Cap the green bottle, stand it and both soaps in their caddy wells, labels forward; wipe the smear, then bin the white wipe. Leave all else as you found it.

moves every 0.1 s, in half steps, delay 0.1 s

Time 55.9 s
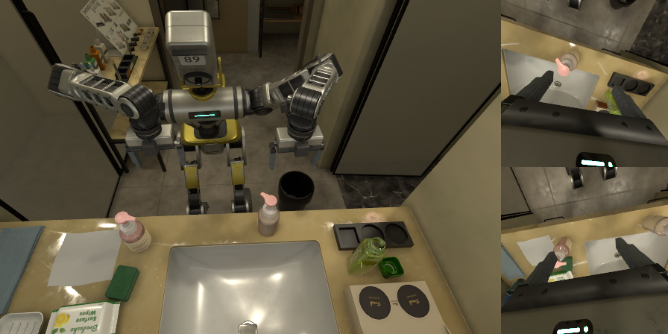C550 R439645372500600500599500511110e379604410 L532644371500600500599500511110e559608435

hold
R500496500 L500496500
R500482500e500482500 L500482500e500482500
R500466500e500464500 L500466500e500464500
R500454500e500456500 L500454500e500456500
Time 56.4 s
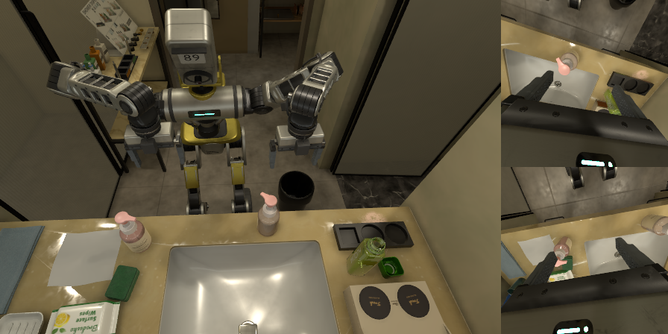C550 R439641372500600500599500511110e379600410 L532640371500600500599500511110e559604435

R500448500e503456500 L500448500e497456500
R500450500e503458500 L500450500e497456500
R500458500e500460500 L500456500e500458500
R500462500e500460500 L500460500e500460500
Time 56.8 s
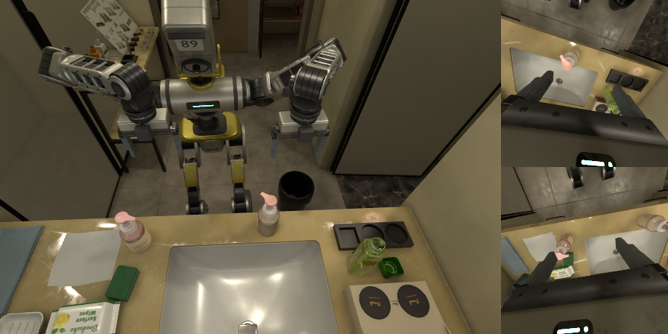C550 R439630372500600500599500511110e379590410 L532629371500600500599500511110e558594435

R500464500e500460500 L500464500e500462500
R500468500e497462500 L500468500e503462500
R500478500e496468498 L500478500e506468501
hold
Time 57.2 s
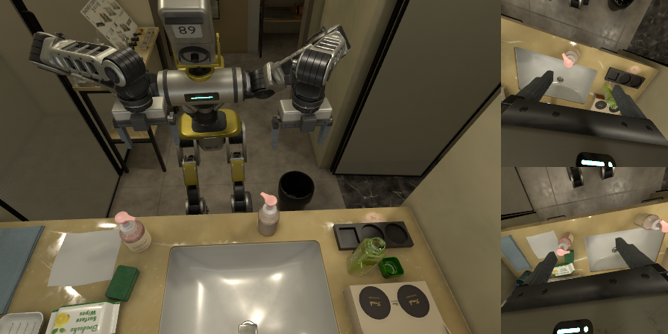C550 R439623372500600500599500511110e379582410 L532622371500600500599500511110e559586435

hold
hold
hold
hold
B500500502
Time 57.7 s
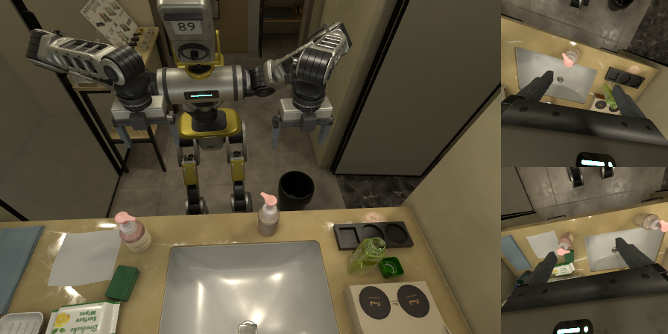C550 R439623372500600500599500511110e379582410 L532622371500600500599500511110e559586435

B500500508
B500500517
B500500528
L501500502 B500500538
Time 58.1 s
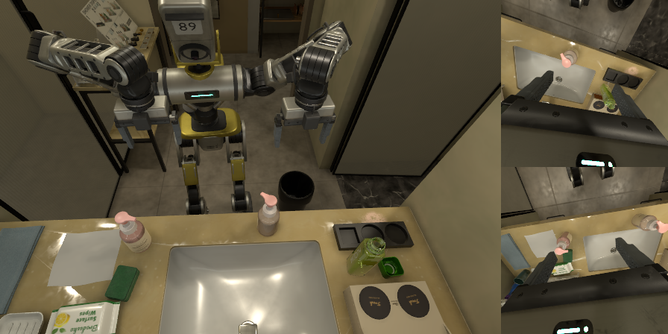C550 R442623372500600500599500514110e382582406 L536622374500600500599500515110e561586440

R503500500 B500500547
L501500502 B500500555
L503500500 B500500562
B500500568
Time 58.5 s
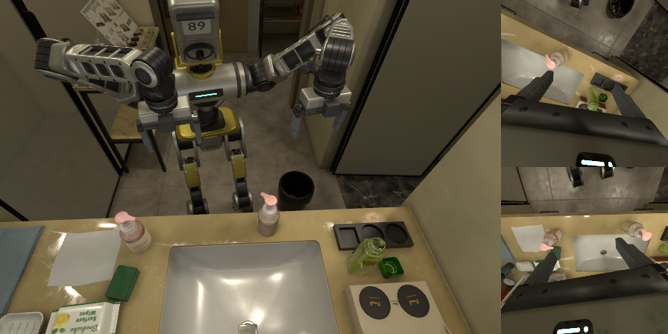C550 R458623371500600500596500529110e394582394 L550622387500600500595500530110e565586458

L501500502 B500500572
B500500576
B500500578
B500500578
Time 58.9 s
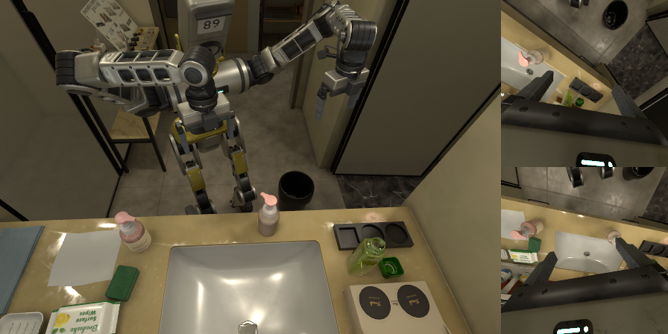C550 R481623373500600500586500550110e414582382 L567622411500600500586500551110e565586484

B500500576
B500500574
B500500571
B500500565
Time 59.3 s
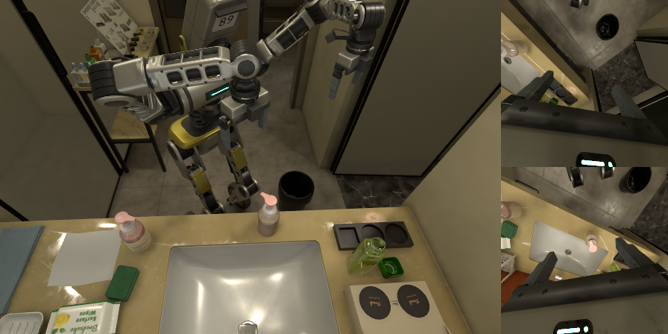C550 R506623383500600500570500571110e435582374 L579622441500600500570500571110e559586508

B500500559
B500500551
L499500498 B500500543
B500500534
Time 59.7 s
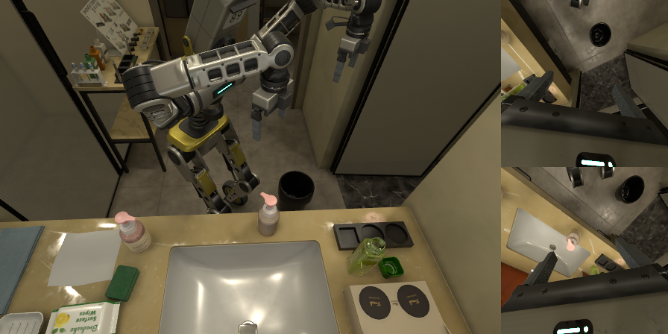C550 R518623391500600500559500581110e451582372 L582622459500600500559500581110e552586524

B500500524
R499500498 L500500497 B500500513
B502500504
B512500500
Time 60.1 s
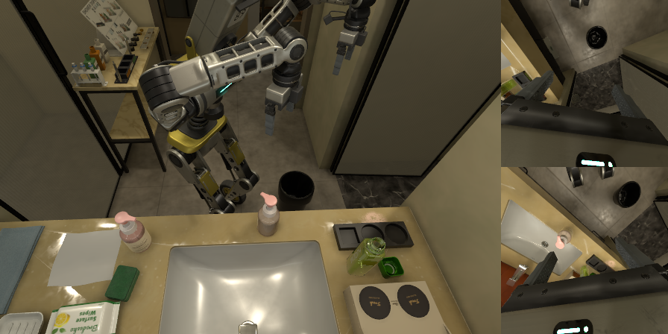C550 R523623395500600500554500584110e456582371 L583622467500600500554500584110e550586528

B527500500
R505502496 L505502496 B541500500
B551500500
B555500500
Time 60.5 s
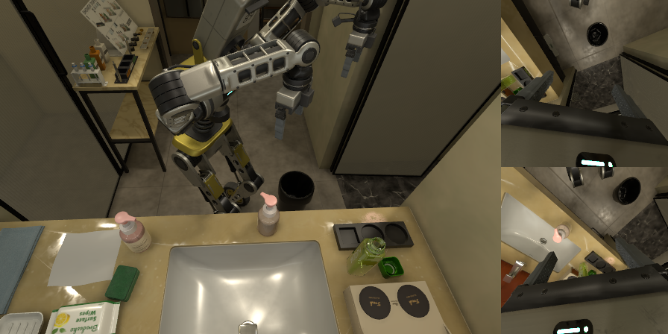C550 R537623386500600500554500584110e470582362 L596622458500600500554500584110e563586519

B555500500
B550500500
B540500500
B526500500
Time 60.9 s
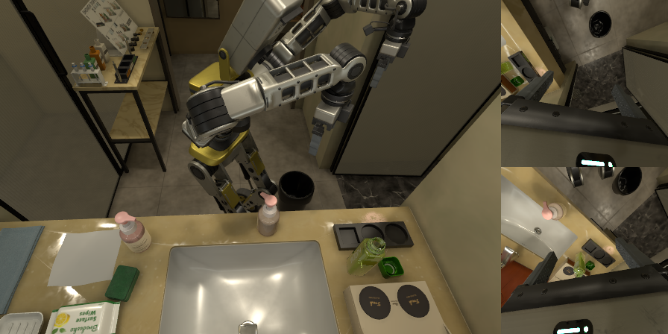C550 R554624375500600500554500584110e488582351 L614622446500600500554500584110e582586507

B511500500
B501500496
B498500488
B499500478
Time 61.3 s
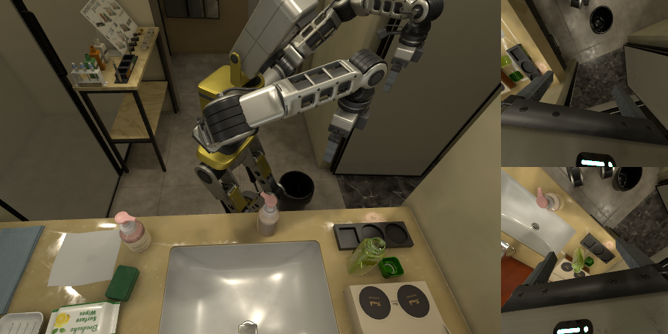C550 R556623372500600500555500583110e489582349 L617622442500600500555500583110e585586504

B500500468
B500500460
L499500498 B500500452
R497500500 B501500444
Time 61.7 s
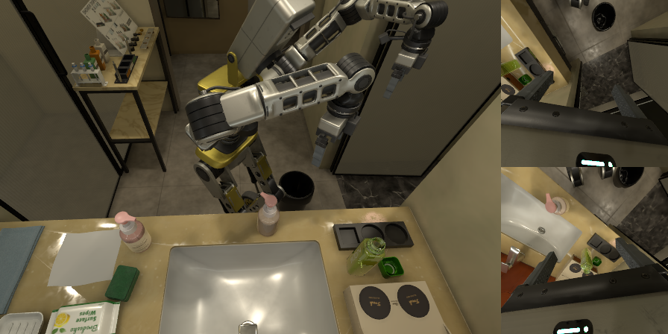C550 R548623366500600500563500577110e477582350 L616622430500600500563500578110e591586493

R499500498 L500500497 B501500438
B500500433
B500500428
B500500424
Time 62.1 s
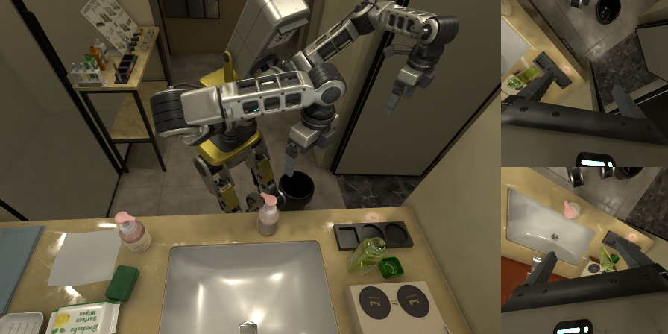C550 R531623356500600500577500563110e457582355 L610622406500600500577500564110e598586471

B500500422
B500500421
R498500501 B500500421
B500500423
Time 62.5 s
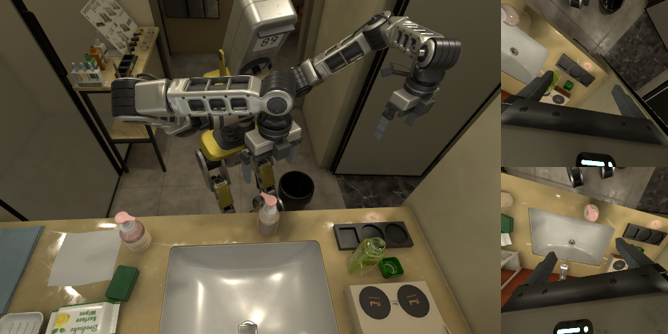C550 R507623349500600500590500543110e435582367 L596622378500600500590500543110e600586445

B500500425
L500500500 B500500428
B500500432
B500500438
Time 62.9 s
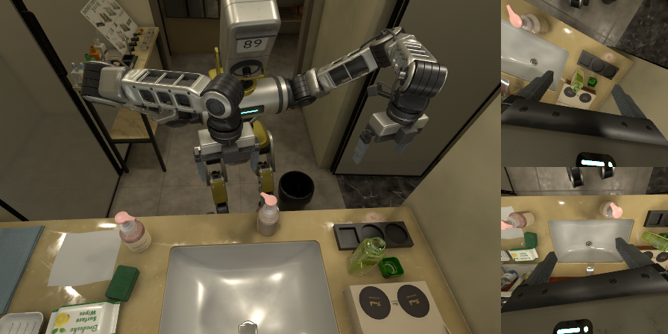C550 R484623349500600500598500521110e418582381 L577622357500600500598500521110e596586421

B500500444
B500500452
L501500502 B500500460
R502500499 B500500468
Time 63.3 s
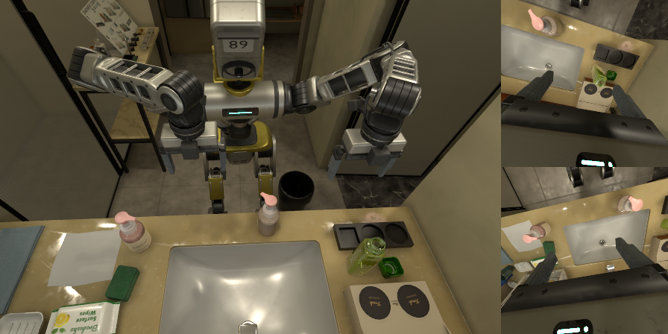C550 R467623351500600500600500505110e409582394 L560622344500600500600500505110e591586405

B500500477
B500500487
R503500500 L503500500
hold
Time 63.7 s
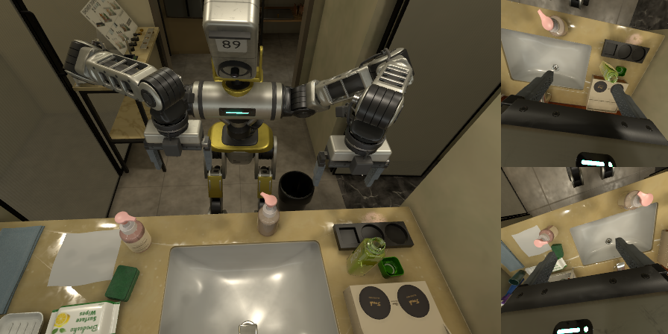C550 R461623353500600500600500499110e406582397 L554622340500600500600500499110e589586401

hold
hold
L507504497500488500474e507508497
R502502499500500497500 L519508495500474500500e513516494
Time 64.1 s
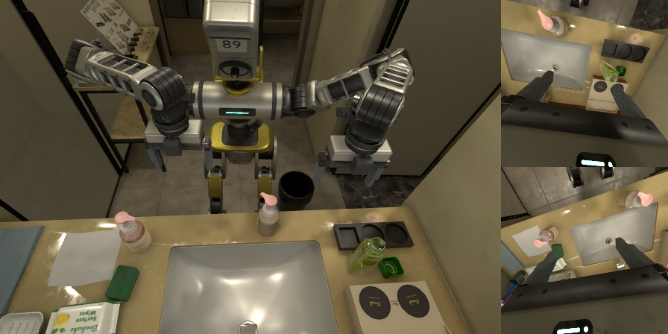C550 R462623353500600500600500499110e407582397 L555622340500600500600500503110e589587401

R504502499499500496500 L534516491500454500500
R504502499499500493474 L543522486500434500500
R506504498500500490500 L552524484500422500500
R507506497501500489500 L556526483500420500500e522518503
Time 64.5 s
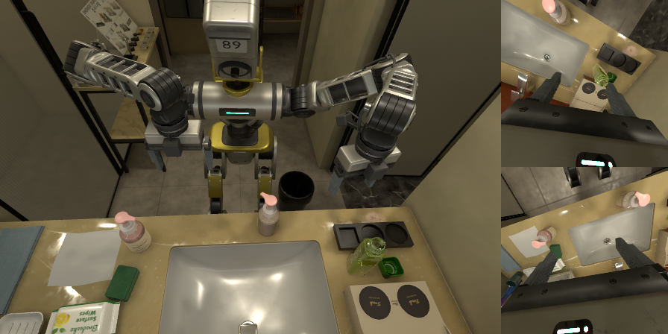C550 R463624353506600500600494499084e405583397 L564626338500600500588500547084e593590401

R509506498500500487500 L556526483500420500500e522520503
R512508498499500486500 L554528485500418500500e522526498
R510510497499500483500 L554526485500418500500e519524498
R512510496499500480500 L556526483500418500500e519522498
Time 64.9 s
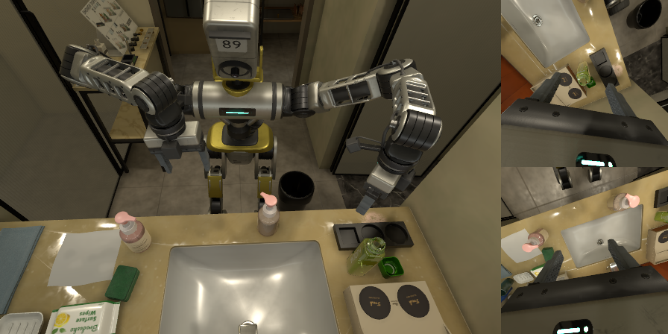C550 R465626352515599500599485499084e401586397 L575632335499600500551500586084e598595401

R515510496499500480500 L556526483499418498500e517522496
R515510496499500480500 L554526485499418498500
R512508496499500480500 L554528485500418500500e511520494
R512508496499500480500 L556526483500420500500e511524491
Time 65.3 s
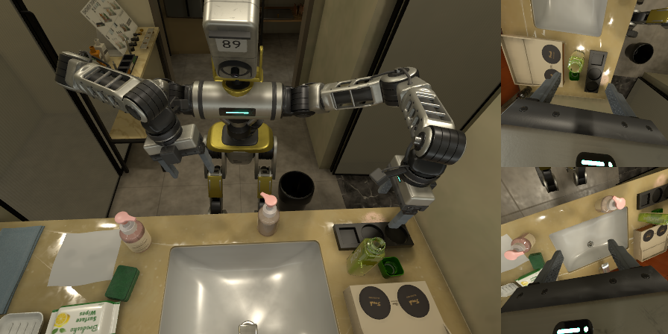C550 R468628351530595499595470499084e396590396 L587638331500600500490500599084e601600400

R515508496499500480500 L556526483500420500500e508522491
R515508496499500480500 L554526485500418500500e508524491
R512508496499500480500 L554526485500418500500
R512508496501500479500 L554528485500420500500
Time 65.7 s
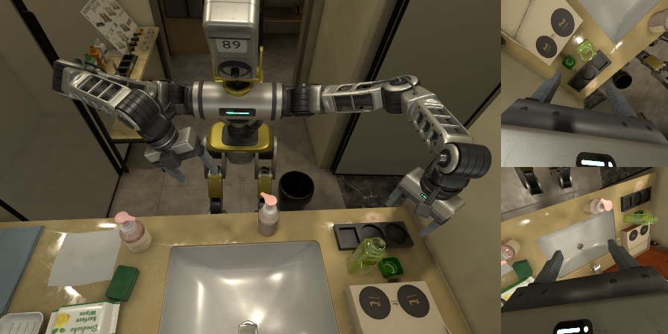C550 R471630350546589499589454499084e391595396 L601644328499600500428499569084e602605398

R513508497501500479500 L553528483500422497500e502520486
R512508496499500480500 L552530484500424497500
R512508496498500481500 L546536487500432500500
R512508496499500480500 L540544489500444500500
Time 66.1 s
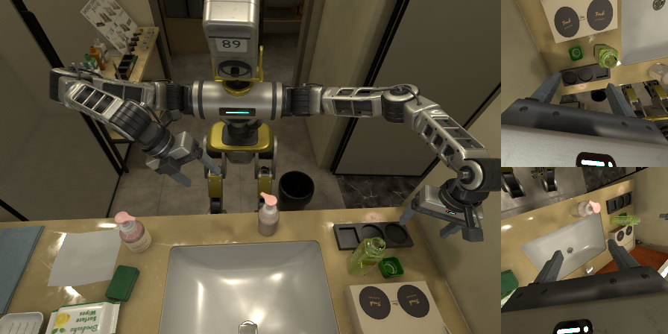C550 R474631349558582499582442499084e387600395 L611650325500600500403500524084e603609394

R512508496501500482500 L529550492499456498500e509532493
R512506496501500482500 L522556493499466498500e512532498
R510504497499500483500 L515566496500478500500
R509506498499500486500 L507572497500488500500
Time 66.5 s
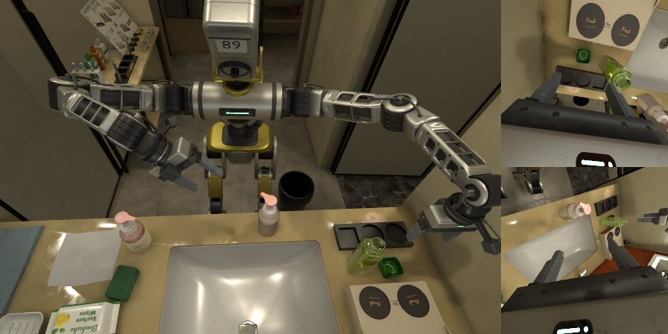C550 R476633349569573499573431499084e384605395 L618662323500600500400500493084e604615393

R507506497499500486500 L504576499e517538505
R507504497500500487500 L502578499
R507502499501500489500 L500580500
R506504498500500490500 L500578500
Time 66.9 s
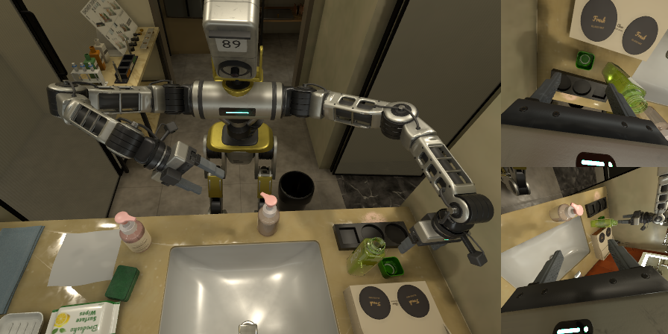C550 R478634348576565499565424499084e382609395 L618679323500600501401500489084e607623394

R503504498498500491500 L500576500
R504502499499500493500 L500572500
R504500499501500494500 L500562500
R503502500501500494500 L500550500
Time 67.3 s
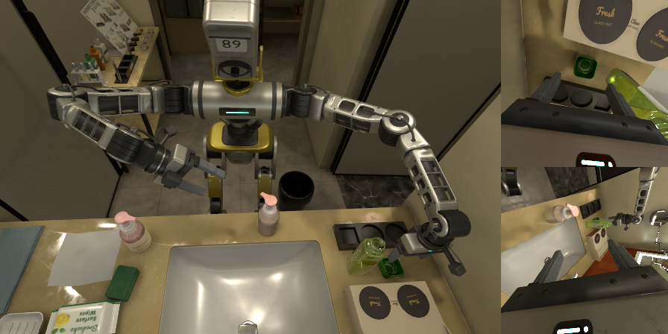C550 R479634348580560499560420499084e381611395 L618697323500600501401500489084e608629393

L499532498
R500500500 L500516500
L500508500
hold
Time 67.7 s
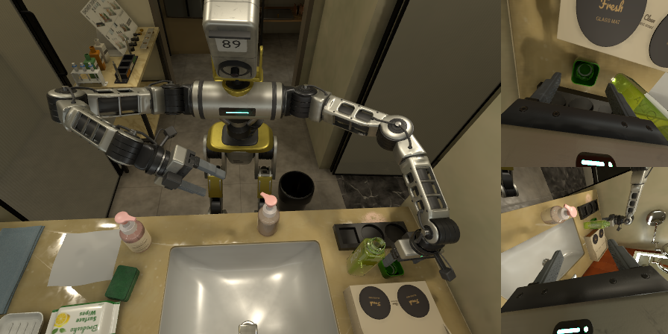C550 R479635348581559499559419499084e381612395 L618702323500600500401500490084e607631392

hold
hold
L500510500
L500522500500498500500
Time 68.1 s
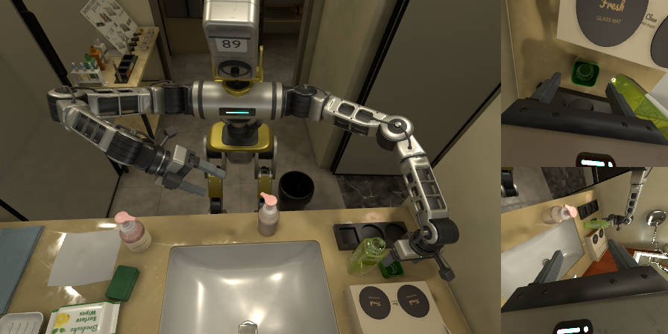C550 R479635348581559499559419499084e381612395 L618703323500600500401500490084e607632392

L498534501
L497542500498498501500
L499542498
L500538500
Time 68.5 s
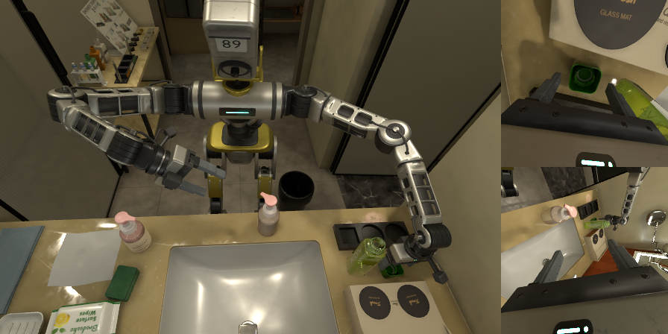C550 R479635348581559499559419499084e381612395 L618713323499600500401499488084e607635391

L500532500
L500528500499500498500
L500522500
L500512500500500500460
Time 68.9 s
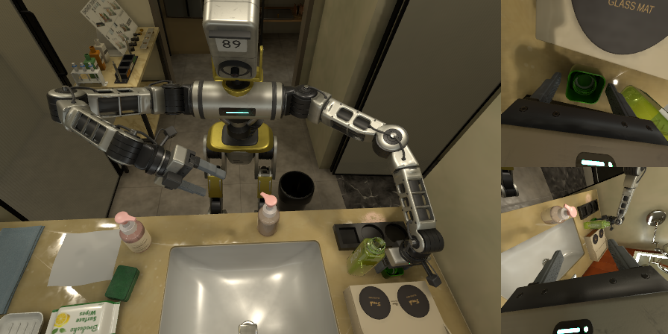C550 R479635348581559499559419499084e381612395 L618718323500600500401500488084e606638390

L500506500500500500460
L500502500500500500460
L500500500500500500490
L500498500500500500490
L500486500500500500490
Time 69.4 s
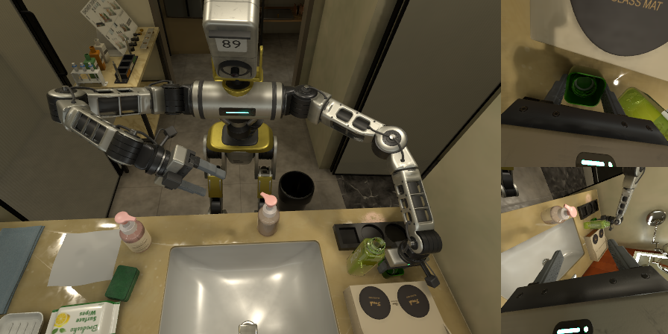C550 R479635348581559499559419499084e381612395 L618718323500600500401500488058e606638389

R500500500500500497500 L500468500
R502502499 L500442500
R503502500499500496500 L500418500e508460514
R504502499501500494500e498502501 L500404500e506454513
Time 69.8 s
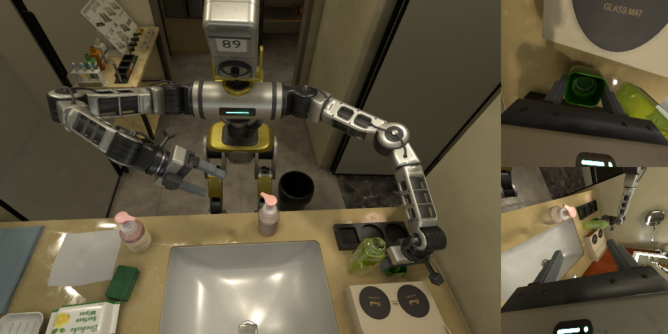C550 R480635348582557499557418499084e380613395 L618706323500600499401500488058e607633392

R503502498499500493500e498502501 L500398500
R506502498498500491500 L498398501
R504504499500500490500 L498398501
R506504498501500489500 L498398501
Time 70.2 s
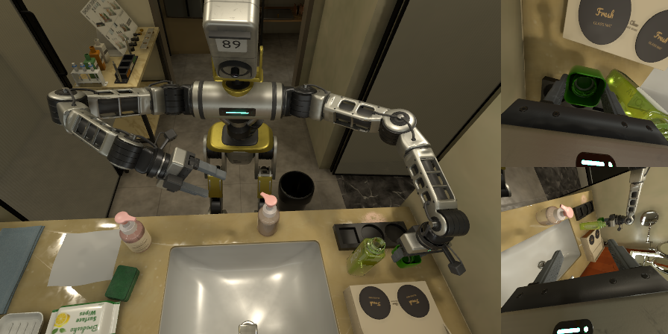C550 R481635347585553499553415500084e379614395 L618686323500600499401500488058e608624395

R506504498500500487500 L496402501503498500500
R507504497500500487500 L480414503505496503500
R506504498500500487500 L461428508509494508500
R506502498500500487500 L436448516513490513500
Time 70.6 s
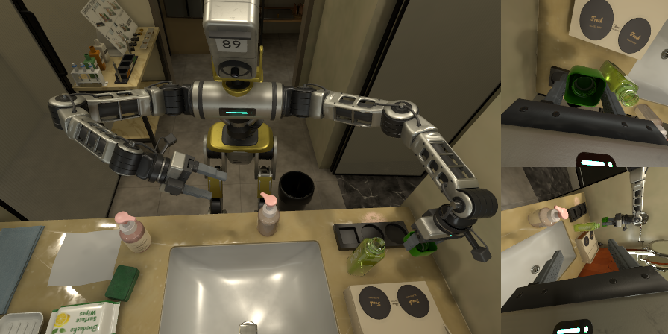C550 R482636347590544499544410499084e378619394 L615666324498600502401498486058e605617393

R506504498500500487500 L417464521515484516500
R507504497499500486500 L403472523518482519500e490484497
R507504497499500486500 L399476524517482522500e492486496
R506504498500500487500 L398478526520480522500
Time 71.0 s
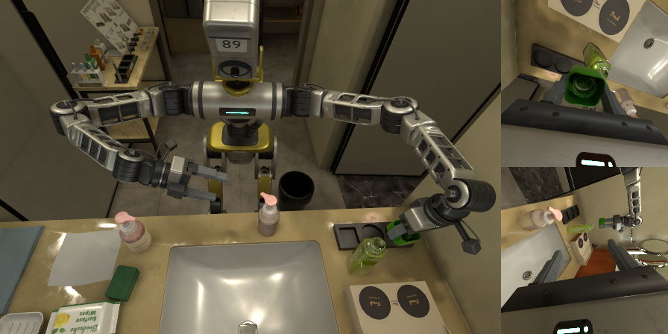C550 R484637346594534499534406500084e378624394 L593657329482597513405486472058e603614393

R506502498500500487500 L396480524523478525500
R506504498500500487500 L396482524525478528500
R507504497500500487500 L396484524527476530500
R507504497500500487500 L398484523528472532500
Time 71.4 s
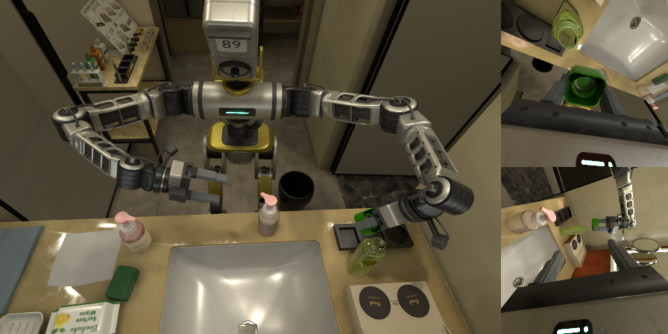C550 R485638346597525499525403499084e377628393 L573653333463590524414477455058e602614391

R506504498500500487500e499532496 L399484521529470533500e502508499
R506504498500500487500 L401484520532468536500
R506502498498500488500 L403482519533468538500
R506502498500500487500e501534494 L404482518534466539500
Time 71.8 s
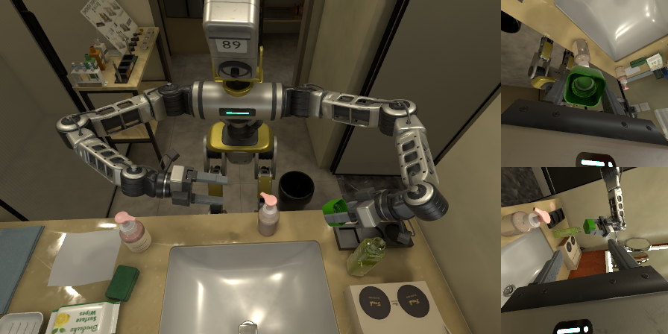C550 R487639345599515499515401500084e377635392 L548649338433568531436470429058e603617391

R506504498500500487500 L404482515534466539500
R506504498498500488500e505536496 L404482515533466538500
R506502498498500488500 L406482514534466537500
R503504498500500490500 L408482512536464538500
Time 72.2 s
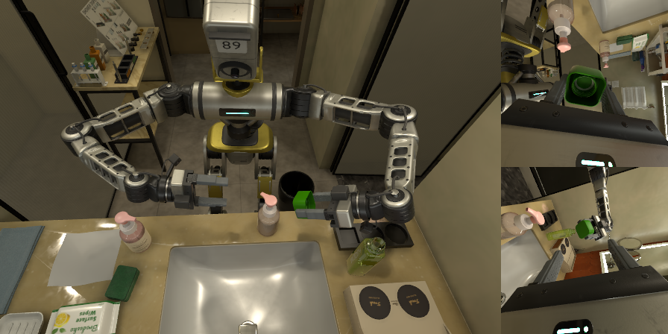C550 R488639345600507499507400500084e378642391 L530645341413542526461475412058e607623393

R502502499501500492500e503528500 L409482511534464539500
R503502500501500494500 L415482509532466536500
R503502500499500496500 L424484507529470533500
Re504516499 L444490504523478525500e502518499
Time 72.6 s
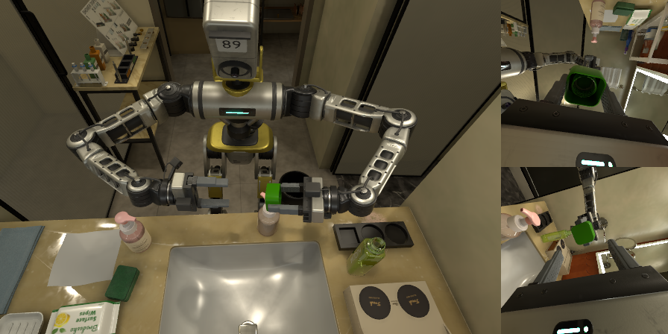C550 R488640344600501499501400500084e379647391 L510641344401511510489491401058e609629395

R502500499500500497500 L466496502515484516500
L483500501
hold
hold
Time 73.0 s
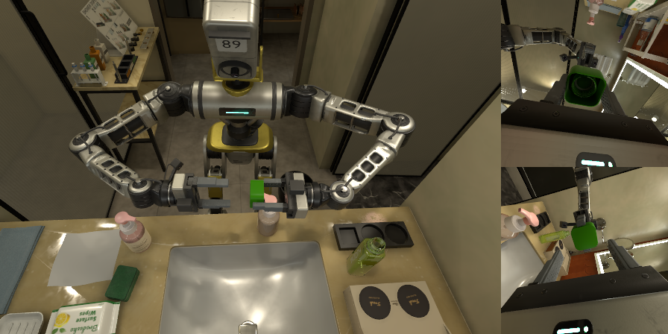C550 R489640344600500499500400500084e379649391 L503640344400500501499500400058e609630394

hold
B500500505
B500500514
B500500523
L503500500 B500500532
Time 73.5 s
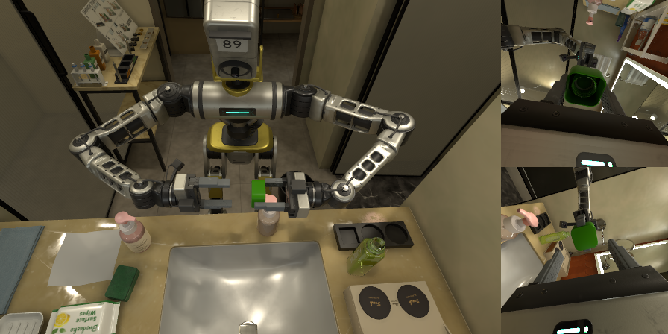C550 R491640344600500502500400500084e381649387 L506640345400500498502500400058e611630399

B500500541
R503500500 B500500549
B500500556
R500500500500498500500 B500500562
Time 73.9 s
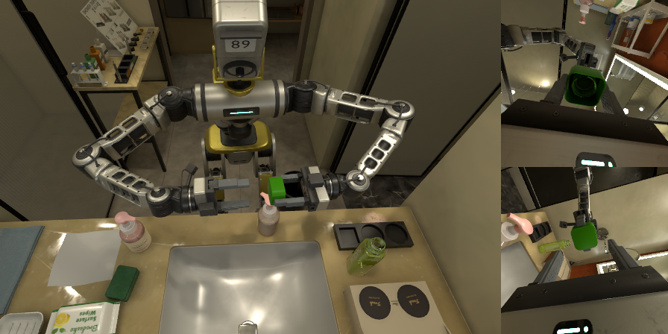C550 R506640345599500515500400500084e392649371 L520640347401500485515500401058e617630417

R500500500 B500500568
L503500500 B500500572
B500500576
L500500500500498500500 B500500578
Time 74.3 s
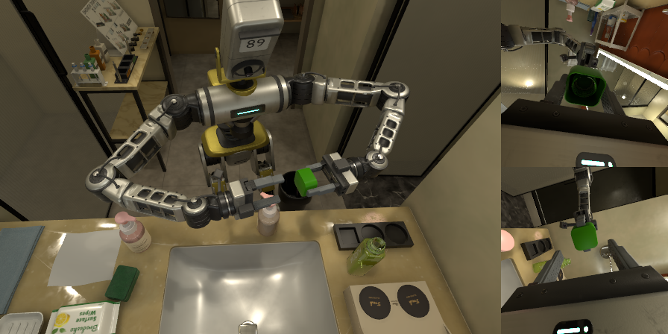C550 R528640350593499537499400500084e412649351 L542640356407500464536500407058e621630446

B500500579
B500500579
B500500578
B500500576
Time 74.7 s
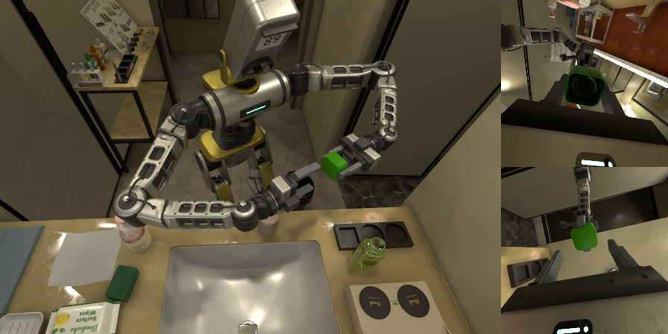C550 R551640362581500558500400500084e438649334 L563640371419500442558500419058e618630477

B500500573
B500500568
B500500563
B500500556
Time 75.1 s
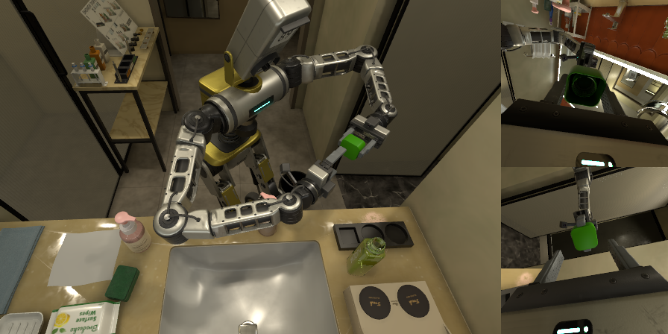C550 R570640379565500576500400500084e464649325 L580640390435500424576500435058e609630503

B500500549
B500500541
L499500498 B500500533
R499500498 B500500523
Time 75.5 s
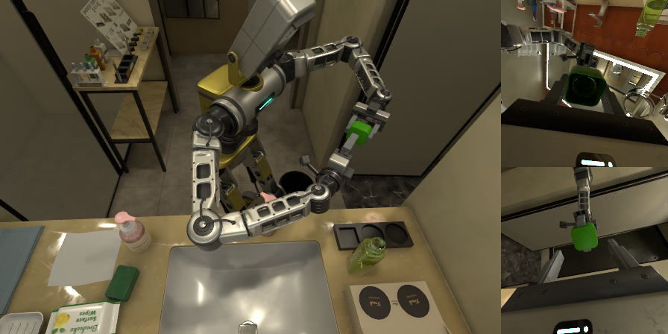C550 R578640389555500584500400500084e480649323 L586640401445500417583500445058e601630518

L499500498500502500500 B500500514
R498500497500502500500
R499500498
L499500498
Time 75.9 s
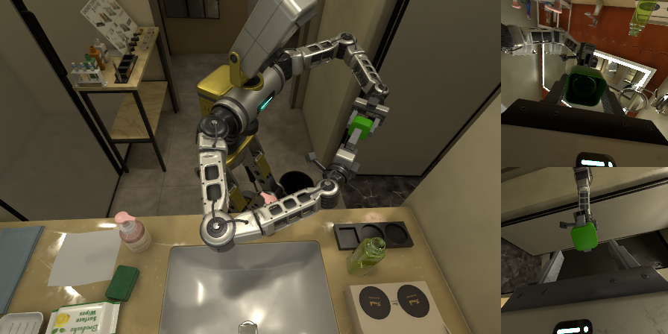C550 R580640392553500585500400500084e483649322 L588640405447500415585500447058e600630521

hold
hold
hold
R505500506
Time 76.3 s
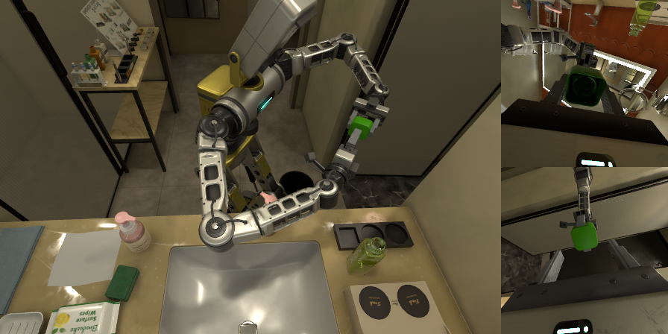C550 R580640392553500585500400500084e483649322 L588640404447500415585500447058e600630520

R510500515
R518500529e529516508
R525500541e540524512
R530502547e548524515
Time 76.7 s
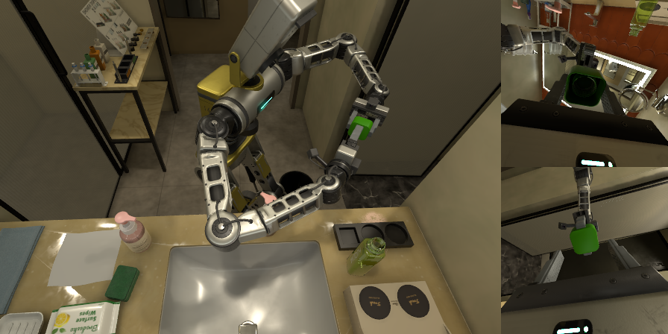C550 R584640399553500585500400500084e489652324 L588640404447500415585500447058e600630520

R530502547e547522517
R525500541e541516516
R522498534e534512514
R516500523
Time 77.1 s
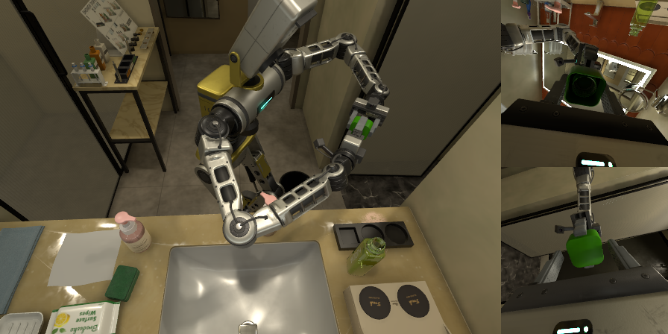C550 R589640407553500585500400500084e498656328 L588640404447500415585500447058e600630520

R508500514500500500460
R503500507500500500460
R501500502500500500460
R500502500500500500460
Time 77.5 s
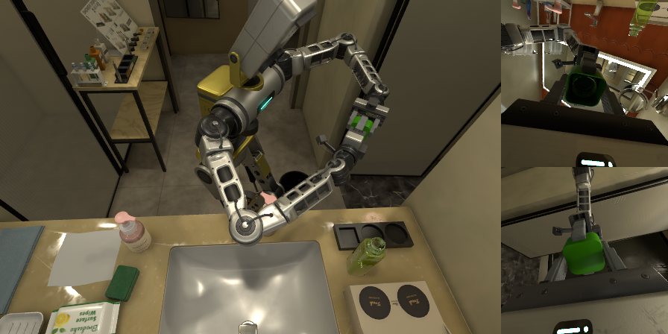C550 R591640409553499585500400500058e500656328 L588640404447500415585500447058e600631520

R500502500500500500490 L500498500500500500532
R500502500500500500490
R500500500500500500490 L500500500
hold
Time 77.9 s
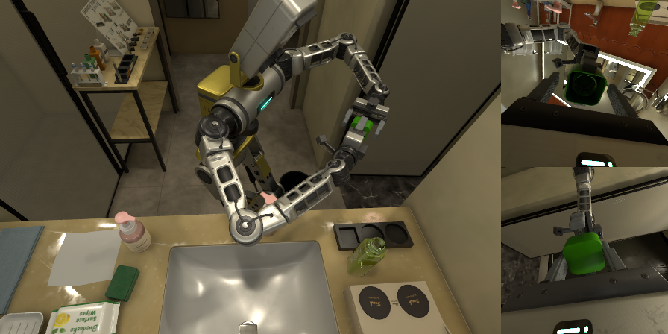C550 R591640409553499585500400499058e500656328 L588640404447500415585500447090e600630520

R499498498
R495500494 L503500507
R492500486 L510502515
R486500473498502501500 L517504522
R485502458496506508500 L522508518
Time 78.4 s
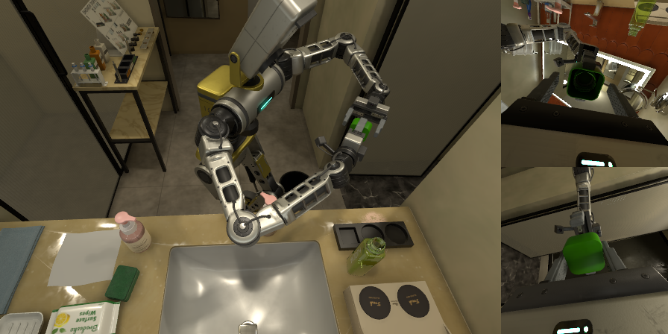C550 R589640406553500585500400500058e497656327 L590640407447500415585500447090e599631523

R492508442492512522500 L516520488504498499500
R501514428486518534500 L507534451506494498500
R505516417484526541500 L500542426507492497500
R507518413482530545500 L497546416507492497500
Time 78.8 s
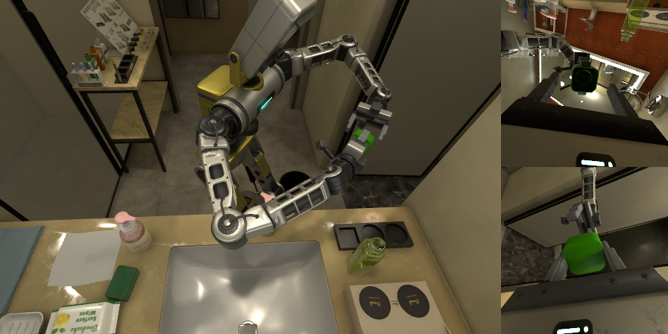C550 R589643391562521576523403507058e488643323 L592647399450505413587501450090e602632515

R506518411481530546500e476412496 L496546411507492497500
R506518408479530547500 L497548410509492498500
R504516409479530547500 L496546411509492498500
R503516411482530548500 L496546411507492497500
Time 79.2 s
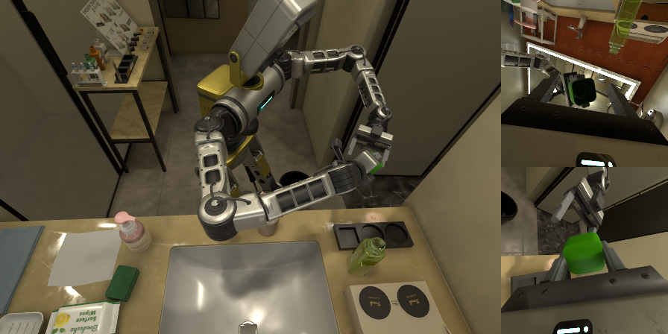C550 R590647370564554555558419512058e485626323 L591657379455511411589502455090e606635497

R502516409482530548500 L497546410507492497500
R500516410481530546500 L497548410507492497500
R500516410481530546500e539452523 L497548413507492497500
R498514412482530548500e551454528 L497548413509490498500
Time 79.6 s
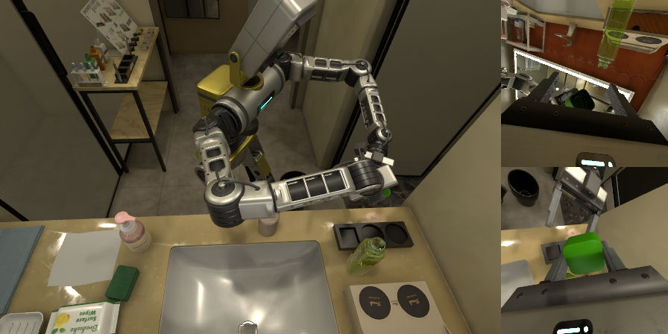C550 R590650350549581532584446505058e492616326 L591668359460517410591502459090e606639478

R497512410480528549500e560464534 L498548417512488496500
R496514411479528547500e571472538 L500552426515486493500
R497514416481528546500e577482546 L503560446522478493500
R496510418481526543500 L505564465528472490500
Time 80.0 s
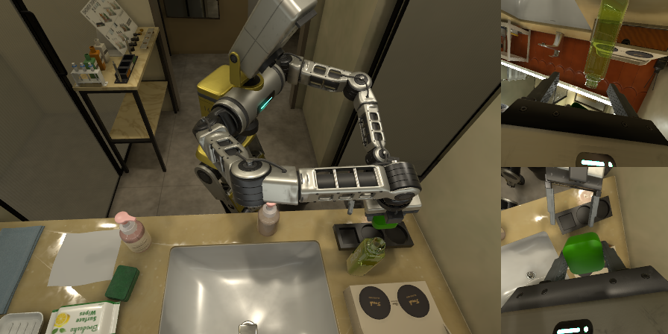C550 R589653330522597511597480489058e507609335 L590680344471529409595503470090e601640462

R498512433485522535500 L505560478530472489500
R498518450488516527500 L505554483525476490500
R498524471494508518500 L503538482518484493500
R500526490496504508500 L502522480507492497500
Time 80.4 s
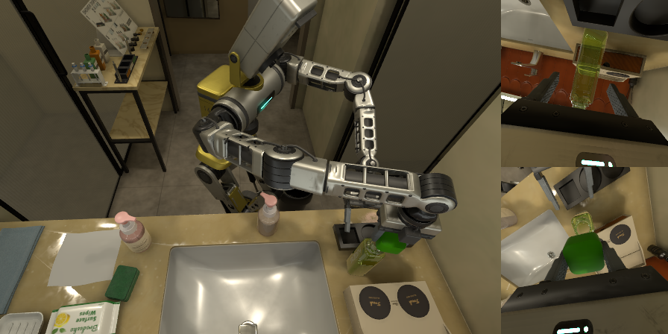C550 R588656319501600501597499477058e522612344 L591692339489547412599501487090e596633452

R502520499 L499510486
R501512502 L497508493
R501506502 L499502496
hold
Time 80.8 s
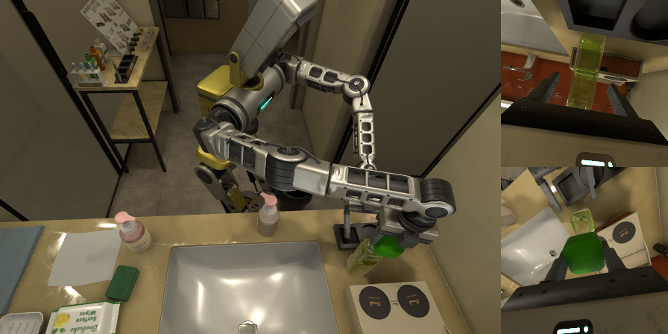C550 R589659318500600500597500477058e522613344 L591693337490548413599500488090e594634449

hold
L500500500
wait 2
R501502502 L499504496
R502504506 L498506488
R503508510 L498512478
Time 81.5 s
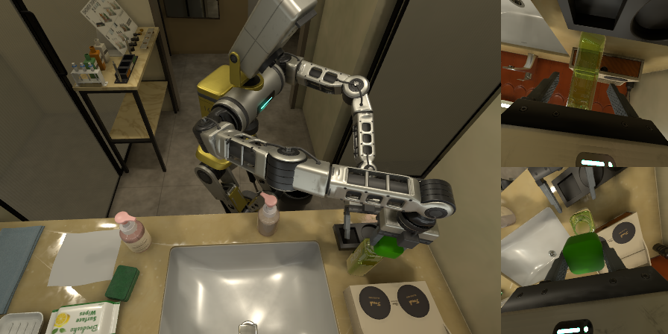C550 R589659319500600500597500477058e522614344 L591694336490548413599500488090e594635448

R503512513 L498516471
R507516518 L498520466503498500500
R506518521 L498522463
R506518521 L497522464
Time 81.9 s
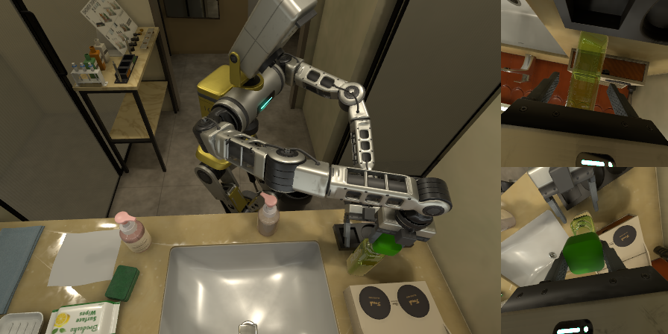C550 R590662322500600500597500477058e521614343 L591697329490549413599500489090e587639440

R504520515 L498518468
R503518507 L498512478
R501514502501492502500 L499508486499498498460
R500506500501454502500 L499504493499498498460
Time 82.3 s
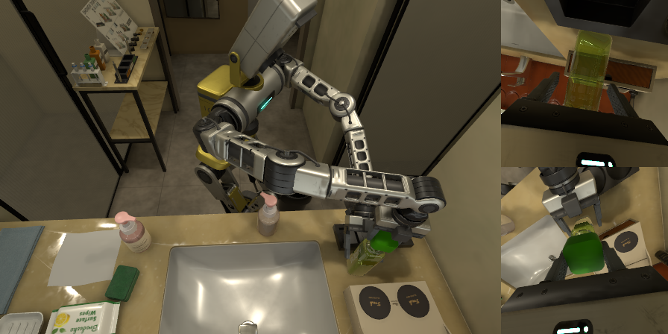C550 R591666325500600500597500478058e521615343 L590701323491549413599500489090e582644434

R500502500500414500500 L499500498500500500460
R500500500500396500500 L500498500500500500460
R500500500500392500500 L500498500500500500490
R500500500500392500500 L501500502500500500490
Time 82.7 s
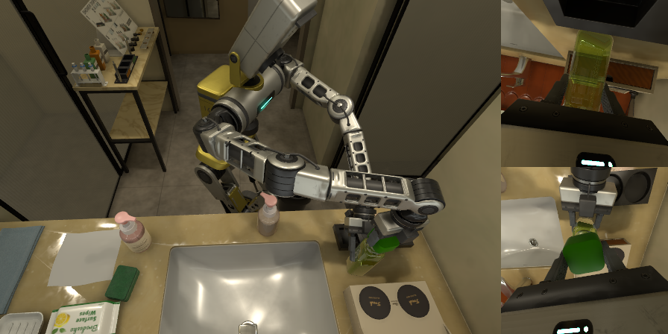C550 R591666325500600500591500541058e521617342 L590701322491548413599500490057e581644434

R498500501500400500500 L501500502500500500490
R500504500500440500500
R500508500500480500500
R500514500e500498500
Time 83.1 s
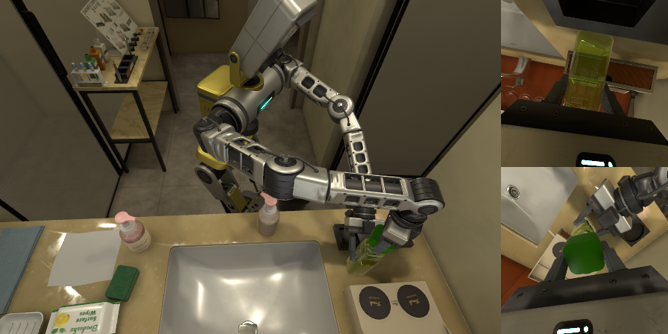C550 R591667325500600500554500584058e521618341 L590701323491548413599500490057e581644434

R500520500
R501522502
R500522500
R500516500
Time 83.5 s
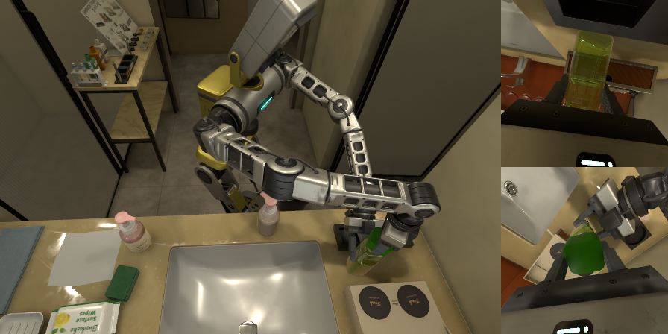C550 R591672325500600500554500584058e520619341 L590701323491548413599500490057e581644434

R499512498
hold
hold
R499512498500502500500
R499510498500508500500
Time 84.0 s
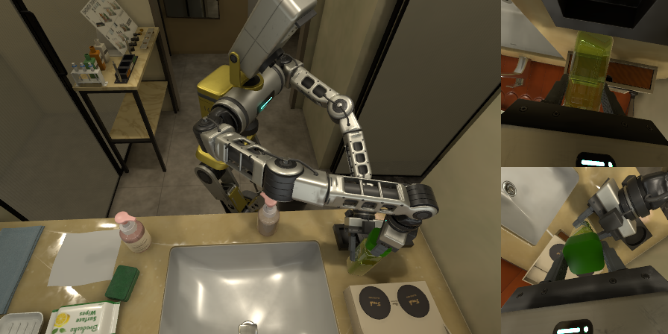C550 R591672325500600500555500584058e520619341 L590701323491548413599500490057e581644434

R500508497500522500500
R502506499500538500500
R500504500500558500500
R500498500500578500500
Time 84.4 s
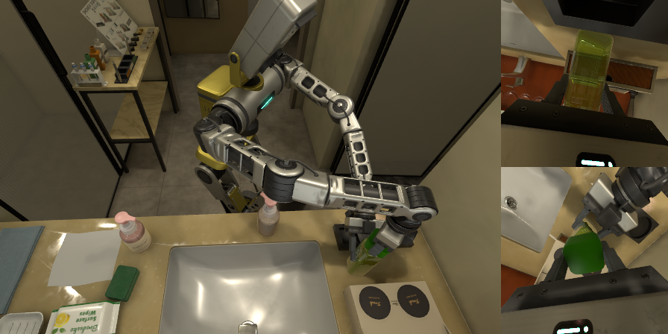C550 R591673325500600500581500559058e520619341 L590701323491548413599500490057e581644434

R500500500500590500500
R500502500498594501500
R500504500500594500500
R500504500499594498500 L500500500
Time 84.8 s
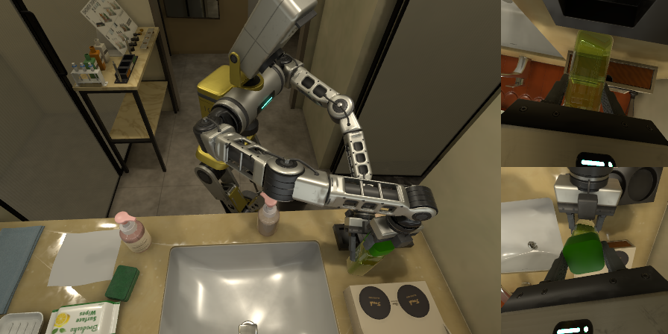C550 R591673325500600500600500492058e521619341 L590701323491549413599500490057e581644434

R500504500500594500500
R500504500500594500500
R500502500500594500500
R500502500500594500500
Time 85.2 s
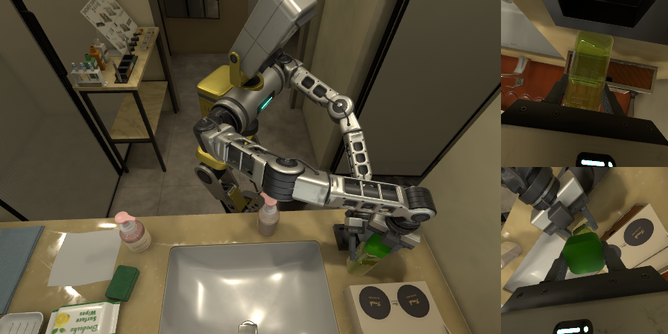C550 R591674325500600500575500434058e520618341 L590701323491548413599500490057e581644434

R500502500500594500500
R500502500498594501500
R498502501498594501500
R498502501500594500500
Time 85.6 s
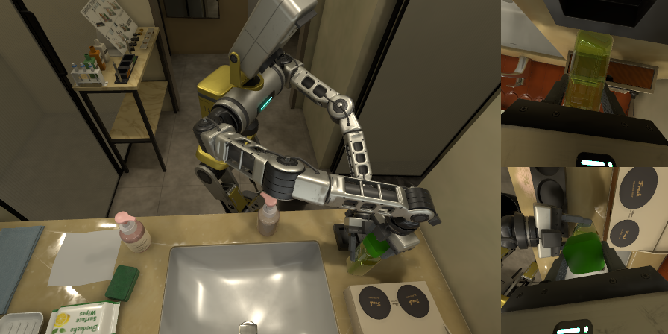C550 R591675325500600500505500400058e520618341 L590701323491548413599500489057e581644434

R500502500500594500500
R500504500501594502500
R498504501501594502500
R498506501500594500500
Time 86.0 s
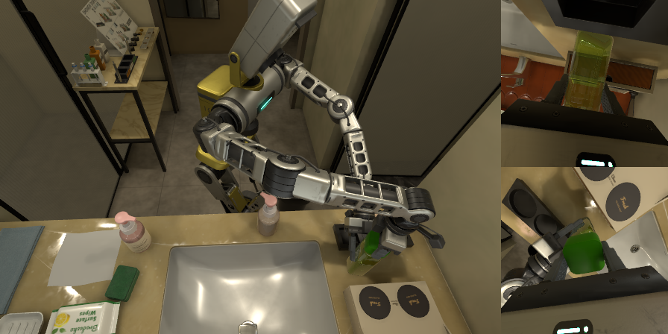C550 R591675325500600500445500417058e521617342 L590701323491548413599500490057e581644434

R498506501500594500500
R500506500501594502500
R500506500501594502500
R498506501500594500500
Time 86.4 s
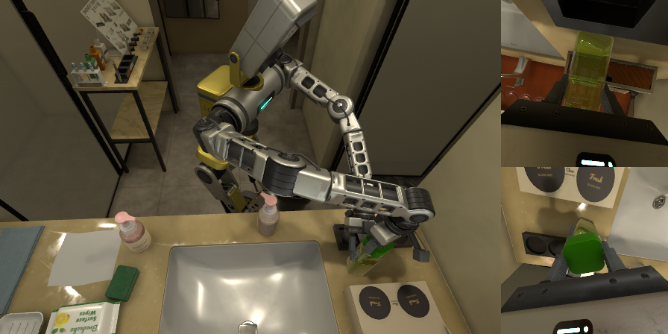C550 R591675325500600500404500473058e521616342 L590701323491548413599500490057e581644434

R498506501500594500500
R500506500500594500500
R501506502500594500500
R501506502500594500500
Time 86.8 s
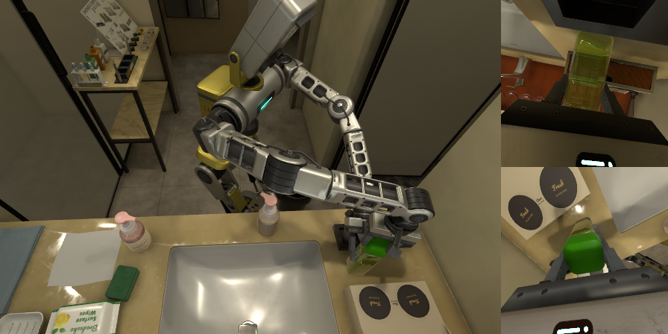C550 R591675325500600500414500551058e521615343 L590701323491548413599500490057e581644434

R500506500500594500500
R500504500500594500500
R500504500500594500500
R501504502500594500500
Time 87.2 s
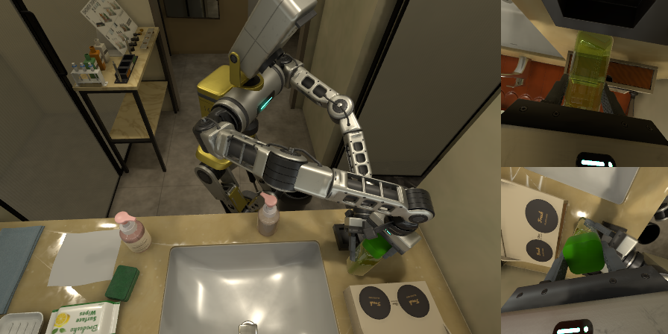C550 R591675325500600500461499592058e521614344 L590701323491548413599500490057e581644434

R501504502500568500500
R502504499500530500500
hold
R500504500
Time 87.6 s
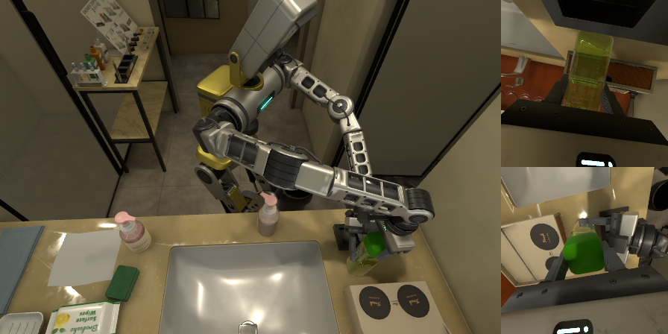C550 R591675325500600501491499600058e522613344 L591701323491549413599500490057e581644434

hold
R500500500500500500528
hold
hold
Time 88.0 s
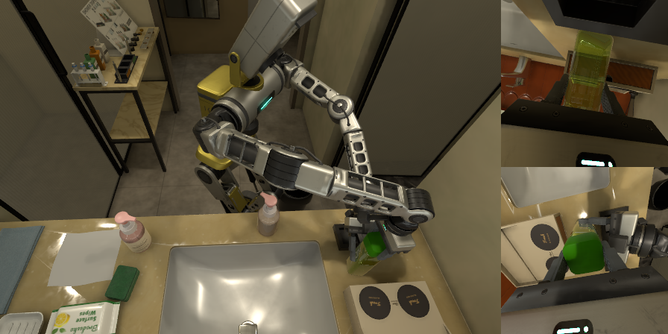C550 R591675325500600501492499600086e522613344 L590701323491548413599500490057e581644434

R500500500499472498500e494510489
R500500500499430498500
R499500498500404500500
R502500499500398500500
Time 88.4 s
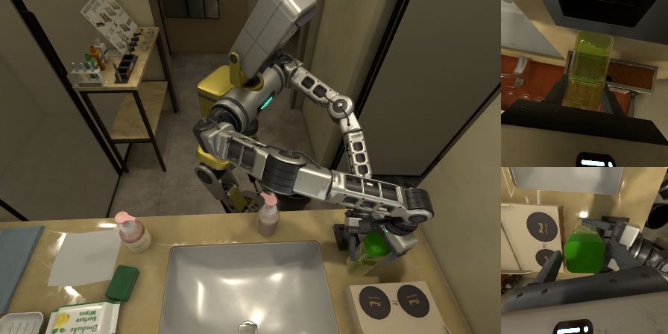C550 R591675325500600500449500586086e521615342 L590701323491548413599500490057e581644434

R500500500500398500500
R500500500500398500500
R500500500500398500500
R500500500500398500500
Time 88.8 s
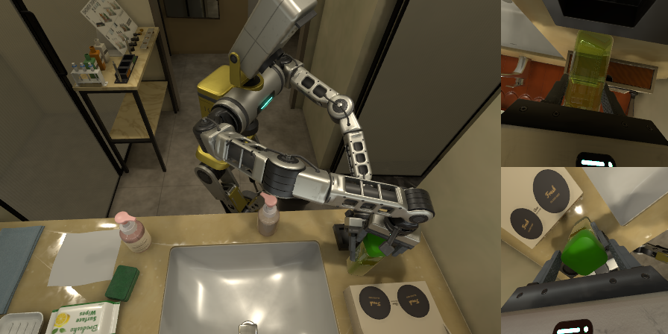C550 R591675325500600500403500525086e521617341 L590701323491548413599500490057e581644434

R500500500500396500500
R500500500500396500500
R500500500500398500500
R500500500500398500500
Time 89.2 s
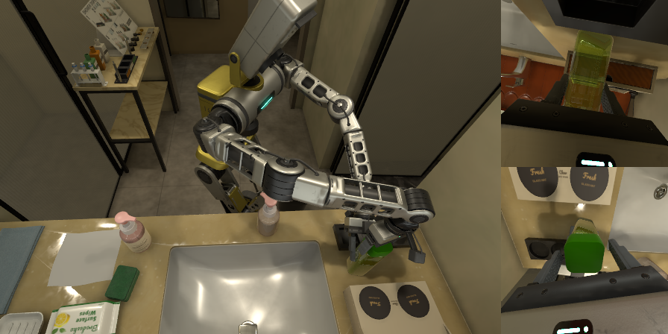C550 R591675325500600500419500441086e520619341 L590701323491548413599500490057e581644434

R500500500500398500500
R500500500500398500500e500500500
R500500500500398500500
R501500502500398500500
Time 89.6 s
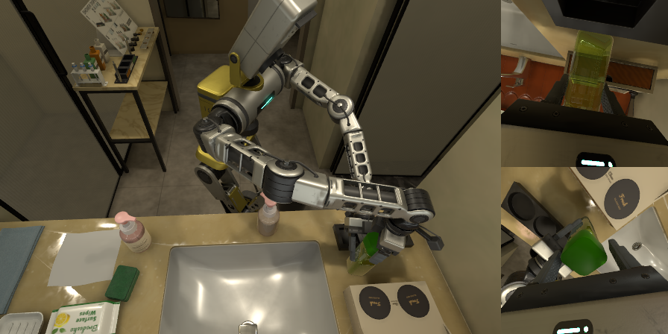C550 R591675325500600500484500401086e520620340 L590701323491548413599500490057e581644434

R500500500500398500500
R500500500502398499500
R500500500502396499500
R500500500500396500500
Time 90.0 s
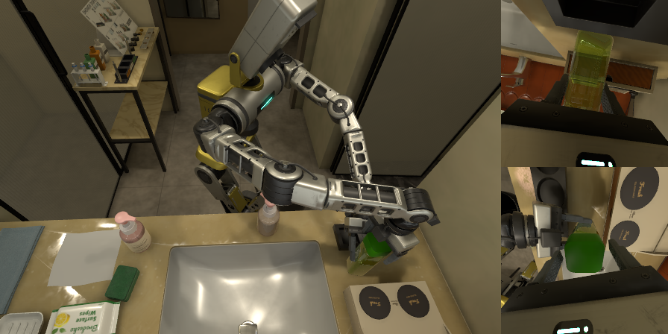C550 R591675325500600500551500414086e520621340 L590701323491548413599500490057e581644434

R500500500500398500500
R500500500500398500500
R500500500500398500500
R500500500500398500500e500500500
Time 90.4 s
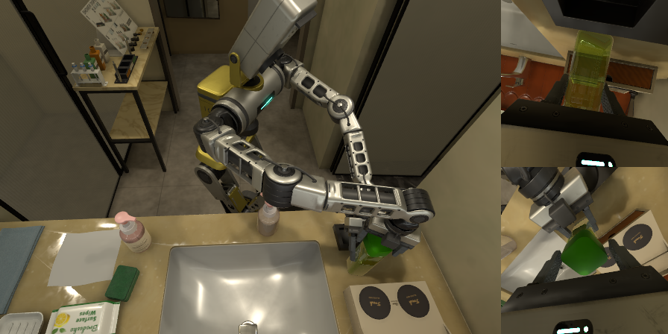C550 R591675325500600500599500485086e520623339 L590701323491548413599500490057e581644434

R500500500500424500500
R500500500500466500500
hold
hold
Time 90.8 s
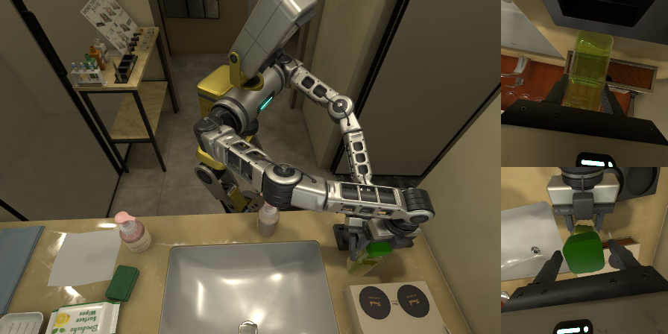C550 R591675325500600500600500510086e520623339 L590701323491548413599500490057e581644434

R501500502500502500460
R501500502500502500460
R500500500500500500460
R500500500500500500490
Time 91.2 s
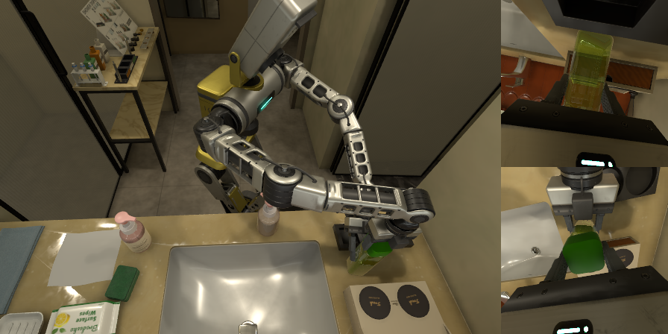C550 R591676325500600500600500509058e520623339 L590701323491548413599500490057e581644434

R500502500500500500490
R500504500500500500490
hold
R500506500
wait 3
R500506500500524500500
R500506500500564500500
R500506500500588500500
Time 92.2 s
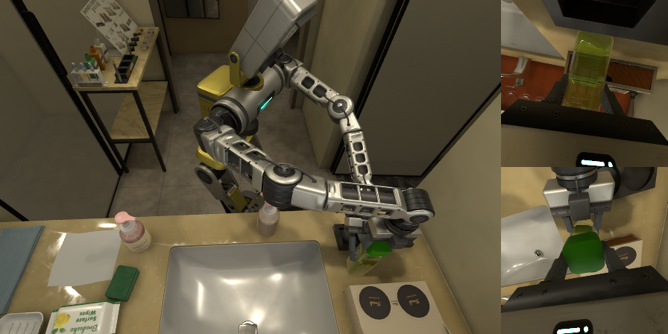C550 R591676325500600500598500478058e520622339 L590701323491548413599500490057e581644434

R500506500500594500500
R500506500500594500500
R500506500500594500500
R500506500500596500500
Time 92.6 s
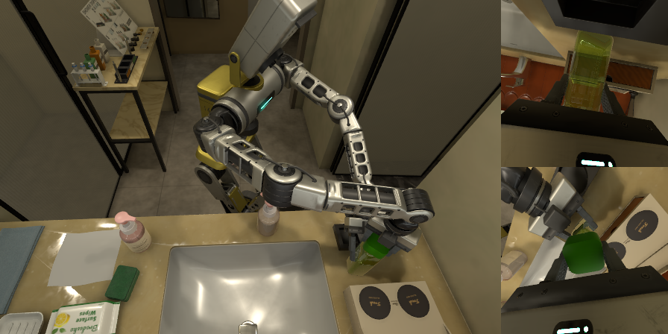C550 R591676325500600500567500425058e520622339 L590701323491548413599500490057e581644434

R500506500500596500500
R500506500500596500500
R500506500500594500500
R500506500500594500500
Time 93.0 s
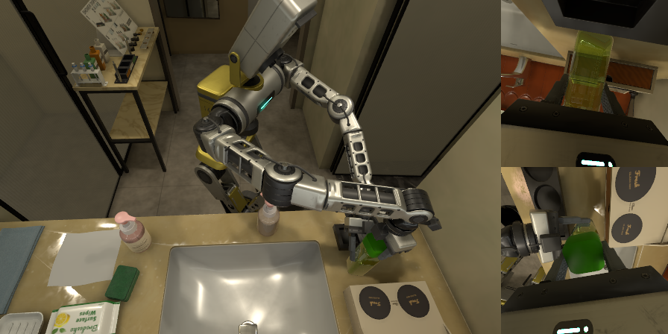C550 R591676325500600500501500400058e520621339 L590701323491548413599500490057e581644434

R500504500500596500500
R500504500500596500500
R500506500500594500500
R500506500500594500500
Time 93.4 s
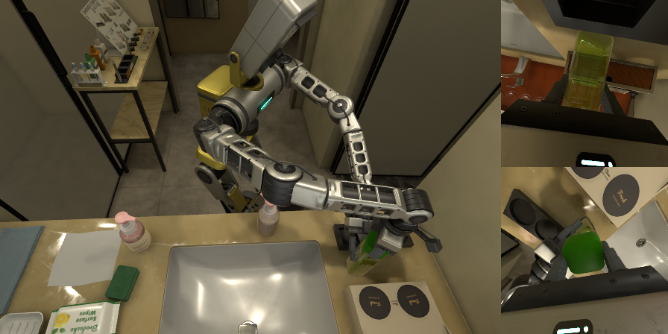C550 R591676325500600500435500424058e520621340 L590701323491548413599500490057e581644434

R500506500500596500500
R500504500500596500500
R500504500500596500500
R500504500500590500500
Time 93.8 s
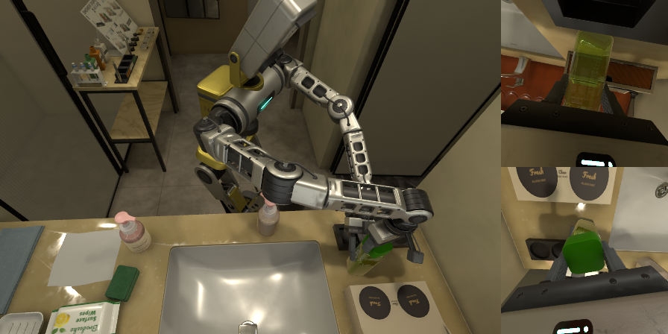C550 R591676325500600500400500494058e520620340 L590701323491548413599500490057e581644434

R500504500500574500500
R500504500500560500500
R500506500500554500500
R500506500500550500500
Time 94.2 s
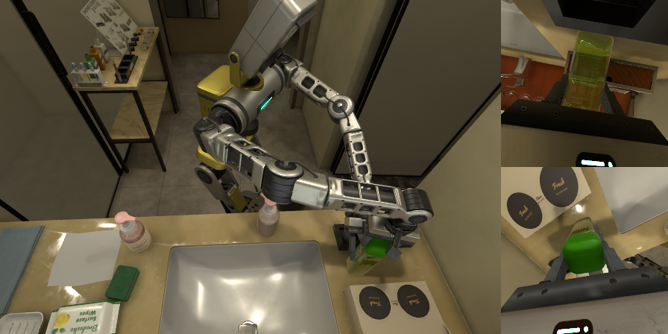C550 R591676325500600500408500538058e520619340 L590701323491548413599500490057e581644434

R500504500500542500500
R499506498501536502500
R499506498500534500500
R500504500500532500500
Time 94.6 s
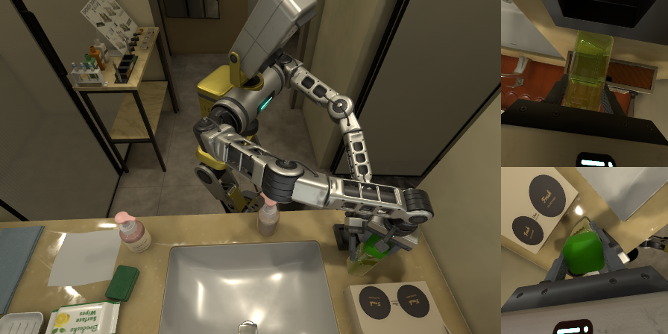C550 R591676325500600500421500562058e520619340 L590701323491548413599500490057e581644434

R500506500500532500500
R500506500500532500500
R499506498500532500500
R499506498500532500500
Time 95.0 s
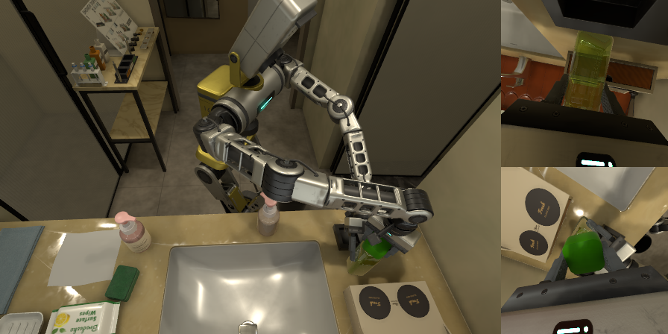C550 R591676325500600500438500578058e520619340 L590701323491548413599500490057e581644434

R499506498500534500500
R500506500500532500500
R500506500500530500500
R500504500500530500500
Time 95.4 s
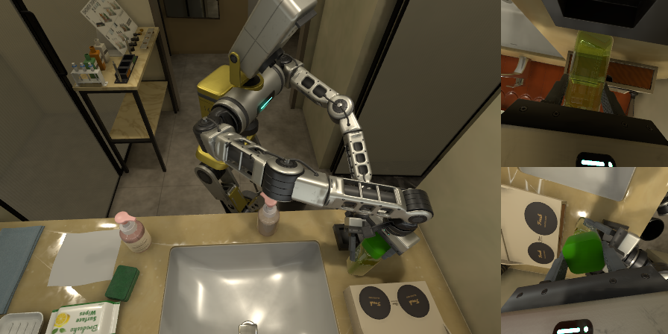C550 R591676325500600500455500589058e520619341 L590701323491548413599500490057e581644434

R499504498500528500500
R499506498500528500500
R500506500500528500500
R500506500500528500500
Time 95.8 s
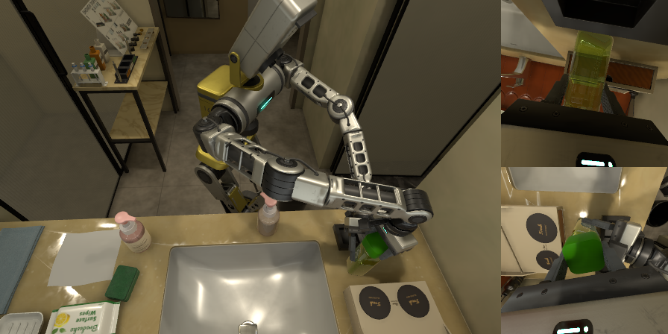C550 R591676325500600500477500597058e520618341 L590701323491548413599500490057e581644434

R500504500500528500500
R499504498500528500500
R500506500500528500500
R500506500500526500500
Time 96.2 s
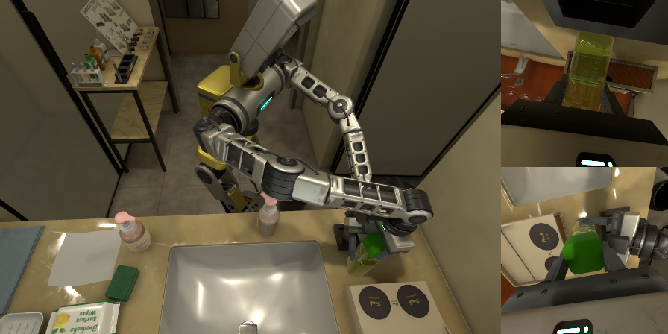C550 R591676325500600500498500600058e520618341 L590701323491548413599500490057e581644434

hold
hold
R500500500500500500528
R500502500500494500500
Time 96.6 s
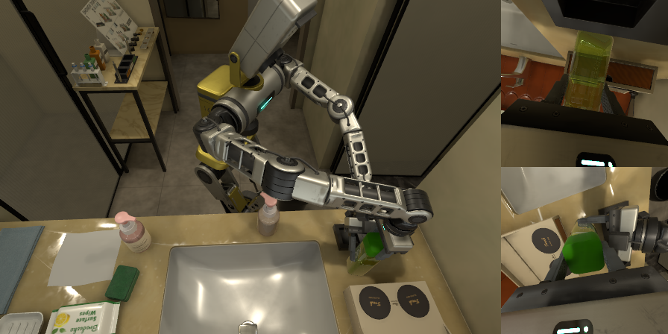C550 R591676325500600500501500600076e520618341 L590701322491548413599500490057e581644434

R500502500500458500500
R499500498500418500500
R499498498500402500500
R500500500500398500500
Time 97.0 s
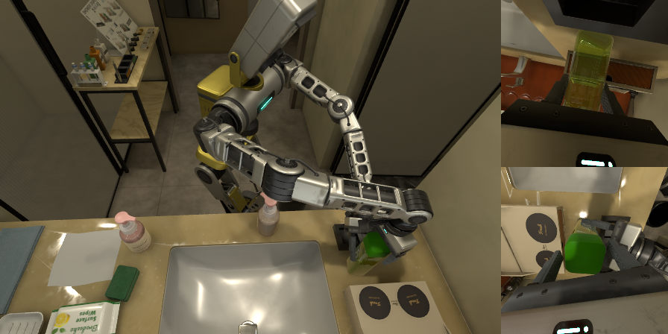C550 R591676325500600500444500583086e520619340 L590701323491548413599500490057e581644434

R500500500500398500500
R500500500500398500500
R500500500500398500500
R500500500500404500500
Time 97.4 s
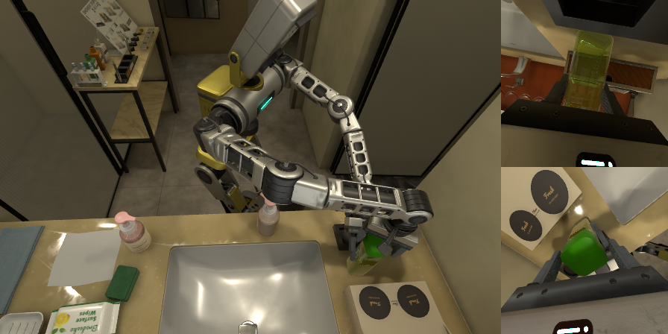C550 R591677325500600500404500528086e520621340 L590701323491548413599500490057e581644434

R500500500500440500500
hold
hold
hold
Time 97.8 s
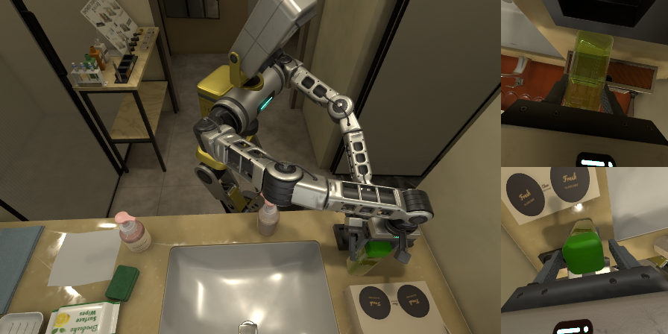C550 R591677325500600500400500502086e520621340 L590701323491548413599500490057e581644434

R500500500500500500460
R500500500500500500460
R500500500500500500460
R500500500500500500490
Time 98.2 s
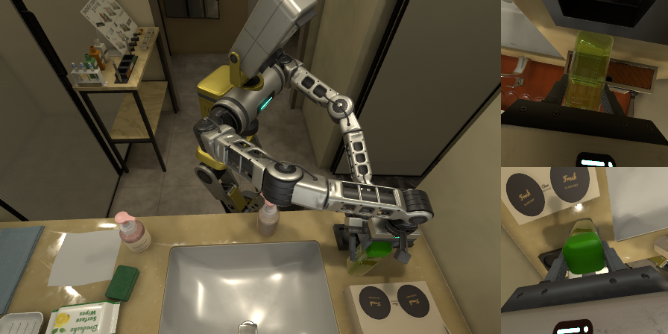C550 R591677325500600500400500502058e520621340 L590701323491548413599500490057e581644434

R500502500500500500490
R500506500500500500490
R500508500
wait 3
R500508500500508500500
R500508500500522500500
R500508500500532500500
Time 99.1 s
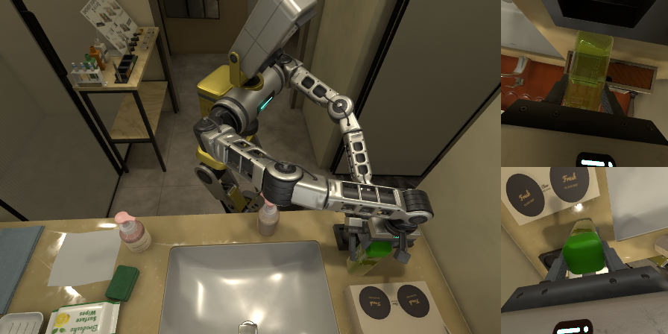C550 R591677325500600500400500509058e520621340 L590701323491548413599500490057e581644434

R500508500500534500500
R500508500500534500500
R500506500500536500500
R500506500500536500500
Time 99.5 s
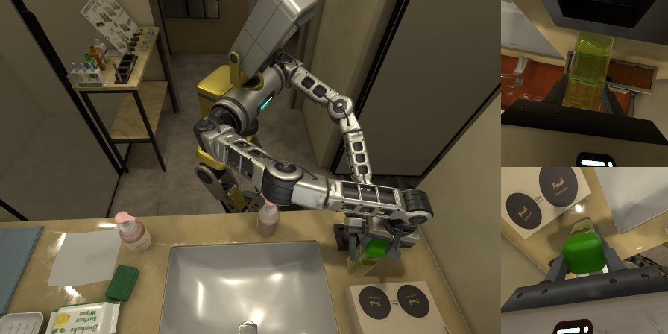C550 R591677325500600500405500531058e520621340 L590701323491548413599500490057e581644434

R500506500500534500500
R500506500500534500500
R500506500500536500500
R500506500500536500500
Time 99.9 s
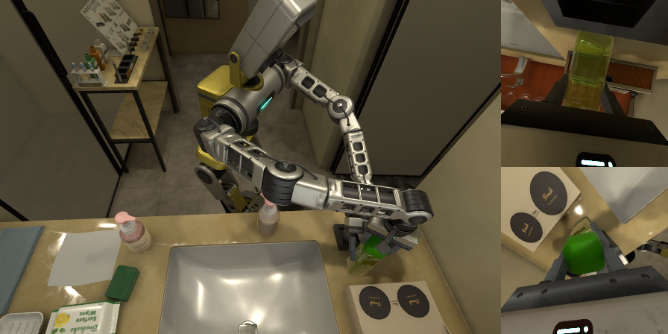C550 R591677325500600500418500557058e520621340 L590701323491548413599500489057e581644434

R500506500500536500500
R500506500500538500500
R502506499500540500500
R502506499500540500500
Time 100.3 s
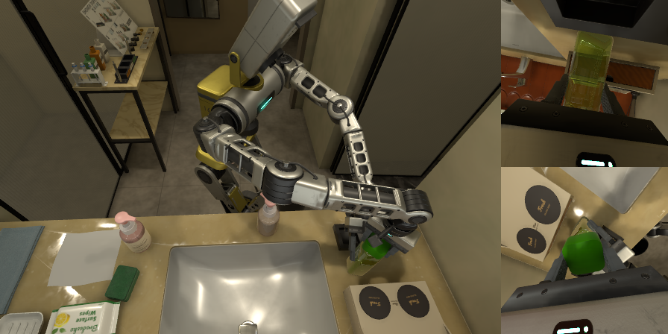C550 R591677325500600500432500573058e520620340 L590701323489548413599500487057e581644434

R500506497500542500500
R500506497500538500500
R500506497500530500500
R500506497500524500500
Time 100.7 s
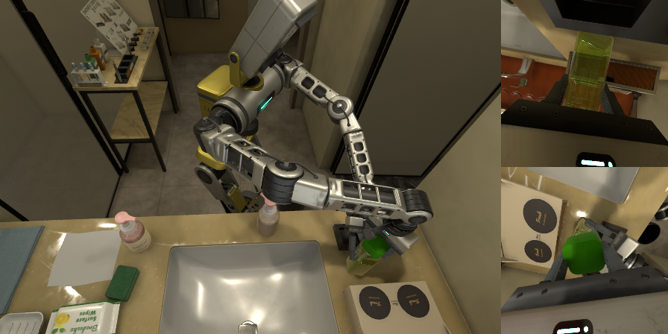C550 R591677325500600501449499586058e520620340 L590701323488549413599500486057e581645434

R500506497500522500500
R502506496499526498500
R500500500500500500500 L500500500500500500500
hold
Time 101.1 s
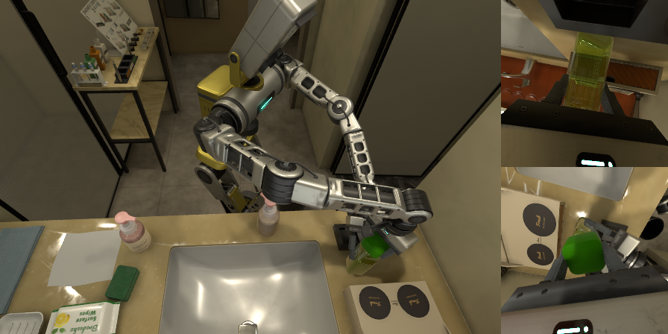C550 R590677325500600501452499588058e520620340 L590701323485549414599501484057e581645434

hold
hold
hold
L500500500500500500533
hold
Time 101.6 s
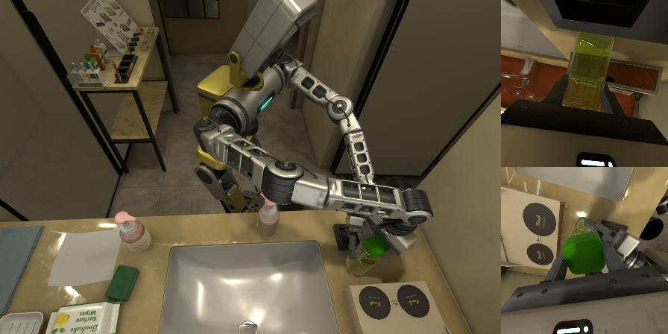C550 R590677325500600501451499587058e520620340 L590701323486549414599501484057e581645434

hold
hold
hold
R500490500 L502498506
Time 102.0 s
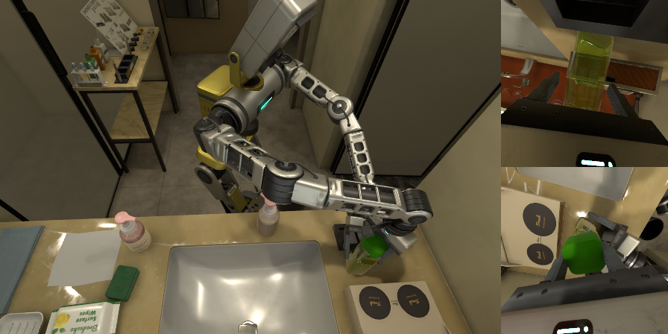C550 R590677325500600501451499587058e520620340 L590701323486549414599501484090e581645434

R500476500500496500500 L504494515
R500466500500476500500 L507484528
R500464500500452500500 L507476541
R500468500500432500500 L507472548
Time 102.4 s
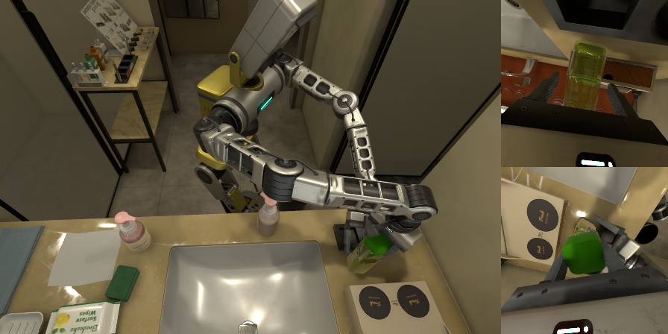C550 R590671325500600501436499577058e520618341 L591698329486549414599501484090e588639440

R500472500500422500500 L507468551500502500500
R500474500500418500500 L503460552503508498500
R501474502500416500500 L497448551509516495500
R500474503500414500500 L489436550513528494500
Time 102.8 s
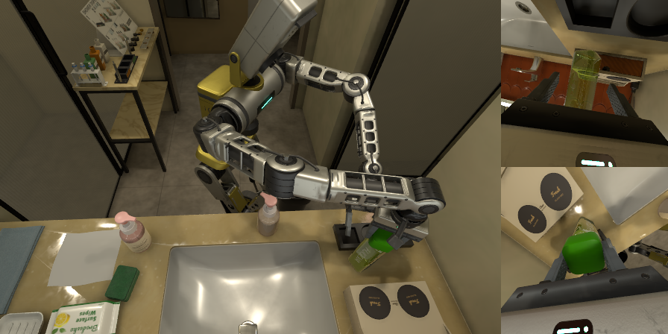C550 R590665325499600501403499525058e521617342 L591689340482551416598499479090e594627450

R499478506500414500500 L483426552517536492500
R499484511502416499500 L479434563521540491500
R499490518502416499500 L473446578522542490500e491432530
R500494523500416500500 L470464591522544490500e507458543
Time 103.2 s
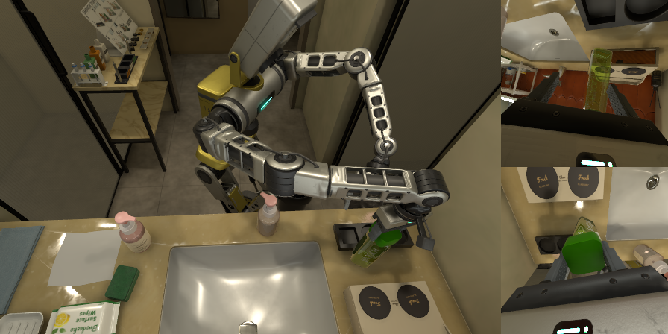C550 R590661328500600501408500461058e521615342 L586675354464564432587498451090e592609455

R500496528500416500500 L469478599521544488500e510470548
R499498531500416500500 L471486598519544485500e509476547
R498500530500416500500 L471486592518544483500e503474539
R498500527500416500500 L476488588516544482500e495470529
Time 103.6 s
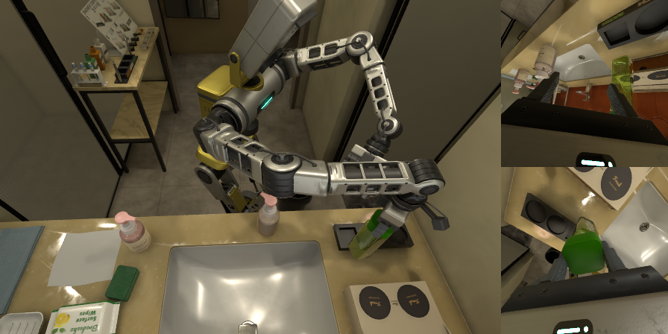C550 R590661334499600500450499413058e519615341 L579671375453576456567498426090e593602466

R499500524502416499500 L478490584515546480500e493470526
R500500523503416500500 L479490583514544479500e497478528
R501500520501416502500 L481490579514542479500
R499500518500414500500 L485492568512538483500
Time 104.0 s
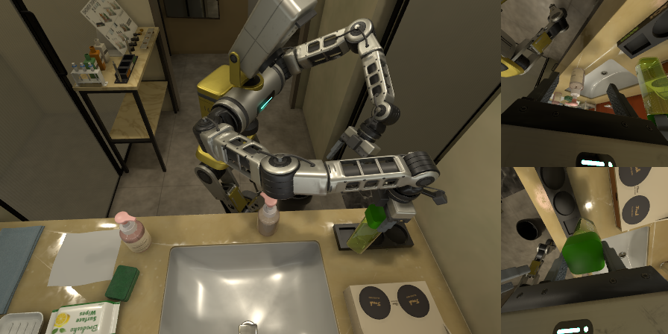C550 R590661340499600500521500402058e519616341 L574668395456588482535498406090e592596473

R500498516500414500500 L488494553509530485500
R500500513500416500500 L492496535505520491500
R500500516500416500500 L496498521505512496500
R498500514500416500500 L499498511503506498500
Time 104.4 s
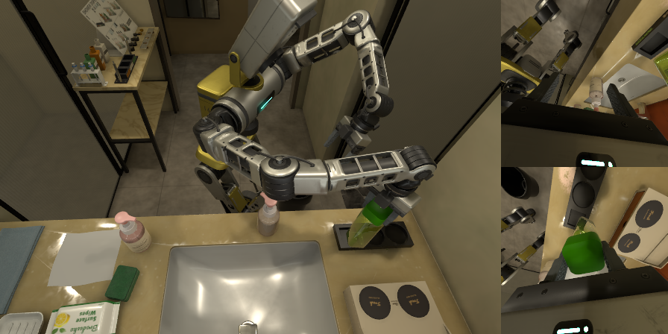C550 R590661343500600499571500429058e519617340 L573667402459591490523500403090e590593475

R498500514500416500500
R501498514500416500500e498498501 L500500503
R501500514501416502500e500498503
R500500516501416502500
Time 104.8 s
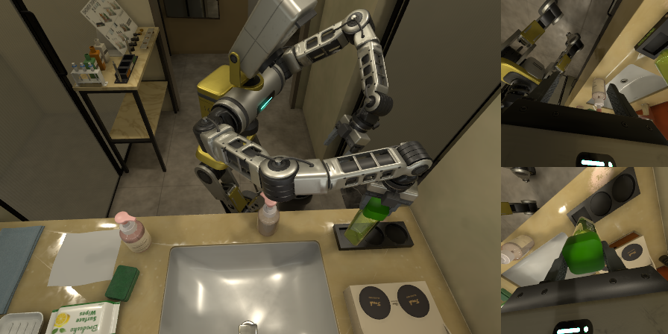C550 R590661346500600500600500494058e519617340 L572667403460591491522500402090e590593475

R500500516500416500500
R500500513500418500500
R500502513500424500500
R499510511500440500500
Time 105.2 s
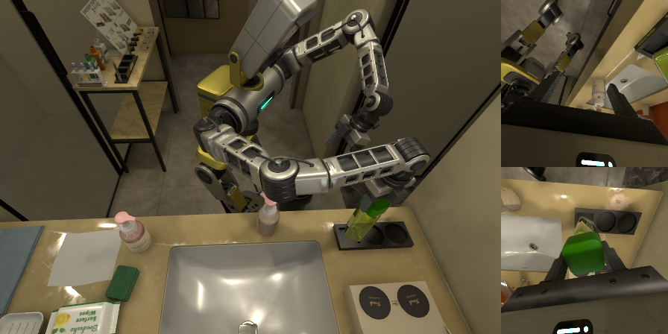C550 R590661349500600500589500546058e519618340 L572667403460591491522500402090e590593475

R499516508500460500500
R500520503501478502500
R500522500
R500520500500498500500
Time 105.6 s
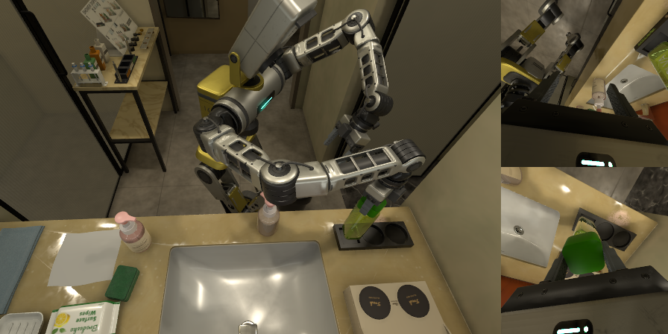C550 R589665350500600500578500563058e519620339 L572667403460591491522500402090e590593475

R500512500
R500504500
hold
R500500500
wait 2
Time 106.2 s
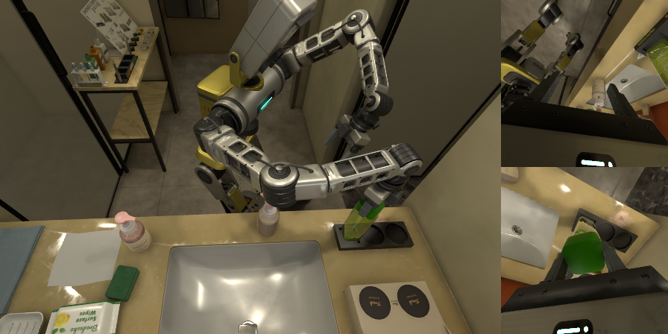C550 R590667350500600500577500563058e519621339 L572667403460591491522500402090e590593475

R500502500
R501506502
R502508503500498500500
R502510503
R501512502
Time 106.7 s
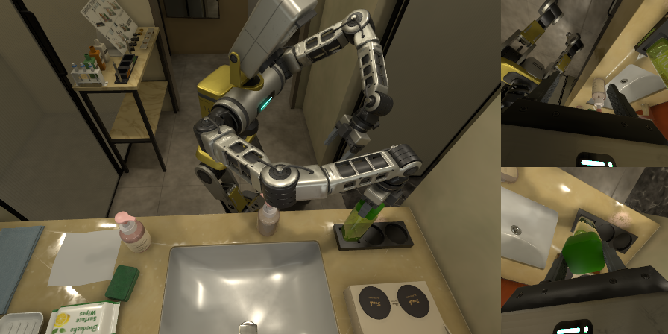C550 R590669351500600500577500564058e519622339 L572667403460591491522500402090e590593475

R501512502
R503510500502498499500
R500510500
R499510498
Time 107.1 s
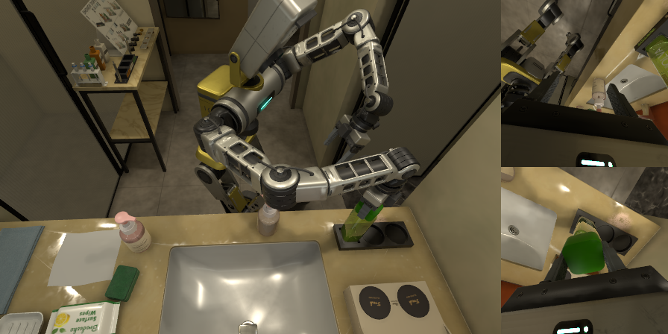C550 R590671351500600501576499565058e519623338 L572667403460591491522500402090e590593475

R500510500
R501510502
R500510500
R500512500
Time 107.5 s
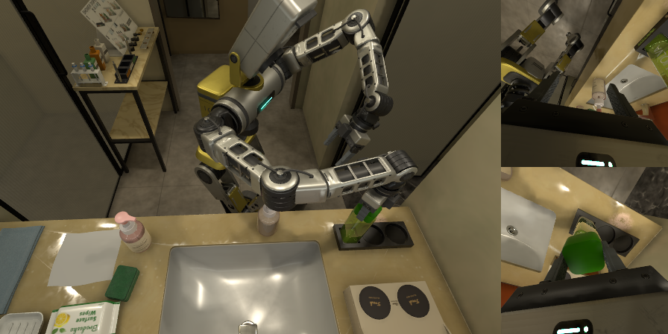C550 R590674350500600500576499565058e519624338 L572667403460591491522500402090e590593475

R500510500
R500506500
hold
hold
R500502500500500500522
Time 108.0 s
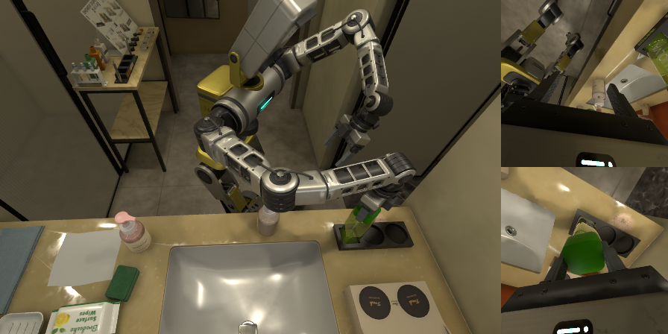C550 R590675351500600500576499565058e519625338 L572667403460591491522500402090e590593475

hold
hold
hold
R500496500 L494500499500498500482
R500488500 L488500497500492497500
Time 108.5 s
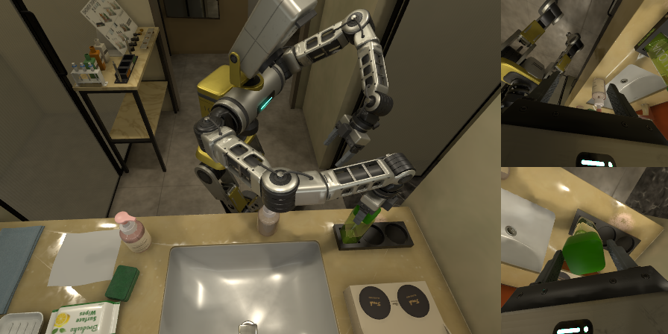C550 R590676351500600500576499565080e519625338 L572667403460591491522500402090e590592475

R500474500 L474500493502482496500
R498458501 L457500488501470494500
R498446501 L452500487502466493500
R500440500 L461500490502472496500
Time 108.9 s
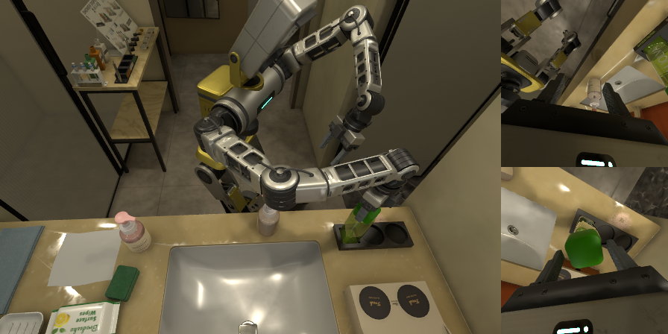C550 R590667351500600500576499565080e519621339 L564667400466593485541500409072e584586474

R500446500 L477500493500482497500
R501464502 L490500497
R500480500
hold
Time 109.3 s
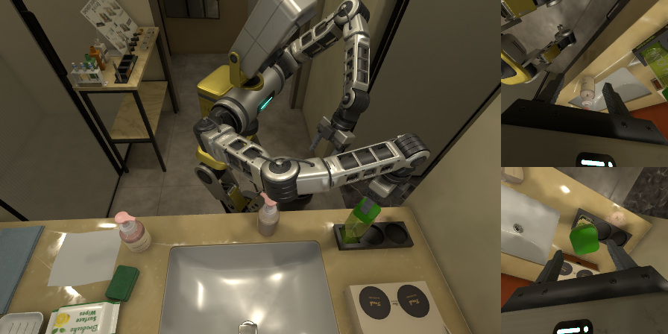C550 R590659351500600500576499565080e520618341 L561667399469593482548500413072e581583473

R500498500
hold
hold
B497500501
B487500507
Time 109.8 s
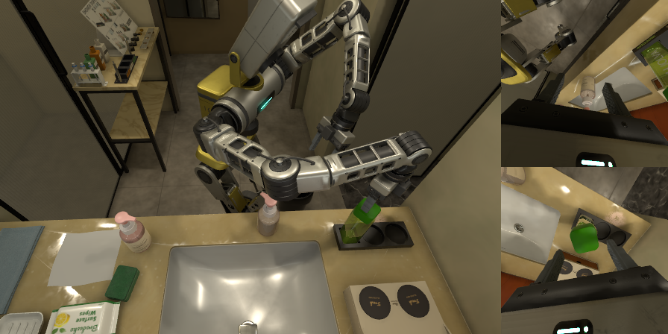C550 R590658351500600500576499565080e520617341 L561667399468593482548500412072e581584474

B472500515
B458499522
B450499525
B449499526
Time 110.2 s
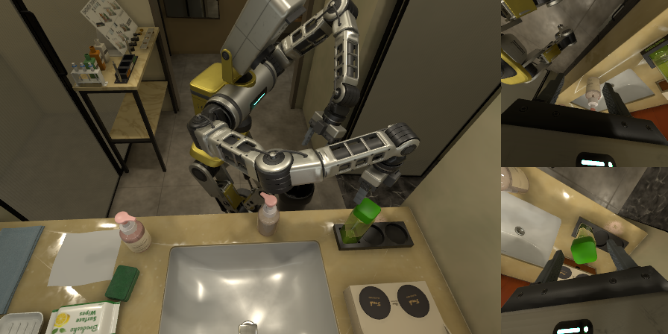C550 R581658365500600500572499569080e512617351 L549667412470593481553500415072e565584487

B455499523
B467499517
B483500509
B496500501
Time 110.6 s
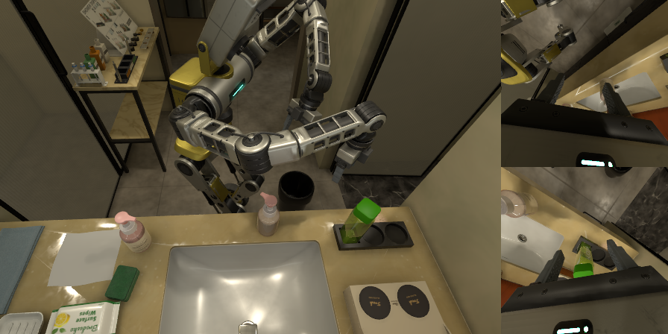C550 R572657378501600500568499573080e504617360 L538667423471593479558499418072e550584499

B502500492
B502500484
B500500476
R499500498 B499500469
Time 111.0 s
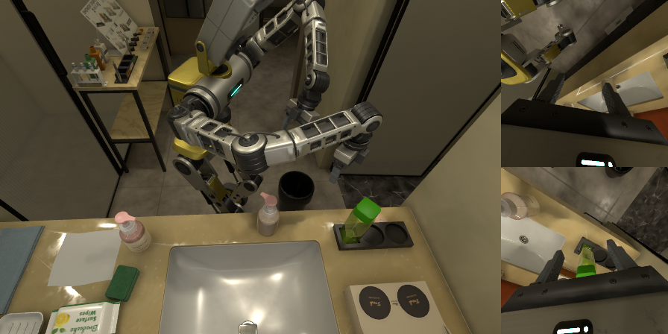C550 R569658373500600500572499570080e500617358 L536667420470593480554500416072e552584495

R499500498 B499500462
R499500498500502500500 L499500498 B500500456
B500500449
B500500443
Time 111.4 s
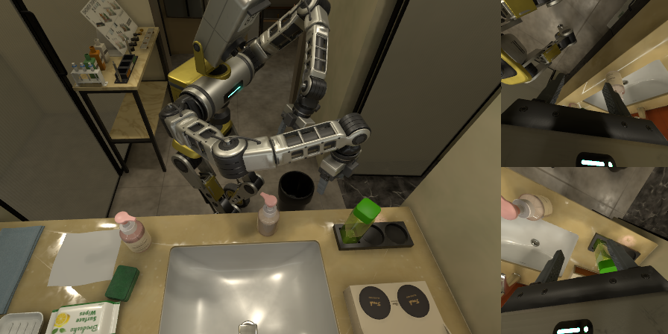C550 R556658360500600500581499559080e485617354 L530667410467593485542500409072e555584483

R499500498 B500500438
B500500433
B500500429
B500500426
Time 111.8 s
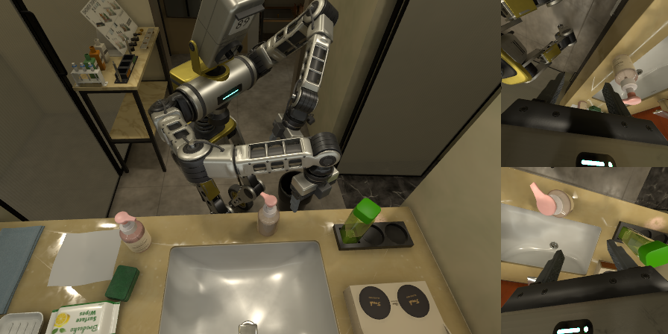C550 R532658343501600500591499541080e462617352 L517667398465593492523500403072e557584464

B500500423
B500500420
B500500419
B500500418
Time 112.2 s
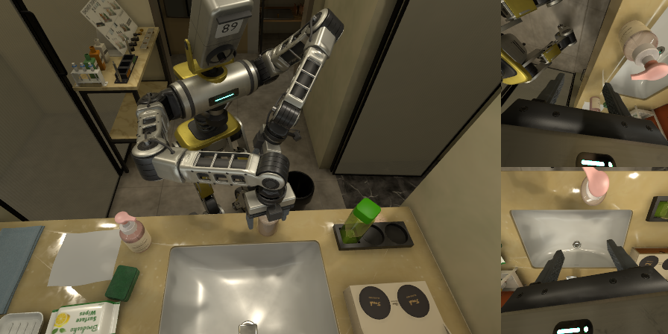C550 R505658331501600500598499521080e435617356 L502667388464593499502500400072e554584441

B500500419
B500500420
B500500421
B500500423
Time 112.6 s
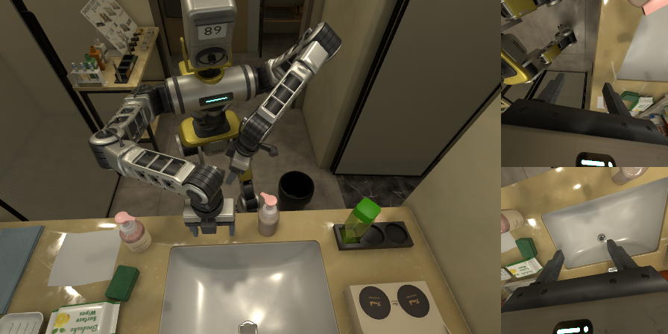C550 R466658325501600500600499493080e409617367 L479667381465593509474500403072e545584420

B500500426
B500500430
B500500434
B500500439
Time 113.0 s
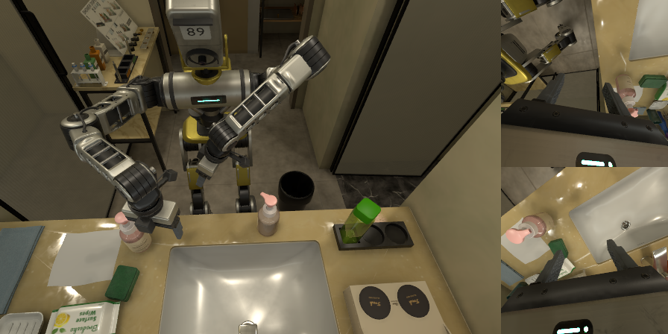C550 R436658328501600500596499471080e389618381 L460667380468593517453500412072e534584403

B500500445
B500500451
B500500457
B500500464
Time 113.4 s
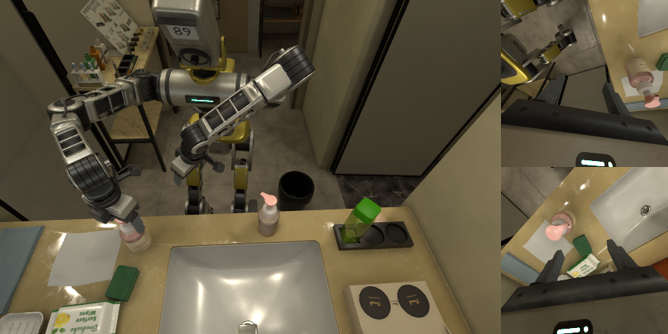C550 R417658334501600500591499458080e377617394 L449667381471593521441500419072e523584393

R503500500 B500500471
B500500478
B500500486
R502500499 L502500499 B500500494
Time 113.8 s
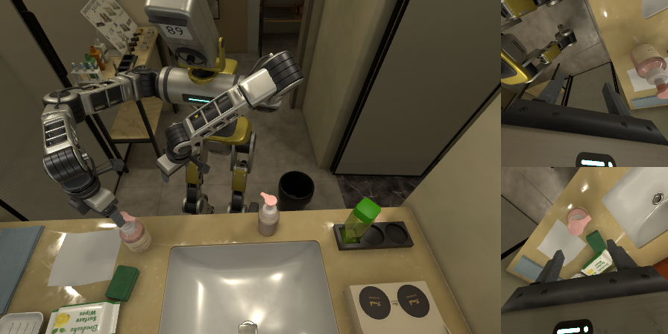C550 R407658338501600500587499451080e372617400 L442667383473593523435500424072e518584389

hold
hold
hold
hold
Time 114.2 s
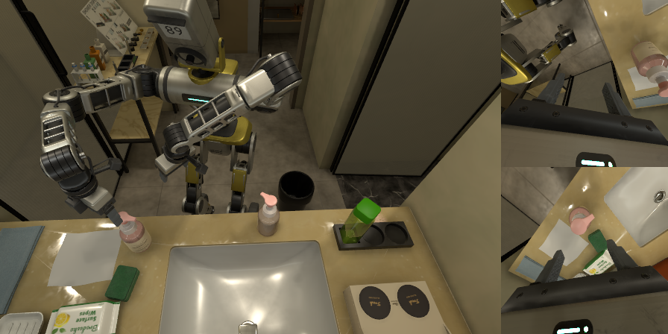C550 R406658338500600500587499450080e372617400 L442667383473593523435500424072e518584389

R490500513 L505482496
R477500532 L508464488
R458498557 L499454473499492498500
R444500578 L483454453499484498500
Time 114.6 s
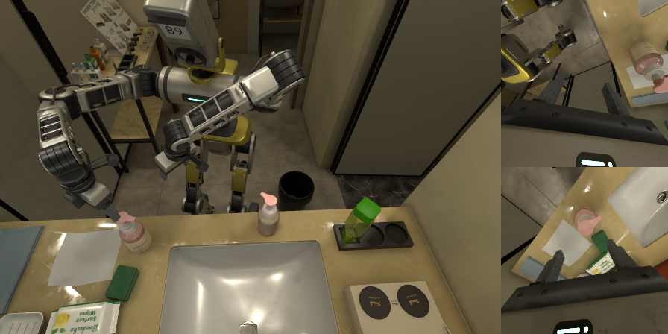C550 R401658345500600499587499450080e364618406 L442661379472593523437500423072e520582391

R435500588 L459470433499474496500
R434500591 L439488418498464494500e433516484
R437500594 L430496410497460493500e426532477
R439500597 L430498410497458493500e425544473
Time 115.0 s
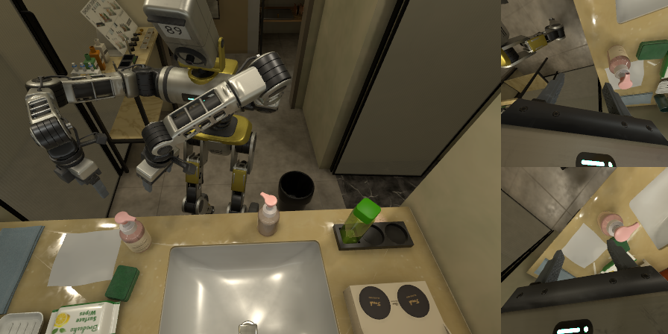C550 R387658365500600499587499450080e347620423 L431656362472595515457501410072e508586388

R442500600 L430500413495460494500e420550477
R445500601 L434506420496464495500e421558478
R446500599 L446528446498474497500e441558481
R449500597 L463550470496484498500e464552480
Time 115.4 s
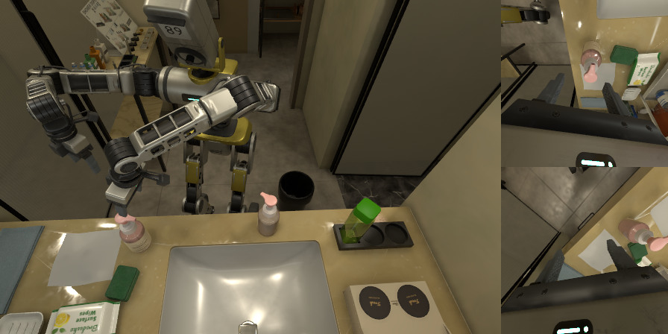C550 R374658386500600499587499450080e336625445 L417658346474596506482501402072e492598382

R458498585 L476552489497494500500
R467498567 L483544498
R477500544 L492530499
R486500524 L497518500
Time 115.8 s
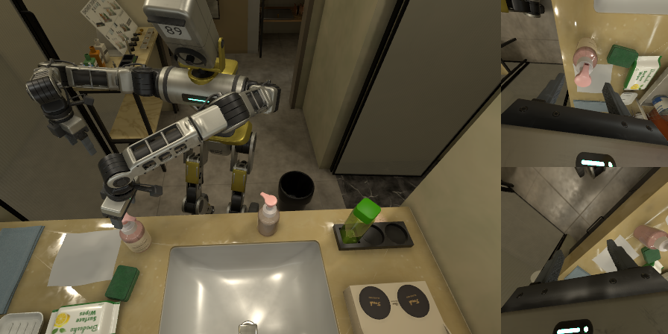C550 R366658401501600499587499450080e333630460 L413668344474596504485500401072e488605380

R494500512 L498510501
R497500505
hold
hold
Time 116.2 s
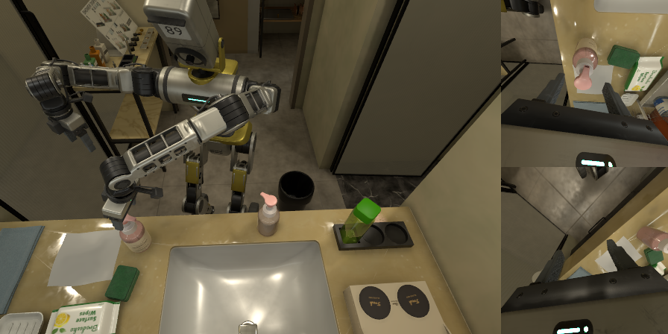C550 R365658403500600500587499450080e333630462 L413669344474596504485500401072e488605380

R500500500
hold
L500502500
L499506498
L497514500500498500500
L491526502
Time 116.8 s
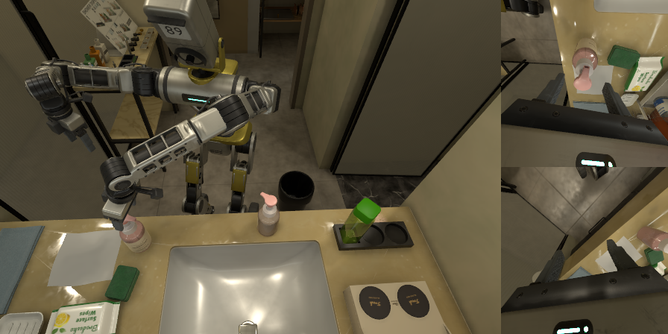C550 R365658403500600500587499450080e333630462 L413671344474596504485500401072e488606380

L487538503500498500500e495526491
L487544503500496500500e496530488
L488544502
L488542502
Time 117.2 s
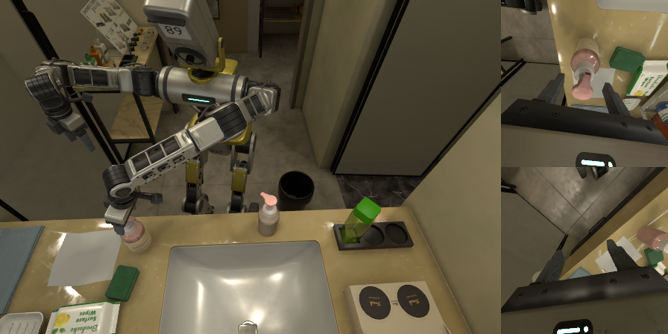C550 R365658403500600500587499450080e333630462 L410680345474596503487500401072e486611378

L490538500
L491534502
L491530502e498526494
L494522499500498500500
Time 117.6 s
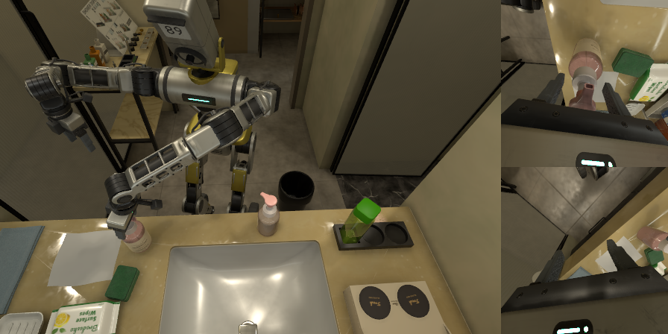C550 R365658403500600500587499450080e333630462 L408687345474596503487500401072e484617377

L497512500
L498506501
hold
hold
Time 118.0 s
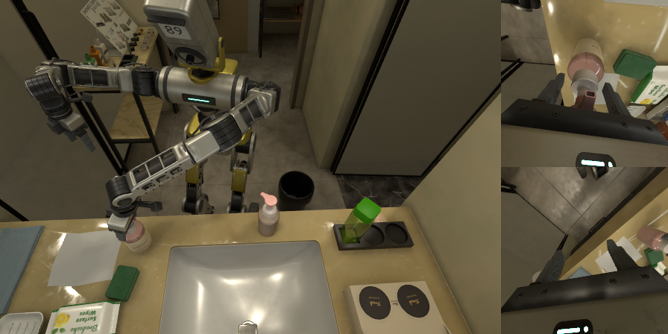C550 R365658403500600500587499450080e333630462 L407689345474596503488500401072e483618377

L500500500500500500460
L500500500500500500460
L500500500500500500460
L500500500500500500460
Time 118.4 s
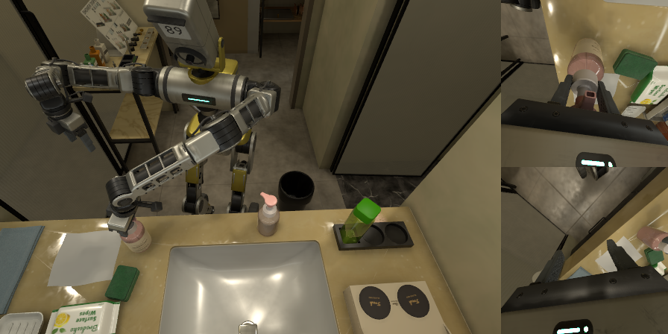C550 R365658403500600500587499450080e333630462 L407689345474596503488500401044e483618377

L500500500500500500490
L500500500500500500490
L500500500500500500490
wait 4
L500482500500502500500
L500464500500506500500
L502436499498518501500
L510420500498534501500
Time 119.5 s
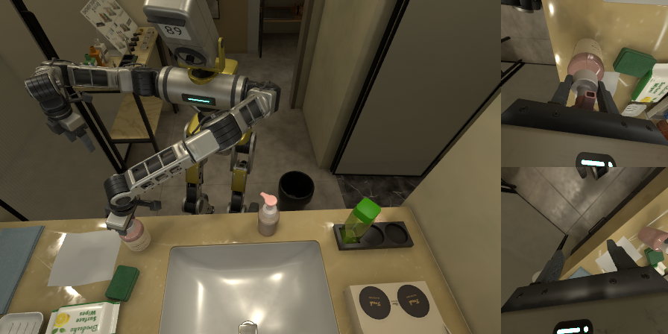C550 R365658403501600500587499450080e333630462 L408685345474596504484500401044e484616377

L542434495498544501500
L575462491501548502500
L600484487501548502500
L611492485500550500500
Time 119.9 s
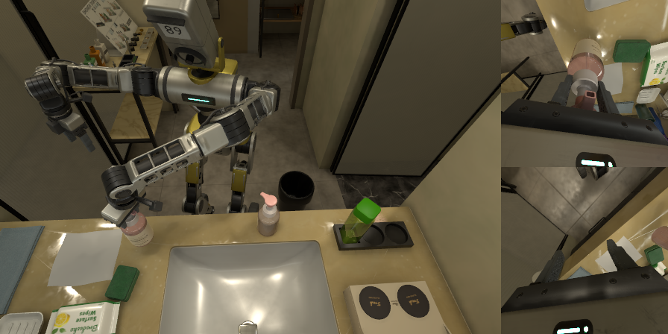C550 R365658403501600500587499450080e333630462 L422673344476596514448499414044e496612374

L617498486499550498500
L617498486500550500500
L618498485502550499500
L618498485502550499500
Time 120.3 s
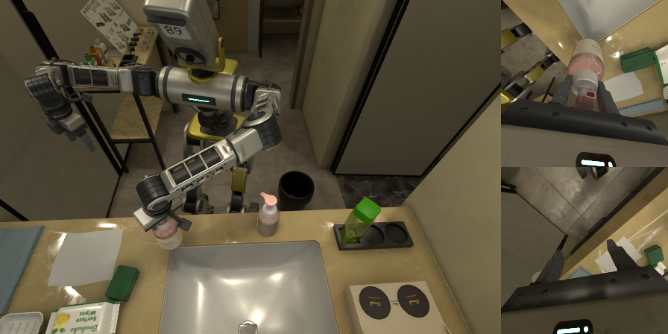C550 R365658403501600500587499450080e333630462 L445673341482596520423499437044e516611371

L617498483500550500500
L617498483500550500500
L618498485500550500500
L617498483499550498500e558500512
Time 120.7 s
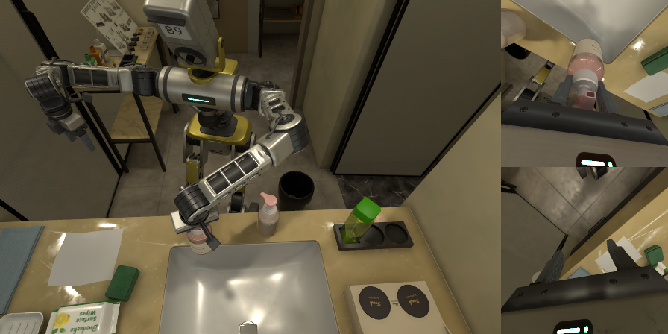C550 R365658403501600500587499450080e333630462 L475673337492596526403499475044e532613372

L617498483499550498500e555500515
L619498482502550499500e554504516
L619498482502550499500
L617496480500548500500
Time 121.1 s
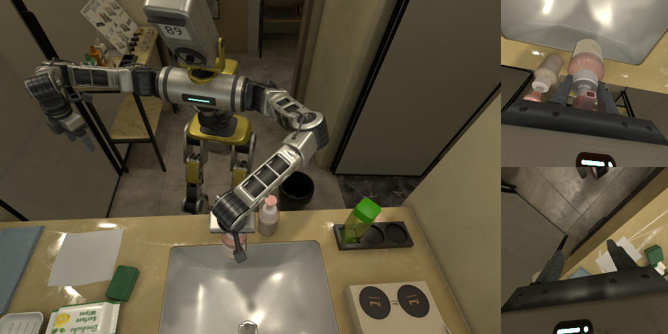C550 R365658403501600500587499450080e333630462 L498673334502596527400500508044e544614376

L616496482500550500500
L617498480500550500500
L617498480500550500500
L616498479500550500500e538500526
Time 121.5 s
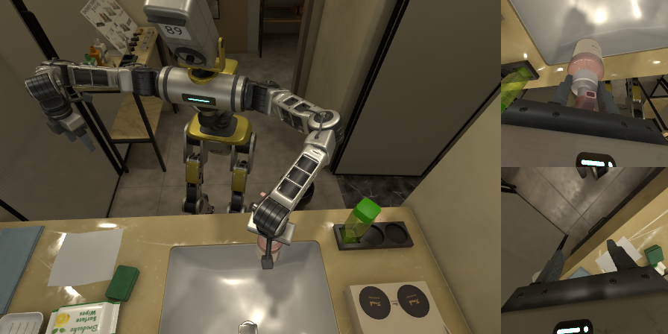C550 R365658403501600500587499450080e333630462 L527673330512596524413499549044e555617380

L615496480499550498500
L615496480499550498500
L616498482500550500500
L616496482500550500500
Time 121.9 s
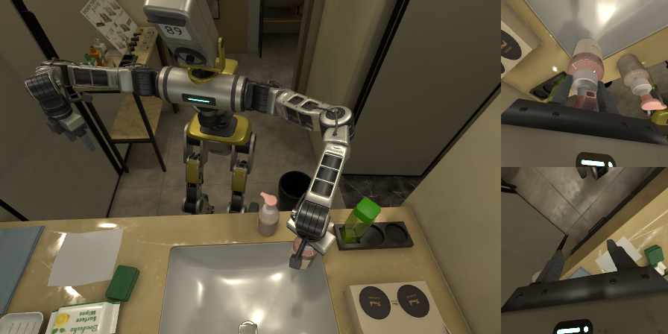C550 R365658403501600500587499450080e333630462 L550673326520596518434500575044e563618386

L615496487500552500500
L615496493500552500500
L615496500499552498500
L613496504499554498500
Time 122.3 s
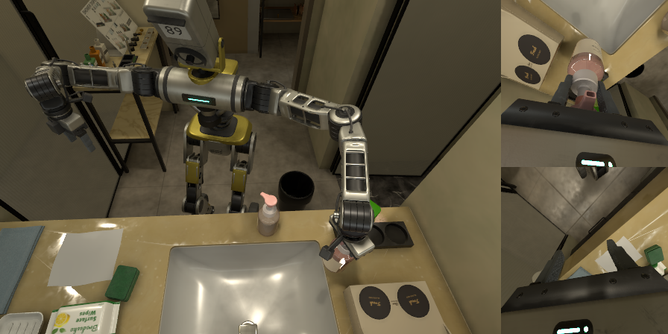C550 R365658403501600500587499450080e333630462 L579673324525596507472500596044e570621392

L613498510500554500500
L611498517500554500500
L605496529500554500500
L599496541500552500500
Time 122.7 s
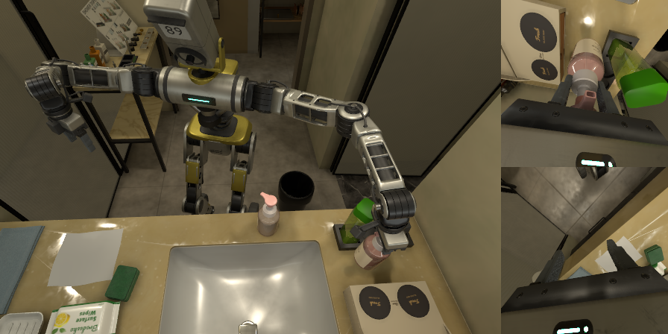C550 R365658403501600500587499450080e333630462 L601674328526597498508500600044e578625402

L592496554499552498500
L585498565499552498500
L582498570500552500500
L575500568500548500500
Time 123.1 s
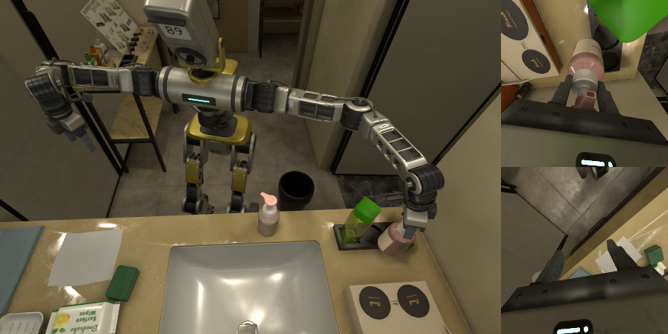C550 R365658403501600500587499450080e333630462 L621674341523596487546501589044e587633417

L559506555502538499500
L540514537502526499500
L519518518500514500500
L506520508500506500500
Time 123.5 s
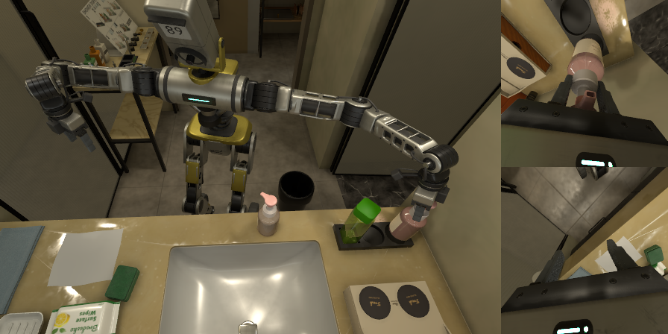C550 R365658403500600500587499450080e333630462 L633677351519596482567500574044e589638424

L500514503
L498508501
L499502498
hold
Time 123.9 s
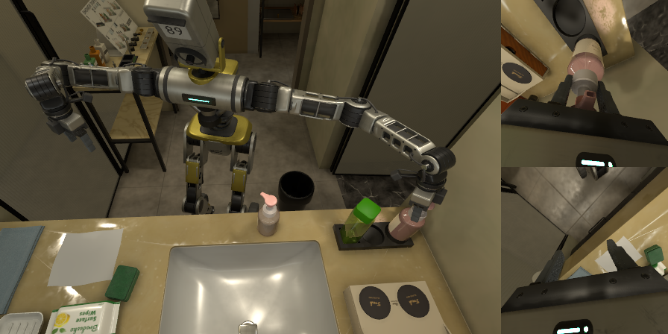C550 R365658403500600500587499450080e333630462 L633680352519596482568500573044e589639425

hold
L498496501
hold
hold
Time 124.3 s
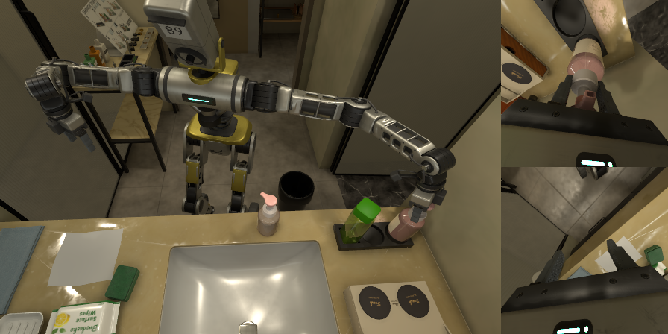C550 R365658403500600500587499450080e333630462 L633680352519596482568500573044e589639425

hold
L498502501
L498506501
L500508500
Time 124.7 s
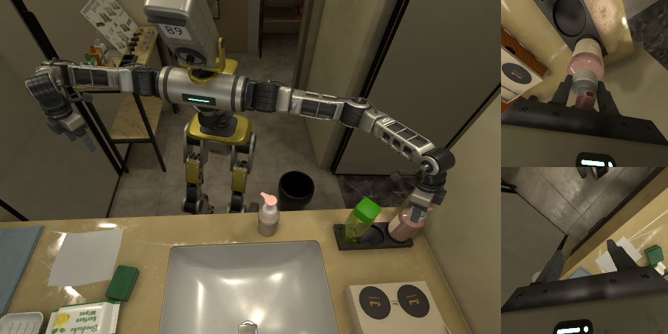C550 R365658403500600500587499450080e333630462 L633681352519596482568500573044e589639425

L500508500
L498508501
L498508501
L500506500
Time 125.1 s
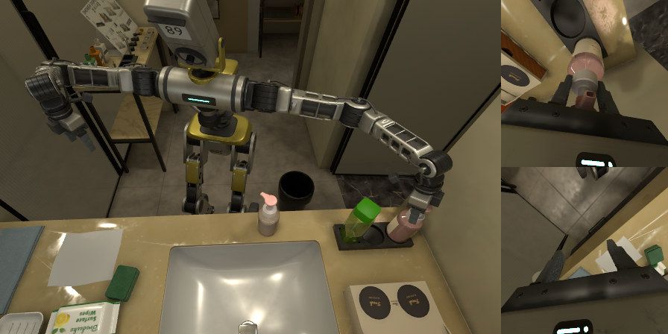C550 R365658403500600500587499450080e333630462 L633684352519596482568500573044e589639425

L500506500
L498508501501500502500
L498508501
L500508500
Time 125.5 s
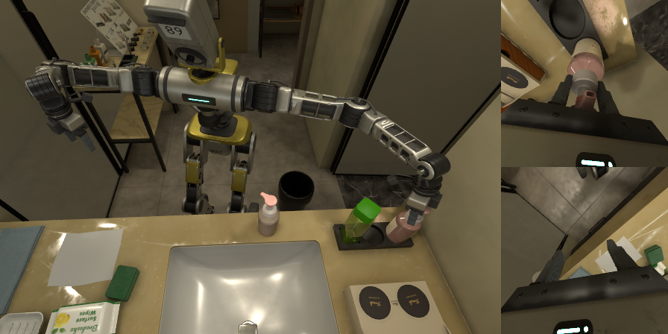C550 R365658403500600500587499450080e333630462 L633686352518597482568500573044e589639425

L500506500
L498504501
hold
hold
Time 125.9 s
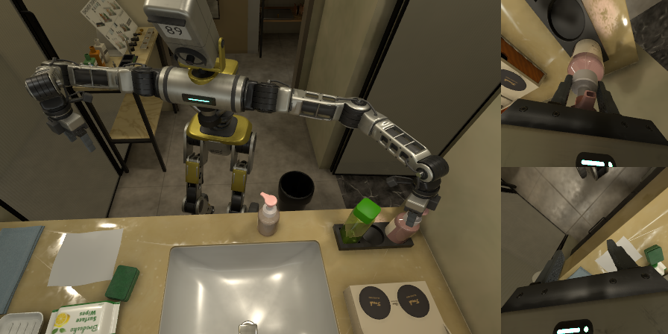C550 R365658403500600500587499450080e333630462 L633688352519597482568500573044e589640425

L500500500
hold
L500502500500500500520
hold
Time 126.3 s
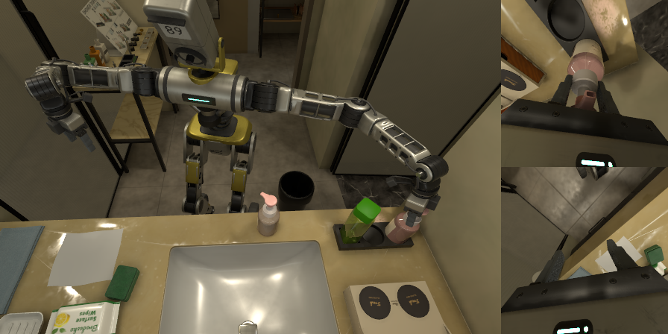C550 R365658403500600500587499450080e333630462 L633688352519597482568500573047e589639425

hold
hold
L498494501
L495482504
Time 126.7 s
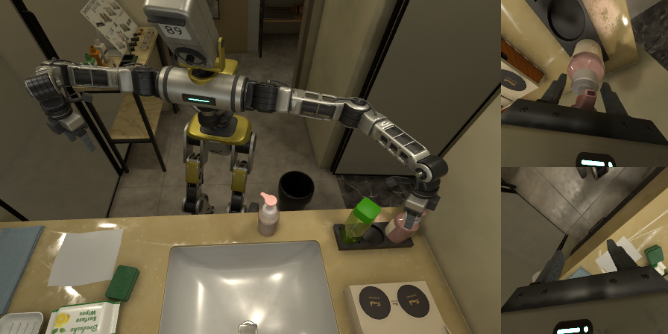C550 R365658403500600500587499450080e333630462 L633688352519597482568500573064e589640425

L493462508
L489438512
L487418513
L489406512501496502500
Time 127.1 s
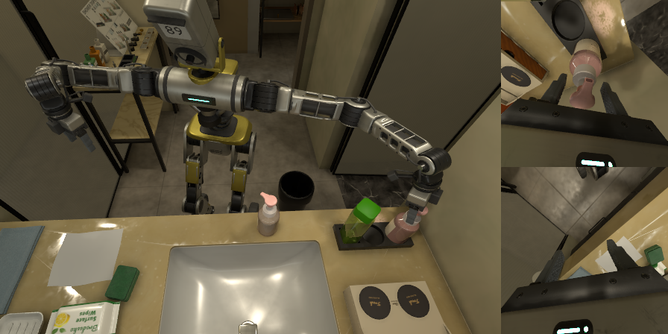C550 R365658403500600500587499450080e333630462 L631675354519597482568501573064e589640427

L482408509501492504508
L466422512504490505500
L443442518505490506500
L415468525505488506500
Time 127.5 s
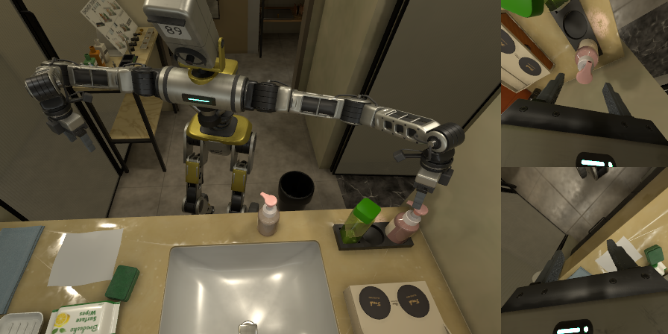C550 R365658403500600500587499450080e333630462 L625659357517597484564502577072e589637425

Re499500498 L412486527504490505500e505526519
L434494520502492503500e503518513
L453498512501494504500e504502512
L459500512504496505500e505492516
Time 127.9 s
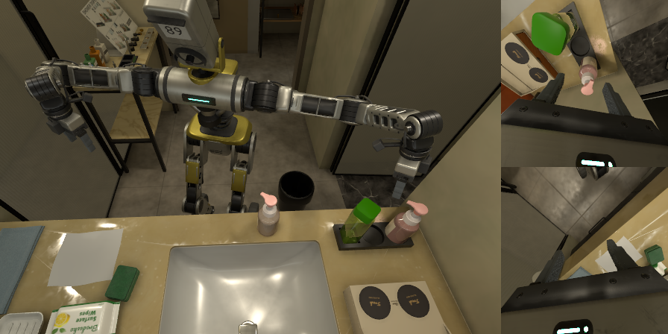C550 R365658403500600500587499450080e333630462 L609655361515598487558502582072e590640428

Re501498502 L459498512502496503500e502486516
Re501500502 L458496511502496503500e502486516
Re501500502 L446494515501494504500e502484516
Re501500502 L432492521502492506500e502482519
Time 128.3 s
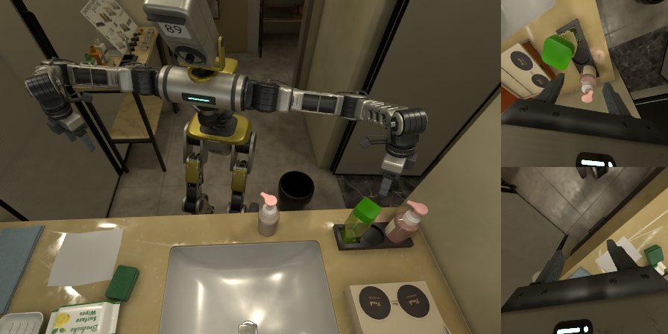C550 R365658403500600500587499450080e333630462 L600654364514598489555502584072e590637432

Re501500502 L422490524504492505500e501476517
L408490525504492505500e499474511
L397490528503490507500e498474507
L394488531503488507500e497474500
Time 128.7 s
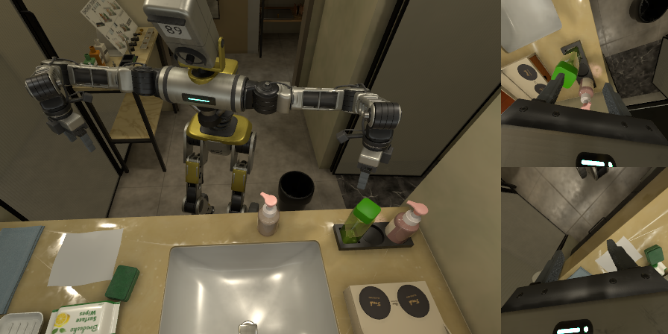C550 R365658403500600500587499450080e333629462 L581652369511599491549502587072e590632435

L396490530503488507500e495476491
L411494520502490506500e495484481
L429496511504492505500e496488475
L437496507502494506500e493492469
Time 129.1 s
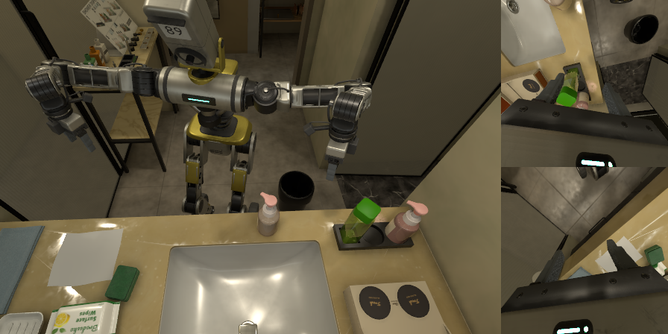C550 R365658403500600500587499450080e333630462 L560650374508599494542502591072e589628431

L446498502502494506500e493490472
L458500498501494504500e493482482
L462502494502496503500e492458496
L461502493501496502500e488438504
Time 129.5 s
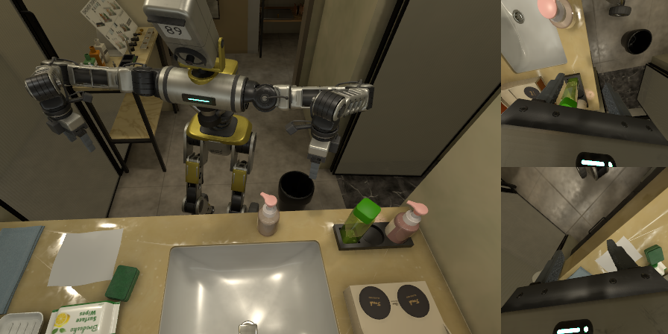C550 R365658403500600500587500450080e333630462 L548650374506600496537501593072e588622427

L461500493500496503500e484440502
L454502488501494504500
L433508471502492506500
R500500500 L415514458502490506500
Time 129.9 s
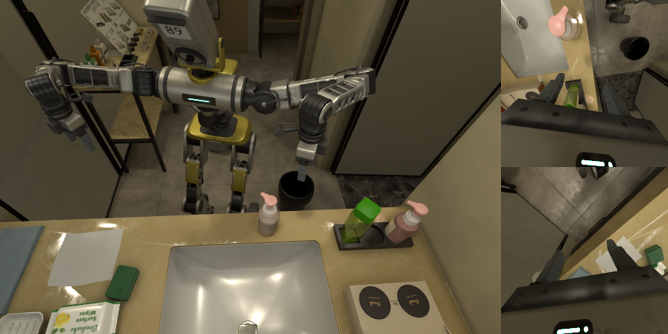C550 R365658403500600500587500450080e333630462 L537651371504600498533501595072e582606425

L409520453502490506500
L417528454502490506500
L444546468
L473558483498496504500
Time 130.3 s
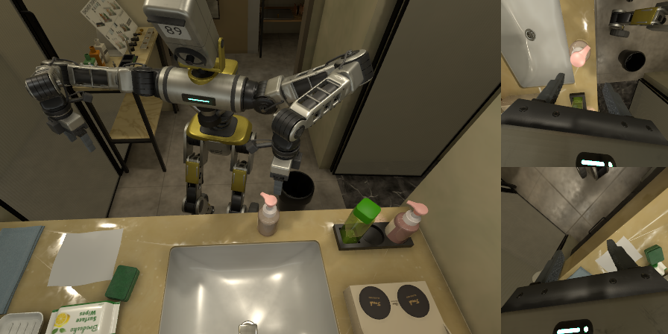C550 R365658403500600500587500450080e333630462 L520656362501600500527499596072e569593412

L491556492498498504500
L499544498
L502528499
L502514499
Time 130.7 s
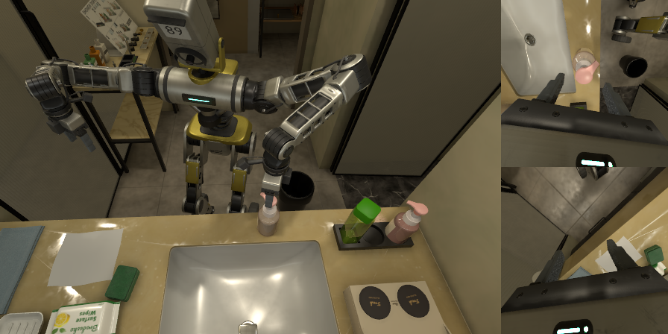C550 R365658403500600500587499450080e333630462 L518668361500600500526500597072e569595409

L500506500
hold
hold
L502506499
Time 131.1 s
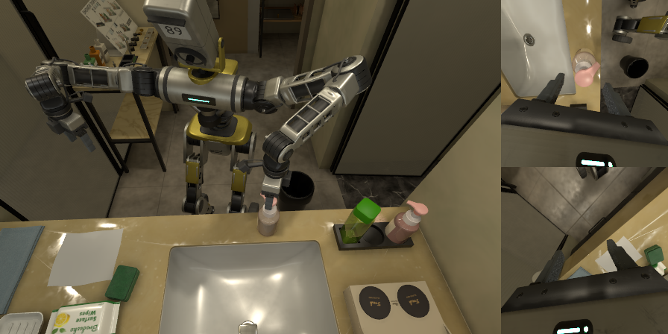C550 R365658403501600500587499450080e333630462 L518669361500600500526500597072e569596409

L502516499500498500500
L500528500
L500538500502498499500
L502544499502496499500
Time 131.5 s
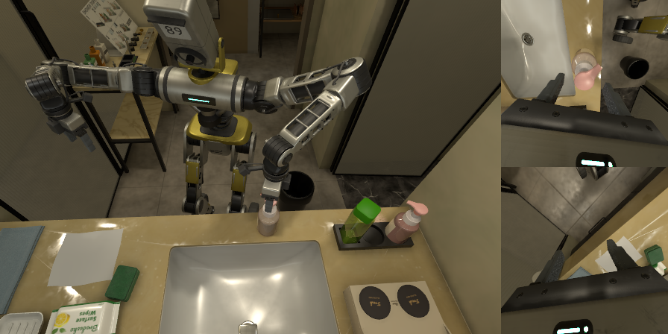C550 R365658403501600500587499450080e333630462 L518674360500600500524500597072e569597407

L502546499
L501544502
L501540502
L500536500
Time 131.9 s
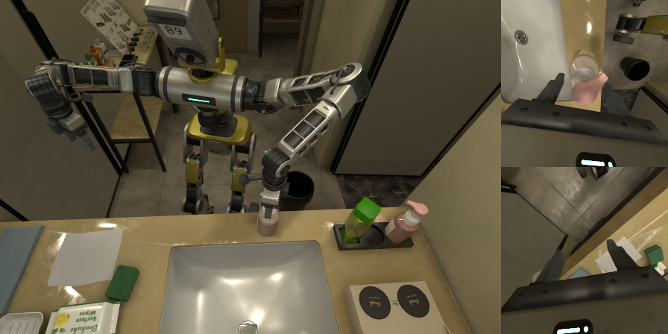C550 R365658403500600500587499450080e333630462 L519684360500600501523499597072e568599403

L499530498
L500522500
L500514500
hold
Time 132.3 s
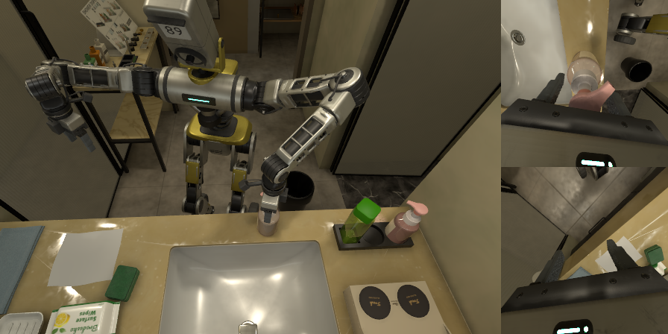C550 R365658403500600500587499450080e333630462 L519690360500600500523500597072e567600401

hold
L500500500500500500460
L500500500500500500460
L500500500500500500460
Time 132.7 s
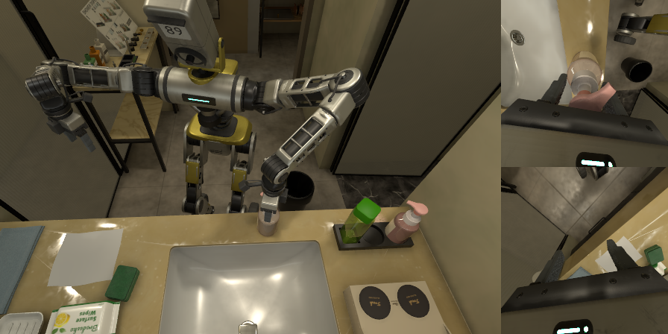C550 R365658403500600500587499450080e333630462 L519690360500600500523500597045e567600401

L500500500500500500490
L500498500500500500490
L500486500500500500490
L504472502
L519456505
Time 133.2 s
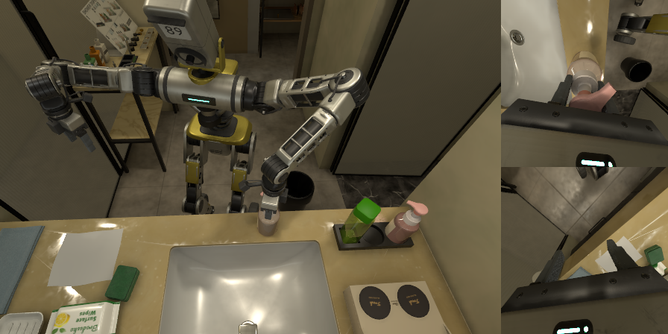C550 R365658403500600500587499450080e333630462 L519688360500600501523499597044e568599403

L539444510
L561446515
L575460520499498498500
L576478518e557560562
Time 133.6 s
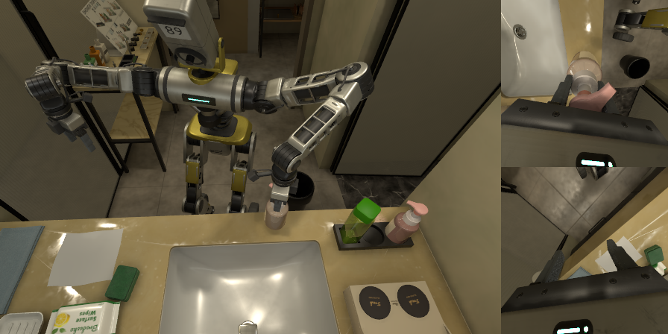C550 R365658403501600500587499450080e333630462 L531677364500600500523500597044e578604416

L575490517
L574496515e532544553
L578498517500500500500e510488561
L585498519e497460564
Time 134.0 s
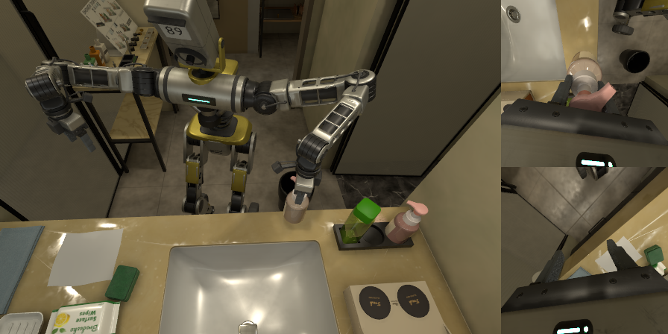C550 R365658403501600500587499450080e333630462 L546676367500600500523500597044e585612429

L594496522e493464562
L602496521e492470560
L606496523
L608496523
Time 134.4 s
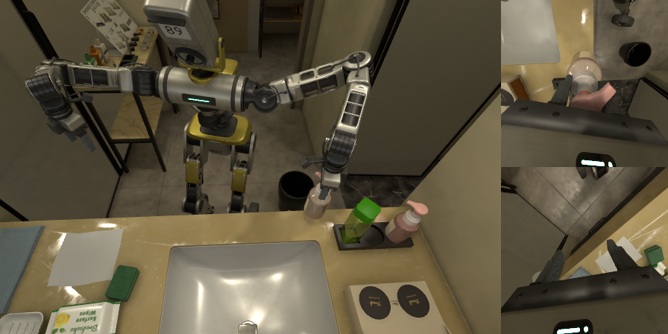C550 R365658403501600500587499450080e333630462 L567676372499600500522500597044e584606442

L606496520
L604496514
L599498505
L596498498
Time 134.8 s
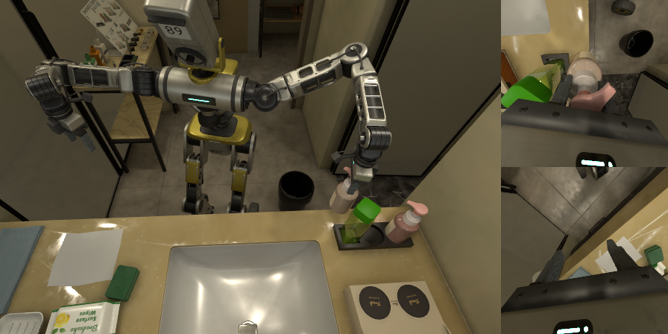C550 R365658403501600500587499450080e333630462 L590676376500600500522500597044e584606446

L584498487
L570498475
L549498456
L529498441
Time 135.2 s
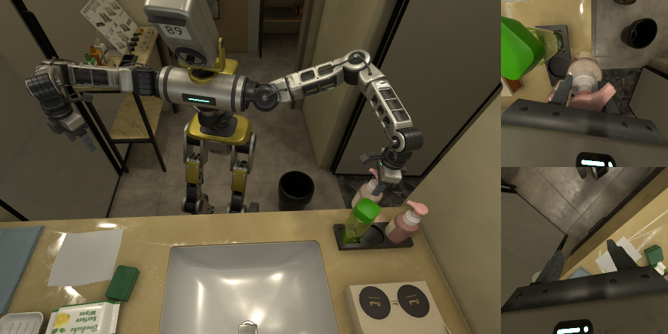C550 R365658403501600500587499450080e333630462 L609676371500600500522500597044e586612439

L514498438
L505498442
L500498446
L501502456
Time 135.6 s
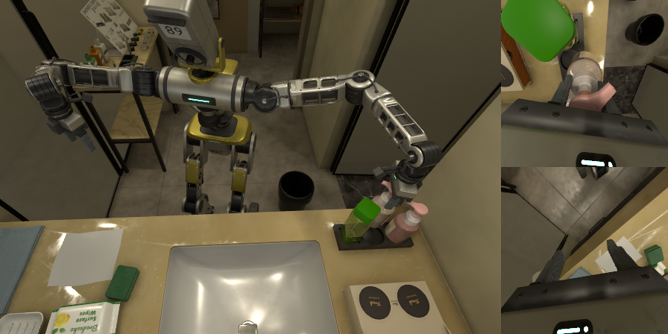C550 R365658403500600500587499450080e333630462 L611676358500600500523500597044e588624426

L502506470e498534468
L504504479500498500500e493502478
L501502479e491492476
L498506484e494494487
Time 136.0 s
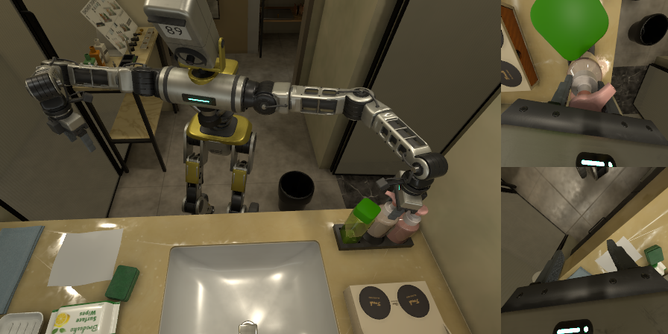C550 R365658403500600500587499450080e333630462 L612678353500600501521499598044e587627420

L497508493e498496497
L499502498
L500500500
hold
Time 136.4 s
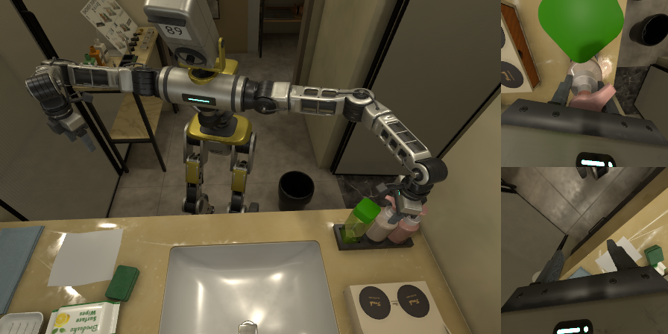C550 R365658403500600500587499450080e333630462 L612680352500600500522500598044e587627419

hold
hold
hold
hold
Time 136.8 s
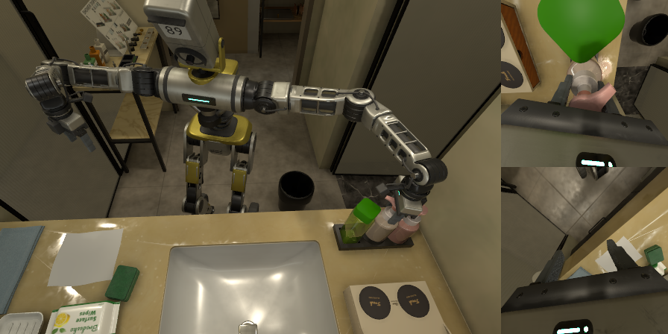C550 R365658403500600500587499450080e333630462 L612680352500600500522500598044e587627419

L498502501
L498506501
L497508500498498501500
L499508498
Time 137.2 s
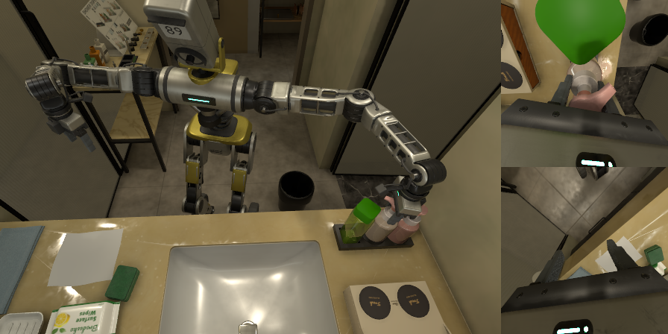C550 R365658403500600500587499450080e333630462 L611681352500600500521500598044e587628420

L500508500
L498508501
L498508501
L500508500
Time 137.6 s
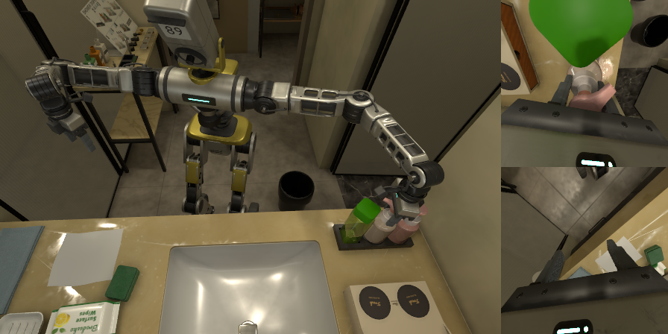C550 R365658403500600500587499450080e333630462 L611684352499600500521500598044e587630420

L500508500
L498506501
L498508501
L500508500
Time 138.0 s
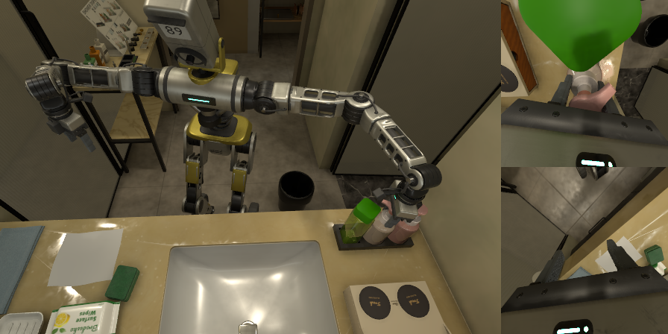C550 R365658403500600500587499450080e333630462 L611686352499600500521500598044e587631420

L500508500
L500504500
hold
hold
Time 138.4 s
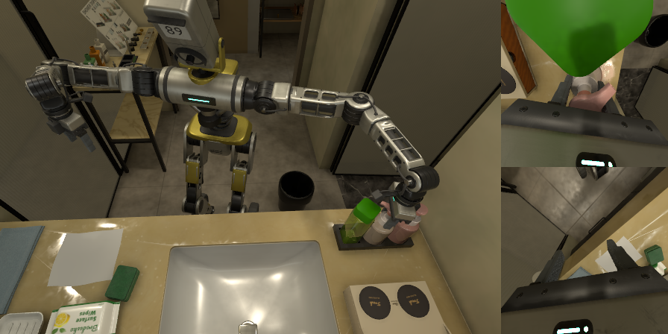C550 R365658403500600500587499450080e333630462 L611688352500600500521500598044e587631420

L500500500500500500520
hold
hold
hold
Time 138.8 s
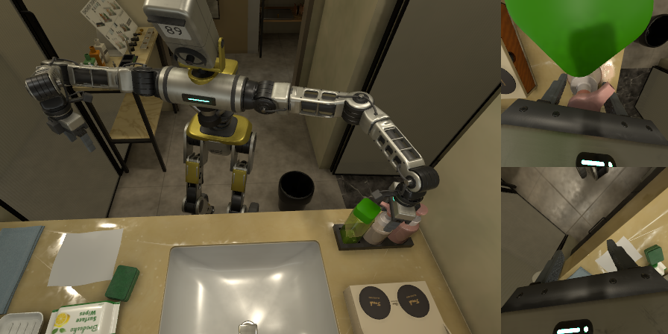C550 R365658403501600500587499450080e333630462 L611688352500600500521500598064e587631420

R500500497500500500470 L498498501
R501504482500504500500 L498488501
R500508459500508500500 L500472500
R501514430500514500500 L502448499
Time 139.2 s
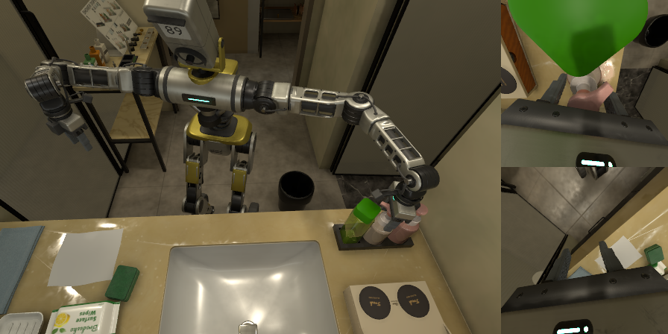C550 R365659399501600500585499448050e333629459 L611685352500600500521500598064e587630420

R501520405500518500500 L500428500
R501524392501520502500 L500414500
R501524389498522501500 L496410501
R501524389498524501500 L483418504
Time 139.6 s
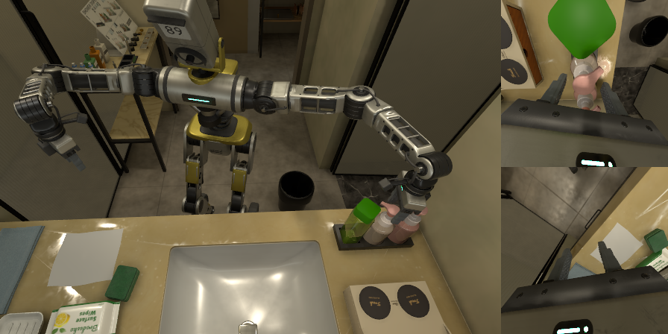C550 R366663379500600501578500437050e337626440 L611669352500600500521501598064e585621419

R501524389498522501500 L465432507
R501524386498522501500e545494413 L435462511
R503524388498522501500e555492412 L410488516e513516533
R502526393498522501500 L400500519500500500500e507496535
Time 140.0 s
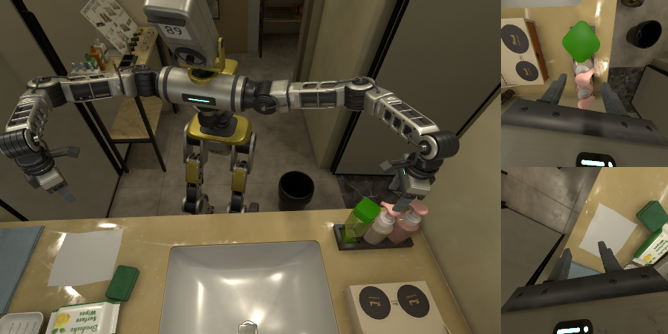C550 R366668355500600501566501425050e348625420 L600658353500600499521501598064e586620423

R501532402498520501500 L397500521e499470534
R498548424497514500500 L395500522e497470525
R500562449497510500500 L396502524
R499576473 L396502524
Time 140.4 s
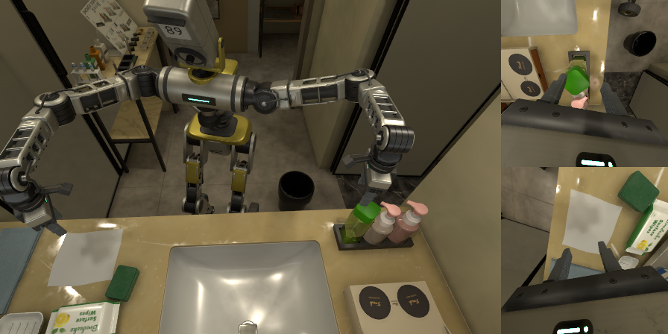C550 R367679335501600501555500416050e360629406 L575657358501600499521500598064e586614429

R500582490 L396502524
R499574498 L395502525
R498556501 L398502526
R500534500 L399502524
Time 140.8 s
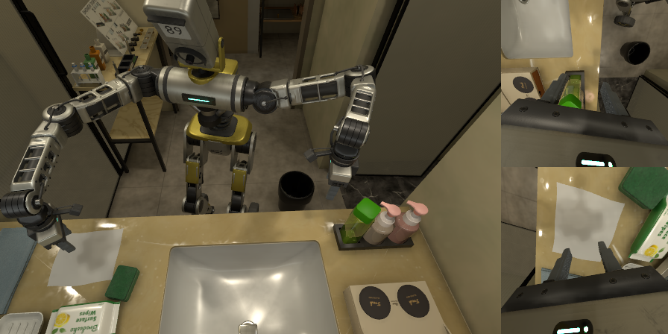C550 R367694334500600500554500416050e360636405 L555658363501600499521500598064e585611428

R500518500 L405502525
R500508500 L419502521501500502500
L437502514
L459500510
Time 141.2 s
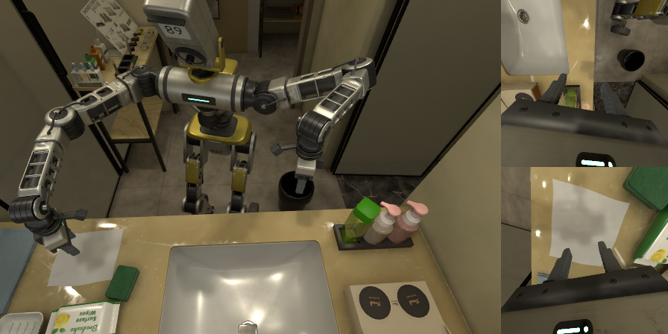C550 R367698334500600500554500416050e360637405 L536658368501600500521500598064e580602424

L477500506
L488502502
R500500500 L494500499
L497500500
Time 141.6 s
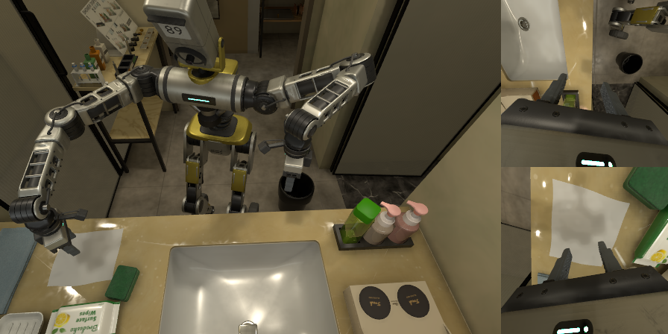C550 R367698334500600500554500416050e360637405 L532658369501600500521500598064e579600423

hold
hold
R500502500
R500508500
R500518500
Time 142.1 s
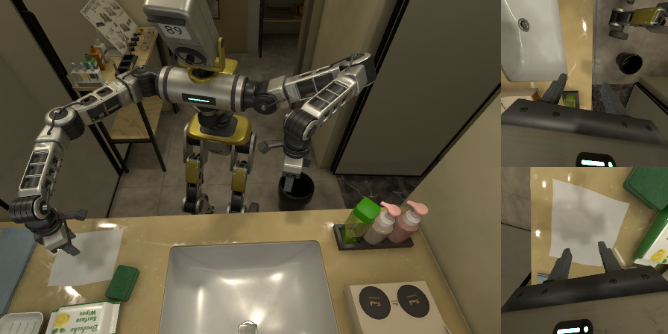C550 R367698334500600500554500416050e360638405 L531658369500600500521500598064e579601423

R499532498
R497546500
R497552500
R499552498
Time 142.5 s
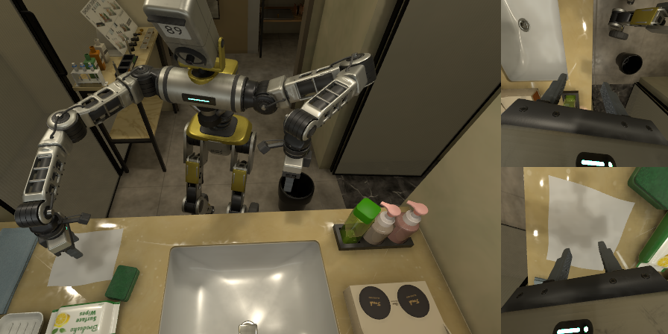C550 R366706334500600500554500416050e361642405 L531658369500600500521500598064e579601423

R499548498
R498544501
R498538501
R500530500
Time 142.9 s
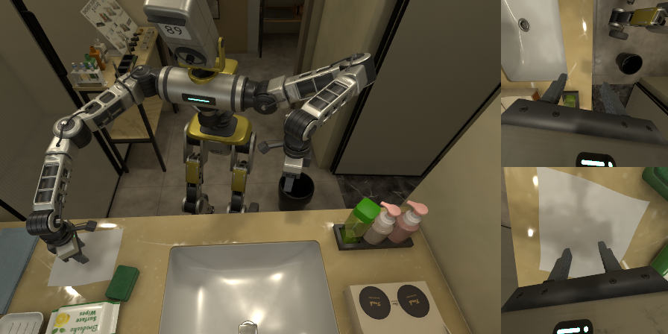C550 R366717334500600500554500416050e363647404 L531658369500600500521500598064e579601423

R502520499
R500512500
R500506500
hold
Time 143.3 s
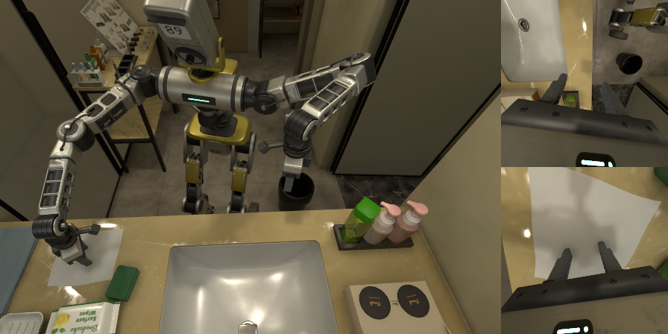C550 R366720333500600500554500416050e364648404 L531658369500600500521500598064e579601423

hold
R500504500500500500490
R500504500500500500490
R500504500500500500490
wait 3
R500504500500500500490
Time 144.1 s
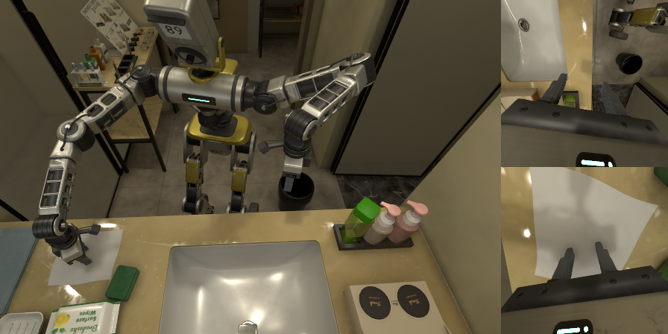C550 R366720333500600500554500416040e364648404 L531658369500600500521500598064e579601423

R498504501500500500490
R498504501500500500490
R500504500500500500490
R500504500500500500490
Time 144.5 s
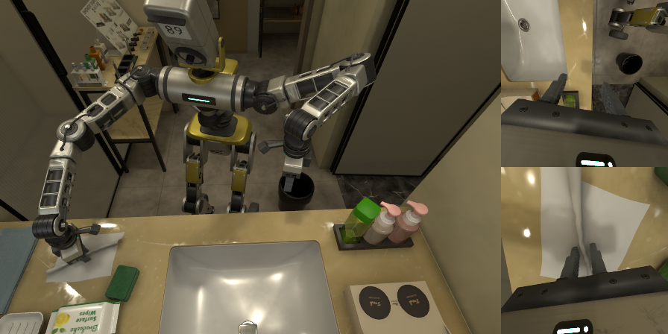C550 R366720333500600500554500416021e364648404 L531658369500600500521500598064e579601423

R500504500500500500490
R500504500502500499495
R500504500502500499495
R500504503500500500495
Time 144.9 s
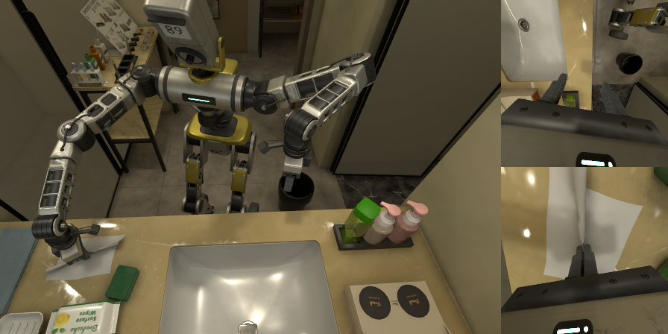C550 R366720333500600500555500416002e364648403 L531658369500600500521500598064e579601423

hold
hold
R500504500
R500500500
R500494500500500503500
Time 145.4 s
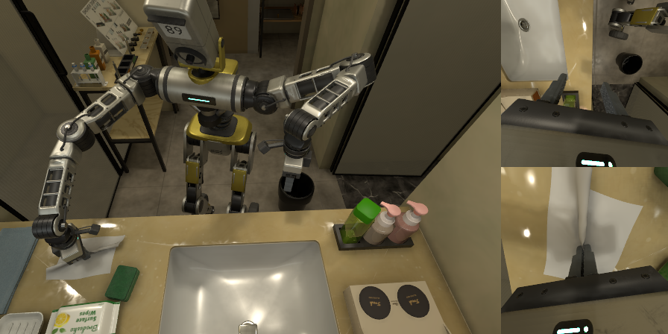C550 R366720333500600500555500416002e364648404 L531658369500600500521500598064e579601423

R497482500498500504500
R497466500498500504500
R500450500497500505500
R499436498495500507500
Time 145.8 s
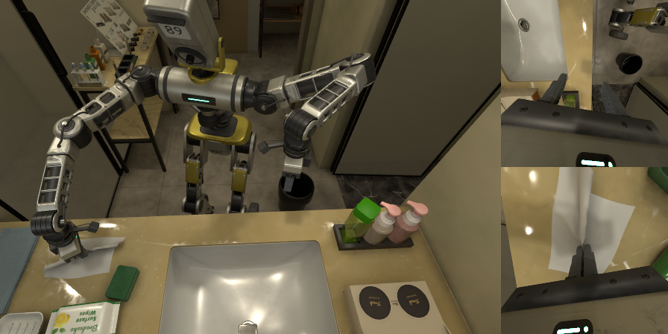C550 R366711333496600497555500416002e361644405 L531658369500600500521500598064e579601423

R497426500495500507500
R499418498498500507500
R502418503498500507500
R509424511495500507500
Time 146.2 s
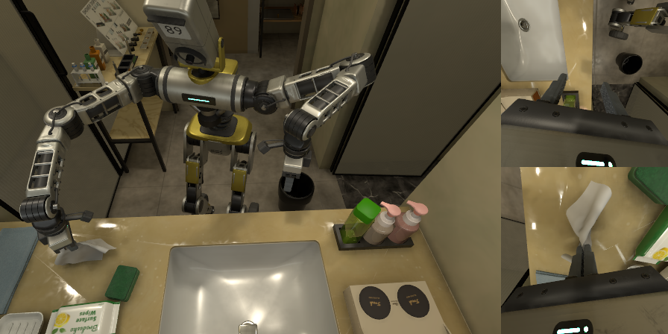C550 R366696333491599495555500416002e358636407 L531658369500600500521500598064e579601423

R516436523495500507500
R527450537497500505500
R538466551498498507500
R548480564498498507500
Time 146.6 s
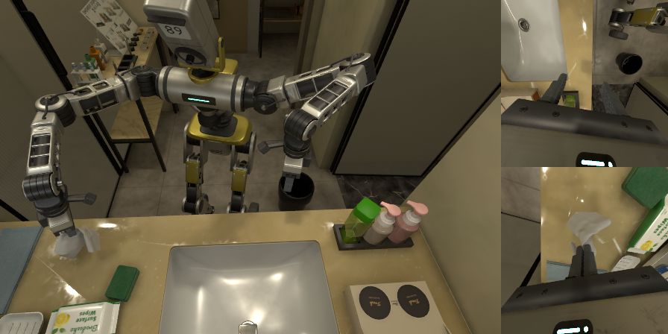C550 R372684341486599491555500417002e352630413 L531658369500600500521500598064e579601423

R554492574497500505500e473482537
R559498581497500505500
R562500581497500505500
R561500579497500505500
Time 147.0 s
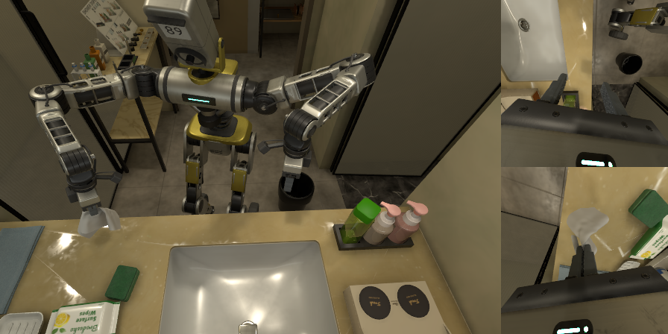C550 R384683359481597487556499417002e347627420 L531658369500600500521500598064e579601423

R551500567498500504500
R535502547500500503500
R517502525
R507502509
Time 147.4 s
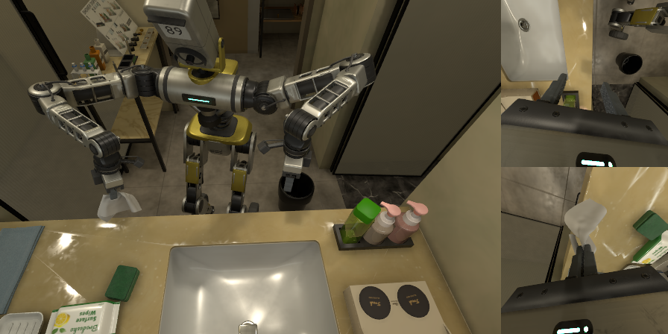C550 R392683370478597485556500417002e347626422 L531658369500600500521500598064e579601423

hold
hold
hold
hold
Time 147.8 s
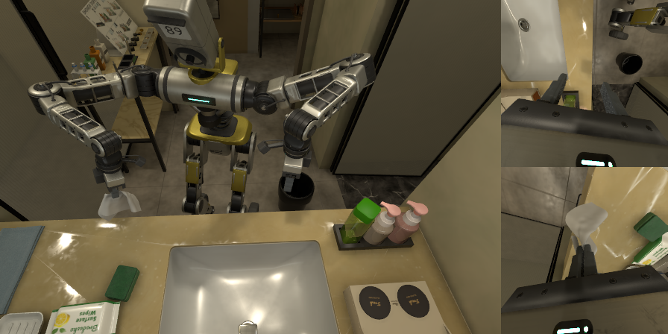C550 R392683370479597486555500417002e347626421 L531658369500600500521500598064e579601423

hold
hold
hold
hold
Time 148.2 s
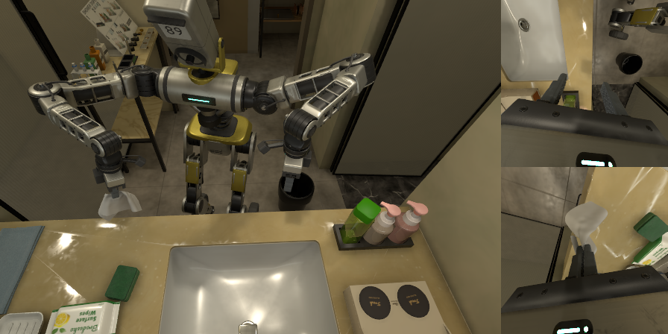C550 R392683370479597486556500417002e347626421 L531658369500600500521500598064e579601423

hold
hold
hold
hold
hold
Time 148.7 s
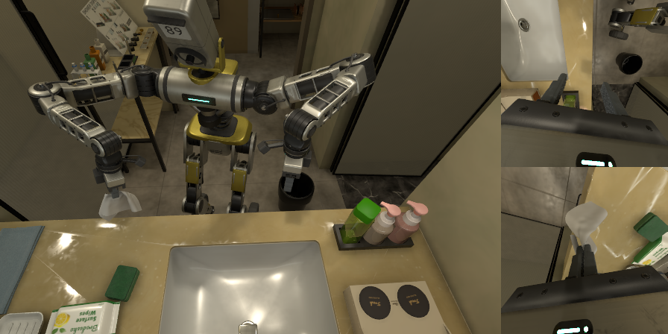C550 R392683370479597486556500417002e347626421 L531658369500600500521500598064e579601423

hold
hold
hold
hold
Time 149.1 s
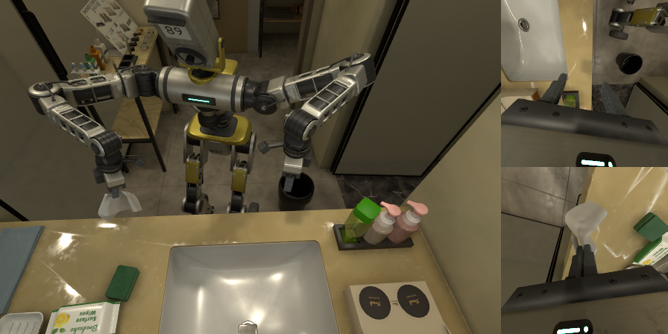C550 R392683370479597486556500417002e347626421 L531658369500600500521500598064e579601423

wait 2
B500500503
B501500509
B501500515
B502500521
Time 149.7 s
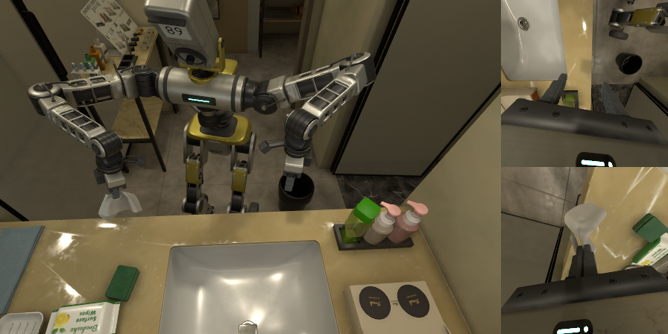C550 R394683368479597485558500418002e348626418 L534658370500600500518500598064e580601426

R502500499 L501500502 B503500527
B503500534
R502500499 B503500539
B504500544
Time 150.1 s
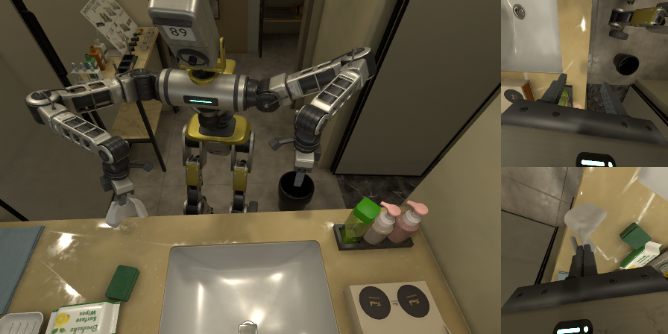C550 R403683361480597484564500423002e353626405 L541658375500600500510500600064e583601436

B504500549
B505501554
L501500502 B505501559
L503500500500498500500 B505500563
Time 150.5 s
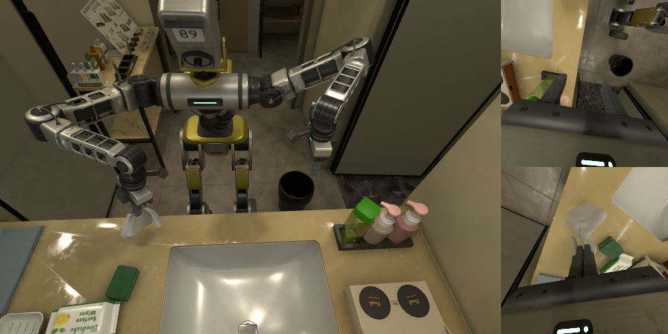C550 R423683349484597480577500436002e364626386 L556658389500600500492500600064e586601454

B506500567
R500500500 B506500571
L500500500 B506501574
B506501576
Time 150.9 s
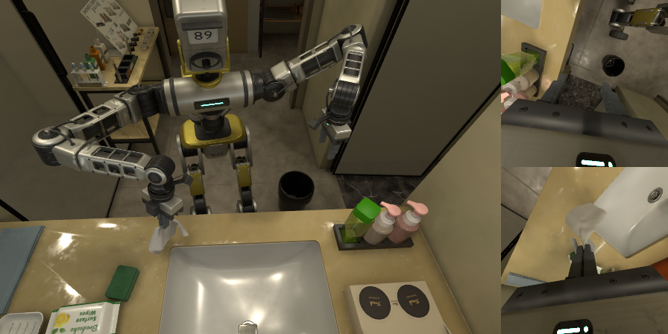C550 R445683341488597478588500452002e383626363 L568658405500600500472500596064e585601478

B507500578
R500500500500498500500 B507500581
B507500582
B507501583
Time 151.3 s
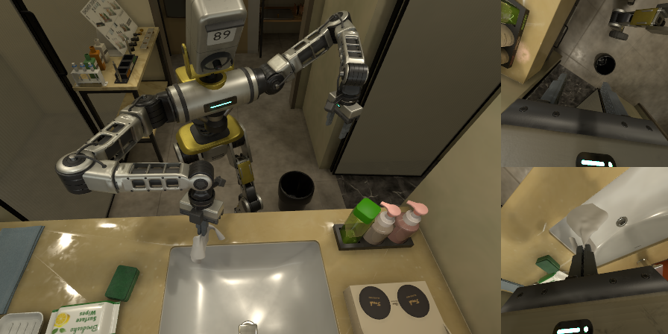C550 R475683337494597475597500475002e410626343 L579658429500600500450500586064e577601505

B507501583
B507501583
B507500583
B507500582
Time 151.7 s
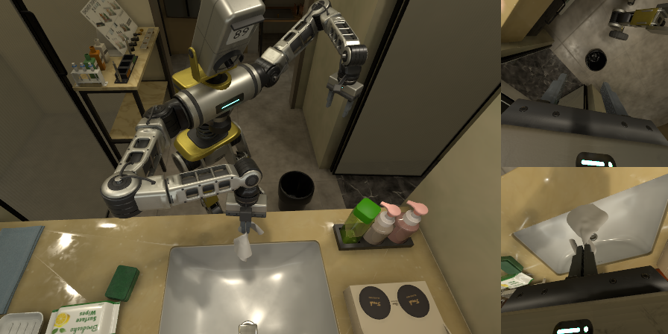C550 R511683342501597474600500504002e443626330 L584658460500600500427500568064e563601529

B507500581
B507501579
B507501576
B507500573
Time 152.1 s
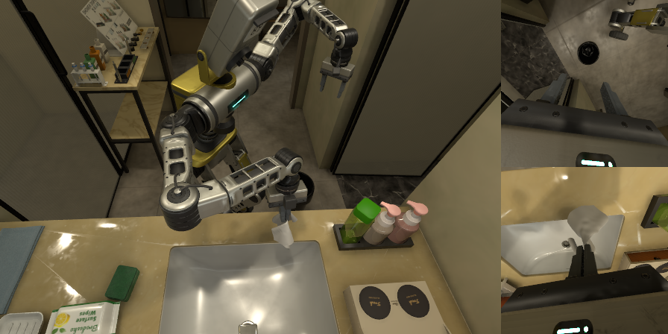C550 R539683354507597475596500528002e476626326 L582658487500600500413500549064e544601548

B506500570
B505500567
B505501563
B505501559
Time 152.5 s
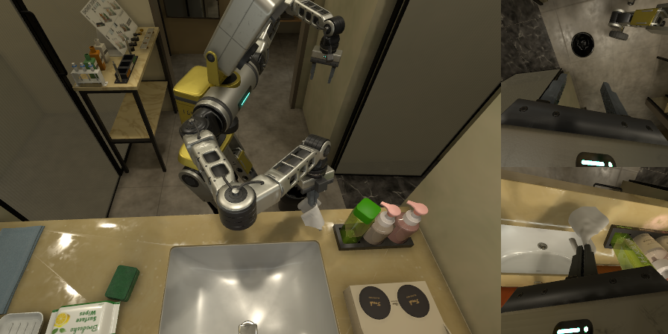C550 R560683369512597477588500548002e504626329 L574658508500600500404500529064e525601560

B505500554
B505500549
B504500544
L502500499 B503500538
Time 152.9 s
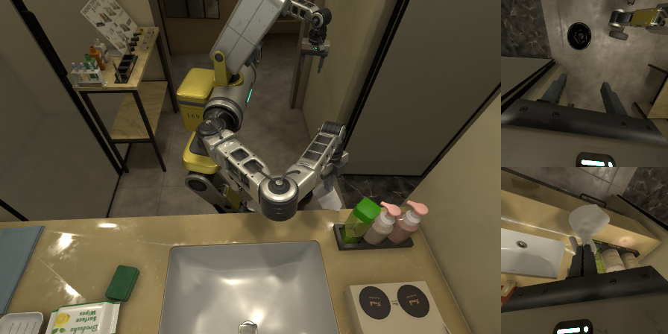C550 R572683382515597479580500559002e525626335 L567658521500600500401500516064e509601567

B502500533
R499500498 B502500527
B502500521
B502500515
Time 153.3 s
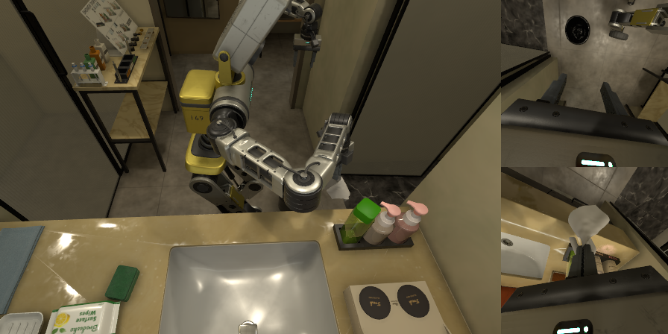C550 R580683392517597481574500567002e535626340 L561658530500600500400500506064e500601569

R499500498 L502500499500502500500 B501500509
hold
hold
R502500499500502500500
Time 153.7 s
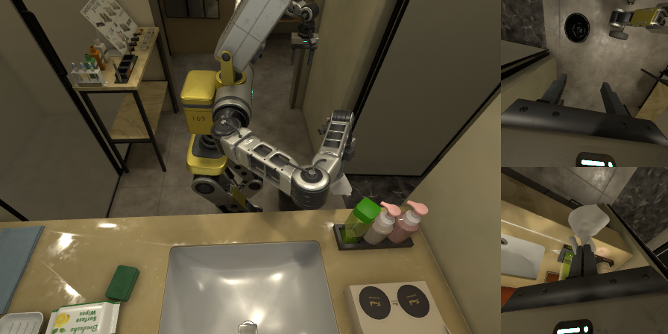C550 R581683394518597481573500569002e537626340 L560658531500600500400500505064e498601569

hold
R500500500
hold
hold
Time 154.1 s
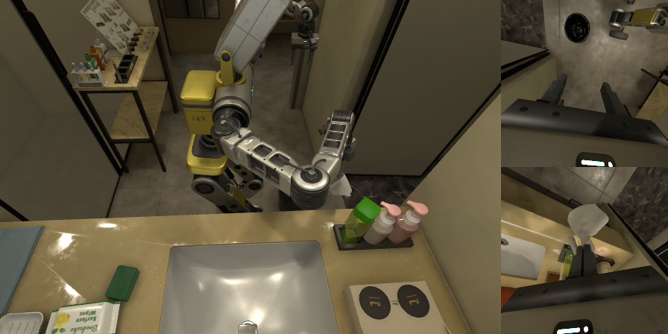C550 R581683393517597481573500568002e537626340 L560658531500600500400500505064e499601569

hold
hold
hold
hold
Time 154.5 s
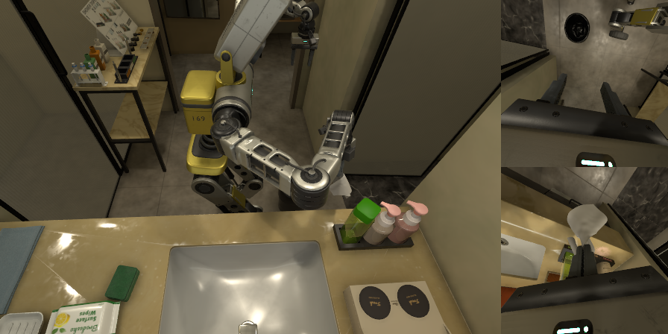C550 R581683393517597481573500568002e537626340 L560658531500600500400500505064e499601569

hold
hold
hold
hold
hold
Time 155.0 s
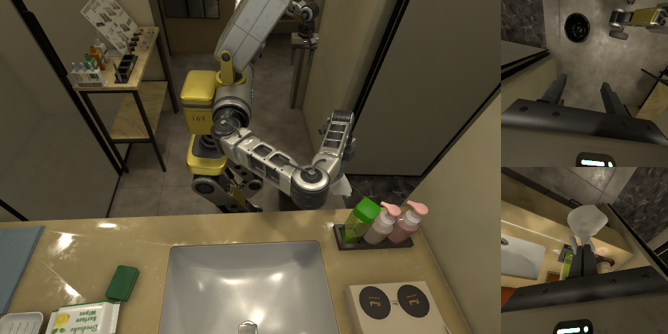C550 R581683393517597481573500568002e537626340 L560658531500600500400500505064e499601569

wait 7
R502502499
R508506494495500497500
R516514485488500489500
R532526472479498481500
R543534461472498474500
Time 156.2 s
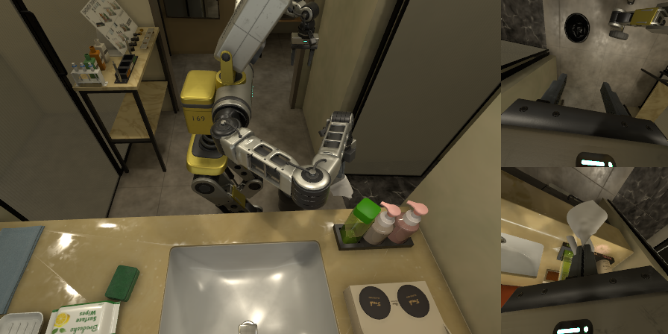C550 R584685391523594475573500568002e538627341 L560658531500600500400500505064e498601569

R549540456468500469500
R552546456469500471500
R549550458476498476500
R543554463481498482500
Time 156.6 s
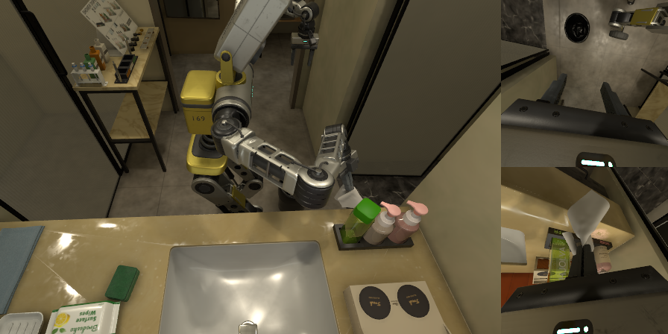C550 R595695382541580456573500568002e541632344 L560658531500600500400500505064e498601569

R536558468488500489500
R533562474496500495500
R525560480
R517552486
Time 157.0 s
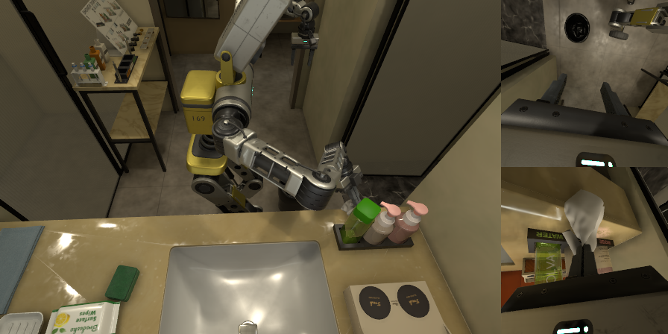C550 R603708375546573450573500568002e544639346 L560658531500600500400500505064e498601569

R509542493
R503534498
R500522500
R500512500
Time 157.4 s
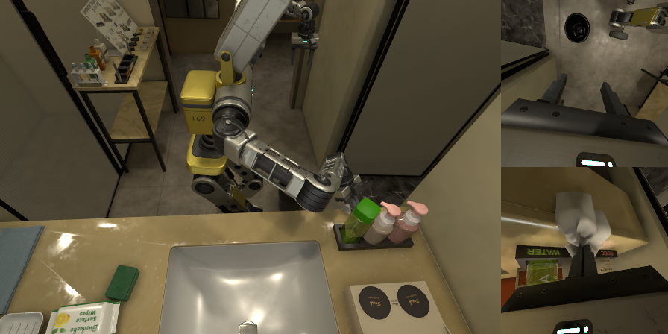C550 R604717374547573450573500568002e544643347 L560658531500600500400500505064e498601569

hold
R500504500
hold
hold
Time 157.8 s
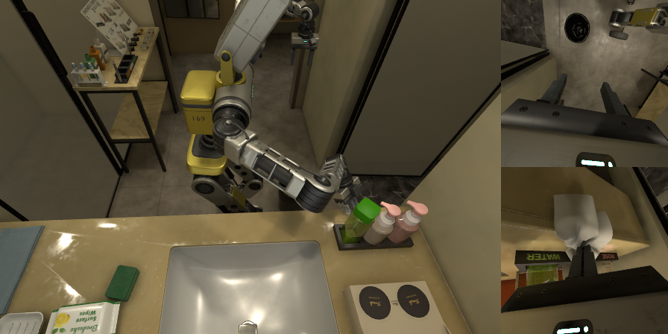C550 R604718374547573450573500568002e544643348 L560658531500600500400500505064e498601569

hold
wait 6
R507502499
R516502500
R532502502
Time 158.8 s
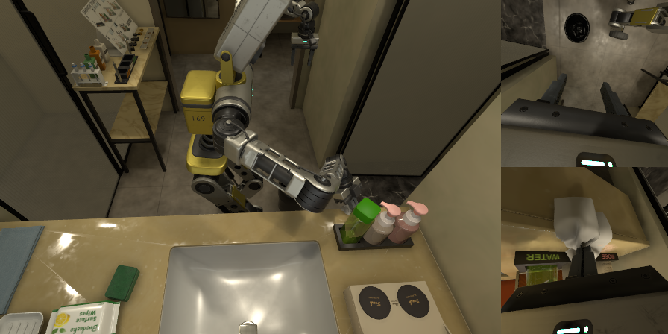C550 R605718374547573450573500568002e545643348 L560658531500600500400500505064e499601569

R549504504
R559504504
R564504503
R565504502
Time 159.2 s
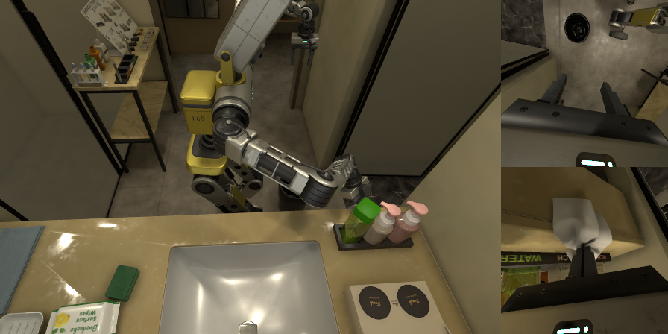C550 R618718375546573450573500568002e549645355 L560658531500600500400500505064e498601569

R567504503
R565506502
R560506498
R532504489
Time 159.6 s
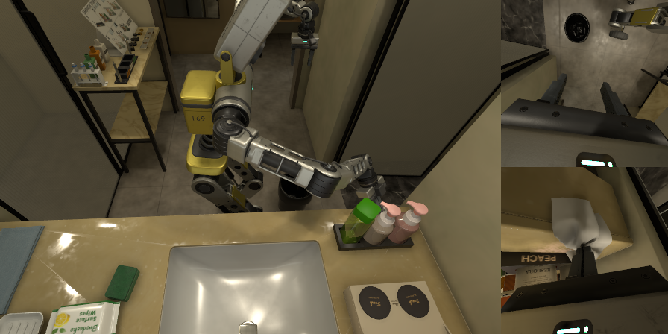C550 R632718375546573450573500568002e554647364 L560658531500600500400500505064e498601569

R497506477
R464506475
R442506485
R434506494
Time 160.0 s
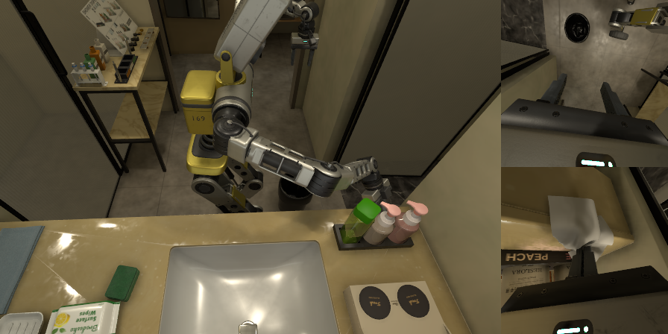C550 R627718371547573451573499569002e551646358 L560658531500600500400500505064e498601569

R432506495
R431506494
R431506494
R437506489
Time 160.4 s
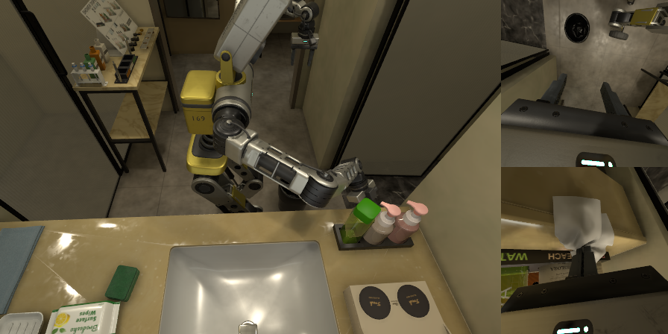C550 R614718371547573451573499569002e545644349 L560658531500600500400500505064e498601569

R445506482
R478506479
R521508481
R548506487
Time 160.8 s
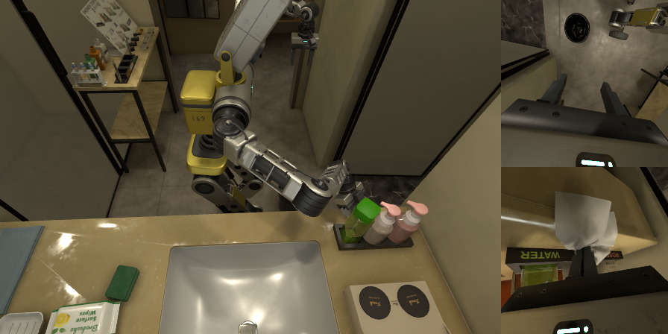C550 R609718367547573450573500568002e543643345 L560658531500600500400500505064e498601569

R559506497
R564506500
R567506503
R567504503
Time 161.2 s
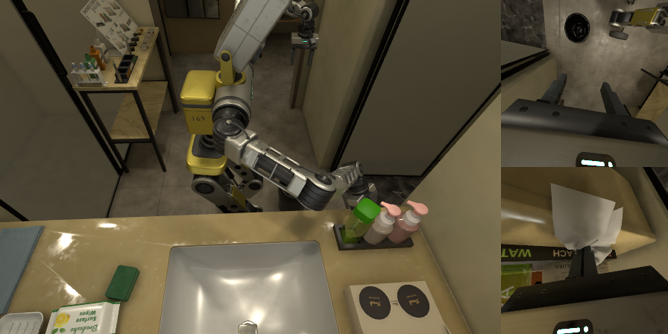C550 R621718367547573450573500568002e548645353 L560658531500600500400500505064e498601569

R564504503
R553496509
R538484516
R517472527
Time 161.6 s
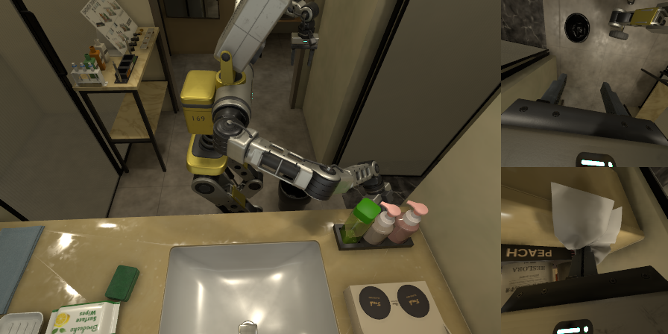C550 R633718369546573450573500568002e553647362 L560658531500600500400500505064e498601569

R493462539
R469460551
R451462560
R441464567
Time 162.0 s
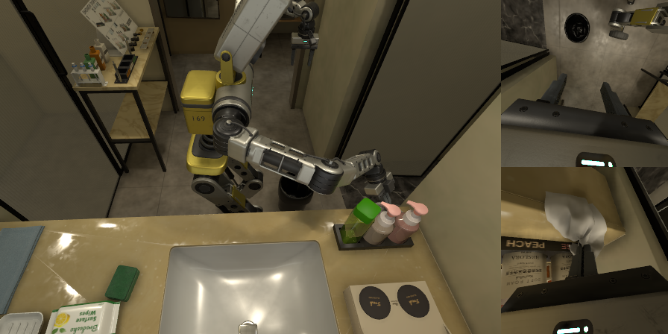C550 R628709380547573451573500569002e553642361 L560658531500600500400500505064e499601569

R435464570
R434466571
R434466571
R437466568
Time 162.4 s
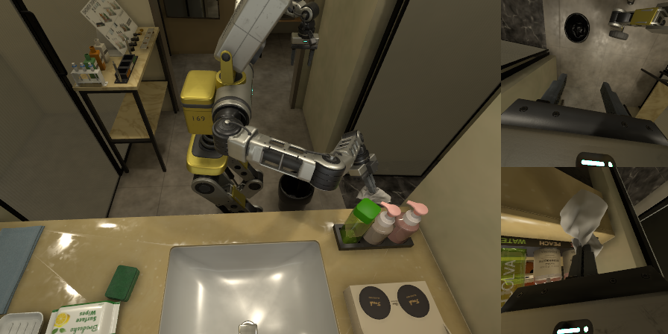C550 R615702393547573451573500569002e554637363 L560658531500600500400500505064e499601569

R440468566
R453478553
R468488533
R484496518
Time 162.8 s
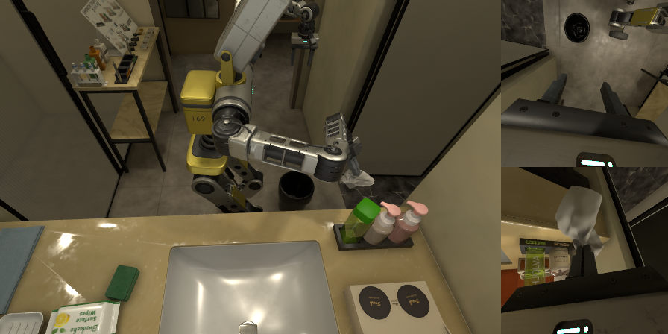C550 R604696406547573450573500569002e556635368 L560658531500600500400500505064e499601569

hold
R500500500
hold
hold
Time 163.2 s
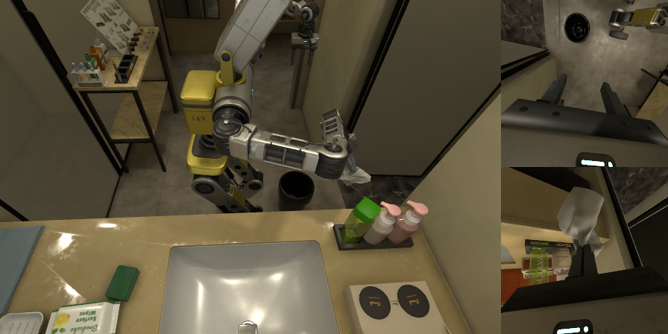C550 R602695407547573450573500568002e556635368 L560658531500600500400500505064e499601569

hold
hold
hold
hold
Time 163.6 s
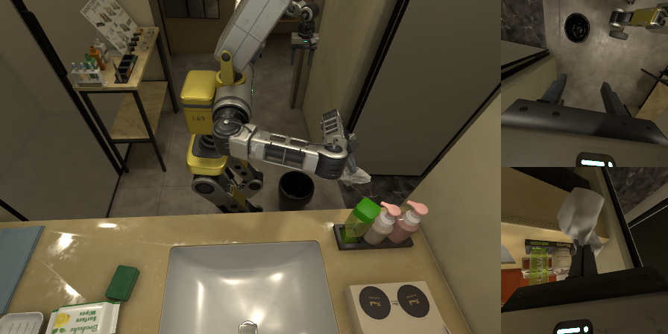C550 R602695407547573450573500568002e556635368 L560658531500600500400500505064e498601569

hold
B500500501
B500500506
B501500515
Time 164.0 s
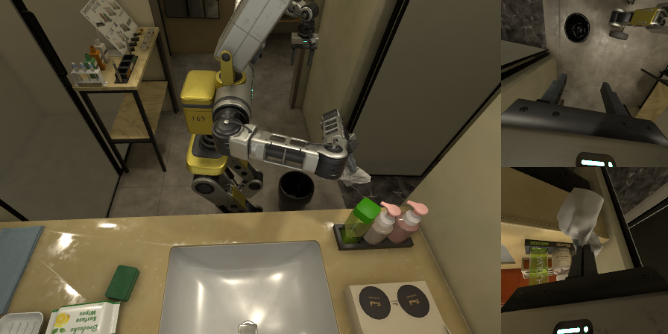C550 R603695408547573451572500569002e557635369 L559658531500600500400500504064e498601569

B502500525
R500500503 B503500534
L498500501 B503500543
R501500502 B503500551
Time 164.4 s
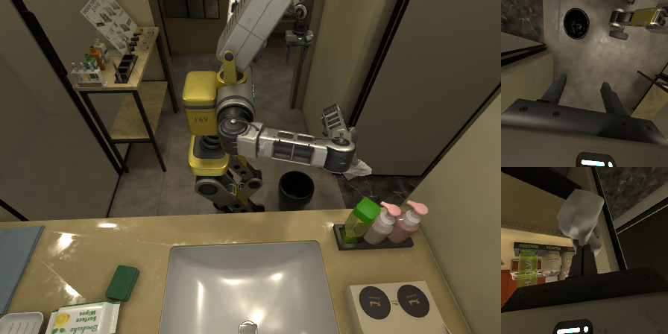C550 R607695421552573456565500576002e566635378 L552658540500600500400500494064e486601571

L498500501 B504500558
B505500564
B505501569
R498500501 B505501573
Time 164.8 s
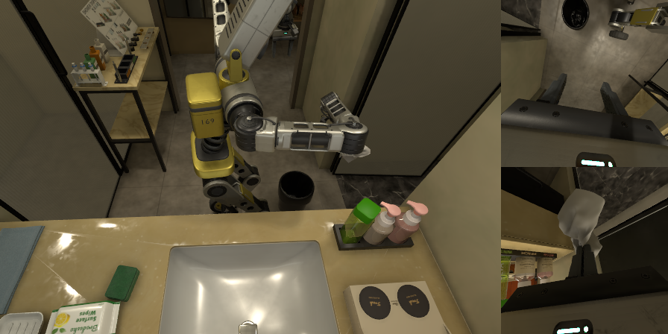C550 R612695447559573467549500587002e580635397 L535658553500600500403500475064e464601571

L498500501 B505500576
R498500501500498500500 B505500579
R500500500 B506500580
B506501579
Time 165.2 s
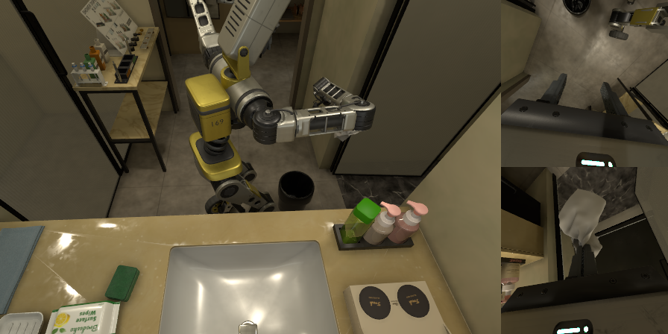C550 R610695485566573484523500597002e592635423 L507658565500600500414500450064e438601565

B505501577
B505500574
B505500571
B505500566
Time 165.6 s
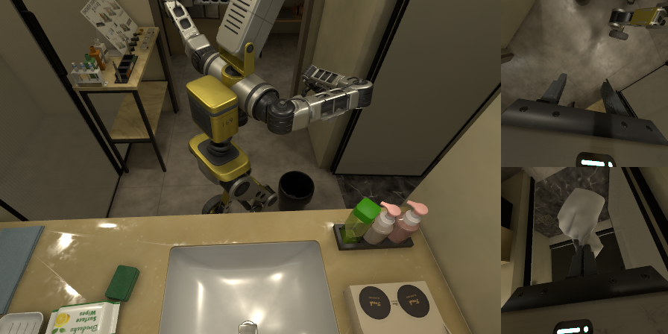C550 R603695511568573498503500600002e597635451 L485658569500600500425500433064e415601553

B504500560
B504500553
R502500499 B503500545
B503500537
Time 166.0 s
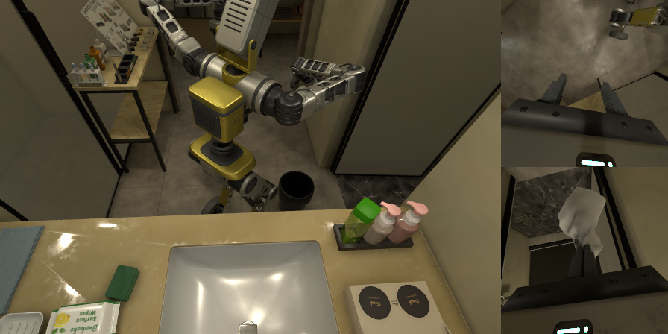C550 R591695533567573510485500599002e597635471 L465658569500600500439500421064e400601542

R502500499 L502500499 B502501528
B501501519
R502500499 L501500502 B500500510
hold
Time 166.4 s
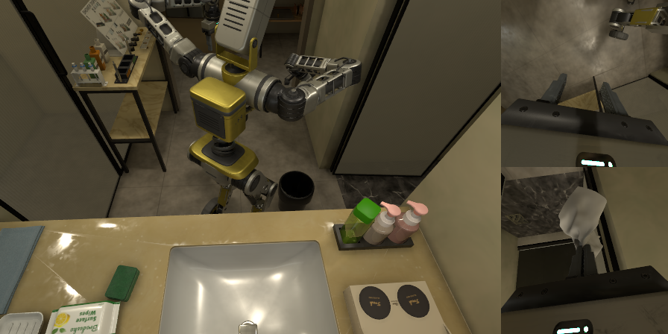C550 R587695539567573513480500598002e596635479 L460658568500600500443500418064e395601537

hold
hold
R500500500500502500500 L500500500
hold
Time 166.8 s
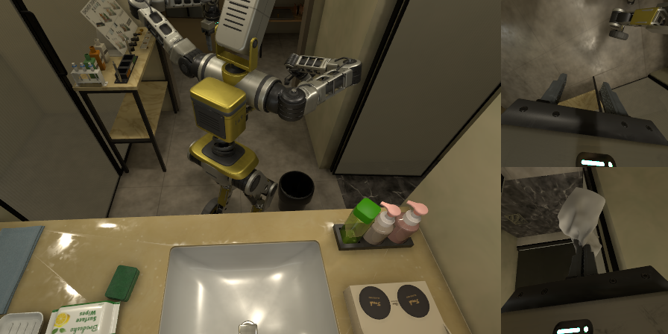C550 R588695538567573513481500598002e596635478 L460658568500600500443500418064e395601537

R500500500500500500500
hold
hold
R500500500
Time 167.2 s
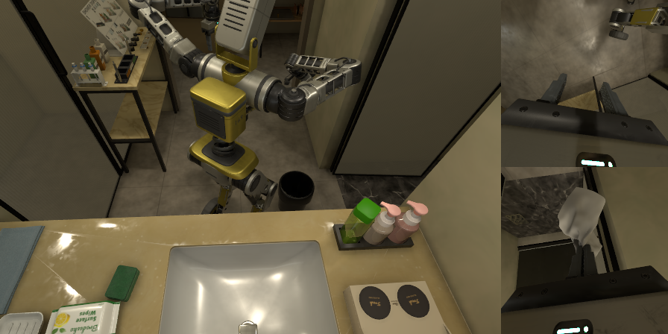C550 R588695538567573513481500598002e596635479 L460658568500600500443500418064e395601537

hold
R500504500 L500504500
R500514500e500514500 L500514500e500514500
R500528500e500530500 L500528500e500530500
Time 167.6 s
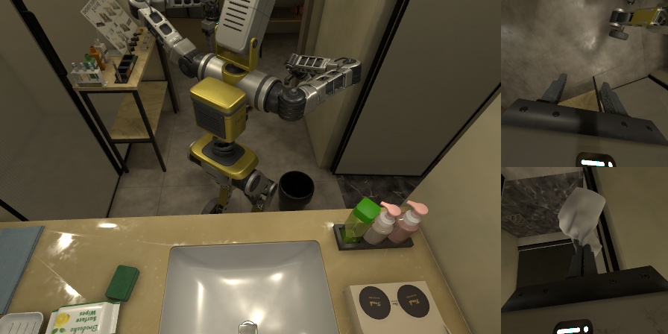C550 R588697538567573513481500598002e596636479 L460659568500600500443500418064e395602537

R500542500e500540500 L500540500e500540500
R500550500e498546501 L500550500e500544503
R500546500e498544501 L500548500e500542503
R500540500e500538500 L500540500e500538500
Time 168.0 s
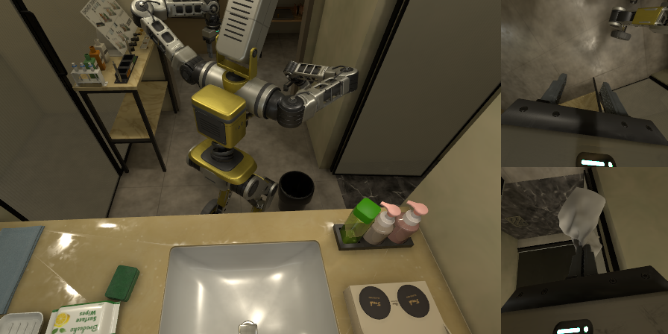C550 R588708538567573513481500598002e596646479 L460670568500600500443500418064e395611537

R500538500e500538500 L500538500e500538500
R500538500e500538500 L500538500e500538500
R500536500e500536500 L500536500e502536499
R500538500e500538500 L500538500e500538500
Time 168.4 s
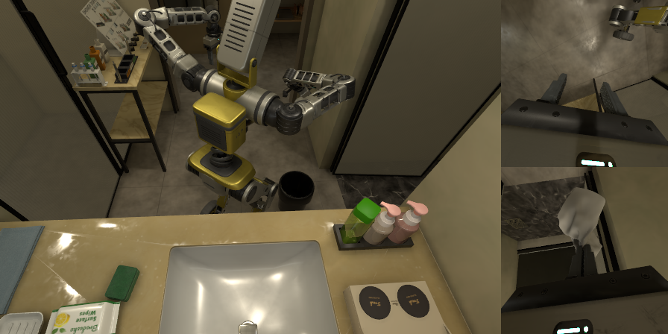C550 R588716538567573513481500598002e596654479 L460679568500600500443500418064e395620537

R500538500e500538500 L500536500e500538500
R500536500e500538500 L500536500e500538500
R500536500e500538500 L500536500e500538500
R500536500e500536500 L500536500e500538500
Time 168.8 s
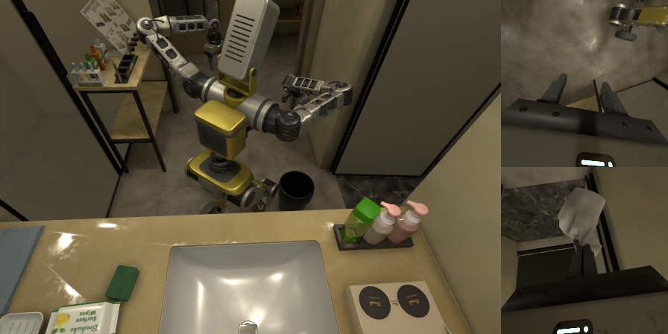C550 R588725538567573513481500598002e596663479 L460687568500600500443500418064e395628537

R500530500e502534499 L500530500e502534499
R500516500e502522499 L500516500e502524496
hold
L500500500
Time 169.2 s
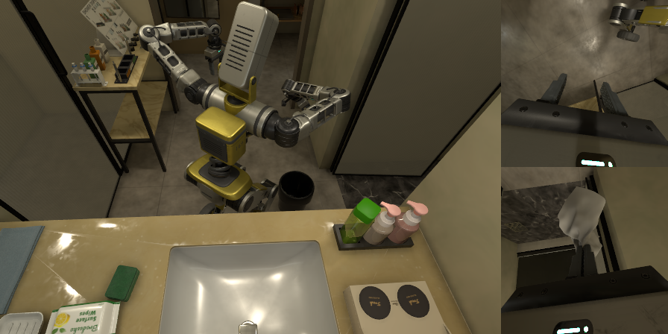C550 R588728538567573513481500598002e596668479 L460690568500600500443500418064e395633536

hold
hold
hold
hold
R498518494498498504500
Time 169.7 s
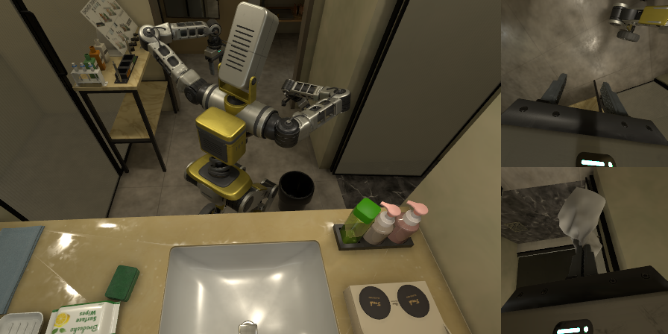C550 R588728538567573513481500598002e596667479 L460690568500600500443500418064e395633537

R496538485496494508500
R496568473492488516500
R494594464490484523500
R493610457487482526500
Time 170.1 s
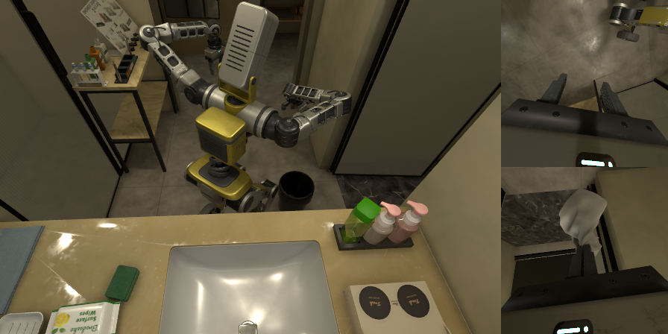C550 R587742533557581514473503596002e600673474 L460690568500600500443500418064e395633537

R492614455488480527500
R491616453488480527500
R491616453487482528500
R491616453487482528500
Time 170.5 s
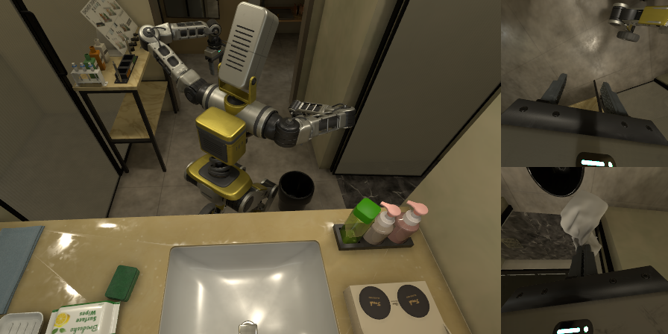C550 R585764524540591512460505592002e603684465 L460690568500600500443500418064e395633537

R493614452487480528500
R491612451488480527500
R491610453488482527500
R492608458489484524500
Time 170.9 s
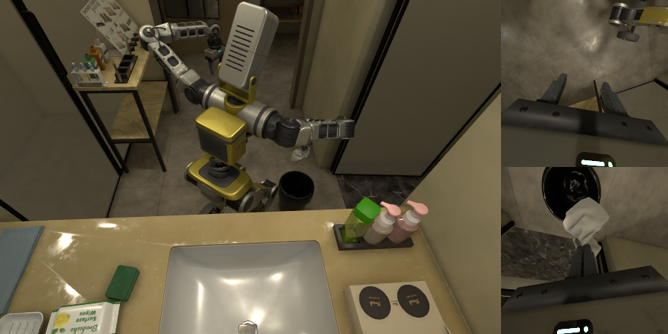C550 R584790513518598507446504584002e603695459 L460690568500600500443500418064e395633537

R493602465492486522500
R493596472495488517500
R497592477494490512500
R498588484496494508500
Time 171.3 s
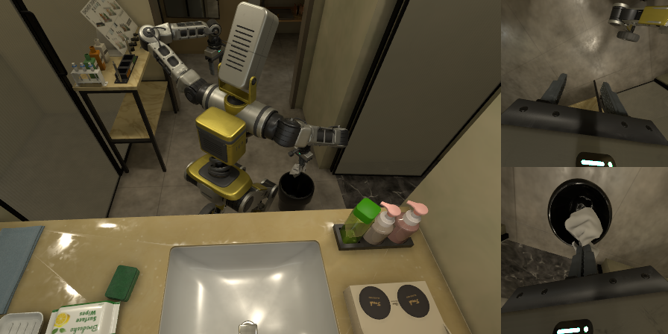C550 R582815505502600501437501578002e597706459 L460690568500600500443500418064e395633537

R498582491498496504500
R499576498
R500570500
R500560500
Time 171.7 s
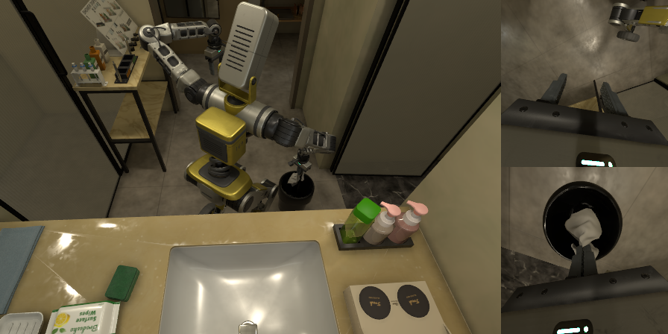C550 R582832504500600500436500577002e585719463 L460690568500600500443500418064e395633537

R501548502
R501530502
R502516499
R502508499
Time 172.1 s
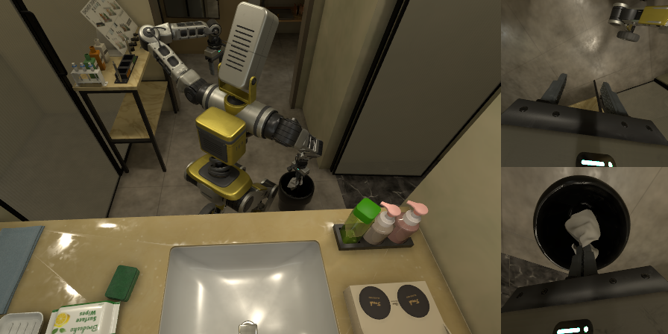C550 R582840504500600500436500577002e576725464 L460690568500600500443500418064e395633537

R500504500
R498502501
hold
hold
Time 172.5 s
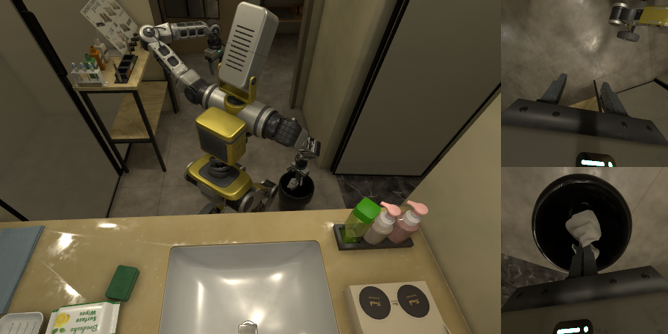C550 R582841504500600500436500577002e575726464 L460690568500600500443500418064e395633537

hold
hold
hold
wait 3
R500500500500500500540
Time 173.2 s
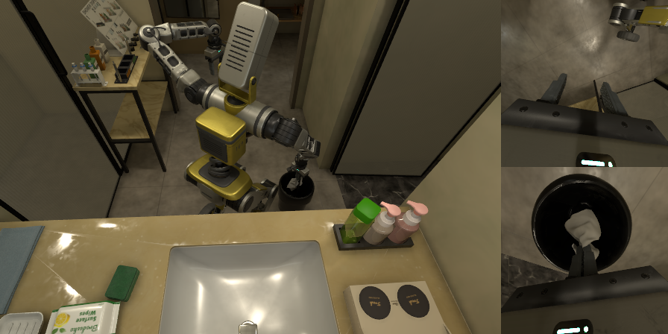C550 R582841504500600500436500577002e575726464 L460690568500600500443500418064e395633537

R500500500500500500540
R500500500500500500540
R500500500500500500528
hold
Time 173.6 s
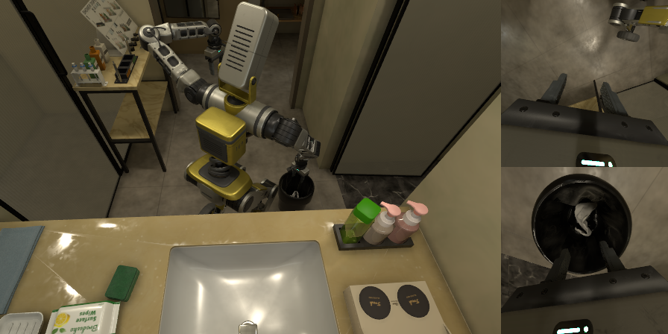C550 R582841504500600500436500577070e575726464 L460690568500600500443500418064e395633537

hold
R500496500
R501488502
R501472502
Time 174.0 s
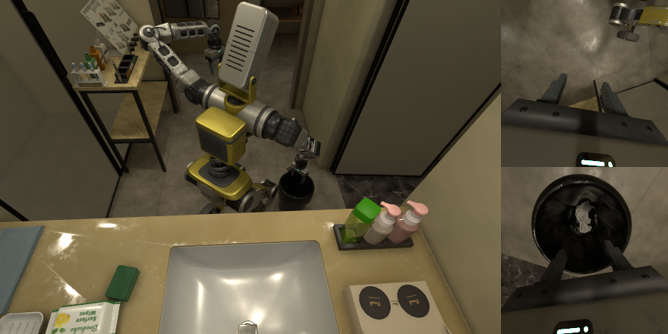C550 R582840504500600500436500577070e577725464 L460690568500600500443500418064e395633537

R500450500
R502434499
R502424499
R499418498
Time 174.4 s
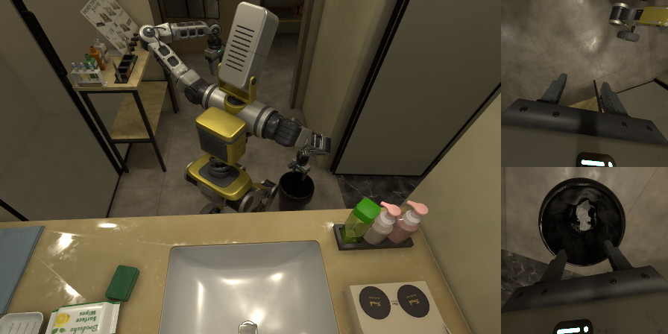C550 R582828504501600500436500577070e591714461 L460690568500600500443500418064e395633537

R500416500e550438486
R500420500e541442488
R500424500e534448485
R500434500
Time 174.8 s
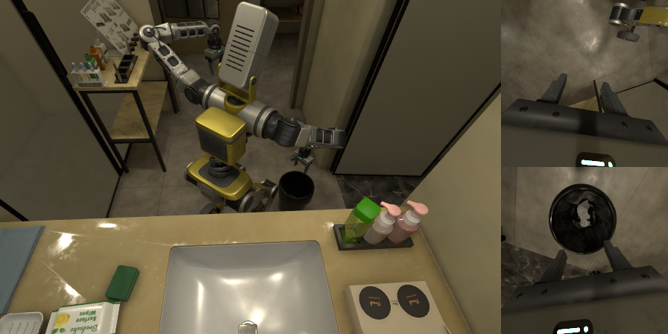C550 R582810504500600500436500577070e600701458 L460690568500600500443500418064e395633537

R500454500
R499472498
hold
R500498500
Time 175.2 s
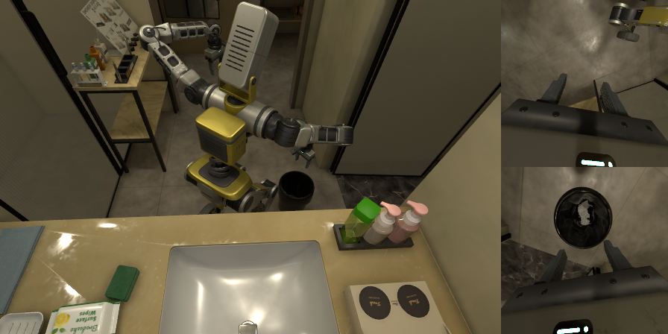C550 R582800504500600500436500577070e603696456 L460690568500600500443500418064e395633537

hold
hold
hold
hold
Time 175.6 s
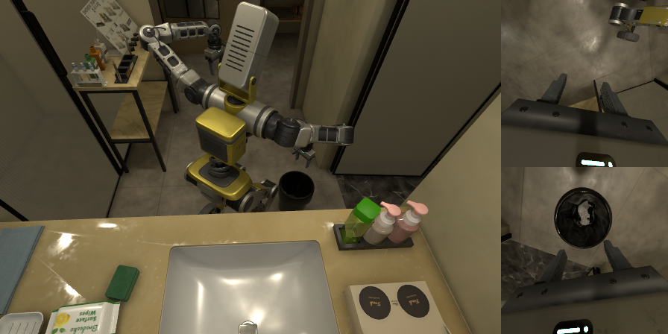C550 R582800504500600500436500577070e603696456 L460690568500600500443500418064e395633537

hold
hold
hold
hold
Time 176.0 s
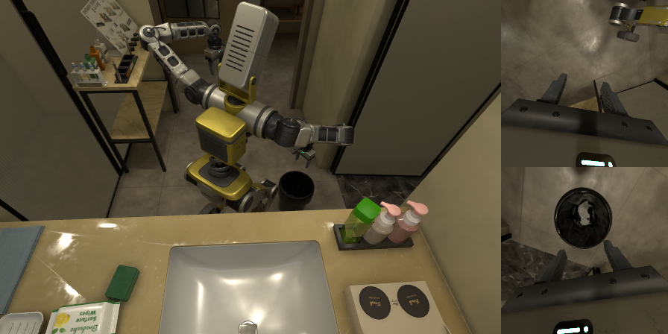C550 R582801504500600500436500577070e603696456 L460690568500600500443500418064e395633537

done
